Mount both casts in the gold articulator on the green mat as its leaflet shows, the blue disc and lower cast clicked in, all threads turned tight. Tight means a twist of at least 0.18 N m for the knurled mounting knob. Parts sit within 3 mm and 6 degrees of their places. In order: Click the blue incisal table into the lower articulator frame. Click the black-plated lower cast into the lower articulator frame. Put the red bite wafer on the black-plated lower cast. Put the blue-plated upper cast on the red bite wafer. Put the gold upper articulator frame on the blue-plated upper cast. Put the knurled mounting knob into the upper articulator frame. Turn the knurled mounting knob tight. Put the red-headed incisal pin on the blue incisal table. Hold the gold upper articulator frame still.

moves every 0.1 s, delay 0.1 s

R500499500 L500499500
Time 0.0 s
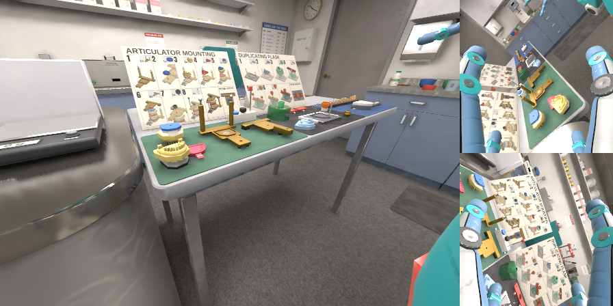C528 R577472325420507559552461576126t500427623i572500623m500572623r428500623e613536271 L429478288588521543543501410126t500573623i573500623m500427623r427500623e391513211 E462528

R500497500 L500497500
R501493499e499495502 L501493499e498493498
R501488499e497490502 L501487499e498486496
R500483499e496485502 L500482499e498481497
R500479499e498481502 L500479499e498478498
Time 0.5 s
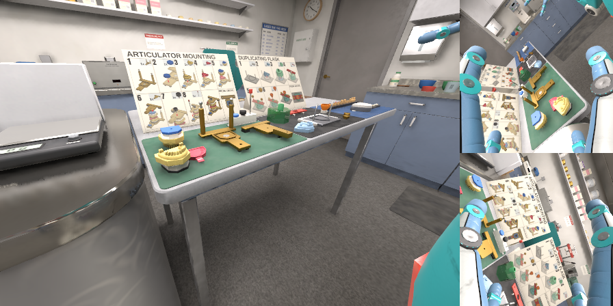C528 R577472325420507559552461576126t500427623i572500623m500572623r428500623e613537272 L429478288588521543544501410126t500573623i573500623m500427623r427500623e391513211 E462528

R501475500e501478504 L500475500e498475499
R501473500e502477505 L500474500e498475499
R500475500e501478503 L501475500e498476499
R500477499e500480501 L501477499e499478499
R500478499e499481501 L500478499e500479499
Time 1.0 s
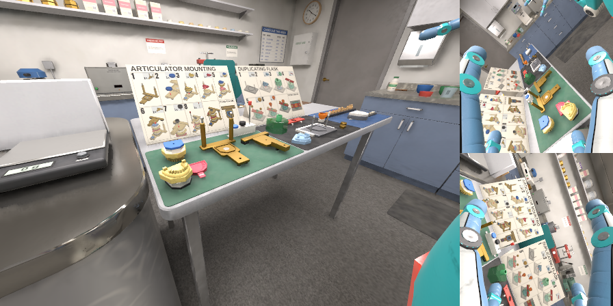C528 R576470325420507559552461576126t500427623i572500623m500572623r428500623e614537274 L429476288588521543544501410126t500573623i573500623m500427623r427500623e389511210 E462528

R500480499e497482501 L500480499e500480498
R500480500e498481501 L500480500e500479498
R500478500e499480501 L501479500e499479499
R501477500e500479501 L501477499e499478499
R501478499e499480500 L500477499e500479499
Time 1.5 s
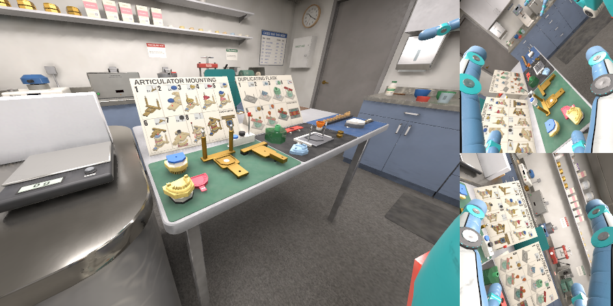C528 R576470325420507559552461576126t500427623i572500623m500572623r428500623e613537275 L429477288588521543543500410126t500573623i573500623m500427623r427500623e389511209 E462528

R500479499e498480500 L500478500e500479499
R500479499e498481500 L500480500e500479499
R500479500e499480501 L500479499e499479499
R501479500e499480501 L500478499e499479499
R501478499e499480501 L501478500e499479499
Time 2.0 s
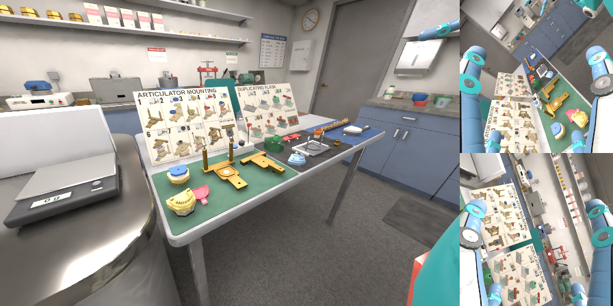C528 R576470325420507559552461576126t500427623i572500623m500572623r428500623e613537276 L428477288588521543543500410126t500573623i573500623m500427623r427500623e389511209 E462528

R500479499e498481500 L501479500e500479499
R500480500e497481500 L500480499e500480499
R500482500e495483499 L500483499e500481497
R500487499e494488498 L500487500e500485497
R500493499e496494499 L501493500e500492499
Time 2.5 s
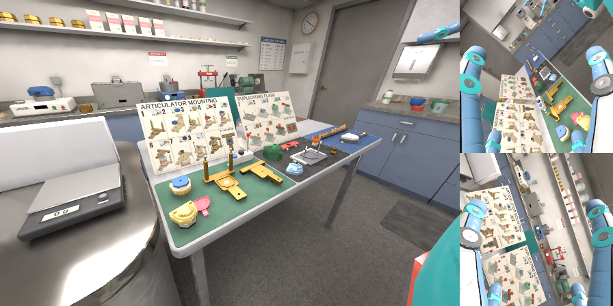C528 R576472325420507559552461576126t500427623i572500623m500572623r428500623e612538276 L428478288588521543544501410126t500573623i573500623m500427623r427500623e388511208 E462528

L501497499
hold
hold
hold
B500500499
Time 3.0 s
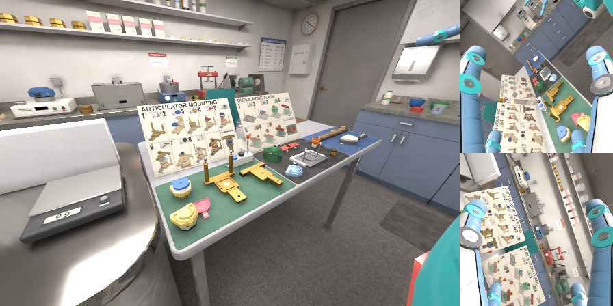C528 R576472325420507559552461576126t500427623i572500623m500572623r428500623e611538276 L429479288588521543544500410126t500573623i573500623m500427623r427500623e388510208 E462528

B500500496
B500500490
B500500483
B500499478
R503499498 L502498499 B500499474
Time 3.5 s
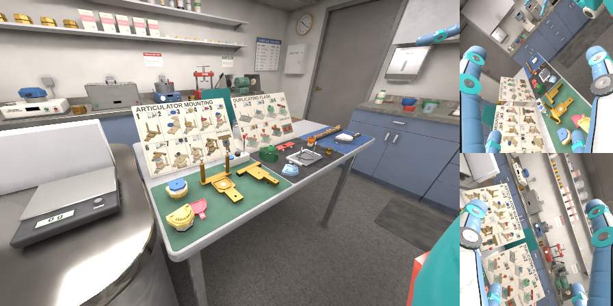C528 R576472325420508559552461576126t500427623i572500623m500572623r428500623e610538276 L429479288588521543543500410126t500573623i573500623m500427623r427500623e389510207 E462528

R502499499 B500498470
B500497465
B500497460
B500496456
B500495453
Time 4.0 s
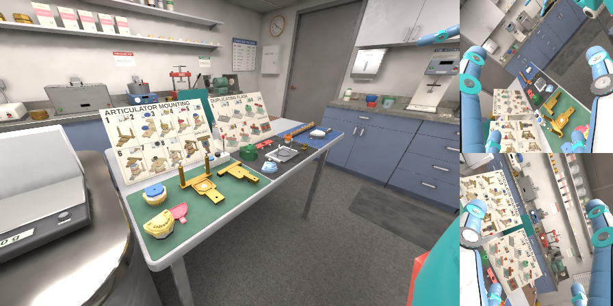C528 R577472325420507559552461576126t500427623i572500623m500572623r428500623e610538277 L429479289588521543543500410126t500573623i573500623m500427623r427500623e389510206 E462528

B500494448
L500499501 B500493443
R501499500 B500492440
B501490437
L501499500 B501488435
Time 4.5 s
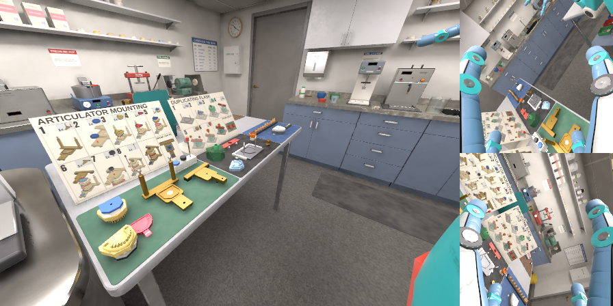C528 R577472325420507559552461576126t500427623i572500623m500572623r428500623e609538278 L429479289588521543543501410126t500573623i573500623m500427623r427500623e389510205 E462528

B500487431
B501486428
R501498498 B502484424
B503482423
B504481421
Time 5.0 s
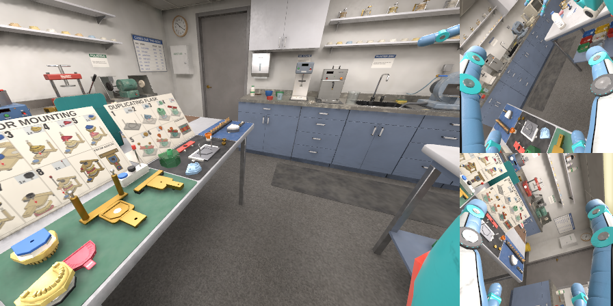C528 R577472325420507559552461576126t500427623i572500623m500572623r428500623e609538279 L429479289588521543543501410126t500573623i573500623m500427623r427500623e389510205 E462528

B504479420
B504478425
B504475429
B504473426
B503472425
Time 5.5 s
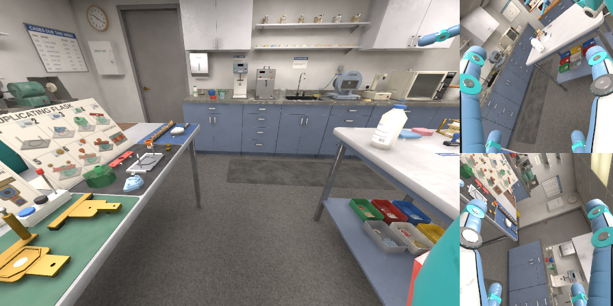C528 R577472325420507559552461576126t500427623i572500623m500572623r428500623e609538279 L429479289588521543543501410126t500573623i573500623m500427623r427500623e389510204 E462528

B502470425
L500498499 B502468425
B502465427
B501464432
R500499501 B501463431
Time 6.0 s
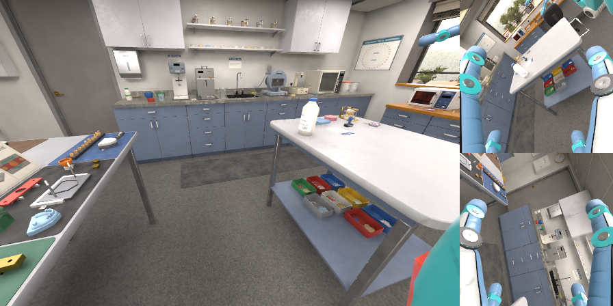C528 R577472325420507559552461576126t500427623i572500623m500572623r428500623e609538278 L429479289588521543543500410126t500573623i573500623m500427623r427500623e389510204 E462528

B501460434
B501457438
B500455439
B499454440
B499452445
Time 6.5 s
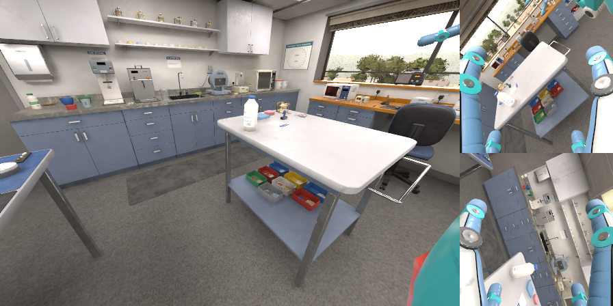C528 R577472325420507559552461576126t500427623i572500623m500572623r428500623e609538278 L429479289588521543543500410126t500573623i573500623m500427623r427500623e389510204 E462528

B499449450
B499447451
B498446452
B499444456
B500443449
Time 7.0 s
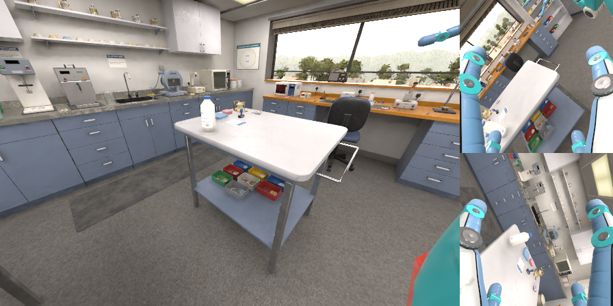C528 R577472325420507559552461576126t500427623i572500623m500572623r428500623e611538276 L429479289588521543543500410126t500573623i573500623m500427623r427500623e389510207 E462528

R502499499 B501442439
B504440446
L500500502 B506439453
B509439469
B508438480
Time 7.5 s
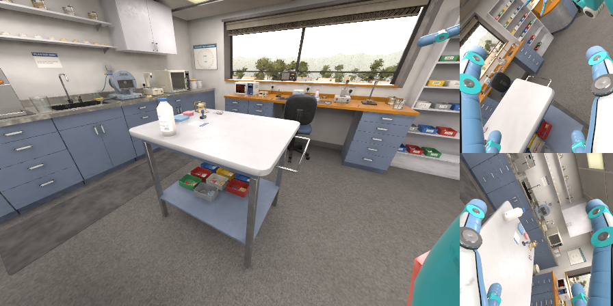C528 R577472325420507559552461576126t500427623i572500623m500572623r428500623e610538277 L429479289588521543543501410126t500573623i573500623m500427623r427500623e389510206 E462528

R499499500 L499499499 B507437486
R500499500 B506436489
B505435495
B505434499
B504434495
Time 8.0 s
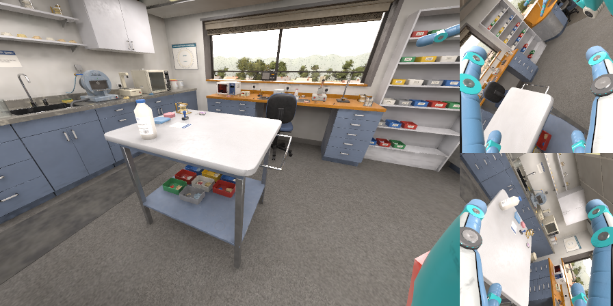C528 R577472325420507559552461576126t500427623i572500623m500572623r428500623e611538276 L429479289588521543544500410126t500573623i573500623m500427623r427500623e389510207 E462528

B504434503
R500499500
B503433510
B504434511
B506434510
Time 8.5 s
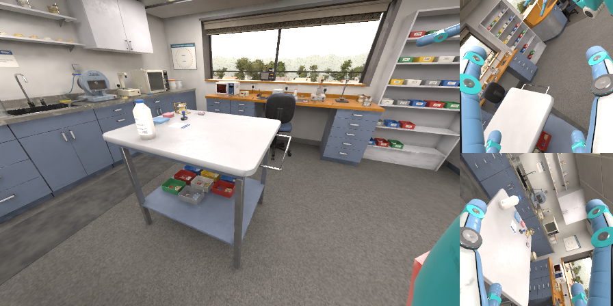C528 R577472325420507559552461576126t500427623i572500623m500572623r428500623e611538275 L429479289588521543544500410126t500573623i573500623m500427623r427500623e389510208 E462528

R501499500 B509434522
L499500501 B511434539
B512435553
L500498497 B513436562
R501499498 B514437567
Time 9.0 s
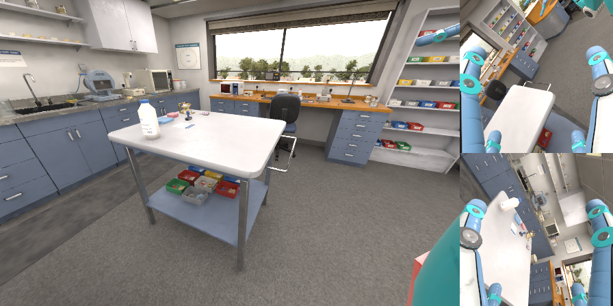C528 R577472326420507559552461576126t500427623i572500623m500572623r428500623e612538274 L429479289588521543543500410126t500573623i573500623m500427623r427500623e389510209 E462528

L499499500 B516439572
B518440578
R498499501 B519441583
B520442587
B521445590
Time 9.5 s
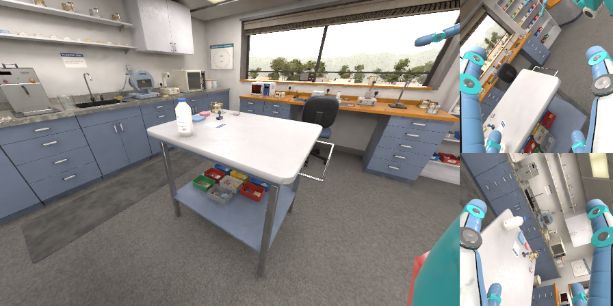C528 R576472326420507559552461576126t500427623i572500623m500572623r428500623e612538273 L429479289588521543544500410126t500573623i573500623m500427623r427500623e389510210 E462528

L499499499 B523447595
R498498500 B525449600
R499499500500499500500 B526451604
R500499500 B527453606
B528456607
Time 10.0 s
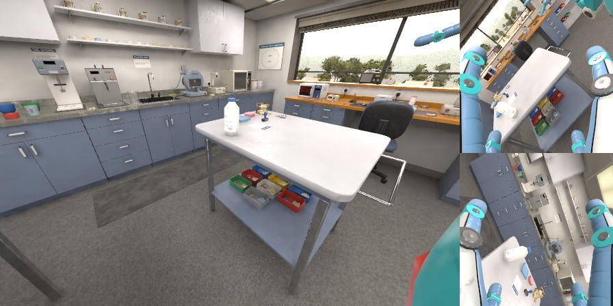C528 R576472326419507558552461576126t500427623i572500623m500572623r428500623e613538272 L428479288588521543544501410126t500573623i573500623m500427623r427500623e389510210 E462528

B529458609
B530460613
L499499500500499500500 B530462616
B529465616
L500499499 B528467616
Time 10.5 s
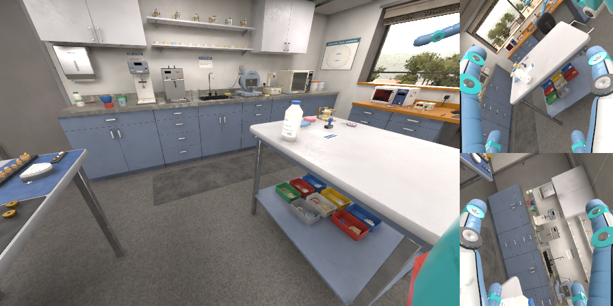C528 R576472326419507558551461576126t500427623i572500623m500572623r428500623e613538272 L428479288588521543544501410126t500573623i573500623m500427623r427500623e389510210 E462528

B526471616
B524474616
B524477615
R500499499 B524481613
R499499500 B524484613
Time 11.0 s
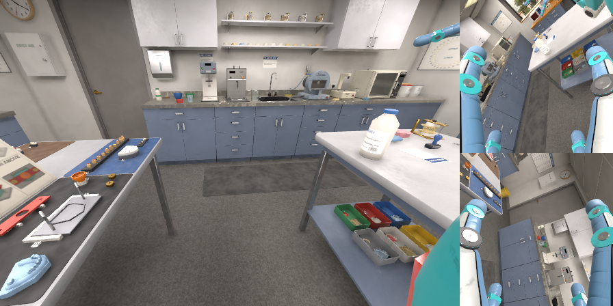C528 R576472326419507558552461576126t500427623i572500623m500572623r428500623e613538272 L428478288588521543544501410126t500573623i573500623m500427623r427500623e389510210 E462528

B525486614
B525489612
B525492609
B525495606
L499499499 B525497604
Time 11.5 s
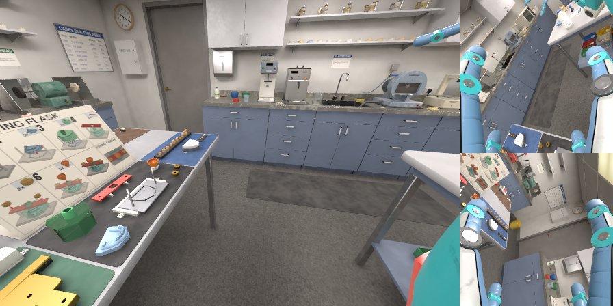C528 R576472326419507558551461576126t500427623i572500623m500572623r428500623e613538272 L428479288588521543544501410126t500573623i573500623m500427623r427500623e389510210 E462528

R499499499 B524500597
B523502588
B523505577
R501499499 L501499500 B523507566
B521508556
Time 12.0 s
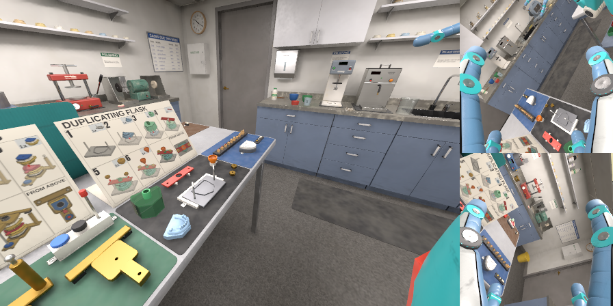C528 R576472325419507558551461576126t500427623i572500623m500572623r428500623e613538272 L428479288588521543544501410126t500573623i573500623m500427623r427500623e388510210 E462528

R501499499500501500500 L500499500500501500500 B519509546
B517510536
L501498500 B515512524
B512513518
B510514513
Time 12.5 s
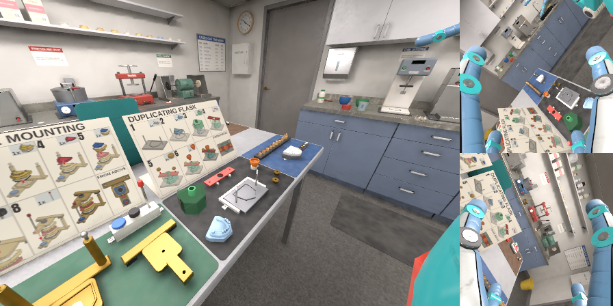C528 R576472325420507559552461576126t500427623i572500623m500572623r428500623e612538274 L428479288588521543544501410126t500573623i573500623m500427623r427500623e389510209 E462528

R503499498 L503499499 B507515509
B505516504
R502498498 L502498498 B503516504
B500517501
hold
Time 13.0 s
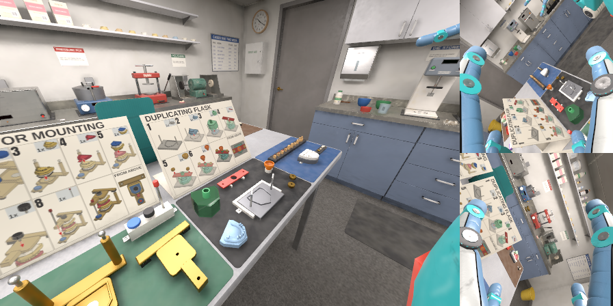C528 R576472325420508559552461576126t500427623i572500623m500572623r428500623e611538275 L429479288588521543544500410126t500573623i573500623m500427623r427500623e389510207 E462528

R501499498
L500499499
hold
hold
hold
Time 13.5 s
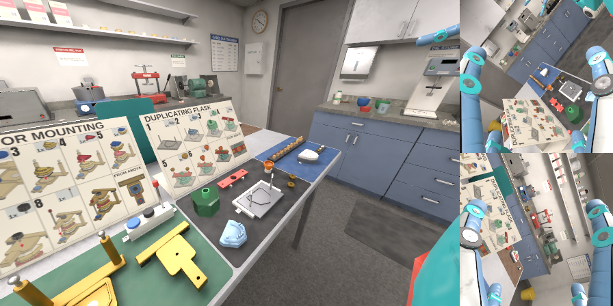C528 R576472325420507559552461576126t500427623i572500623m500572623r428500623e611538276 L428479288588521543544501410126t500573623i573500623m500427623r427500623e388510208 E462528

B500500500 E508505
E532520
E565541
E595560
R501498498 L501498497 E611570
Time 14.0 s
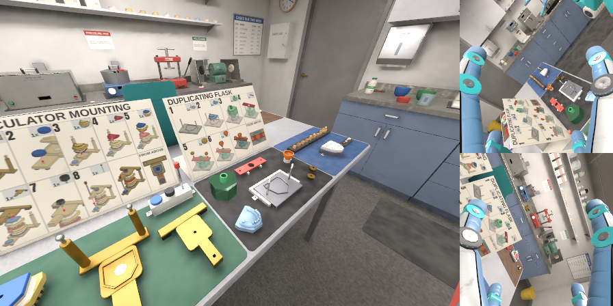C534 R592470312431507572564461566126t500427623i572500623m500572623r428500623e617535257 L440476300594521527528500404126t500573623i573500623m500427623r427500623e387508227 E472534

R500499500 E609568
E587554
E553533
hold
hold
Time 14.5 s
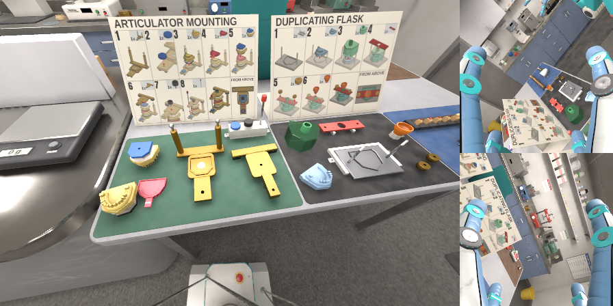C551 R620464263471507596587461529126t500427623i572500623m500572623r428500623e617529203 L479470323596521481481501402126t500573623i573500623m500427623r427500623e399501283 E499551

hold
hold
hold
hold
R500504509499498502500t500505500i495500500m500495500r505500500 L495506497500499502500t500495500i495500500m500505500r505500500
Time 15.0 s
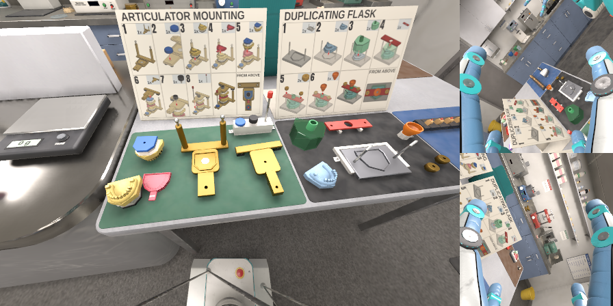C552 R620464261473507596588461528126t500427623i572500623m500572623r428500623e617529201 L481470323596521479479501402126t500573623i573500623m500427623r427500623e400501284 E500552

R499510521497496504500t500512500i488500500m500488500r512500500 L488516495500498505500t500488500i488500500m500512500r512500500
R495517534494495505500t500511500i489500500m500489500r511500500 L480527493500497509500t500488500i488500500m500512500r512500500
R490524543491494505500t500509499i490500499m500490499r510500499 L474536490501496513500t500491500i489500500m500511500r511500500
R483528546489493505500t500506499i490500499m500490499r510500499 L471541488501495517500t500494500i489500500m500511500r511500500
R477529544488493504500t500505500i489500500m500489500r511500500 L469542487501494519500t500495500i489500500m500511500r511500500
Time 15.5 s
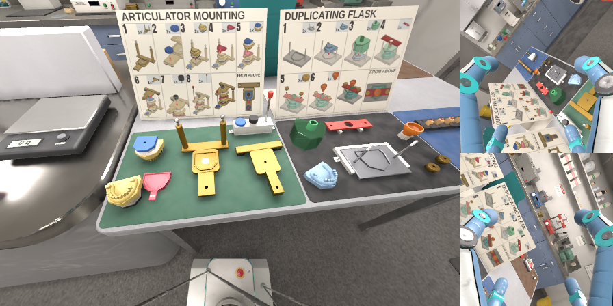C552 R617473278463515592587472539103t500441623i558500623m500558623r442500623e616531208 L471484320592536485484498401103t500559624i558500623m500442623r442500624e391504278 E500552

R472530542486494502500t500505500i488500500m500488500r512500500 L469543487501492520500t500495500i489500500m500511500r511500500
R468531539485495500500t500506500i488500500m500488500r512500500 L470544488502491521500t500494500i496500500m500504500r504500500
R464531536485495498500t500508500i488500500m500488500r512500500 L471544488503490521500t500493500i496500500m500504500r504500500
R462530534485495497500t500509500i488500500m500488500r512500500e500499524 L471544488503489521500t500492500i497500500m500503500r503500500
R460530531485495496500t500509500i488500500m500488500r512500500e499499527 L471544488503488521500t500493500i483500498m500517498r517500498
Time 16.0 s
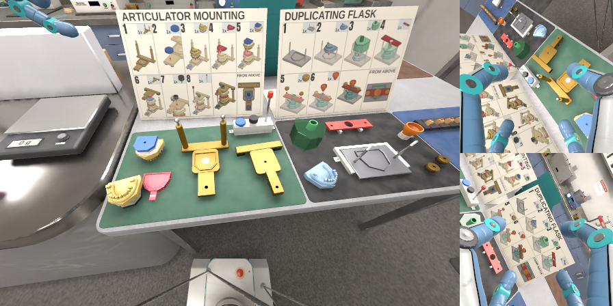C552 R600492300453538580583486555077t500451623i541500623m500541623r459500623e616532218 L454510314572569501502499400083t500549624i547500623m500453623r453500624e375503263 E500552

R458530529485496495500t500508500i488500500m500488500r512500500e499498529 L472544488504488520500t500501500i498500500m500502500r502500500
R456531527485496494500t500512500i495500500m500495500r505500500e497497531 L472545488505488519500t500495499i492500499m500508499r508500499
R456531526486496493500t500512500i495500500m500495500r505500500e494497534 L472545489506488518500t500499499i506500500m500494500r494500500
R455531524486496493500t500512500e490497536 L473545489506489516500t500499500i505500500m500495500
R454530522486496492500t500508498i484500495m500484495r516500495e486496538 L474544489506490514500
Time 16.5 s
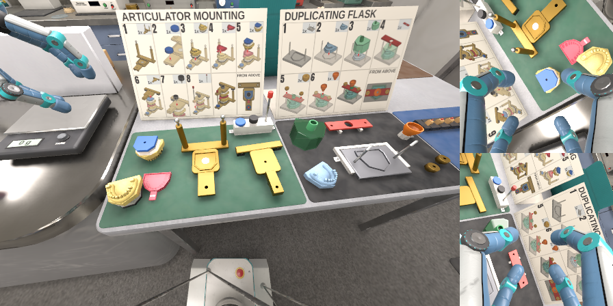C552 R576510316453563562577494564048t500468623i529500623m500529623r471500623e614531235 L437536308540589522523513404071t500544623i540500623m500460623r460500623e366502248 E500552

R454530521486496491500t500502500i499500500m500499500r501500500e482495539 L477539491505491511500
R453531520486497491500t500510497i487500495m500487495r513500495e478495538 L481532492504493509500
R452532520486497491500t500500501i506500502m500506502r494500502e483489538 L486523494503496506500
R453532519487496490500e484484539 L491514496502498503500
R454533517488496489500e482481540 L495506498
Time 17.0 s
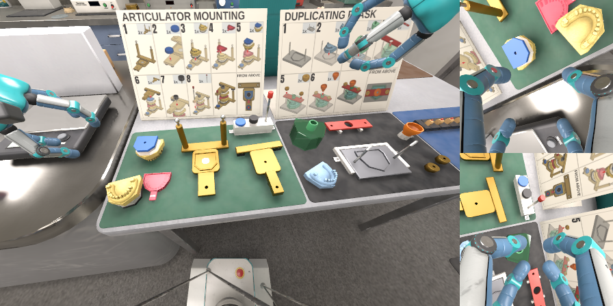C552 R550529328462584539572500570032t500476622i521500621m500521621r479500621e605527256 L426554304522592533531525408076t500545623i544500623m500456623r456500623e364506236 E500552

R454534516488496489500 L499501499500499501500
R455535516488496488500
R454536515488496488500e458481535
R457537515489497487500
R461538514490498487500
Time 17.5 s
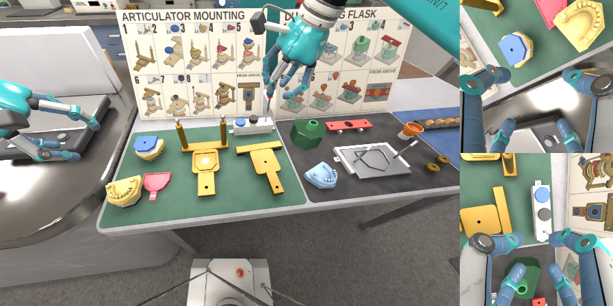C552 R526550337481597515567502575040t500473623i527500623m500527623r473500623e587517277 L425555304520592533532526409076t500545623i544500623m500456623r456500623e364507234 E500552

R467536512491498489500
R474533511493498491500
R484526508495499493500
R492518505497500496500
R497509503499500498500
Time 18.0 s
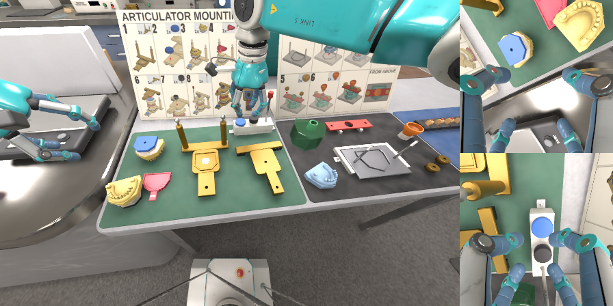C552 R512568343499600500565500576040t500473623i527500623m500527623r473500623e559507287 L425556304520592533532526409076t500545623i544500623m500456623r456500623e364507234 E500552

hold
hold
R501500499
hold
hold
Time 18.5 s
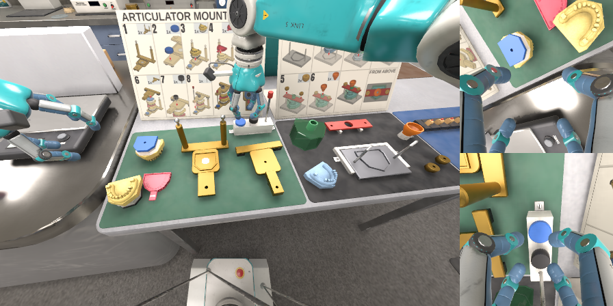C552 R511570344500600500565500576040t500473623i527500623m500527623r473500623e555505287 L425555304520592533532526409076t500545623i544500623m500456623r456500623e364507235 E500552

R500498499
L500498499
hold
L500498499
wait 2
R497505501501499500500
R494512502
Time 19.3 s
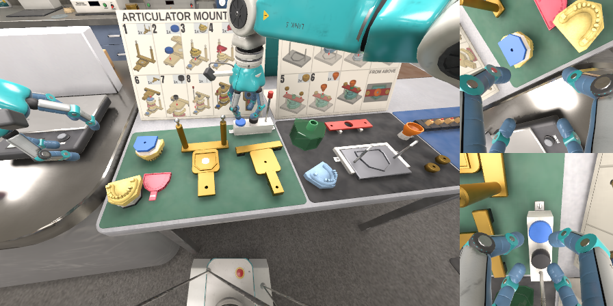C552 R511570344500600500564500576040t500473623i527500623m500527623r473500623e555505287 L425555304520592533532526409076t500545623i544500623m500456623r456500623e364506235 E500552

R494516502
R496516501
R499512500
R500508499
R500503499
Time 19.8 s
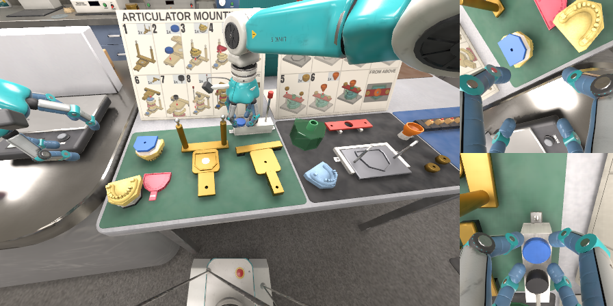C552 R509579345500600501564499577040t500473623i527500623m500527623r473500623e546502286 L425555304520592533532526409076t500545623i544500623m500456623r456500623e364506235 E500552

hold
hold
hold
hold
hold
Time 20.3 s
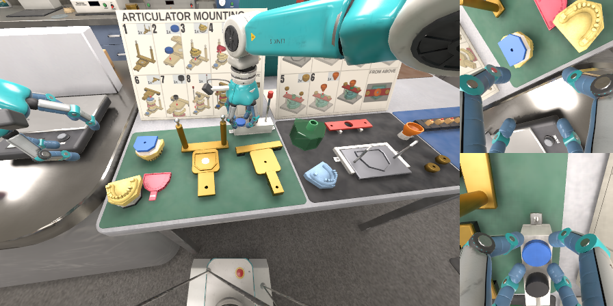C552 R509579345500600501564499577040t500473623i527500623m500527623r473500623e545502286 L425555304520592533532526409076t500545623i544500623m500456623r456500623e364506235 E500552

R500498499
hold
hold
R501499499501499501500t500504500i496500500m500496500r504500500
Rt500505500i495500500m500495500r505500500
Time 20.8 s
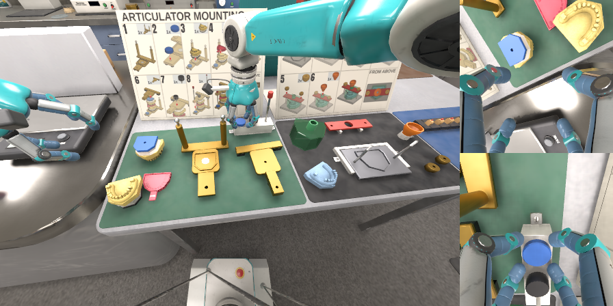C552 R509579345500600501564499577040t500473623i527500623m500527623r473500623e545502286 L425555304520592533532526409076t500545623i544500623m500456623r456500623e364506234 E500552

R501499500t500505500i495500500m500495500r505500500
Rt500501500i499500500m500499500r501500500
Rt500505498i492500497m500492497r508500497
R500498499t500511496i485500494m500485494r515500494
R500493499t500508497i489500496m500490496r510500496
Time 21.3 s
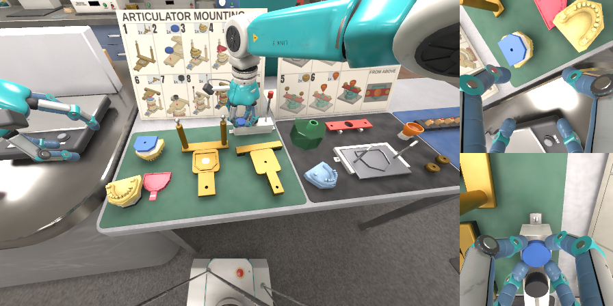C552 R509579345499600502563499577029t500479623i521500623m500521622r479500622e547503286 L425555304520592533532526409076t500545623i544500623m500456623r456500623e364506235 E500552

R501487498t500508497i488500495m500489495r511500495
R504482492t500509496i486500494m500487494r513500494
R508480484t500510495i485500493m500485493r515500493e533520496
R511484472t500511495i484500492m500484493r516500493e537527489
R510488463t500513494i480500490m500481491r519500491
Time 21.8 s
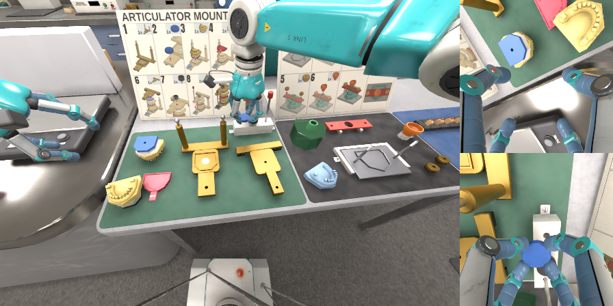C552 R512572340499600502563499577027t500480622i520500622m500520622r480500622e557508285 L425555304520592533532526409076t500545623i544500623m500456623r456500623e364506234 E500552

R505492457t500514493i479500489m500480489r521500489e533520488
R499496456e525514489
R491499456e516509492
R484501457e505507493
R477503460e496505495
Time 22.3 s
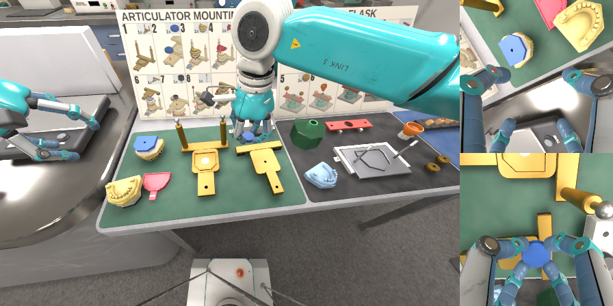C552 R511570316499600502563499578026t500480622i520500622m500519622r480500622e573518279 L425555304520592533532526409076t500545623i544500623m500456623r456500623e363506235 E500552

R472504464e488502498
R469505468
R466507471
R466511475500499500500
R469514480
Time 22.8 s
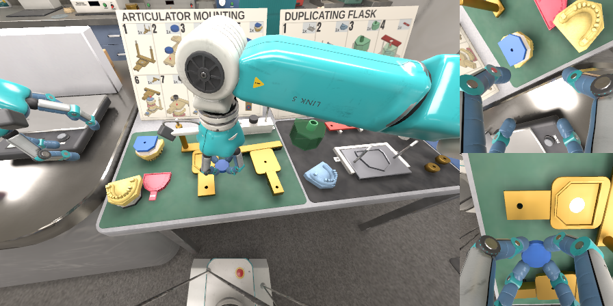C552 R494574298499600501563500578026t500480622i520500622m500519622r480500622e565521276 L425555304520592533532526409076t500545623i544500623m500456623r456500623e364506235 E500552

R479514488
R489513494500500501500
R496508498
hold
hold
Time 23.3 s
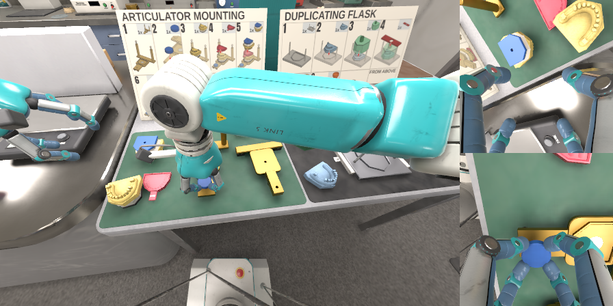C552 R486580294499600501562500578026t500480622i520500622m500519622r480500622e556522273 L425555304520592533532526409076t500545623i544500623m500456623r456500623e364506235 E500552

R501502498
R502506497500501500500
R501507498
R500506499e498504495
R500505499
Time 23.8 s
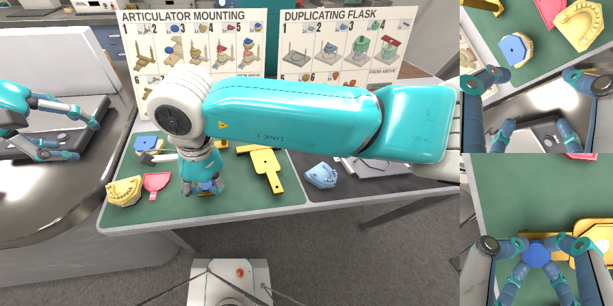C552 R487583293499600501563500578026t500480622i520500622m500519622r480500622e556523272 L425555304520592533532526409076t500545623i544500623m500456623r456500623e364506235 E500552

R500504499
hold
R500500500
hold
hold
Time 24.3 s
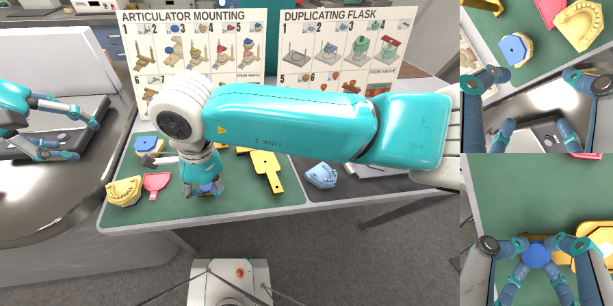C552 R487585293498600501563500578026t500480622i520500622m500519622r480500622e556524271 L425555304520592533532526409076t500545623i544500623m500456623r456500623e364506235 E500552

R500499500t500507497i489500496m500490496r511500496
R501497500t500501500i499500500m500499500r501500500
Rt500499500i501500500m500501500r499500500
R500497500t500498500i502500500m500502500r498500500
R499491500502500502500t500497499i503500499m500503499r497500499
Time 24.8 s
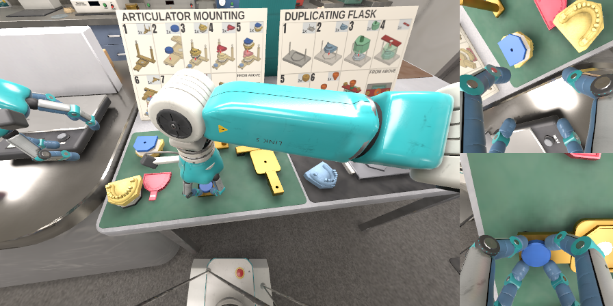C552 R487584293498600501563500578030t500478623i522500623m500521623r479500623e556524271 L425555304520592533532526409076t500545623i544500623m500456623r456500623e364506235 E500552

R497485502505500505500
R495485504508500509500t500498500i503500500m500503500r497500500
R492488505510500513500t500498501m500503501r497500501
R492494505510500514500t500498501i502500501m500503501r497500501
R493499504510500513500i502500501
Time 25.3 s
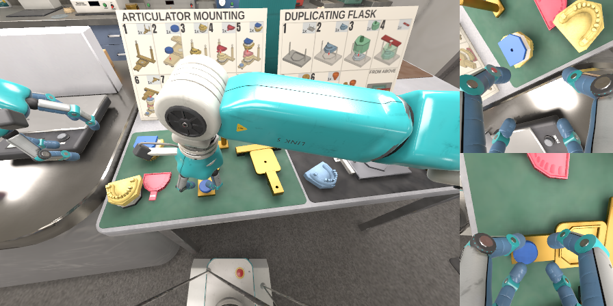C552 R483578296483598514563500578037t500475623i525500622m500525622r475500623e562525272 L425555304520592533532526409076t500545623i544500623m500456623r456500623e364506235 E500552

R495504502507500508500t500499500
R498508501503500504500t500499500e503506492
R499509500i501500500e500505493
R499508500
R500510500r496500502
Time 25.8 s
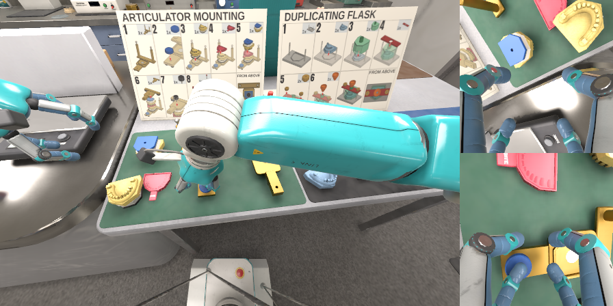C552 R481581297472594522563500578040t500473623i527500623m500526623r477500621e566528268 L425555304520592533532526409076t500545623i544500623m500456623r456500623e363506235 E500552

R500511500r494500503e500499502
Rr491500505
R499507501r488500506
R499500502r486500507e501497505
R499494502r484500507e502494508
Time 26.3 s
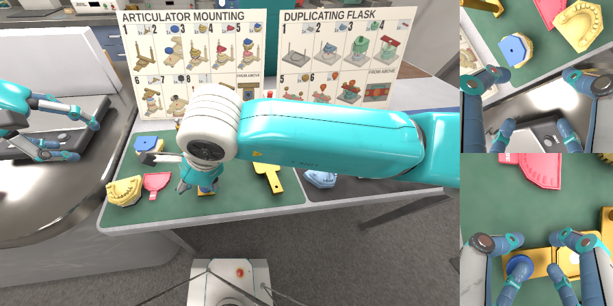C552 R481582297473594521563501578040t500473623i527500623m500526623r480500619e566527270 L425555304520592533532526409076t500545623i544500623m500456623r456500623e363507235 E500552

R500491501r484500506e502496505
R502490499r486500504
R502492499
Rr501500499
Rr507500498
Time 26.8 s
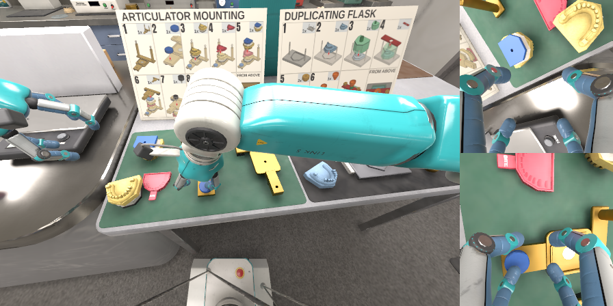C552 R482578297473594522563501578040t500473623i527500623m500526623r464500626e567525272 L425555304520592533532526409076t500545623i544500623m500456623r456500623e363506235 E500552

Rr508500497
R501497499t500495500i504500500m500505500r502500498 L501498498
R507491501t500494500i506500500m500506500r498500499 L507496491500500502500
R516484504501499500500i505500500 L515496483500499506500
R531479508 L527504473500498511500
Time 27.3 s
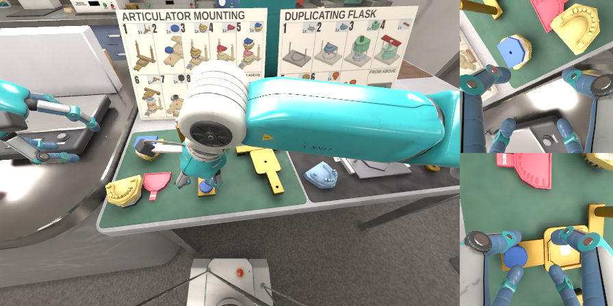C552 R484576298472594522563500578049t500468623i531500623m500530623r469500623e569525273 L427554301518593533532527409076t500545623i544500623m500456623r456500623e364507235 E500552

R545476512501499501500 L534514466501497515500e531537511
R552477514502498501500 L533519467502496516500e537541509
R554480514502498501500 L528519472501497513500e533529514
R554482514502498501500 L519517482500498509500e517507524
R554483515502497501500 L510515491500499505500e505491528
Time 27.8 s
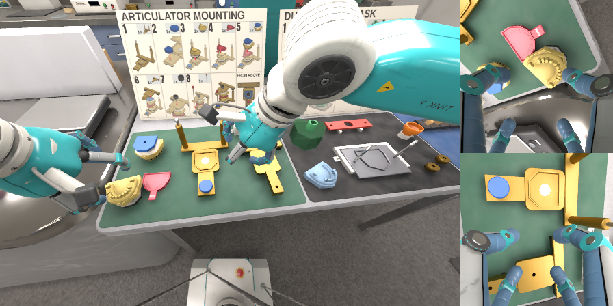C552 R510564304470592524561499580052t500467623i533500623m500532623r468500623e592519275 L443563285493593535528536411076t500545623i544500623m500456623r456500623e378522241 E500552

R554484515502497501500 L503508497e500490518
R554485514502498501500 L501502498e499496506
R549486512502499500500 L500499498500500500500
R542488511502499500500
R531491509
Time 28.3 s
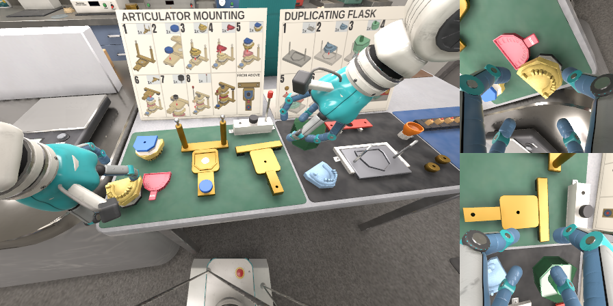C552 R538556312468591527557496582052t500467623i533500623m500532623r468500623e618506268 L444566284489593536528538412076t500545623i544500623m500456623r456500623e379520249 E500552

R519494506
R509496502
R503498500500500500500
hold
hold
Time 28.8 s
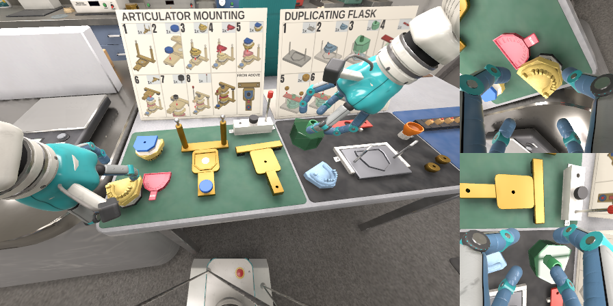C552 R546554314467591527557496582052t500467623i533500623m500532623r468500623e626501264 L444566284489593536528537412076t500545623i544500623m500456623r456500623e379520248 E500552

hold
L498507499500499501500e498494506
L496516499e497488514
L495522502500499501500e497486517
L496524504499499501500e500487518
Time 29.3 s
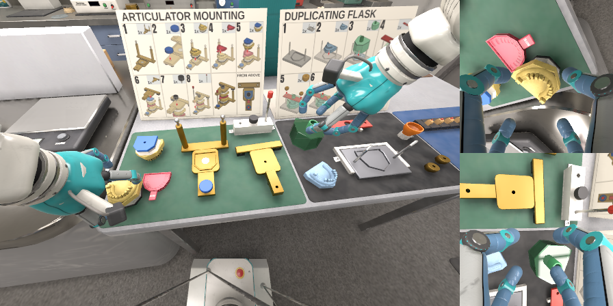C552 R546554314467591527557496582052t500467623i533500623m500532623r468500623e625501264 L443571284488593536528538412076t500545623i544500623m500456623r456500623e379517251 E500552

L497523504e502489517
L497520504e502492514
L498514503500500500500e502494510
L499508502e502496507
L500503501e501498503
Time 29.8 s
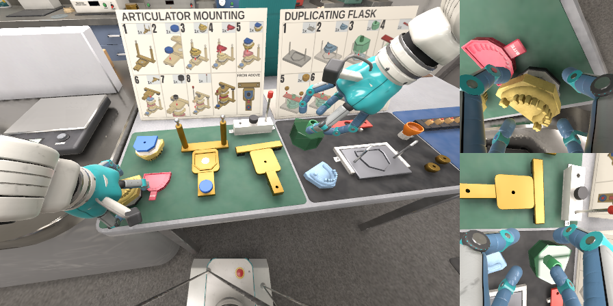C552 R546554314467591527557496582052t500467623i533500623m500532623r468500623e625501264 L441582287486592536528538412076t500545623i544500623m500456623r456500623e379512259 E500552

Le500500501
L500499499
hold
Lt500496500i496500500m500504500r504500500
Lt500488500i488500500m500512500r512500500e501497504
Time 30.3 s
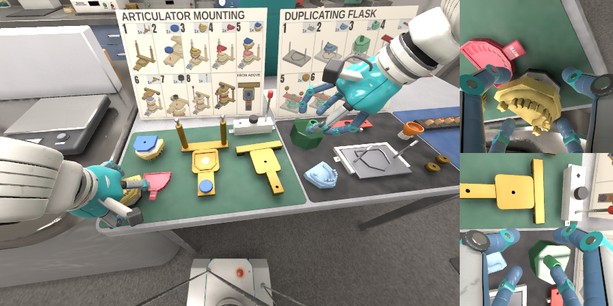C552 R546554314467591527557496582052t500467623i533500623m500532623r468500623e625501264 L441583287487593535528538412075t500545623i544500623m500456623r456500623e380512260 E500552

L500500499501500500500t500488500i488500500m500512500r512500500e501495507
Lt500498500i497500500m500503500r503500500
Lt500494498i489500498m500510498r510500498
Lt500488496i479500494m500518494r520500494
L500498500t500482493i472500489m500525490r527500490
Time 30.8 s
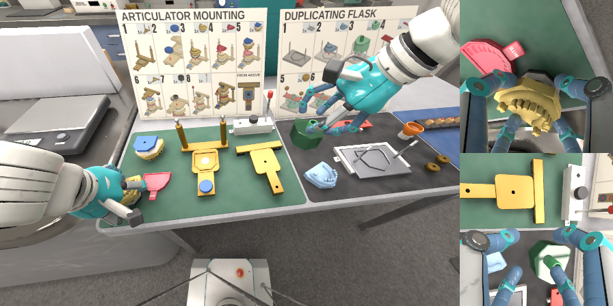C552 R546554314467591527557496582052t500467623i533500623m500532623r468500623e625501264 L441583287487592536528539412051t500533623i536500623m500469622r465500623e380510262 E500552

L501492500m500521491
L504485501500501500500t500487495i473500490
L514481505500502500500
L525482509501503500500
L534489514501504500500
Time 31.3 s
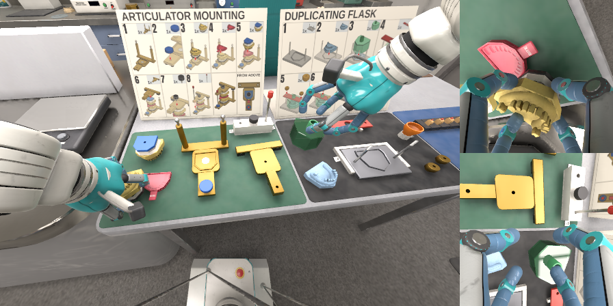C552 R546554314468591527557496582052t500467623i533500623m500532623r468500623e626501264 L446577289488592536527539412047t500530622i535500623m500470622r466500622e381509265 E500552

L538496518501505500500
L539499521501505500500
L539498522501505500500
L539496522502506500500
L538495522502506500500
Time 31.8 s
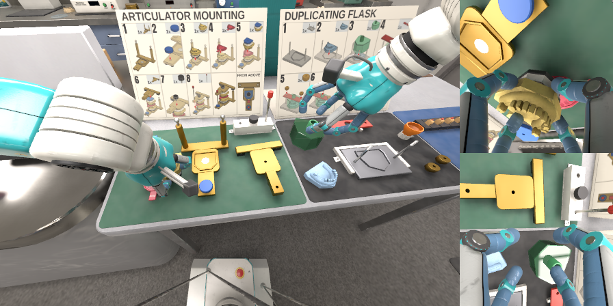C552 R546554314468591527557496582052t500467623i533500623m500532623r468500623e625501264 L467576300491592539518540410047t500530622i535500623m500470622r466500622e399513276 E500552

L536495521501506500500
L533495519501505500500e529500510
L523499513501503500500
L513503507501502500500
L505503502
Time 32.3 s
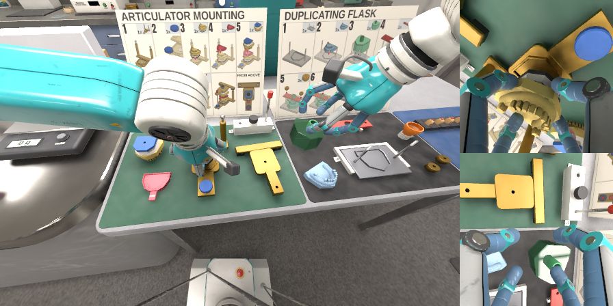C552 R546554314467591527557496582052t500467623i533500623m500532623r468500623e625501264 L483576309494591541510542410047t500530622i535500623m500470622r466500622e415513282 E500552

L501500500
hold
hold
L500502499499500499500
L500506499498501499500
L499507499
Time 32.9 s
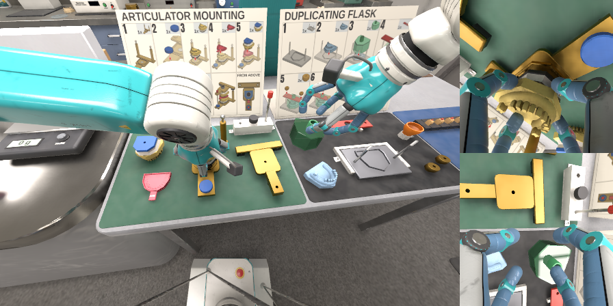C552 R546554314467591527557496582052t500467623i533500623m500532623r468500623e625501264 L484577310495591541510541409047t500530622i535500623m500470622r466500622e416513283 E500552

L499506499i474499491r526499491
L500505499i474499490r526499490
L501504499t500488496i474499490r526499490
L500507499i474499490m500521492r526499490
L500509499i474498490r525498491
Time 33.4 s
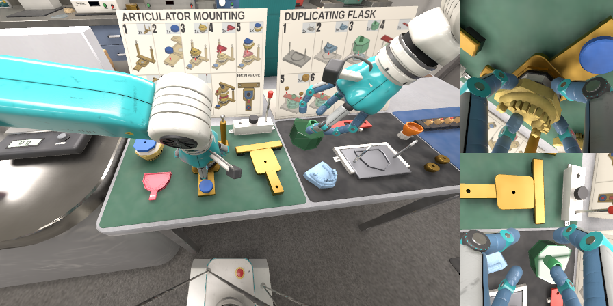C552 R546554314467591527557496582052t500467623i533500623m500532623r468500623e625501265 L484580310495591541509541409047t500530622i535500622m500469621r466500622e417514282 E500552

L500511499t500488495i474500491
L501512498
L501512499
L500511499
L500507499
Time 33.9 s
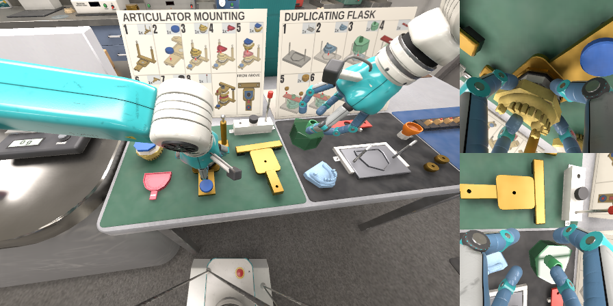C552 R546554314468591527557496582052t500467623i533500623m500532623r468500623e626501265 L484581311495590543510543410046t500528621i535500622m500469621r466500622e417514282 E500552

L500502499
L500500499
L500499499498500500500
hold
L501499499
hold
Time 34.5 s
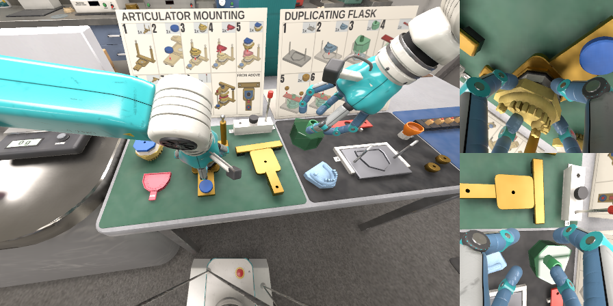C552 R546554314467591527557496582052t500467623i533500623m500532623r468500623e625501264 L484580310495591541509541409047t500529621i535500622m500469621r466500622e417514282 E500552

hold
Lt500494498i487500497m500511497r513500497
L500498499t500499500i499500500m500501500r501500500
Lt500501500i501500500m500499500r499500500
L501497499t500502500i502500500m500497500r498500500
L500491497t500503500i503500500m500497500r497500500
L499483493499499499500t500509500i508500500m500491500r492500500
L493479485497495498500t500512501m500489501r491500501
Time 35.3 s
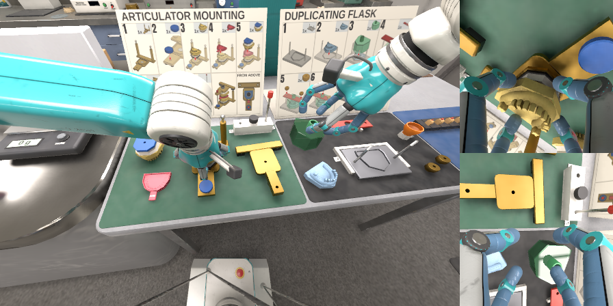C552 R546554314467591527557496582052t500467623i533500623m500532623r468500623e625501264 L484579310495591540509541409054t500533622i538500623m500466622r463500622e416513282 E500552

L483480477495490496500t500509501m500490501r494500501e480503492
L467487477491483493500m500495501e465505483
L453495483487477491500t500502500e454503477
L452504492484472492500
L458512499484470493500
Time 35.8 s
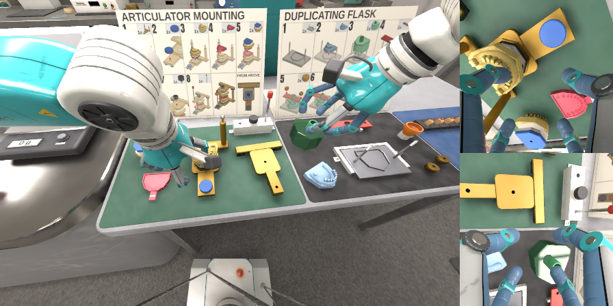C552 R546554314467591527557496582052t500467623i533500623m500532623r468500623e625501264 L470571300496596526536526410076t500544623i544500623m500455623r455500623e401514276 E500552

L469516501486474495500
L478518500489479497500
L486516499493486498500
L492511498496492499500
L497505499498496500500
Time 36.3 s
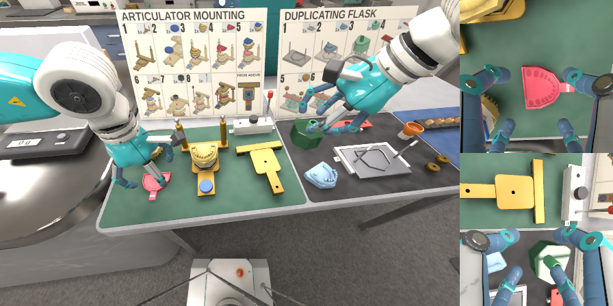C552 R546554314467591527557496582052t500467623i533500623m500532623r468500623e625501264 L455580299499600502573502432077t500545623i545500623m500455623r455500623e390515268 E500552

hold
hold
hold
L500507499t500497500i496500500m500504500r504500500
L500515499500501501500t500491499i487500499m500513498r513500498
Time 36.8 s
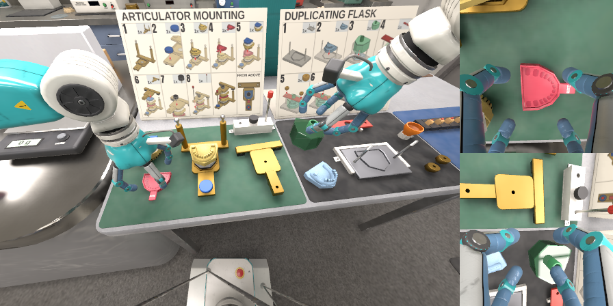C552 R546554314467591527557496582052t500467623i533500623m500532623r468500623e625501264 L454582299499600500575501434076t500545623i545500623m500455623r455500623e390516267 E500552

L500515499t500496500i494500500m500506499r505500499
L500510499t500501500i502500500m500498500r498500500
L500505499t500504501i506500501
hold
hold
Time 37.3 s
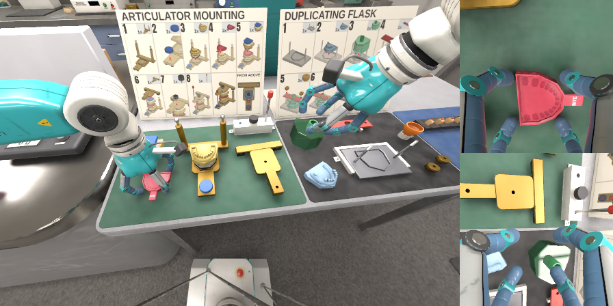C552 R546554314467591527557496582052t500467623i533500623m500532623r468500623e625501264 L454588299498600500575501434070t500542623i541500623m500458623r459500623e392518266 E500552

hold
L500499499501499500500t500496500i496500500m500504500r504500500
Lt500488500i488500500m500512500r512500500
L499499500t500488500i488500500r512500500
Lt500498500i497500500m500502500r503500500
Lt500493497i490500497m500510497r510500497
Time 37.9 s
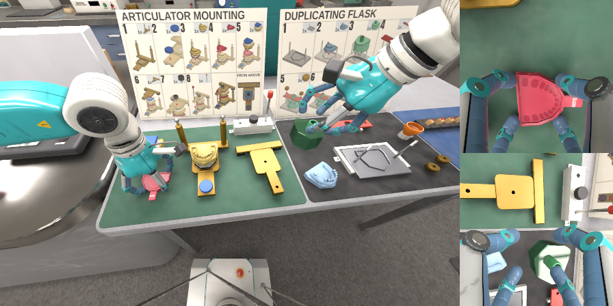C552 R546554314467591527557496582052t500467623i533500623m500532623r468500623e625501264 L454588298498600500575502434058t500535624i536500624m500464623r464500623e392518266 E500552

Lt500486495i481500493m500519494r520500493
Lt500483494i476500491m500523492r524500491
L501498499i478500493m500521493
L501492499i480500494r524500492
L502484500i485500495m500518494r524500492
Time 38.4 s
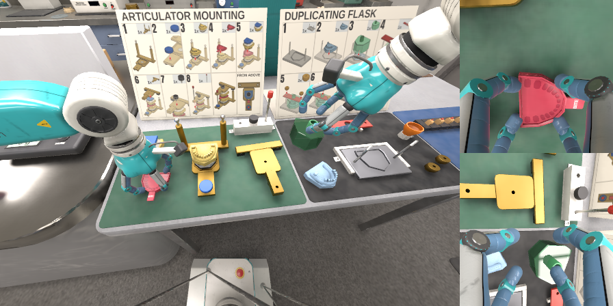C552 R546554314467591527557496582052t500467623i533500623m500532623r468500623e625501264 L454588299498600500575502434052t500534623i529500622m500469622r462500623e392518266 E500552

L507475503i488501496m499515496
L515467506500499500500i489501496m499514495r527501491e508495512
L525466509i489501496m498514495r527501491e518496516
L531470512500499500500i488501496m497514495r527501491e526496521
L535475515i488502496m497514495r527502491e531496522
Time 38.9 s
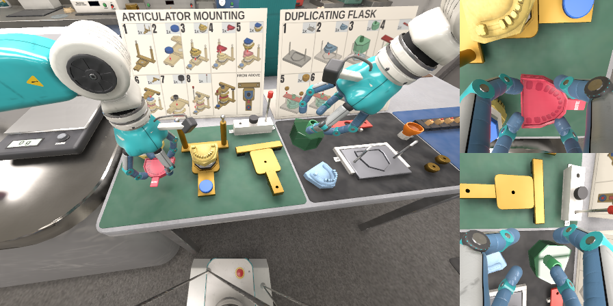C552 R546554314467591527557496582052t500467623i533500623m500532623r468500623e625501264 L462574302498600501576502435050t500534622i528500621m500471621r461500623e396516271 E500552

L537481516500498500500i488502496m496514495r527502491
L538488517i489502496m496514495r527502491
L535496516500499500500i489502496m495514495r528502491
L524504511500499500500i489503496m494514495r528503491
L513508506i489503496m494514495r528503491
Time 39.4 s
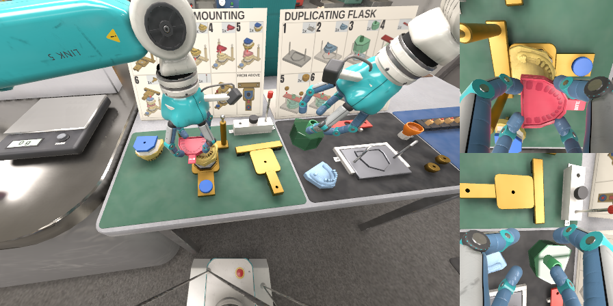C552 R546554314467591527557496582052t500467623i533500623m500532623r468500623e625501264 L481567311498600500578502437049t500533622i528500621m500471621r461500623e414513282 E500552

L505505502i489503496m494513495r528503491
Li489503497m493513496r528503491
Li490503497m493513496r528503491
Li490503497m493513496r528503491
L499500499i490503497m492513496r528503491
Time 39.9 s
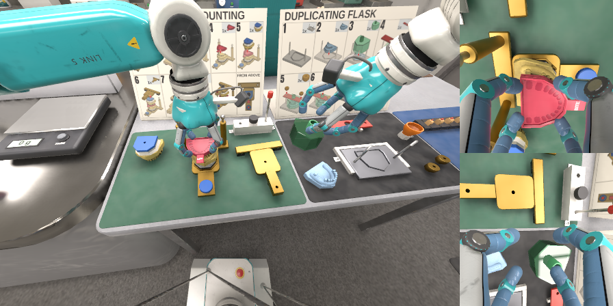C552 R546554314467591527557496582052t500467623i533500623m500532623r468500623e625501264 L484570312498600500578502437049t500533622i528500622m500471622r461500623e419513283 E500552

L501502500499498500500t499485495i490503497m492513495r528503491
L503504501498497500500t499485495i491504497m492513495r528503491
L503505501499498501500t499485495i491504497m492513495r528503491
L501505501500499501500t499485495i491504497m491513495r528504490
L500505500t499486496i492504498m491513496r528504491
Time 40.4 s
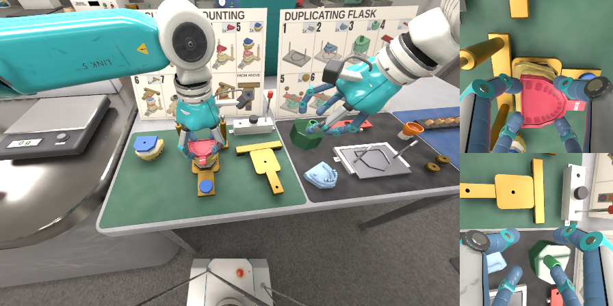C552 R546554314467591527557496582052t500467623i533500623m500532623r468500623e625501264 L484572313497600499580502440049t500533622i529500622m500470622r461500623e420514283 E500552

L499504499t499486496i492504498m491513496r528504491
Lt499485495i492504497m491512495r528504490
Lt499484495i492504498m491512496r528504491
L500500499t499484495i492505498m491512496r528504491
Li492505497m491512496r528504490
Lt499488497i494503499m497509498r521503494
Lt500496499i498501499m498503499r508501499
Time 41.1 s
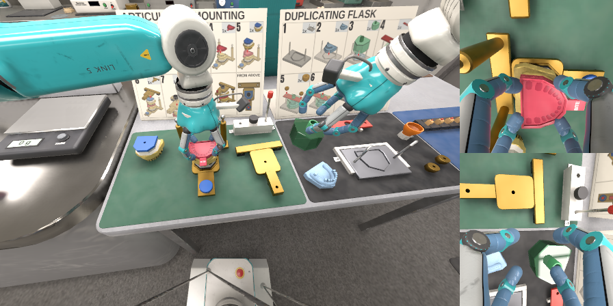C552 R546554314467591527557496582052t500467623i533500623m500532623r468500623e625501264 L484574313497600499580502440050t500534622i529500622m500470621r461500623e421514282 E500552

L500499499t500501500i501500500m500499500r499500500
Lt500502500i502500500m500498500r498500500
L500498499t500503500i503500500m500497500r498500500
L500492499t500504500i504500500m500496500r497500500
L498486498500501499500t500511500i516500501m500484501r489500500
L489485493501504498500r491500500
L478488488503507498500m500489501r496500500e470501492
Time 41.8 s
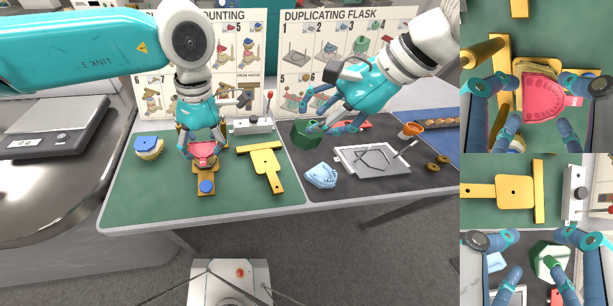C552 R546554314467591527557496582052t500467623i533500623m500532623r468500623e625501264 L484571313498600499580501440064t500541623i535500622m500463622r455500623e420513283 E500552

L463495488506513496500i506500500r502500500e455501485
L452500492508520494500e442495479
L447501499511527493500r502500500e437487475
L448499506514531493500e439480473
L454498510516531495500
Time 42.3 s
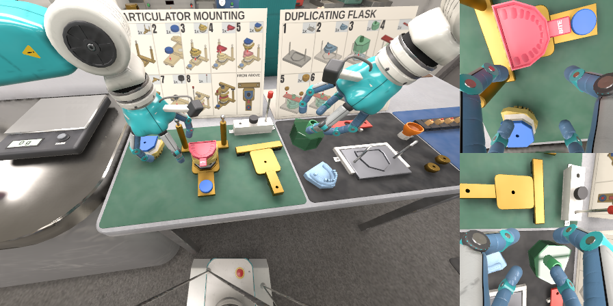C552 R546554314467591527557496582052t500467623i533500623m500532623r468500623e625501264 L463569309508599510557504418081t500547623i547500623m500453623r452500623e393511274 E500552

L461499511516529496500
L468501510514524498500
L474503508512518499500
L483506506508511499500
L491507504505506500500
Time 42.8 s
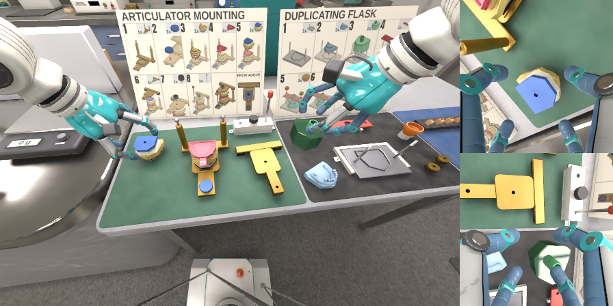C552 R546554314467591527557496582052t500467623i533500623m500532623r468500623e625501264 L443569315525593528513526404081t500547623i548500623m500452623r452500623e372500262 E500552

L496504501502503500500
hold
hold
hold
L502506502t500497501i497500500m500503500r503500500
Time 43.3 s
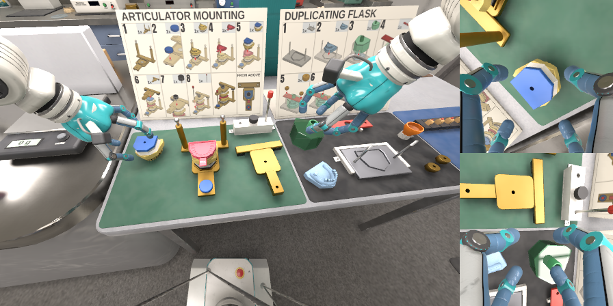C552 R546554314467591527557496582052t500467623i533500623m500532623r468500623e625501264 L441572316527591530507529405081t500547623i548500623m500452623r452500623e371499260 E500552

L504514504t500492500i489500499m500511499r511500499
L505517504t500497500i496500500m500504500r504500500
L504517504t500501500i501500500m500499500r499500500
L503513503501500500500r497500500
L502508501i502500500r498500500
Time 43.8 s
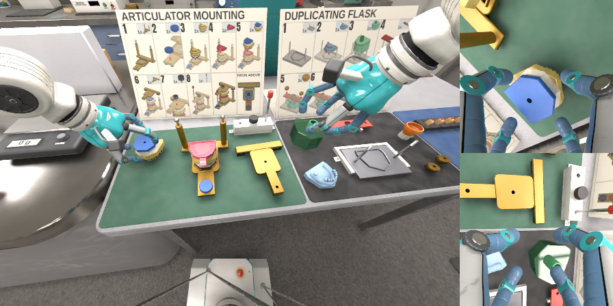C552 R546554314467591527557496582052t500467623i533500623m500532623r468500623e625501264 L442579318527592530507529405072t500543623i542500623m500458623r457500623e374504261 E500552

L501503500m500499500
hold
hold
hold
L500499499t500492500i492500500m500508500r508500500
L500500500t500488500i488500500m500512500r512500500
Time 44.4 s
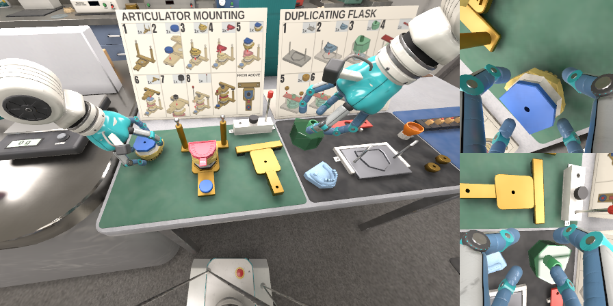C552 R546554314467591527557496582052t500467623i533500623m500532623r468500623e625501264 L443581319527591531507530405076t500545623i544500623m500456623r456500623e375505261 E500552

L500500500500500499500t500488500i488500500m500512500r512500500
Lt500497500i498500500m500502500r502500500
Lt500494498i490500497m500508498r510500497
L500497499t500487496i480500494m500517495r519500494
L501491499t500483494i475500491m500523492r525500491
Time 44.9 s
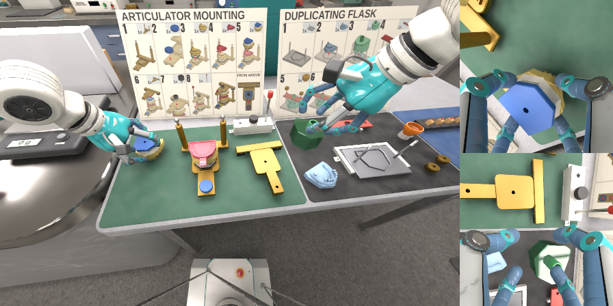C552 R546554314467591527557496582052t500467623i533500623m500532623r468500623e625501264 L443582319528591531507530405056t500535623i536500623m500465623r464500623e375506261 E500552

L503484497500500500500
L509476490500499501500t500487495i475500491r522500492
L518470484499499501500
L525470481499498500500t500487496
L530474481499498500500
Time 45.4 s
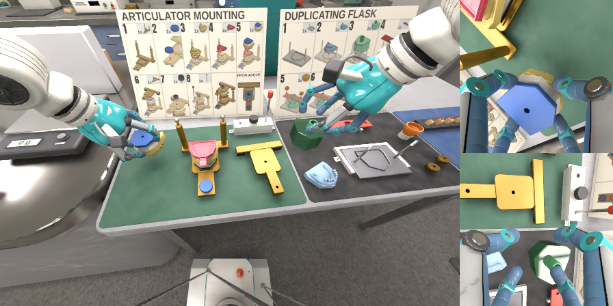C552 R546554314467591527557496582052t500467623i533500623m500532623r468500623e625501264 L449571315526592530508529405052t500532622i535500623m500467622r467500622e374503262 E500552

L534477484499498501500
L538479488499498501500
L540482492499498501500
L541485497499498501500
L540490502
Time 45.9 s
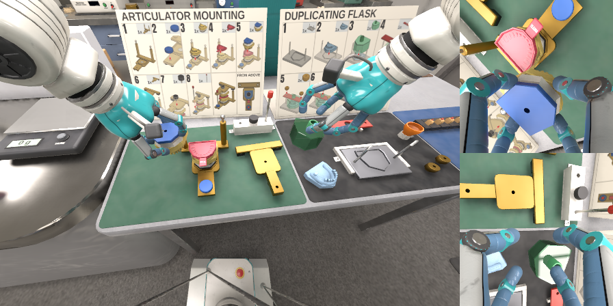C552 R546554314467591527557496582052t500467623i533500623m500532623r468500623e625501264 L469560308524592530512528405052t500532622i535500623m500467622r467500622e385507270 E500552

L536496506499499500500
L525501506499499500500
L513505504e515507503
L505504502m501521493e507506499
Lm501521493
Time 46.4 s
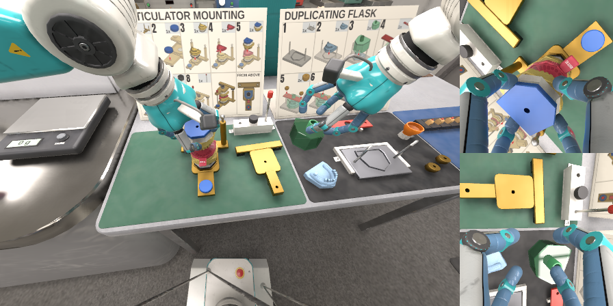C552 R546554314467591527557496582052t500467623i533500623m500532623r468500623e625501264 L483561311522593529513526404052t500532622i535500623m500467622r467500622e400511278 E500552

Lm501521493r521499493
Lm502521493r521499493
Lm502521493r521499493
L500500499498500502500m502521493r521499493
L500502499496500504500m502521493r521499493
L500504499497500504500m502521493r521499493
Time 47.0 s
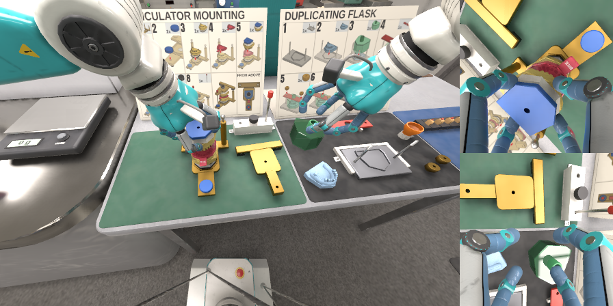C552 R546554314467591527557496582052t500467623i533500623m500532623r468500623e626501264 L483561311521594527513525404052t500532622i535500623m500467622r467500622e401511278 E500552

L500506499498500502500i475499491m502521492r521499492
L500506499499501501500i475499491m502521492r521499492
L500504499i475499491m502521492r521499492
L500501499i475499491m502521493r521499493
Li475499491m502521493r521499493
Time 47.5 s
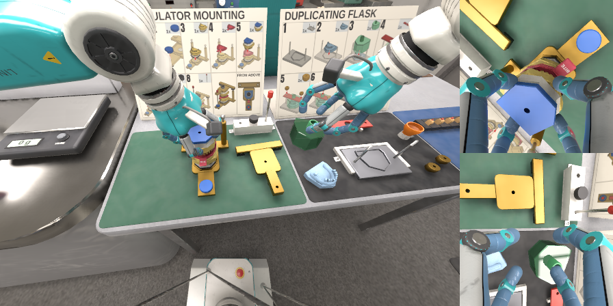C552 R546554314467591527557496582052t500467623i533500623m500532623r468500623e625501264 L483565311518595524511523403052t500532622i535500622m500467622r467500622e403511279 E500552

Li475499491m502521493r521499493
Li475499491m503521493r521499493
R499498498 L500500499t500490497i481499494m502516495r516499495
R495496493500500499500 L500499499t500497499i493500499m501506499r506500499
R489497487500500497500 Lt500501500i501500500m500499500r499500500
R482509479501501494500 Lt500502500i502500500m500498500r498500500
R477522473501502491500 L500498499t500503500i503500500m500497500r497500500
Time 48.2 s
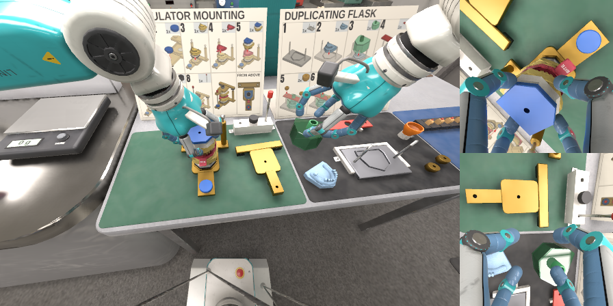C552 R542554311471592527557494582052t500467623i533500623m500532623r468500623e624502265 L483565311518595524511523403055t500534622i537500623m500465623r465500623e403512279 E500552

R474531469501502489500 L499491498t500504500i503500500m500497500r496500500
R474534469502502488500e463534501 L495483497t500509500i508500500m500492500r492500500
R477532473502502490500e466531497 L482480496501499500500i506500500m500492500r492500500
R482528479501501492500e472523496 L468480494t500506501
R488521487500500495500 L455485493502500500500
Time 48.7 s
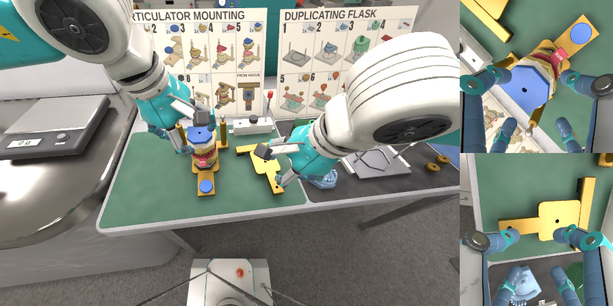C552 R529572295489595530557481580052t500467623i533500623m500532623r468500623e607518267 L477558310518595525512523404072t500543622i544500623m500457623r457500623e399509279 E500552

R493514494500500497500 L447491493503500500500r499500501
R497507497 L444495493503500500500
L444497493503500500500m500500501e453480463
L444499493503500500500
L444500493502500500500
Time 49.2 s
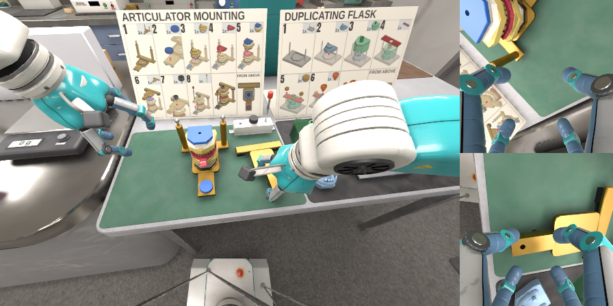C552 R527578293493595530557479580052t500467623i533500623m500532623r468500623e601522266 L448555306518594530512528405076t500545623i544500623m500455623r456500623e374499265 E500552

L450499494502500500500
L458499495502500500500
R501499500 L470499496
L481499497
L491499499
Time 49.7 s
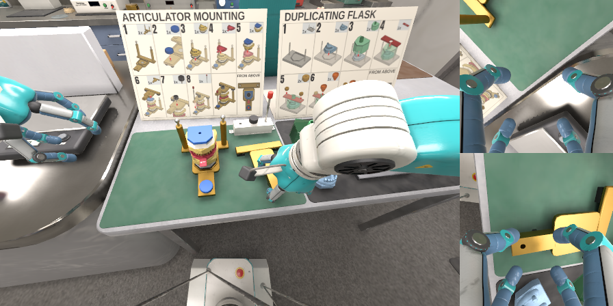C552 R527578293493595530557479580052t500467623i533500623m500532623r468500623e602522266 L425555304518593533512531406076t500545623i544500623m500455623r456500623e359485248 E500552

L497498500
hold
L500499499
R500500500
R500508502
R500516504501500500500
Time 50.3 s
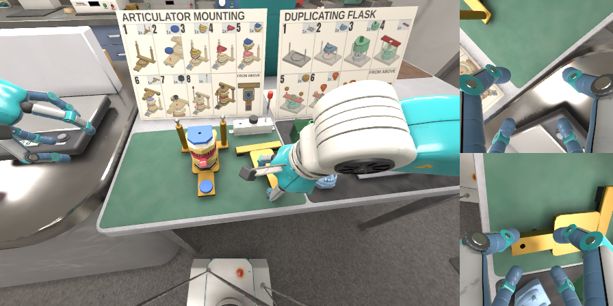C552 R527578293493595530557479580052t500467623i533500623m500532623r468500623e602522266 L423555304518593533512531406076t500545623i544500623m500455623r456500623e358483246 E500552

R500516503
R499511502
R499505501
hold
R500499499
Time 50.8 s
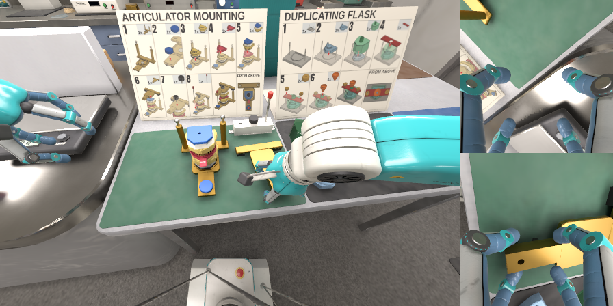C552 R527585295493595531557478579052t500467623i533500623m500532623r468500623e600524265 L423555304518593533512531406076t500545623i544500623m500455623r456500623e358483246 E500552

hold
Rt500504500i496500500m500497500r504500500
R500499499500501501500t500511500i489500500m500489500r511500500
Rt500507498i489500497m500490498r511500497
Rt500502500i497500500m500499500r503500500
R500499500t500501500i497500500m500499500r502500500
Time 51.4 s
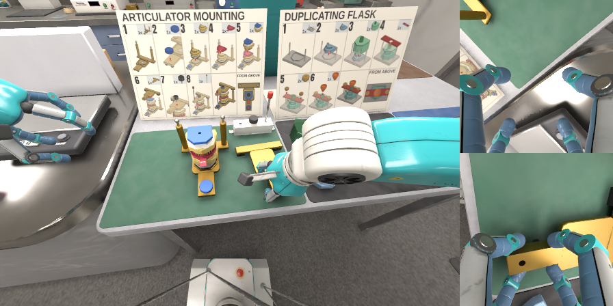C552 R527586295493595531558479579038t500474623i526500623m500526622r475500623e601524264 L423555304518593533512531406076t500545623i544500623m500455623r456500623e358483246 E500552

R500499500t500513496i482500493m500484494r517500493
R500498500t500523489i469500482m500469483r531500482
R501491500t500522488i468500480m500469482r532500480
R500481499
R498469499i468500480m500470481
R497459498501501500500t500522487i467500478m500468479r532500479
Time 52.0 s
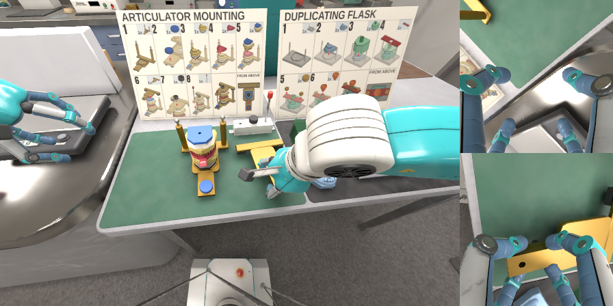C552 R527580295493595530557479579030t500478622i522500622m500522622r478500622e601523265 L423555304518593532512531406076t500545623i544500623m500455623r456500623e358483246 E500552

R493452496502502500500t500523487i465500477m500467478r534500478
R487452494e488484524
R479455492502501500500e479475535
R472460492503501500500e469469539
R464467493503502500500e459467538
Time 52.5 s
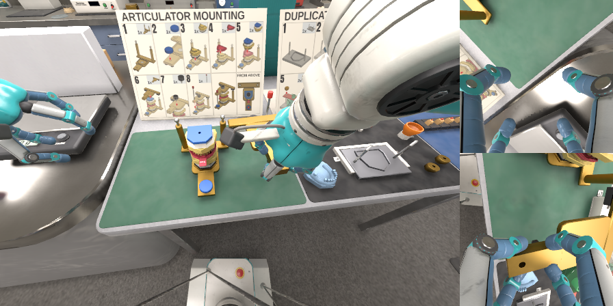C552 R519556292493594533559477577030t500478621i522500622m500522622r478500621e596514277 L423555304518593532512531406076t500545623i544500623m500455623r456500623e357483246 E500552

R459475494502502501500e452466533
R455484498502502501500e449468526
R453491503503502500500e449472518
R456500508e454482508
R461507511502501501500e464492501
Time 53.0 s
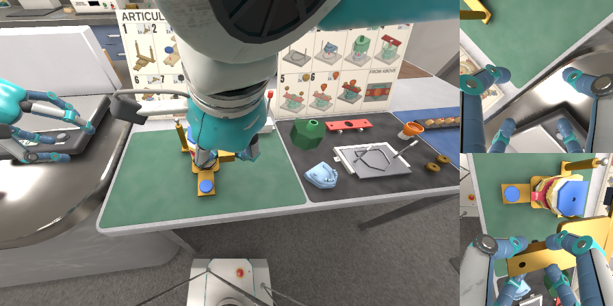C552 R496547292495593537562474574030t500478621i522500622m500522622r478500621e570497293 L423555304518593533512531406076t500545623i544500623m500455623r456500623e358483246 E500552

R474511510e478501497
R487512506
R496507503
hold
hold
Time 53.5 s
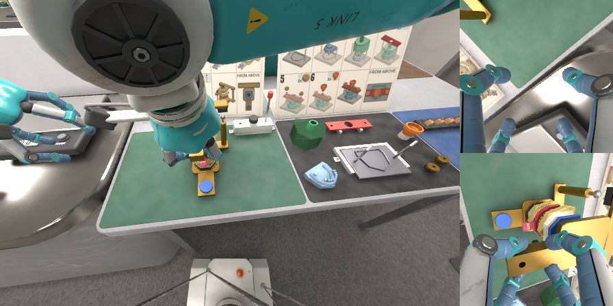C552 R486553296494593537563474573030t500478621i522500622m500522622r478500621e559496292 L423555304518593533512531406076t500545623i544500623m500455623r456500623e358483246 E500552

R500498498501500500500
Ri465501476m500466477r533501479
R500499499
R501502500500500500500
R501505500498500500500
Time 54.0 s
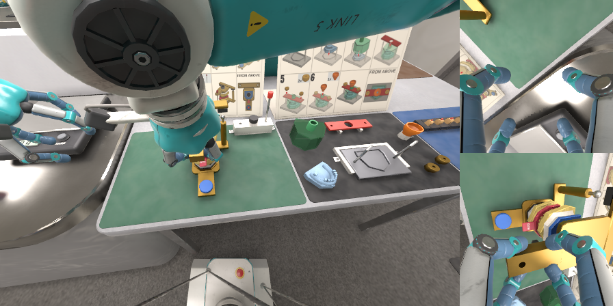C552 R486553296494592538563474573030t500478621i522500622m500522622r478500621e559496292 L423555304518593532512531406076t500545623i544500623m500455623r456500623e358483246 E500552

R500506500
R500505499
R500504499
R500504499
R500504499
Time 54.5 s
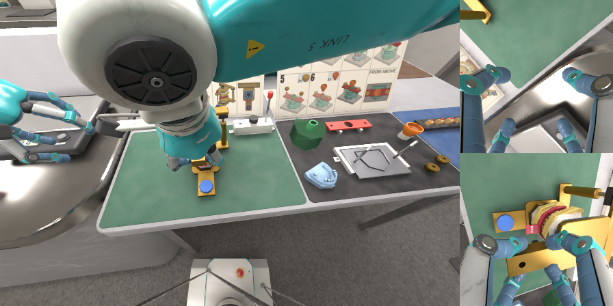C552 R486557297495593536563476574030t500478621i522500622m500522622r478500621e559498292 L423555304518593532512531406076t500545623i544500623m500455623r456500623e358483246 E500552

R500503499
hold
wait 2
R500498499500500500500t500512495i480501490m500481491r518501492
Rt500501500i499500500m500499500r501500500
Rt500499500i501500500m500501500r499500500
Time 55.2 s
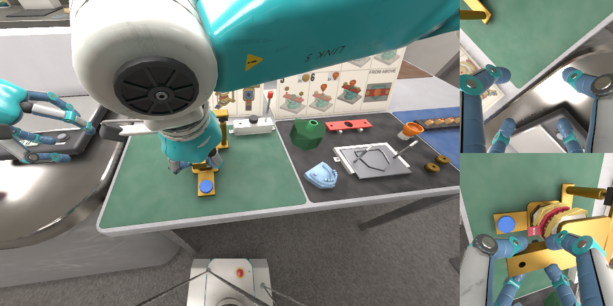C552 R486559296495593535563476574031t500478622i522500622m500522622r478500622e559498291 L423555304518593532512531406076t500545623i544500623m500455623r456500623e358483246 E500552

R500497499t500498500i503500500m500503500r498500500
R500491498t500497499i503500499m500503499r497500499
R501484498t500494500i507500500m500506500r494500500
R505480504498501499500t500492500i507500500m500507500r493500500
R510481514496501497500t500495501m500505501r494500501
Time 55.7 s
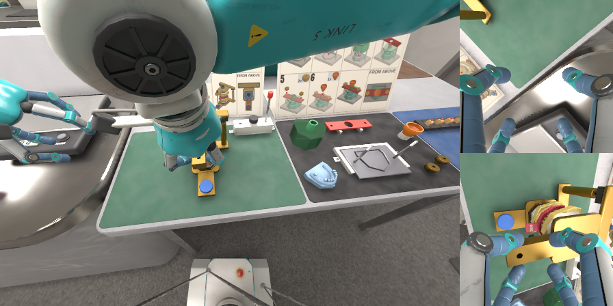C552 R487554296495593535563476574043t500472622i529500623m500528622r472500622e559497292 L423555304518593533512531406076t500545623i544500623m500455623r456500623e358483246 E500552

R517488529495501496500m500503501
R524496541493501495500t500499501
R529502545492501494500e518493504
R531506546491501493500e513494503
R531510545491501492500e506495502
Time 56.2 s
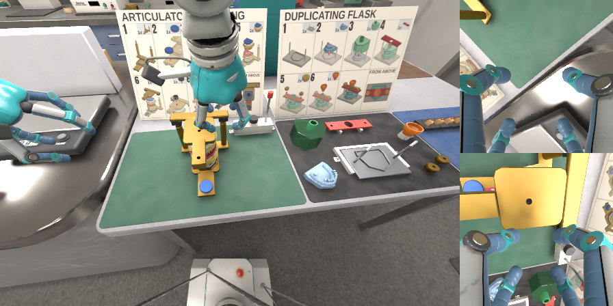C552 R499552315504597523563479575051t500467623i532500623m500532623r468500623e567490295 L423555304518593533512531406076t500545623i544500623m500455623r456500623e358483246 E500552

R530513544491501493500e500498501
R527519542491500494500e491503499
R524525540492500494500
R519528533494501495500
R514527525496501496500
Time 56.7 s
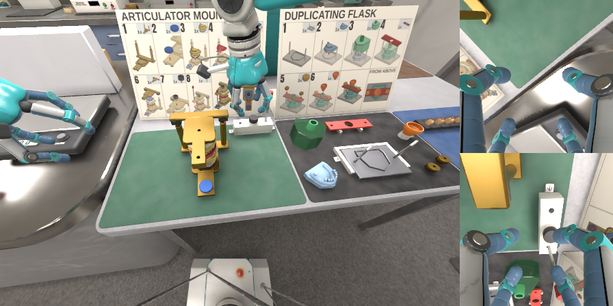C552 R514563339517598507561484577052t500467623i532500623m500532623r467500623e564490295 L423555304518593532512531406076t500545623i544500623m500455623r456500623e357483246 E500552

R509521515498500497500
R506514508499500498500
R503507503
hold
hold
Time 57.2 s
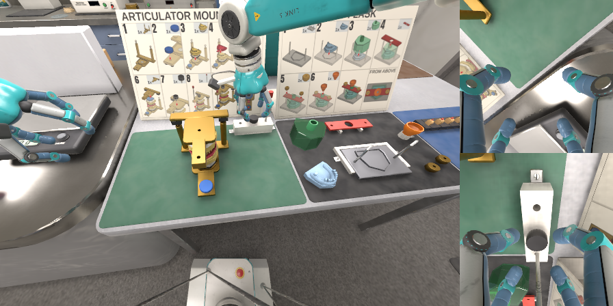C552 R518572345520598503561485578052t500467623i532500623m500532623r467500623e551494292 L423555304518593533512531406076t500545623i544500623m500455623r456500623e358483246 E500552

hold
R501502500t500504500i497500500m500496500r504500500
R501506500t500505500i496500500m500495500
R501509499500499500500t500505500m500495500r504500500
R501509499t500504500i496500500m500496500r504500500
R502509499t500503500i496500500m500497500r504500500
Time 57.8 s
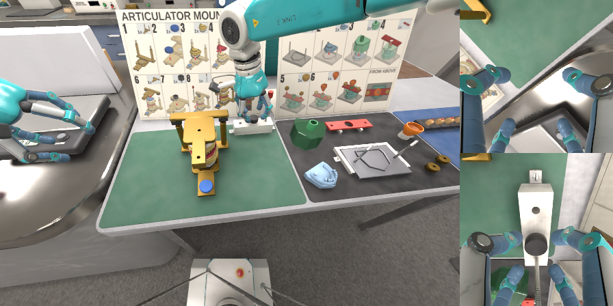C552 R518574346520598503561485578043t500472623i529500623m500528623r471500623e549495291 L423555304518593532512531406076t500545623i544500623m500455623r456500623e358483246 E500552

R501508499t500504499i496500499m500495498r505500499
Rt500512495i484500494m500482493r517500494
Rt500499500i499500500m500500501r500500501
Rt500496502i503500502m500505502
Rm500508503r493500503
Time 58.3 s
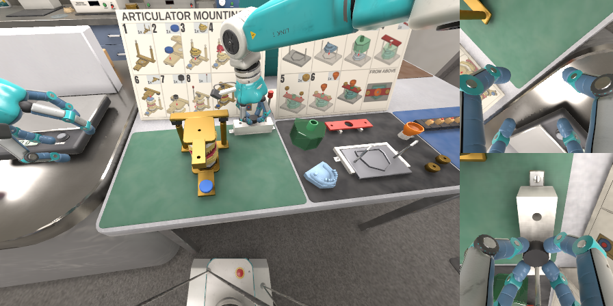C552 R519578345520598503560485578025t500480621i520500620m500518621r481500621e545497289 L423555304518593532512531406076t500545623i544500623m500455623r456500623e358483246 E500552

Rt500502501i499500502m500498501r503500501
R500500500t500505500i496500500
Rt500506500i495500500m500494500r506500500
R500499499t500502499i498500499m500498499r503500499
R500499499t500506497i491500497m500491496r509500496
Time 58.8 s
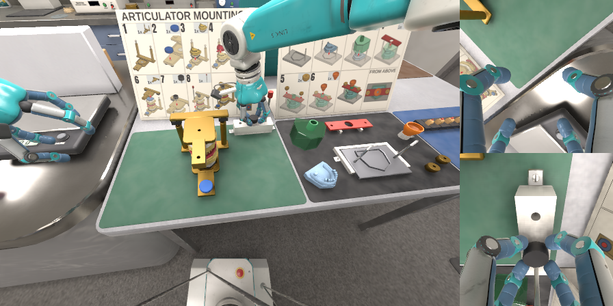C552 R519578346520598503561485578028t500479623i521500623m500520623r480500624e544497288 L423555304518593532512531406076t500545623i544500623m500455623r456500623e358483246 E500552

Rt500511495i484500493m500484492r517500492
R500498499t500514494i480500491m500480491r520500490
R500493499i481500491m500481491
R500487499t500513494i481500490r519500490
R501484499500498501500t500513493m500481490
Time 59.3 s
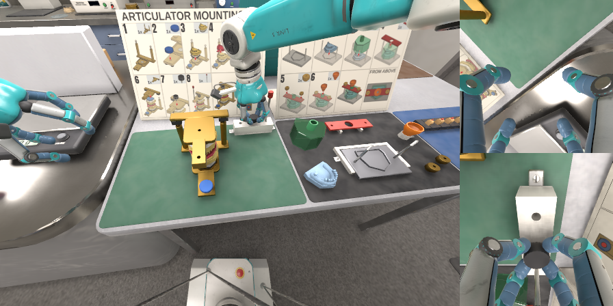C552 R519578346520598504560485578022t500482622i518500622m500517622r483500622e546496289 L423555304518593532512531406076t500545623i544500623m500455623r456500623e358483246 E500552

R500483497500494501500t500514493i480500489r520500489
R498480492499485502500m500480489
R496477487498476502500
R494476483498470502500t500515492i479500488m500479488r521500488
R491477481498467503500
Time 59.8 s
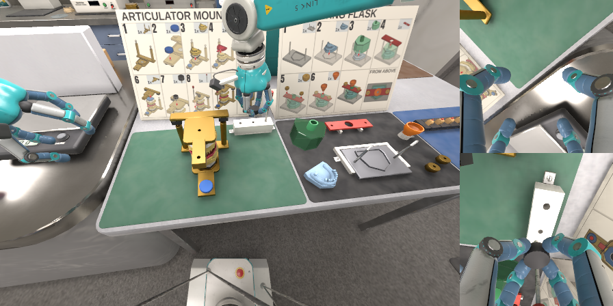C552 R518568343517598507542487590021t500482622i518500622m500517622r483500622e561492294 L423555304518593532512531406076t500545623i544500623m500455623r456500623e358483246 E500552

R489479479498466502500
R488480478499466501500e515492503
R485481477500465501500
R482482476500466501500
R477483474501467500500
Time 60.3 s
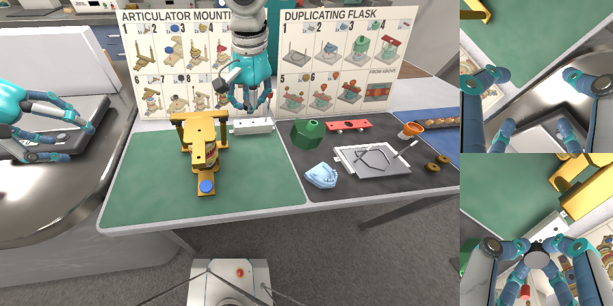C552 R511557331507599513479489597021t500482622i518500622m500517622r483500622e572486297 L423555304518593533512531406076t500545623i544500623m500455623r456500623e358483246 E500552

R473483472502469499500
R468484472502474499500
R466487474502479499500
R466491478501484500500
R468495482501488500500
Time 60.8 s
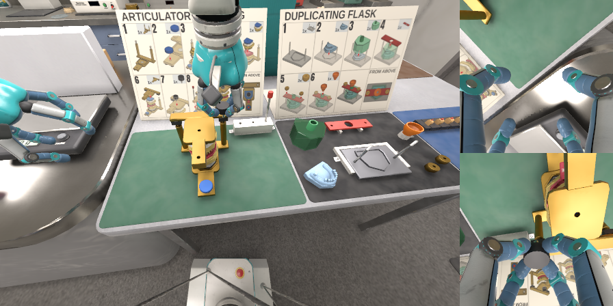C552 R495549317499598518432486572021t500482622i518500622m500517622r483500622e565480298 L423555304518593532512531406076t500545623i544500623m500455623r456500623e358483246 E500552

R477501488501492500500
R487506494501496500500
hold
R499501499500500500500
hold
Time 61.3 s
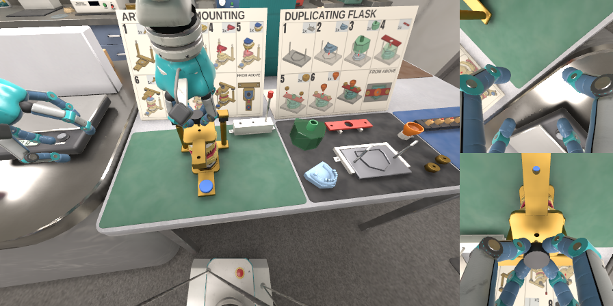C552 R485550312497598520423485562021t500482622i518500622m500517622r483500622e556481297 L423555304518593532512531406076t500545623i544500623m500455623r456500623e358483246 E500552

hold
R500500499497499501500
R500503500495499502500
R500505501496500501500
R500506500498500500500
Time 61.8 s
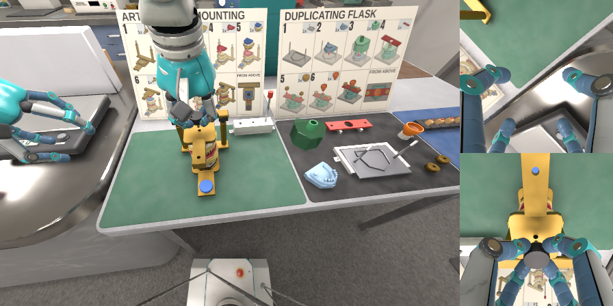C552 R484551312496599516422487562021t500482622i518500622m500517622r483500622e557482297 L423555304518593533512531406076t500545623i544500623m500455623r456500623e358483246 E500552

R500505498
R500505499
R500505499
R500504500
hold
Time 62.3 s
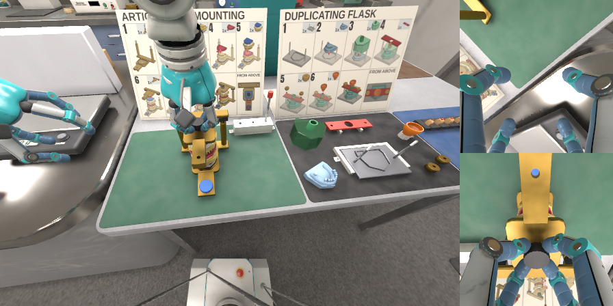C552 R484555312495599514422488562021t500482622i518500622m500517622r483500622e556484296 L423555304518593533512531406076t500545623i544500623m500455623r456500623e358483246 E500552

hold
Rt500511494i484500491m500484492r516500492
R500499499499499500500t500504499i494500498m500494498r506500498
R500499500497494499500t500499500i501500500m500501500r499500500
R500499500495489498500t500498500i502500500m500502500r498500500
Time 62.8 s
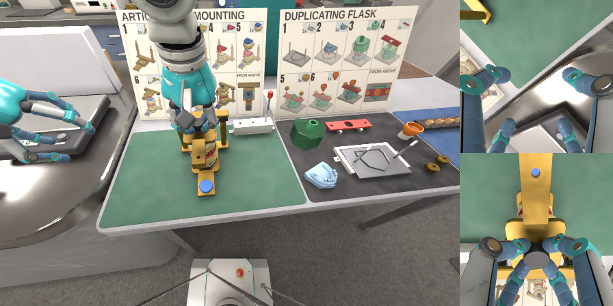C552 R484555312495599514422488561022t500482622i518500622m500517622r483500622e556484296 L423555304518593533512531406076t500545623i544500623m500455623r456500623e358483246 E500552

R500499500494486497500t500497500i503500500m500503500r497500500
R500499500493484497500t500497500i503500500m500503500r497500500e494503498
R500499500494486497500
R500499499495490498500m500503500r497500500
Rt500498500i502500500m500503500r497500500
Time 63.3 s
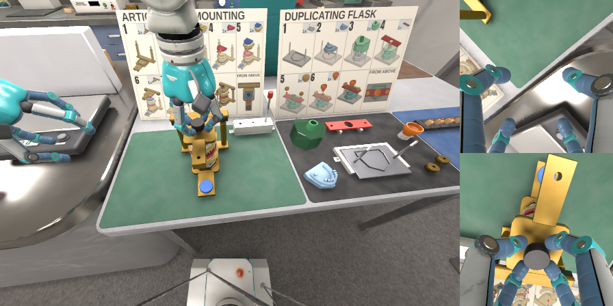C552 R484555312498600502409497541030t500478623i522500623m500521623r479500623e554484296 L423555304518593533512531406076t500545623i544500623m500455623r456500623e358483246 E500552

hold
Rr498500500
hold
Rt500504500i497500500m500497500r503500500
Rr504500500
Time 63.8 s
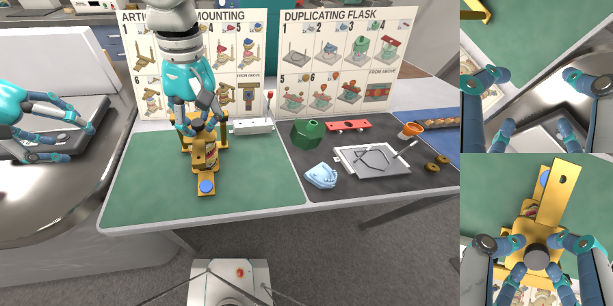C552 R484555312499600500407499537034t500476623i524500623m500524623r476500623e553484296 L423555304518593532512531406076t500545623i544500623m500455623r456500623e358483246 E500552

R501499499500503500500t500504500i496500500m500496500
R501499499500510500500t500504500i496500500m500496500r504500500
R500499499500520501500i496500500m500496500r504500500
R500499499500536500500t500503498i496500498m500496498r504500498
R500499500500550500500t500506496i490500495m500490495r510500495
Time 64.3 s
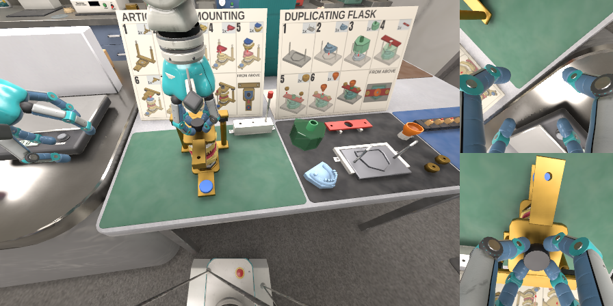C552 R484555312498600500418499558025t500481623i519500623m500520623r481500623e553485296 L423555304518593532512531406076t500545623i544500623m500455623r456500623e358483246 E500552

R500499500500557500500t500510495i485500492m500485492r515500492
R500498499500558500500e500508498
R500498499500558500500m500486493
R500498499500558500500m500485493r514500493
R500498499500558500500t500510495i485500493
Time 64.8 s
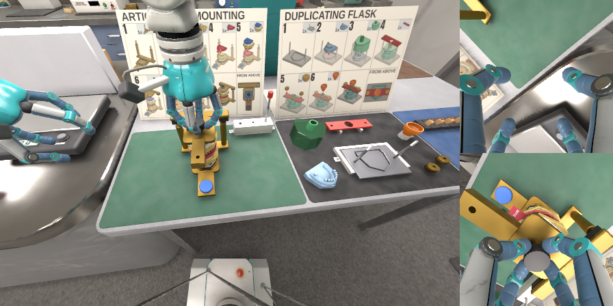C552 R484555312499600500512500599022t500483622i518500622m500518622r483500622e554488295 L423555304518593532512531406076t500545623i544500623m500455623r456500623e358483246 E500552

R500498499500558500500r515500493e502511496
R501499499500558500500i485500492m500485492r515500492
R501499499500559500500m500484492
R500499499500558500500
R500499499500558500500
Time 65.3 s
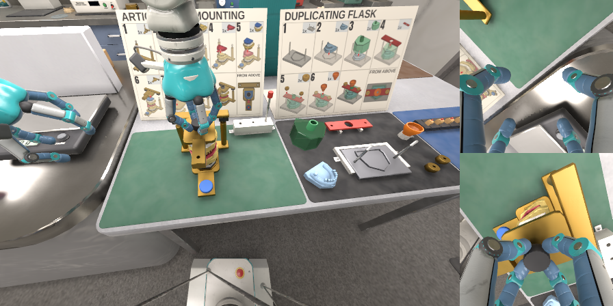C552 R484555312499600499594501534021t500483622i518500622m500518622r483500622e554493293 L423555304518593532512531406076t500545623i544500623m500455623r456500623e358483246 E500552

R501499499500558500500e500513494
R500499499500558500500
R500499499500558500500
R500499499500558500500
R500498499500558500500
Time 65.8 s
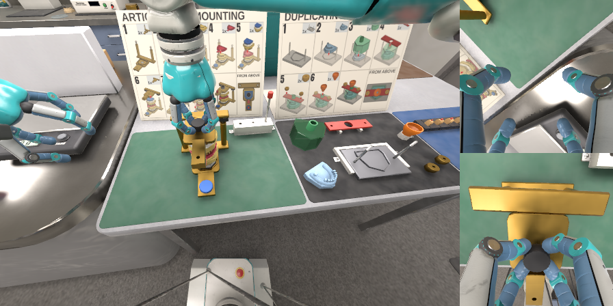C552 R484556312498600500573501431021t500483622i518500622m500518622r483500622e554499290 L423555304518593533512531406076t500545623i544500623m500455623r456500623e358483246 E500552

R500499498500558500500e497515492
R500499498500558500500
R500498498499558500500
R500498499499558500500
R500499499500558500500
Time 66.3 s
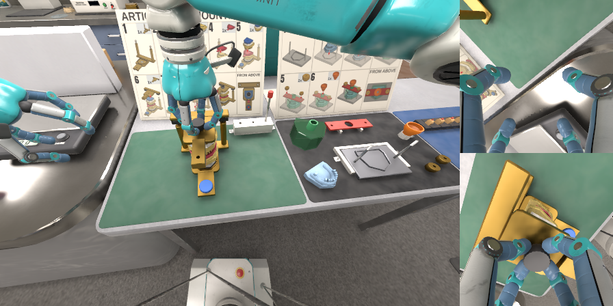C552 R484555312498600500471499404021t500483622i518500622m500518622r483500622e552505286 L423555304518593532512531406076t500545623i544500623m500455623r456500623e358483246 E500552

R500498499500558500500e497507494
R500498499500557500500e499501499
R500498499500552500500
R500498499500544500500
R500498499500526500500
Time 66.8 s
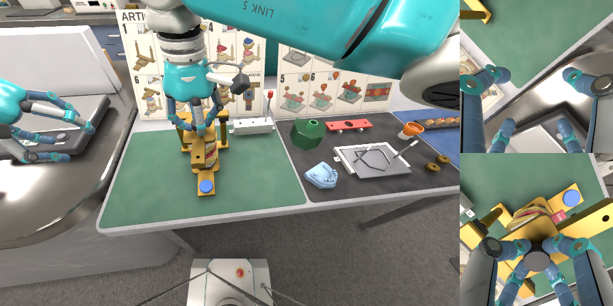C552 R484555312498600501403498476021t500483622i518500622m500518622r483500622e551509283 L423555304518593532512531406076t500545623i544500623m500455623r456500623e358483246 E500552

R500498499500509500500
hold
hold
R500498499500498500500t500505498i492500497m500492497r508500497
R499497499500496500500t500499500i499500500m500499500r501500500
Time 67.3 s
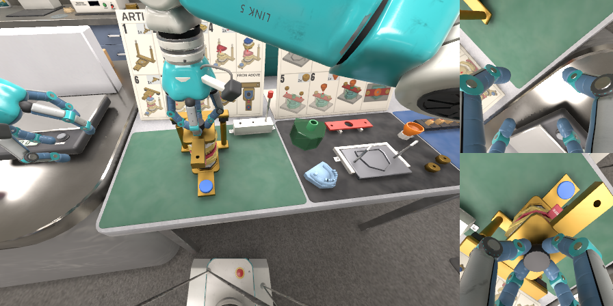C552 R484555312498600501400498491022t500483622i518500622m500518622r483500622e550510282 L423555304518593532512531406076t500545623i544500623m500455623r456500623e358483246 E500552

R499497499500490500500t500498500i501500500m500501500r499500500
R499497499500480500500t500498500i502500500m500503500r498500500
R500498499500464500500t500498499i503500499r497500499
R501498500500449500500
R500499500500443500500t500499500
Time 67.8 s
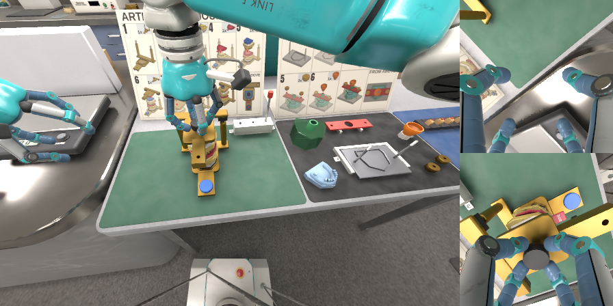C552 R484555312498600500414499449028t500480622i521500622m500521622r479500622e551508284 L423555304518593533512531406076t500545623i544500623m500455623r456500623e358483246 E500552

R500499499500442500500t500498501i502500501m500502500r498500501
R500499499500442500500t500497501i502500501r498500501
R501498499500442500500i502500501m500503501r497500501
R501499499500442500500t500498501
R500499499500442500500
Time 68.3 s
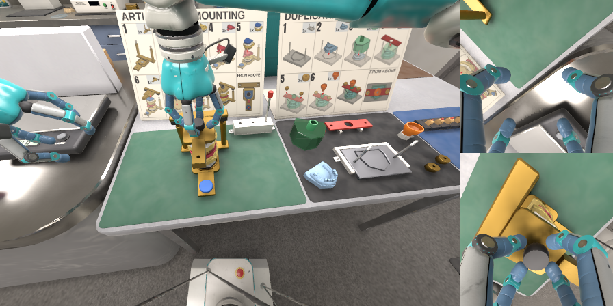C552 R484555312499600500506500400034t500476623i523500622m500523623r477500622e553500290 L423555304518593533512531406076t500545623i544500623m500455623r456500623e358483246 E500552

R500499500500442500500e501491504
R500498500500442500500i501500501
R500498499500442500500
R500499499500442500500
R500499499500442501500
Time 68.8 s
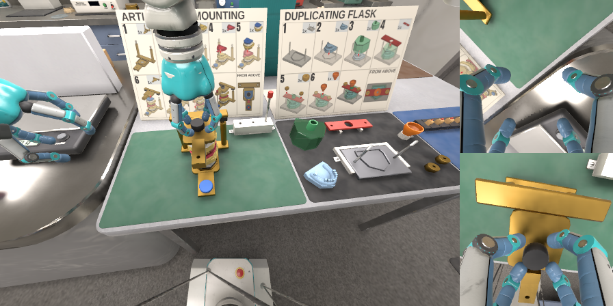C552 R484555312499600500592501461035t500476623i525500623m500524623r476500623e553494292 L423555304518593533512531406076t500545623i544500623m500455623r456500623e358483246 E500552

R500498499500441501500
R500498499500441500500e500494502
R500499500501442500500
R500499499500442500500
R500498499500442500500
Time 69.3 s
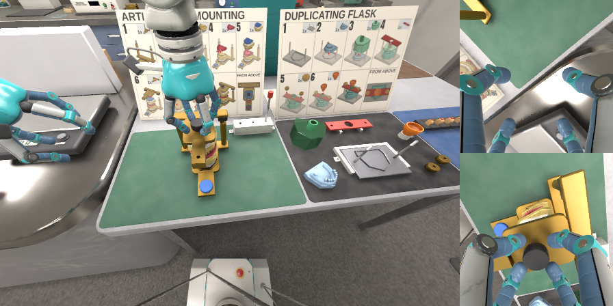C552 R484555312499600500576501565035t500476623i525500623m500524623r476500623e554489294 L423555304518593532512531406076t500545623i544500623m500455623r456500623e358483246 E500552

R500498499500442500500
R500499499500442500500
R500499500500442500500
R500499500500442500500e500498500
R500499499500442500500
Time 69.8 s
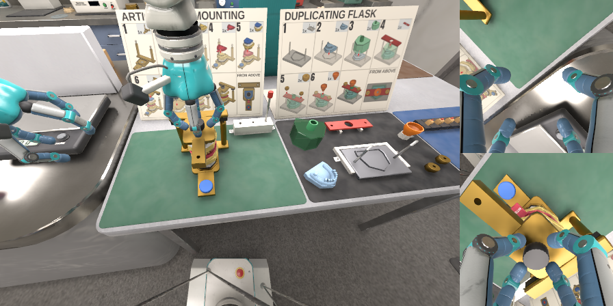C552 R484555312499600500476500597035t500476623i525500623m500524623r476500623e553485296 L423555304518593533512531406076t500545623i544500623m500455623r456500623e358483246 E500552

R500499499500442500500
R500498499500447500500
R500498499500457500500
R500499499501475500500
R501499499500491500500
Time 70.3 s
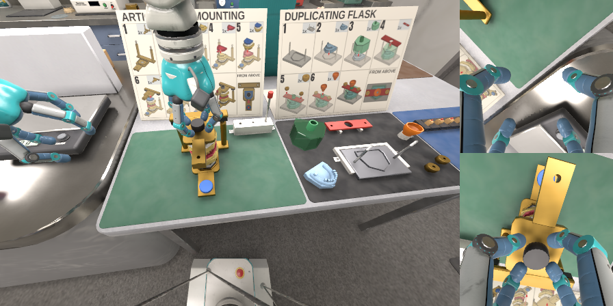C552 R484555312499600500407499538035t500476623i525500623m500524623r476500623e553483296 L423555304518593532512531406076t500545623i544500623m500455623r456500623e358483246 E500552

hold
hold
R500499500501502500500t500505500i495500500m500496500r503500501
R500499500501504500500i494500500m500495500r504500501
R500499499500510500500t500506500i494500500m500495500r504500500
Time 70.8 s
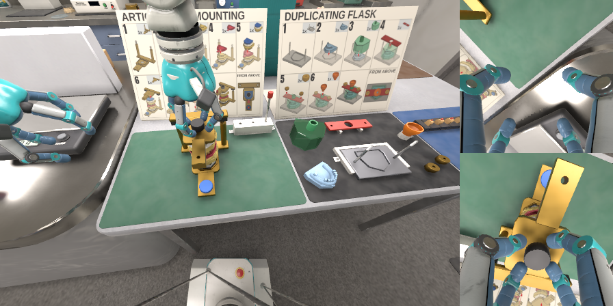C552 R484555312499600500407499536031t500478623i523500624m500523623r477500623e553482296 L423555304518593532512531406076t500545623i544500623m500455623r456500623e358483246 E500552

R500499499500520500500i496500500m500495500r505500500
R500499499500536500500t500504498i494500497m500495497r506500497
R500499500500551500500t500507496i488500494m500489495r511500495
R500499500500557500500t500509495i486500493m500487493r512500494e501508498
R500498499500558500500
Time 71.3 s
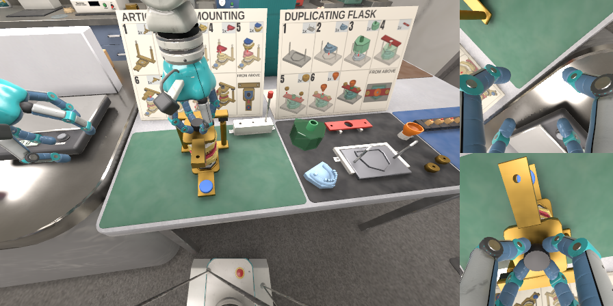C552 R484555312499600500447500585023t500482622i518500623m500519622r482500622e553483296 L423555304518593532512531406076t500545623i544500623m500455623r456500623e358483246 E500552

R500498499500559500500
R500498499500559500500
R500498499500559500500
R500498499500559500500
R500498499500558500500e502510497
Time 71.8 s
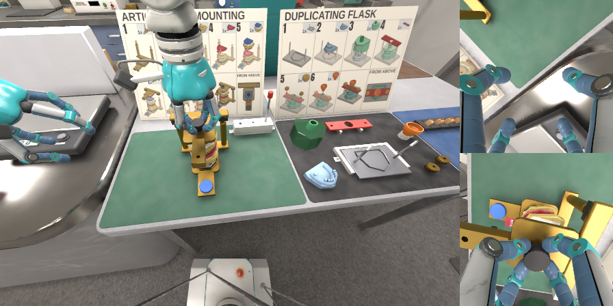C552 R484555312499600499553501585022t500483622i518500623m500518622r482500622e553487295 L423555304518593532512531406076t500545623i544500623m500455623r456500623e358483246 E500552

R500499499500558500500
R500499499500559500500
R500499499500559500500
R500499499500559500500
R501499499500559500500
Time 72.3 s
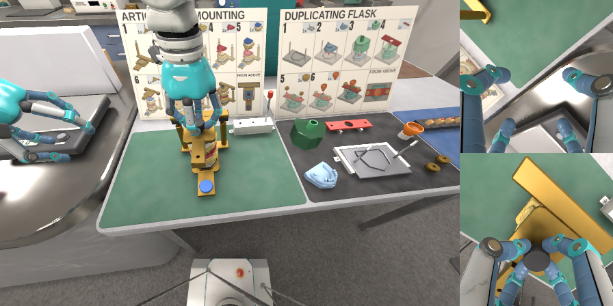C552 R484555312499600499599501490022t500483622i518500623m500518622r482500622e554491293 L423555304518593532512531406076t500545623i544500623m500455623r456500623e358483246 E500552

R500499499500558500500e502513494
R500499499500558500500
R500499499500559500500i488500494
R500499499500559500500
R500498499500559500500
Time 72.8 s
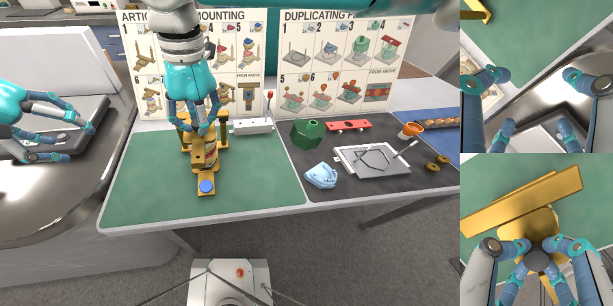C552 R484556313498600500535501406022t500483622i518500622m500518622r482500622e554497291 L423555304518593533512531406076t500545623i544500623m500455623r456500623e358483246 E500552

R500498499500559500500
R500499499500558500500e497514491
R500498499500558500500
R500498499499559500500
R500498499499558500500
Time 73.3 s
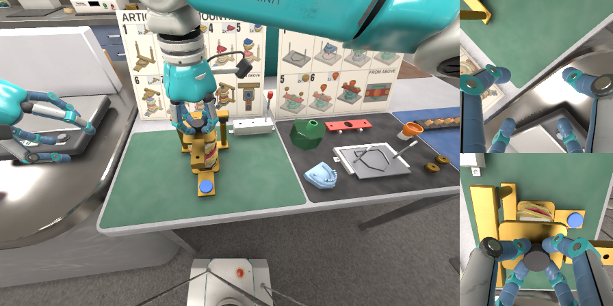C552 R484556312498600500431499427022t500483622i518500622m500518622r482500622e553504287 L423555304518593533512531406076t500545623i544500623m500455623r456500623e358483246 E500552

R499498499500552500500
R499498499500544500500
R500498499500526500500
R500498499500509500500
hold
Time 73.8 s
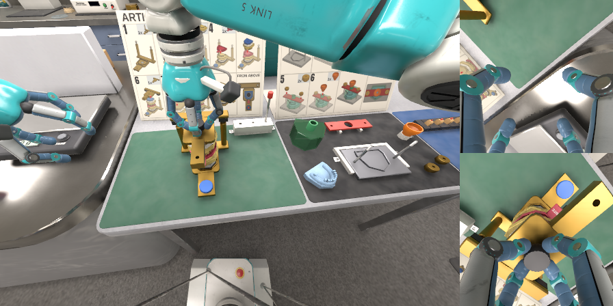C552 R484556312498600500400498494022t500483622i518500622m500518622r482500622e551509283 L423555304518593532512531406076t500545623i544500623m500455623r456500623e358483246 E500552

hold
R500498499500498500500t500506497i491500496m500491496r508500496
R500498499500496499500t500502499i497500499m500497499r503500499
R500497499500490499500t500499500i501500500m500501500r499500500
R499497499500480500500t500498500i502500500m500502500r498500500e501498502
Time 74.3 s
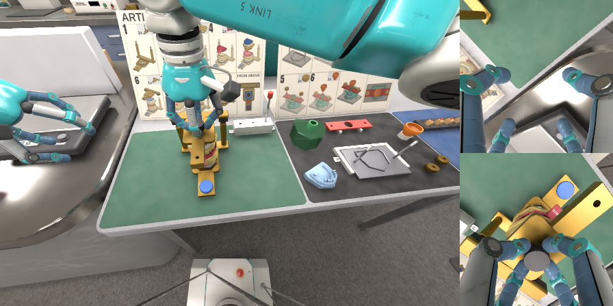C552 R484556312499600500401499490024t500482622i519500623m500519622r481500622e551509283 L423555304518593532512531406076t500545623i544500623m500455623r456500623e358483246 E500552

R500498500500464500500t500497500i503500500m500503500r497500500
R500499500501449500500t500497500i503500500m500503500r497500500
R500499499500443500500m500502500
R500499499500442500500t500498500i502500500r498500500
R500498500500442501500t500498500i502500500m500502500r498500500
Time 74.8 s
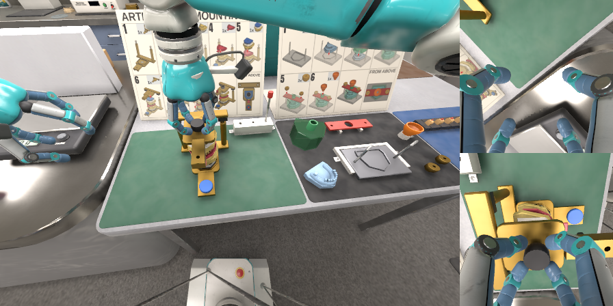C552 R484555312499600500441499419031t500478623i522500623m500522622r478500622e552504287 L423555304518593533512531406076t500545623i544500623m500455623r456500623e358483246 E500552

R501498499500441500500i502500500
R501499499500441500500t500498500e502491505
R500499499500441500500m500501501r499500501
R500499499500442500500
R500499500500442500500
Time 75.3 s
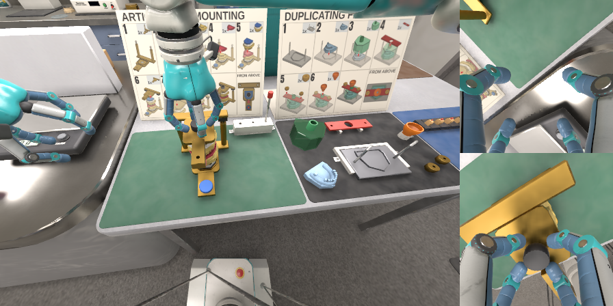C552 R484555312498600500547501412036t500475623i524500623m500524623r476500623e554498291 L423555304518593533512531406076t500545623i544500623m500455623r456500623e358483246 E500552

R500498500500441501500
R500498499500441501500
R500498499500442500500e500494502
R500499499501442500500
R500499499500441500500
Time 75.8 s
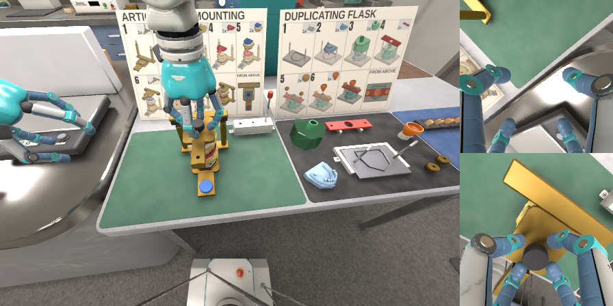C552 R484555312498600499600502503036t500475623i524500623m500525623r476500623e554492293 L423555304518593532512531406076t500545623i544500623m500455623r456500623e358483246 E500552

R500499500500441500500
R500498500500442500500
R500498499500442500500
R500498499500441500500
R500499499500441500500
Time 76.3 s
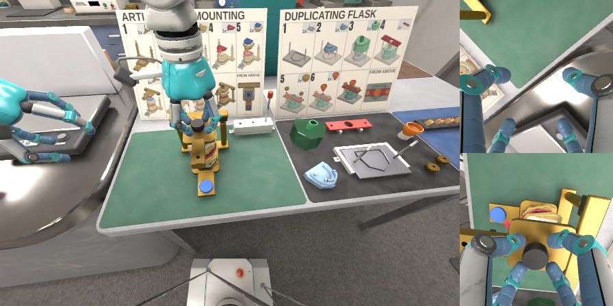C552 R484555312499600499541501591036t500475623i524500623m500525623r476500623e553487295 L423555304518593532512531406076t500545623i544500623m500455623r456500623e358483246 E500552

R500499499500441500500e499496501
R500499499500442500500
R500499499500442500500
R500498499500442500500
R500498499500447500500
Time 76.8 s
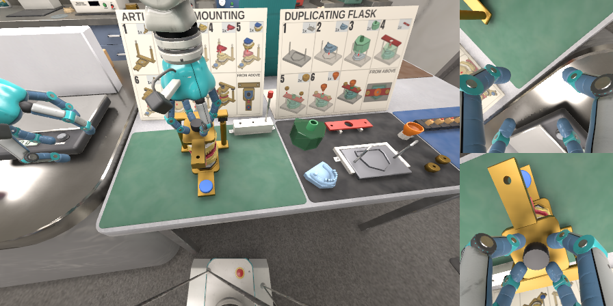C552 R484555312499600500436500577036t500475623i524500623m500525623r476500623e552484296 L423555304518593532512531406076t500545623i544500623m500455623r456500623e358483246 E500552

R500499500500456500500
R500499500500474500500
hold
hold
hold
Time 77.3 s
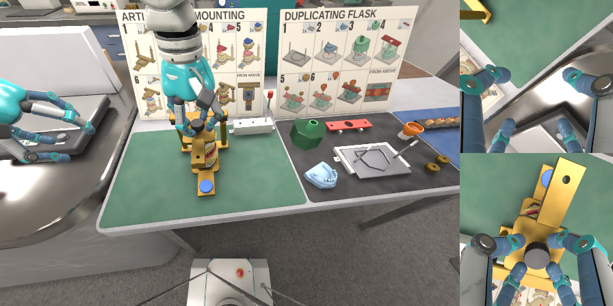C552 R484555312499600500406499534036t500475623i524500623m500525623r476500623e552482296 L423555304518593533512531406076t500545623i544500623m500455623r456500623e358483246 E500552

R500499498500501500500t500504501i495500500m500494500r505500500
R500499498500504500500
R500499499500511501500t500504500m500494500r505500500
R500499499500520501500i499500499m500498499r502500499
R500499499500536500500t500505498i493500498m500493497r507500497e500505499
R500498499500551500500t500510496i487500494m500486493r514500494
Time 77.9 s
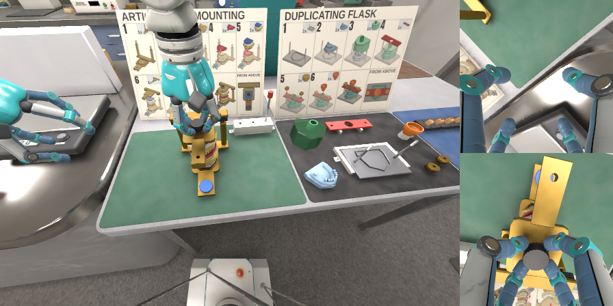C552 R484555312498600500413499550026t500479623i520500623m500519624r480500623e552482296 L423555304518593532512531406076t500545623i544500623m500455623r456500623e358483246 E500552

R500498499500557500500t500514493i481500490m500480489r520500490
R500498499500558500500i482500491m500481490e501508498
R500498499500559500500t500508496i488500495m500488494r512500494
R500498499500559500500i489500495
R500498499501558500500
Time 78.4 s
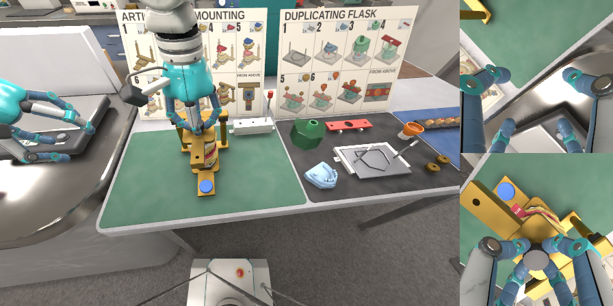C552 R484555312499600500500500600022t500482622i518500622m500517622r483500622e553486295 L423555304518593532512531406076t500545623i544500623m500455623r456500623e358483246 E500552

R500499499501558500500
R500499499500559500500e501509497
R500499499500559500500
R500499499500559500500
R500499499500559500500
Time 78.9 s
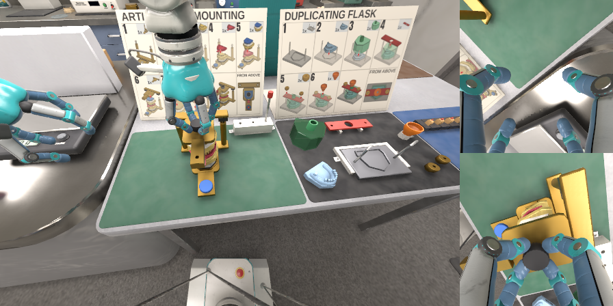C552 R484556312499600500590501544022t500482622i518500622m500517622r482500622e553490294 L423555304518593532512531406076t500545623i544500623m500455623r456500623e358483246 E500552

R500499499500559500500e502512495
R500499499501559500500
R500499499501558500500
R500499499500558500500
R500499499500559500500m500488495
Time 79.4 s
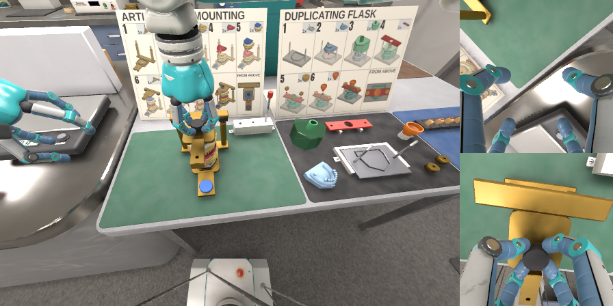C552 R484556312499600500579501439022t500482622i518500622m500517622r482500622e553495292 L423555304518593533512531406076t500545623i544500623m500455623r456500623e358483246 E500552

R500499499500559500500
R500499499500559500500i487500494m500487494r513500494e498514493
R500499499500559500500i488500494m500488494r512500494
R500499499500558500500
R500499499500558500500
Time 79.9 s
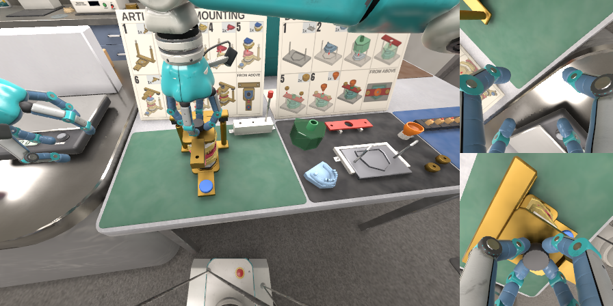C552 R484555312499600500479499402022t500482622i518500622m500517622r482500622e553501289 L423555304518593532512531406076t500545623i544500623m500455623r456500623e358483246 E500552

R500499499500559500500i488500495
R500498499500558500500e495514489
R500498499500552500500
R500499499500544500500i487500494m500487494r514500494
R500499499500526500500i488500494m500488494r513500494
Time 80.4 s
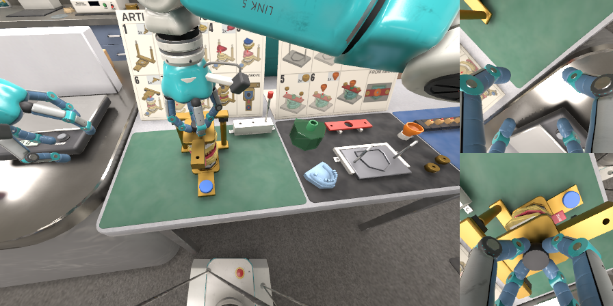C552 R484556312498600500404498471022t500482622i518500622m500517622r482500622e551508284 L423555304518593533512531406076t500545623i544500623m500455623r456500623e358483246 E500552

R500498499500509500500
hold
hold
R500498499500498500500t500506498i491500496m500491496r510500496
R500498499500496500500t500502499i497500499m500497499r503500499
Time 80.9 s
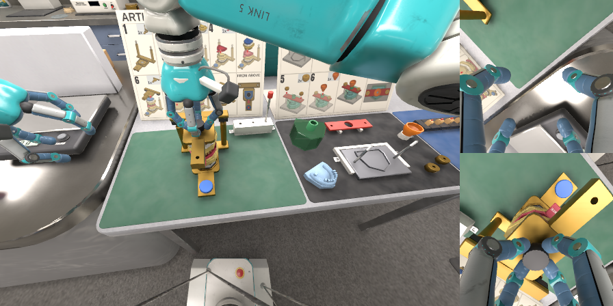C552 R484556312498600500400498494022t500482622i517500622m500517622r482500622e550510283 L423555304518593532512531406076t500545623i544500623m500455623r456500623e358483246 E500552

R501498499501490500500t500499500i501500500m500501500r499500500
R501498500501480500500t500498500i502500500m500502500r498500500
R500498500500464499500t500497500i503500500m500503500r497500500
R500499499500449499500t500497500i503500500r497500500
R500499499500443500500m500502500
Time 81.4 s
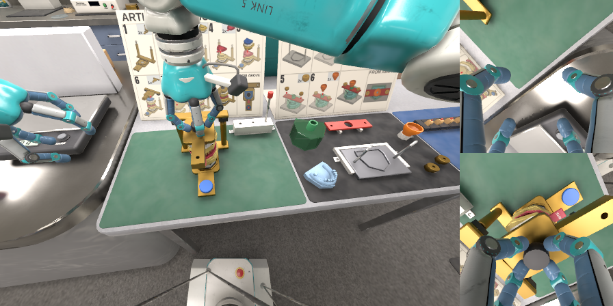C552 R484556312499600501408499462027t500479623i520500623m500520623r480500623e551507285 L423555304518593533512531406076t500545623i544500623m500455623r456500623e358483246 E500552

R501499500500442500500i502500500m500503500r497500500e505490508
R500498499500441500500t500499500i502500500m500503500
R500498499500441500500t500498500m500503500
R500498500500442500500i502500500
R500499499500442500500r499500500
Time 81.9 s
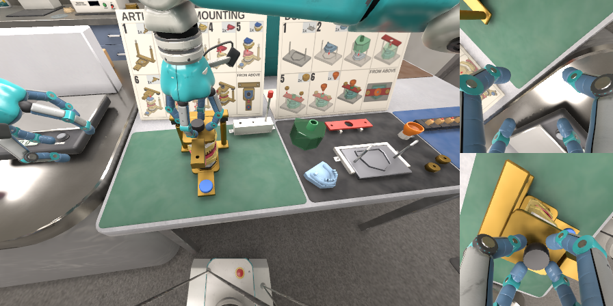C552 R484555312499600500493500400034t500476623i523500623m500523623r476500623e553500290 L423555304518593532512531406076t500545623i544500623m500455623r456500623e358483246 E500552

R500499499500441500500e501491504
R500499499500441500500
R500499499500442500500
R500499499500442500500
R500498500500441500500
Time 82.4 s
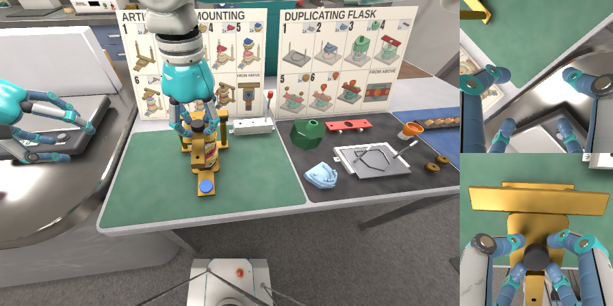C552 R484556312499600500586501450036t500475623i525500623m500525623r475500623e554494292 L423555304518593533512531406076t500545623i544500623m500455623r456500623e358483246 E500552

R500498500500441500500
R500499499500441500500e500495502
R500499499500442500500
R501499499500442500500
R500498500500441500500
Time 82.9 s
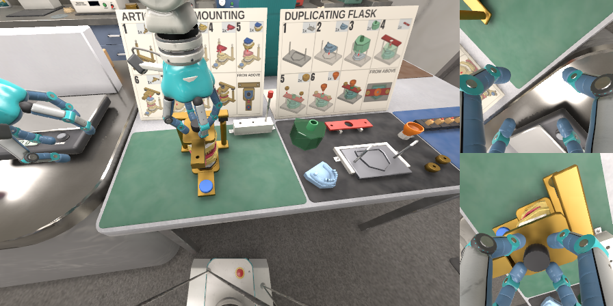C552 R484556312499600500583501555036t500475623i525500623m500525623r475500623e553489294 L423555304518593532512531406076t500545623i544500623m500455623r456500623e358483246 E500552

R500498499500441500500
R500498499500442500500
R500499499500441500500
R500499499500441500500
R500499500500442500500e499498500
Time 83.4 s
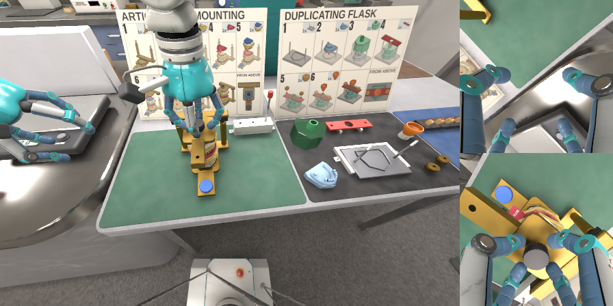C552 R484555312499600500486500599036t500475623i525500623m500525623r475500623e553485295 L423555304518593533512531406076t500545623i544500623m500455623r456500623e358483246 E500552

R500498500500443500500
R500499499500447500500
R500499499501456500500
R500499499501474500500
R500498499
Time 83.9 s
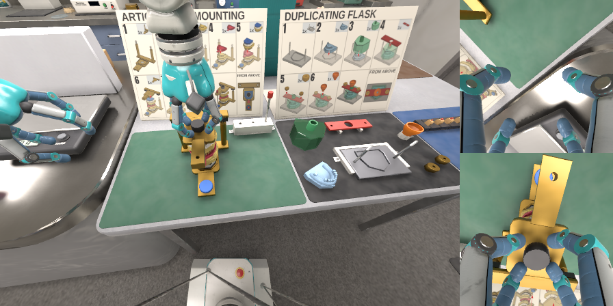C552 R484556312499600500409499542036t500475623i525500623m500525623r475500623e552483296 L423555304518593533512531406076t500545623i544500623m500455623r456500623e358483246 E500552

hold
hold
R500499499500501500500t500503500i497500500m500496500r503500500
R500499499500503500500t500504500i496500500r504500500
R500499499500511500500m500496500r504500500
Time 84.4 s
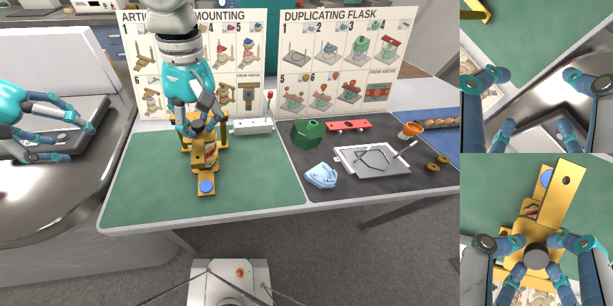C552 R484556312499600500407499536033t500477623i524500623m500523623r477500623e552482296 L423555304518593532512531406076t500545623i544500623m500455623r456500623e358483246 E500552

R500499499500520500500t500504500i496500500m500495500r504500500
R500499499499536500500t500504500i496500500r504500500
R500498499499551500500t500500501i499500500m500499500r501500500
R500498499500557500500t500504498i494500497m500493497r507500497
R500499499500558500500t500509496i487500494m500486493r514500494e502509498
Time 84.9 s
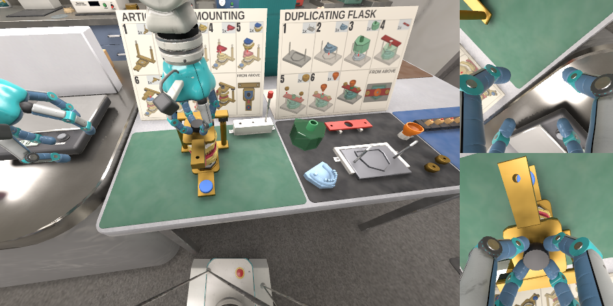C552 R484556312499600499447500585025t500480623i520500623m500519623r481500623e552483296 L423555304518593532512531406076t500545623i544500623m500455623r456500623e358483246 E500552

R500499499500559500500t500513493i482500491m500481490r518500490
R500499499500559500500m500483491r517500491
R500499499500559500500t500511494i484500492
R500499499500559500500
R500499499500559500500
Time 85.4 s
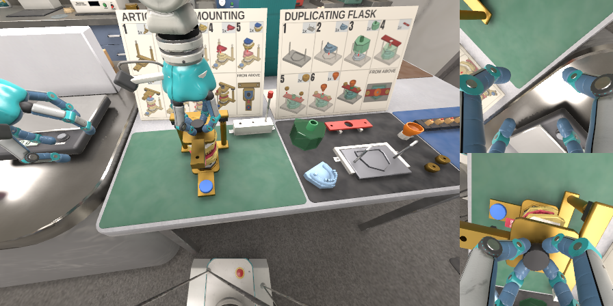C552 R484556312499600499553501585022t500482622i518500622m500517622r483500622e553487295 L423555304518593532512531406076t500545623i544500623m500455623r456500623e358483246 E500552

R500499499500559500500e502510497
R500499499500558500500
R500499499500558500500
R500499499500559500500
R500499499501559500500
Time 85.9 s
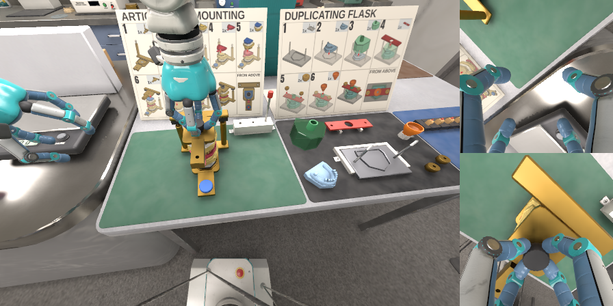C552 R484556312498600499600502490022t500482622i518500622m500517622r483500622e554491293 L423555304518593532512531406076t500545623i544500623m500455623r456500623e358483246 E500552

R500499499500559500500e499512495
R500499500500559500500
R500499500500559500500
R500499499500559500500
R500499499500558500500e499513493
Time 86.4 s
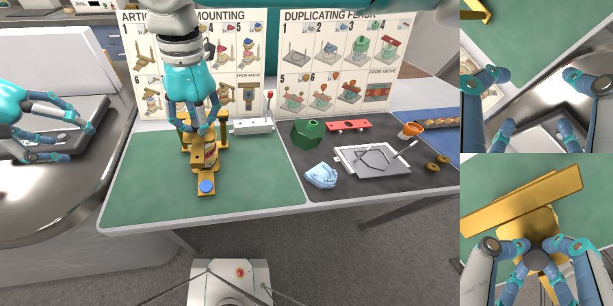C552 R484556312498600500534501406022t500482622i518500622m500517622r483500622e554497291 L423555304518593533512531406076t500545623i544500623m500455623r456500623e358483246 E500552

R500499500500558500500
R500499499500559500500
R500499499500559500500
R500498499500558500500e496514490
R500498499500558500500
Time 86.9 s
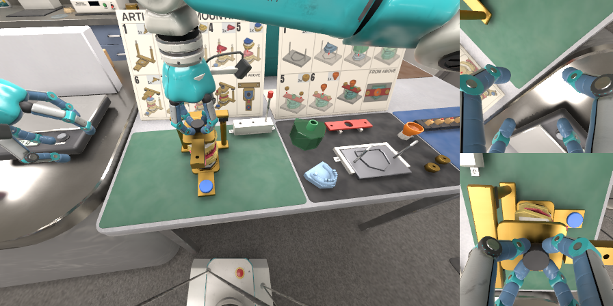C552 R484556312499600500431499428022t500482622i518500622m500517622r483500622e552503287 L423555304518593532512531406076t500545623i544500623m500455623r456500623e358483246 E500552

R500499499500553500500
R500498499500544500500
R500498499500526500500
hold
hold
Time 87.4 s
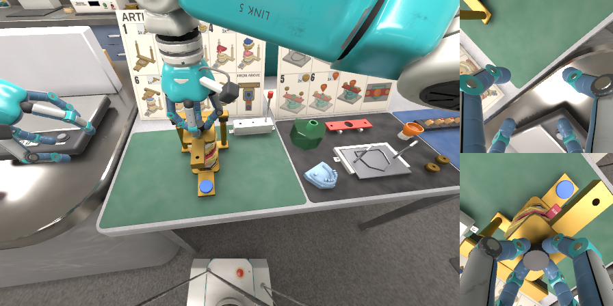C552 R484556312499600500400499494022t500482622i518500622m500517622r483500622e550509283 L423555304518593532512531406076t500545623i544500623m500455623r456500623e358483246 E500552

hold
R500498499500499500500t500505497i492500496m500491496r509500496
R500498499500497500500t500501500i499500500m500499500r501500500
R500498499500490500500t500499500i501500500m500501500r499500500
R500498500500481500500t500498500i503500500m500503500r497500500
R500498500500466500500t500497500i503500500m500503500r497500500
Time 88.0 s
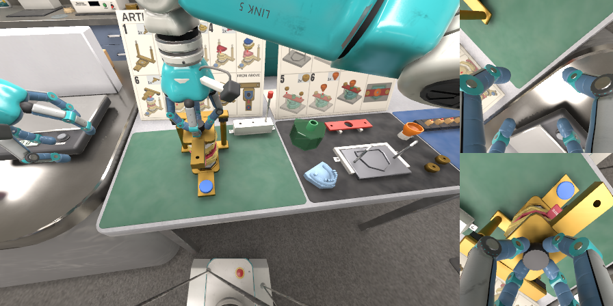C552 R484556312499600500401499487024t500481623i519500622m500518623r481500623e550508284 L423555304518593532512531406076t500545623i544500623m500455623r456500623e358483246 E500552

R501499499500453500500
R500499499500447500500m500503500r498500500
R500499499500446500500t500499500i502500500r498500500
R500498499500446501500t500498500m500503500r498500500e503492506
R500498500500446501500i502500501r498500501
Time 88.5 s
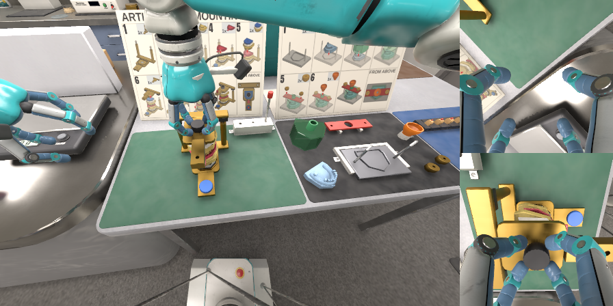C552 R484556312499600500444499417031t500478623i522500622m500522623r478500622e552502288 L423555304518593533512531406076t500545623i544500623m500455623r456500623e358483246 E500552

R501499500500446500500i502500501
R500499499501445500500t500499501
R500499499501445500500r499500500
R500498499500446500500
R500498499500446500500
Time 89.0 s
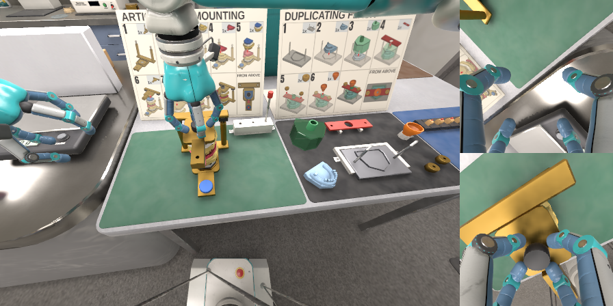C552 R484556312498600500544501410035t500475623i524500623m500524623r476500623e554497291 L423555304518593533512531406076t500545623i544500623m500455623r456500623e358483246 E500552

R500499499500446500500e500494503
R500499499500446500500
R500499499500446500500
R500498500500445500500
R501498500500445500500
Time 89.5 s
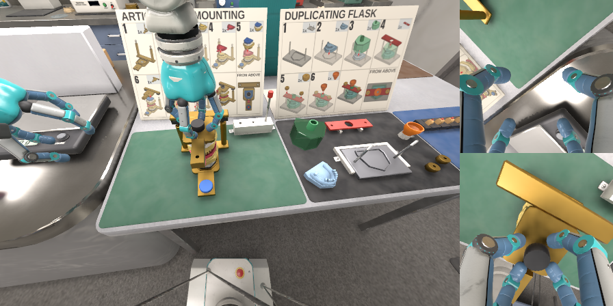C552 R484556312499600500600501491035t500475623i524500623m500524623r475500623e553492293 L423555304518593532512531406076t500545623i544500623m500455623r456500623e358483246 E500552

R500499500500446500500
R500499499500446500500
R500498499500446500500
R500498499500446500500e499496501
R500499499500446500500
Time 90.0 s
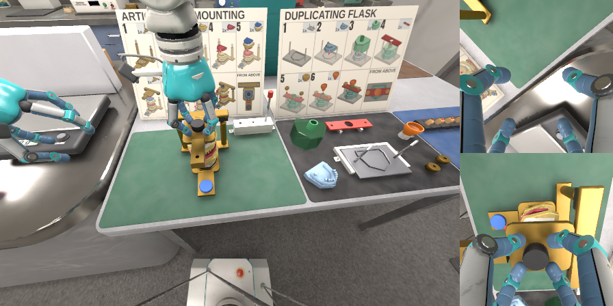C552 R484555312499600500559501581035t500475623i524500623m500524623r475500623e553487295 L423555304518593533512531406076t500545623i544500623m500455623r456500623e358483246 E500552

R500499499500445500500
R500499500500445500500
R500499499500447500500
R500498499500452500500
R500498499500459500500
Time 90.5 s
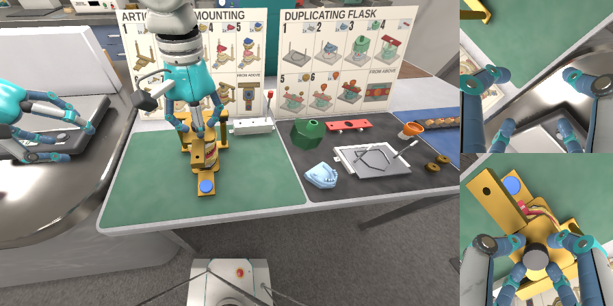C552 R484556312499600500461500592035t500475623i524500623m500524623r475500623e552484296 L423555304518593532512531406076t500545623i544500623m500455623r456500623e358483246 E500552

R500499499500476500500
R500499499500492500500
hold
hold
R500499499500501500500t500506500i495500500m500496501r505500500
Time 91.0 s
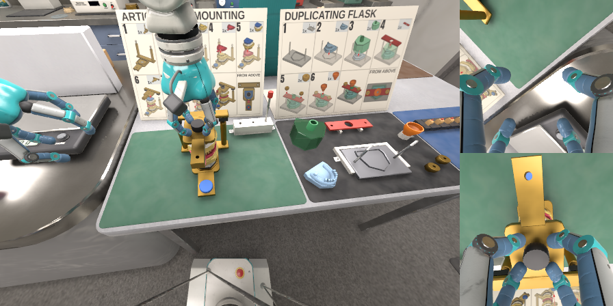C552 R484556312499600500428499570035t500475623i524500623m500524623r475500623e552483296 L423555304518593532512531406076t500545623i544500623m500455623r456500623e358483246 E500552

R500499500500503500500
R500499500500509500500t500506500i495500500m500495500r505500500
R500499499500518500500t500505500i495500500m500494500r506500500
R500498499500532500500t500505497i493500497m500493497r507500497e501505499
R500498499500545500500t500512493i483500491m500483491r516500491
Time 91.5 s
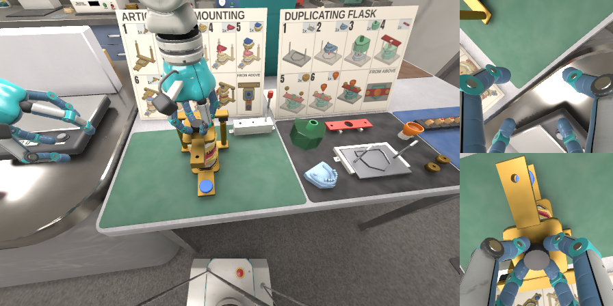C552 R484556312499600500445500583024t500482624i519500624m500519624r481500624e552483296 L423555304518593533512531406076t500545623i544500623m500455623r456500623e358483246 E500552

R500499499500550500500t500517490i476500486m500477486r522500486
R500498500501551500500i477500486m500477486
R500498500501552500500m500478487e501508498
R500498499500552500500r521500488
R500499499500552500500
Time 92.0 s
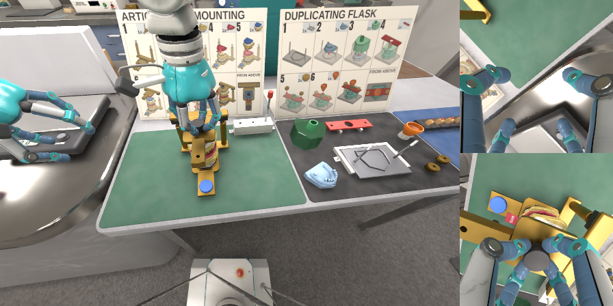C552 R484556312499600500536501593021t500483622i518500622m500517622r483500622e553486295 L423555304518593532512531406076t500545623i544500623m500455623r456500623e358483246 E500552

R500499499500552500500
R500499499500551500500
R500500499500551500500
R500500499500552500500
R500500499500552500500e501511496
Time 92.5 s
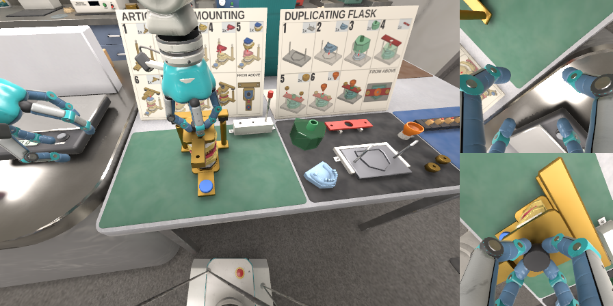C552 R484556312499600499598501522021t500483622i517500622m500517622r483500622e553490294 L423555304518593533512531406076t500545623i544500623m500455623r456500623e358483246 E500552

R500501499500551500500t500518489i475500484m500475484r524500485
R500501499500551500500t500520488i472500482m500472482r527500483
R501501499500546500500t500522486i470500479m500470479r529500480
R501501499500538500500
R501501499500523500500
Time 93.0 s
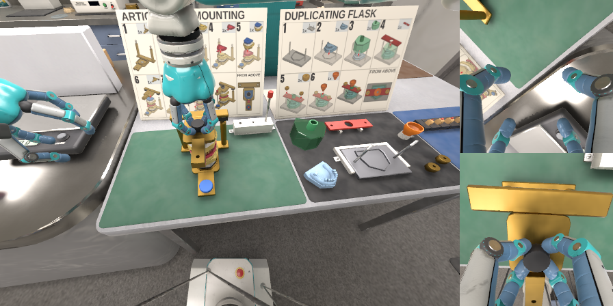C552 R484556312498600500576501436020t500483622i517500622m500517622r483500622e554494292 L423555304518593533512531406076t500545623i544500623m500455623r456500623e358483246 E500552

hold
R500501499500501499500
hold
hold
R501501499500507500500
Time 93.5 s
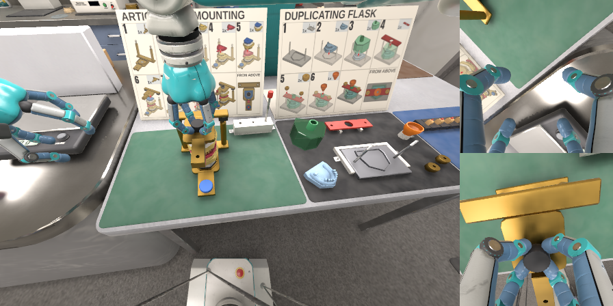C552 R484556312499600500567501425020t500483622i517500622m500517622r483500622e553495292 L423555304518593533512531406076t500545623i544500623m500455623r456500623e358483246 E500552

R500501500500516500500
R500501500500523500500
R500501499500526500500
R500501499500528500500e500509495
R500501500500529500500
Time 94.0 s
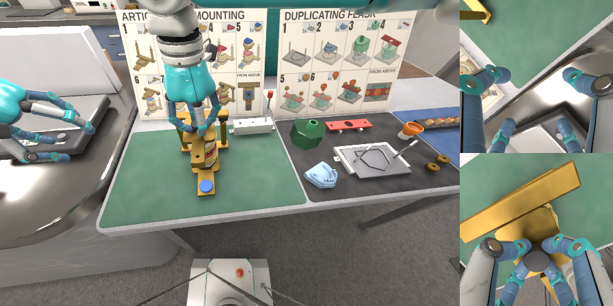C552 R484556313498600500535500406020t500483622i517500622m500517622r483500622e553497291 L423555304518593533512531406076t500545623i544500623m500455623r456500623e357483246 E500552

R500501499500528500500
R501501499500526500500
R500501499500522500500
R500501499500516500500
R500501499500508500500
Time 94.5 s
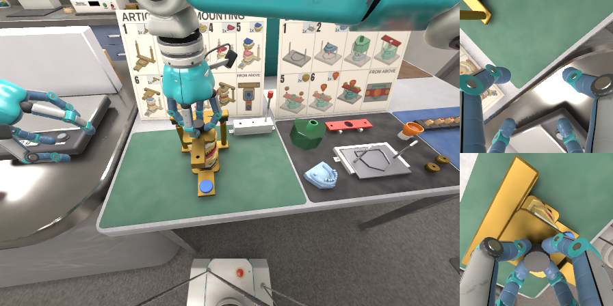C552 R484557313498600500488500401020t500483622i517500622m500517622r483500622e553500289 L423555304518593533512531406076t500545623i544500623m500455623r456500623e358483246 E500552

hold
hold
R500501499499507500500
R501501499499515500500
R501501499500521500500
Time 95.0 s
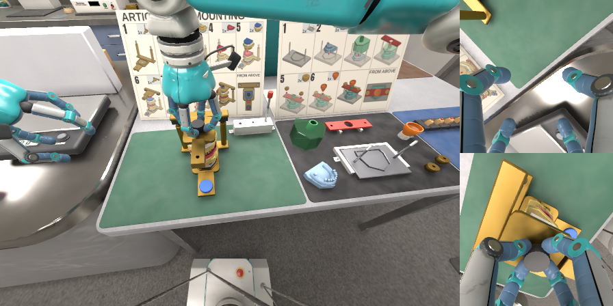C552 R484557313498600500476499403020t500483622i517500622m500517622r483500622e553501289 L423555304518593533512531406076t500545623i544500623m500455623r456500623e358483246 E500552

R500501499500525500500
R500501499500527500500
R500501499500526500500
R500501499500520500500
R500501499499514500500
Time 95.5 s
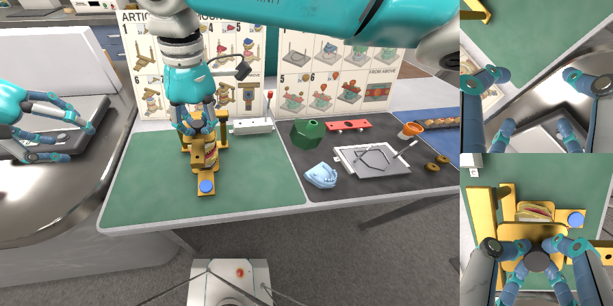C552 R484557313498600500435499424020t500483622i517500622m500517622r483500622e553503288 L423555304518593533512531406076t500545623i544500623m500455623r456500623e358483246 E500552

R500501499499508500500
hold
hold
R501501499500508500500
R501501499500515500500e499507495
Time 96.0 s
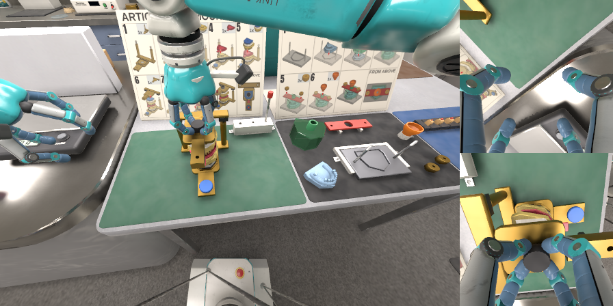C552 R484557313498600500427498432020t500483622i517500622m500517622r483500622e552504287 L423555304518593533512531406076t500545623i544500623m500455623r456500623e358483246 E500552

R501501499500515500500
R501501499500513500500
hold
hold
R500501499500501500500
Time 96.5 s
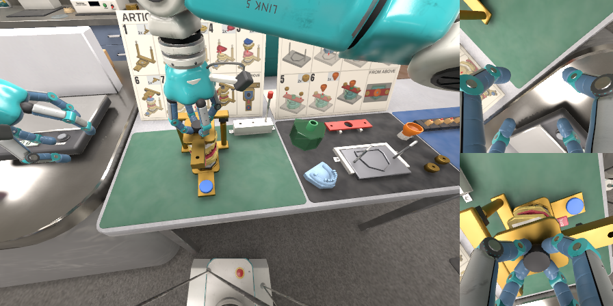C552 R484557313498600500415498448020t500483622i517500622m500517622r483500622e552506286 L423555304518593533512531406076t500545623i544500623m500455623r456500623e358483246 E500552

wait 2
R501500499t500516491i476500486m501476486r522499487
R501499499t500506497i491500496m500491496r508500496
Rt500499500i501500500m500501500r499500500
R500498499t500498500i502500500m500502500r498500500
R501492499500499500500t500497500i503500500m500503500r498500500
R502485501500497500500t500497500i503500500m500503500r497500500
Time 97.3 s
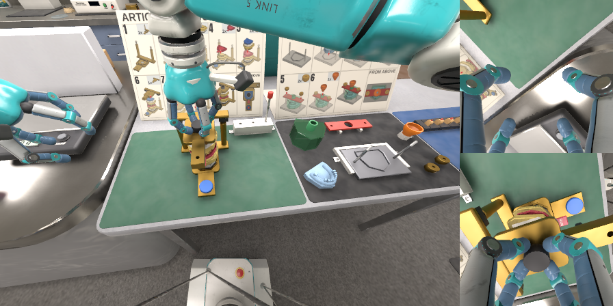C552 R484556312498600500414498449025t500481622i519500622m500519622r481500622e552506286 L423555304518593532512531406076t500545623i544500623m500455623r456500623e358483246 E500552

R509481507500488500500t500497500
R518482513500478500500
R528487522500467500500t500498500i502500500m500502500r498500500
R535493528500458499500t500498500i502500500r497500500
R536496529501453499500t500498501i503500501m500502501r497500501
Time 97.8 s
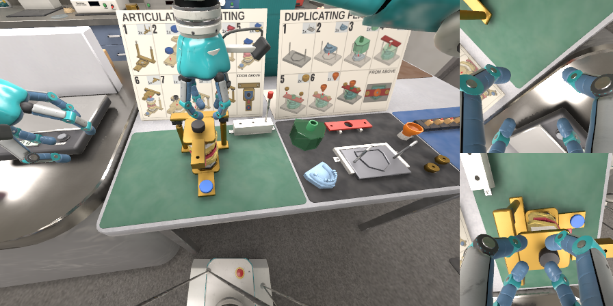C552 R492549318498600500435499424032t500477622i522500622m500523623r478500622e559501290 L423555304518593533512531406076t500545623i544500623m500455623r456500623e358483246 E500552

R536498528501451500500
R535498527500450500500e524489506
R535498527500450500500t500499500m500501500e521490504
R535499527500452500500
R535500527501455500500
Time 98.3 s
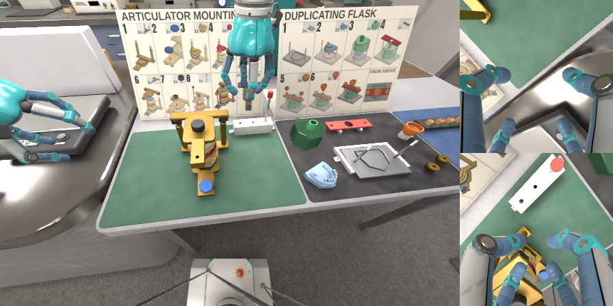C552 R512548334499600500522501402036t500475623i525500623m500525623r475500623e573493295 L423555304518593532512531406076t500545623i544500623m500455623r456500623e358483246 E500552

R531502524501463500500
R525505519500471500500
R517508513500480500500
R510508507501488500500
R504505502
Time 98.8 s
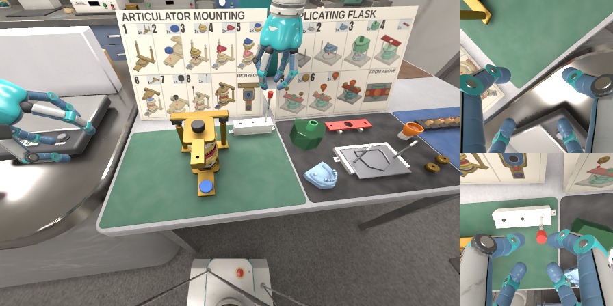C552 R527551346498600500575502434037t500475623i525500623m500525623r475500623e579489296 L423555304518593532512531406076t500545623i544500623m500455623r456500623e358483246 E500552

R501501500
R500499499
hold
R500500499t500504500i496500500m500496500r504500500
R500505498499499499500t500505500i495500500m500495500r505500500
R499511498t500505500m500495500
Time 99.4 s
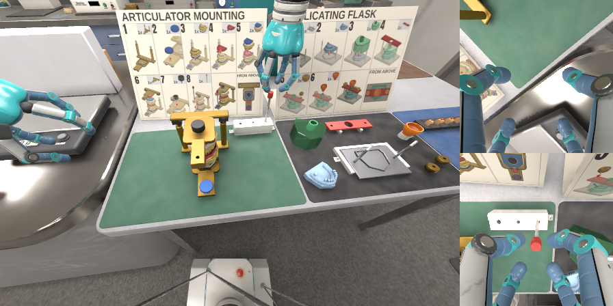C552 R528553347498600501578502437036t500475623i524500623m500525623r476500623e579490295 L423555304518593532512531406076t500545623i544500623m500455623r456500623e358483246 E500552

R499512498t500506497i490500496m500490496r509500496
R500510498t500501500i498500500m500498500r501500500
R500505499i501500501
hold
hold
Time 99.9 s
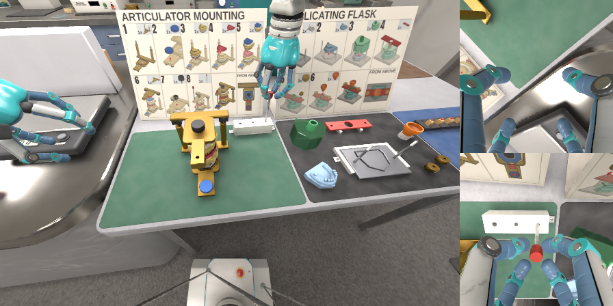C552 R528558347499600500579501438024t500481623i518500623m500518623r481500622e577492295 L423555304518593532512531406076t500545623i544500623m500455623r456500623e358483246 E500552

Rm500501500
Rt500504500i495500500m500496500r504500500
R500499499t500505500m500495500r505500500
R500500499t500505500i494500500m500495500r505500500
Rt500505500i494500500m500495500r505500500
Rt500505500m500495500r505500500
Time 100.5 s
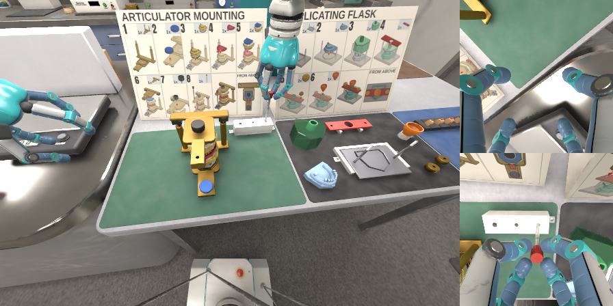C552 R528559347499600500579501438017t500485623i515500624m500515623r484500623e577492295 L423555304518593532512531406076t500545623i544500623m500455623r456500623e358483246 E500552

Rt500502499i496500498m500496498r504500498
R500498499t500507496i488500494m500489494r511500494
R500493499t500512493i481500488m500481489r518500489
R500486500t500515492i478500486m500479487r521500487
R500483500t500514492
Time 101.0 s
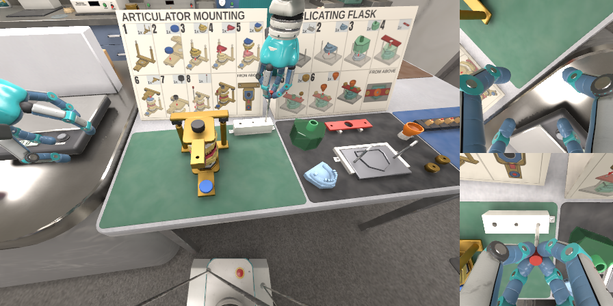C552 R528558347499600500579501438008t500489622i510500623m500511622r489500622e577492295 L423555304518593532512531406076t500545623i544500623m500455623r456500623e358483246 E500552

R499483499
R499482499
R498481497500497500500
R492478489499491501500
R485474479499484501500
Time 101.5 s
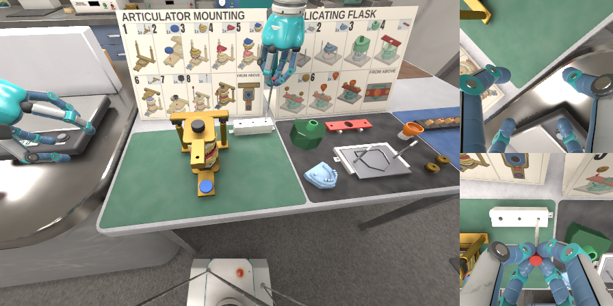C552 R527549347499600500580501439007t500490622i510500622m500510622r489500622e579488296 L423555304518593532512531406076t500545623i544500623m500455623r456500623e358483246 E500552

R478475471500478500500
R474478465500473500500
R473480463499470500500e495498501
R473481463499469501500e492497502
R472482463499467501500e488494503
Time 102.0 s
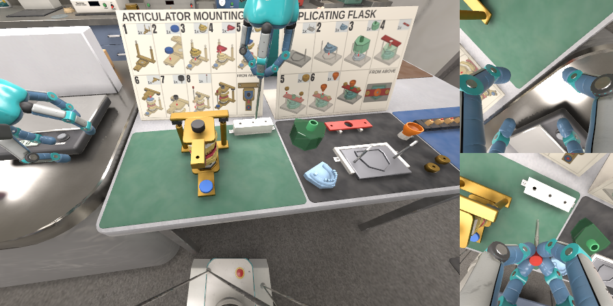C552 R515537331499600499598501479007t500490622i510500622m500510622r489500622e579484297 L423555304518593532512531406076t500545623i544500623m500455623r456500623e358483246 E500552

R472481463500466501500
R472481463500467501500
R473481463499468501500
R472481463499469501500
R472483464500471501500
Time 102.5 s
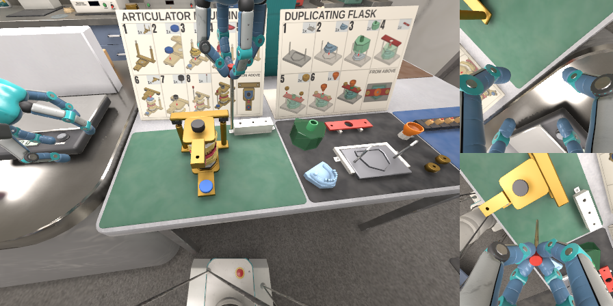C552 R500527311498600498591503541007t500490622i510500622m500510622r489500622e572479299 L423555304518593532512531406076t500545623i544500623m500455623r456500623e358483246 E500552

R474486465500475501500
R477491468499480501500
R485499479500486501500
R492506488500492500500
R497505495
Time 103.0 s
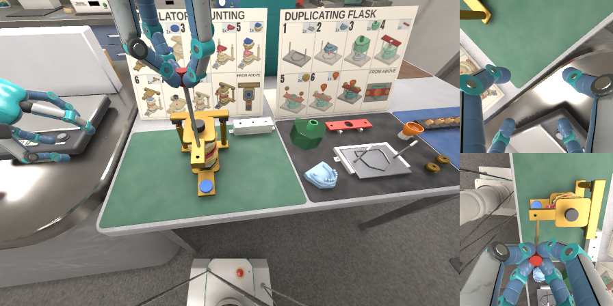C552 R487522294497600497565504576007t500490622i510500622m500510622r489500622e560476299 L423555304518593533512531406076t500545623i544500623m500455623r456500623e358483246 E500552

R499501499
R500499499500500501500
hold
hold
R500502500
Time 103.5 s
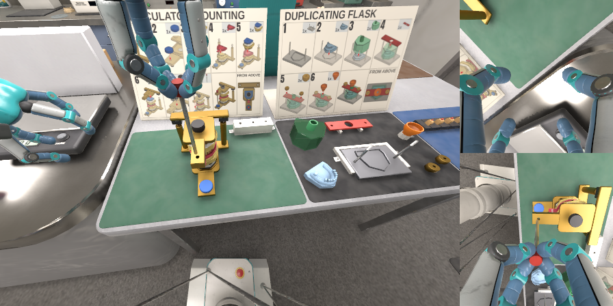C552 R486523293497600496563505578007t500490622i510500622m500510622r489500622e559477298 L423555304518593532512531406076t500545623i544500623m500455623r456500623e358483246 E500552

R499506500501500499500
R499506500
R500505499
R500504499
R500503499
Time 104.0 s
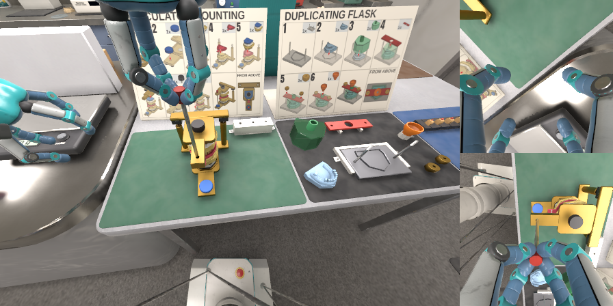C552 R486526293498600497563503578007t500490622i510500622m500510622r489500622e559478298 L423555304518593532512531406076t500545623i544500623m500455623r456500623e358483246 E500552

R500502499
hold
hold
hold
R500508499
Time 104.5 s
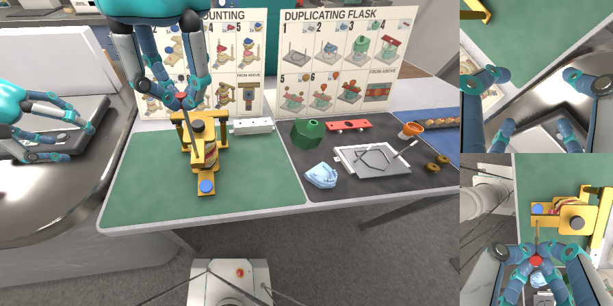C552 R486528293498600497563503578007t500490622i510500622m500510622r489500622e559479298 L423555304518593532512531406076t500545623i544500623m500455623r456500623e358483246 E500552

R501518500
R501523500e502517496
R501525499
R501526499
R501526499
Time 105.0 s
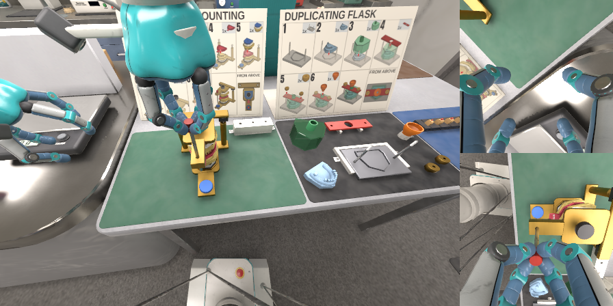C552 R486540293498600497563504578007t500490622i510500622m500510622r489500622e559485296 L423555304518593533512531406076t500545623i544500623m500455623r456500623e358483246 E500552

R501525499500499500500
R501524499
R501519500
R501512499
R500507499t500514491i480499487r519499488
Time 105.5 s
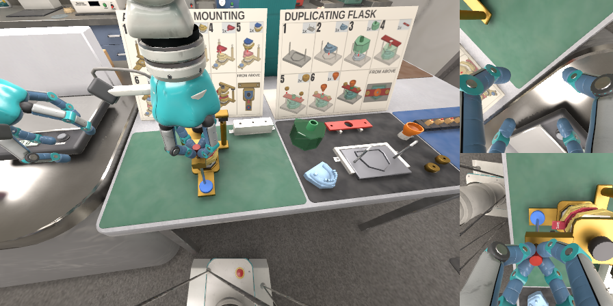C552 R487552293498600497562504578007t500490622i510500622m500510622r489500622e559492294 L423555304518593532512531406076t500545623i544500623m500455623r456500623e358483246 E500552

R500505500
hold
R500500499
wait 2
R501500499t500507496i489499494m500489494r510499495
R501501499t500500501i499500500m500499500r501500500
Rt500499500i501500500m500501500r499500500
R500502499t500498500i503500500m500503500r497500500
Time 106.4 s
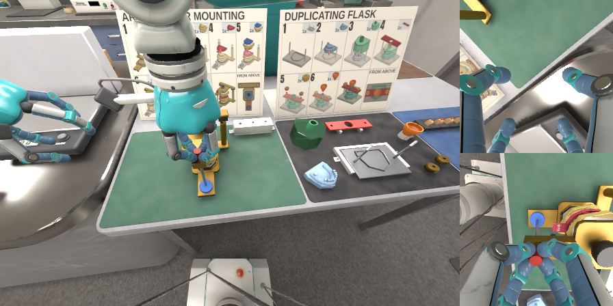C552 R487554293498600497562504578009t500489622i511500623m500511622r488500622e559493294 L423555304518593533512531406076t500545623i544500623m500455623r456500623e358483246 E500552

Rt500497499i503500499m500504499r497500499
R500499499t500493500i509500500m500508500r493500500
R501492499t500493500i510500501m500509501r493500501
R501485500i510500501m500509501r495500501
R500483500i504500501m500503501
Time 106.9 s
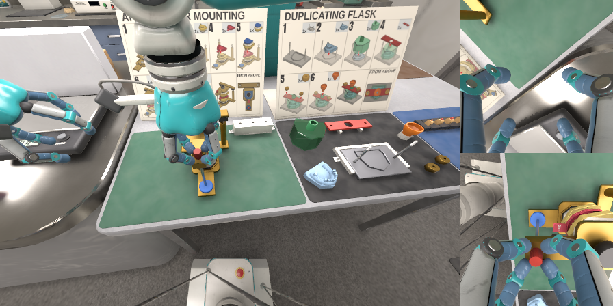C552 R487554293498600497562504578023t500482623i518500622m500518622r482500622e559493294 L423555304518593532512531406076t500545623i544500623m500455623r456500623e358483246 E500552

R499485499i501500500
R500491499i499500500
Rt500500501m500499500
hold
hold
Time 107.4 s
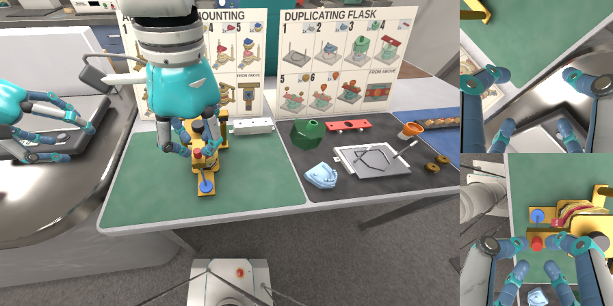C552 R487548293498600497562504578028t500480623i521500623m500521623r480500623e560490295 L423555304518593533512531406076t500545623i544500623m500455623r456500623e358483246 E500552

R507493502501500501500t500495500i504500500m500504500r495500500
R517489506502500502500t500487500i512500500m500513500r487500500
R532491511504501504500t500480500i520500500m500520500r479500500
R544496515505501506500e554502499
R550502517507500508500
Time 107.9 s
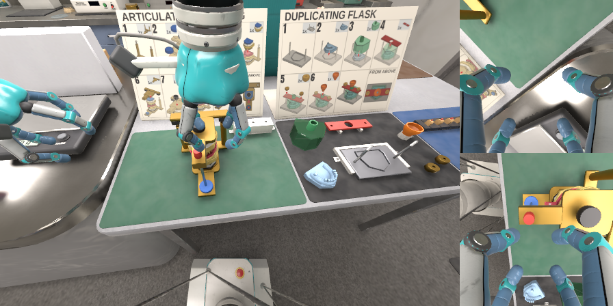C552 R497545297493600502563503578057t500464624i535500623m500535623r465500623e569488296 L423555304518593533512531406076t500545623i544500623m500455623r456500623e358483246 E500552

R552506517508500509500
R552508517509500509500
R551509518509500508500
R551510518508500508500
R550510517508500508500
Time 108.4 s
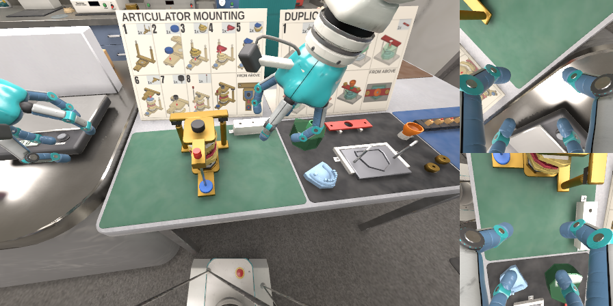C552 R525550307477596517562501578069t500459623i542500623m500541623r458500623e604489288 L423555304518593532512531406076t500545623i544500623m500455623r456500623e358483246 E500552

R544509515507500507500
R537507513505500505500
R527505510503500503500
R517502506
R507500502
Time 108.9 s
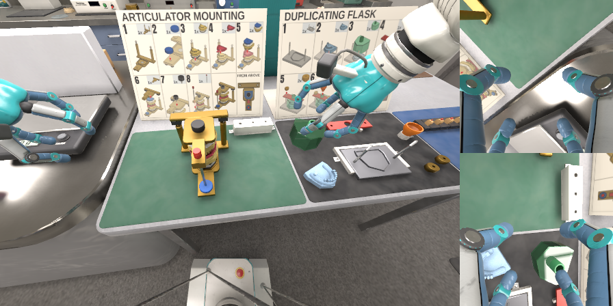C552 R545554314468591526562500578069t500459623i542500623m500541623r458500623e625487273 L423555304518593533512531406076t500545623i544500623m500455623r456500623e357483246 E500552

hold
R500499499
hold
hold
hold
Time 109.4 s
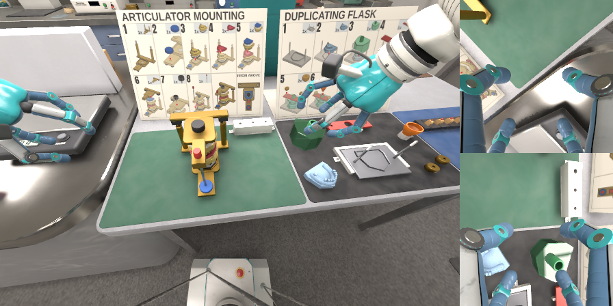C552 R546554315468591526562500578069t500459623i542500623m500541623r458500623e626486272 L423555304518593533512531406076t500545623i544500623m500455623r456500623e358483246 E500552

hold
hold
hold
hold
hold
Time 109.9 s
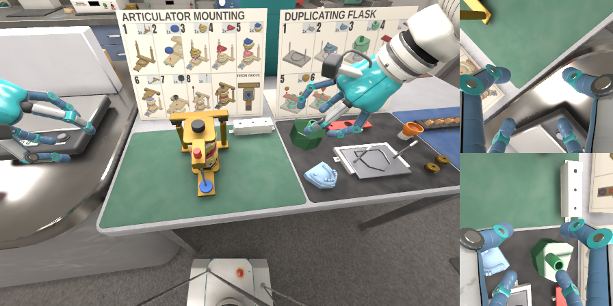C552 R546554315468591526562499578069t500459623i542500623m500541623r458500623e626486272 L423555304518593533512531406076t500545623i544500623m500455623r456500623e358483246 E500552

done
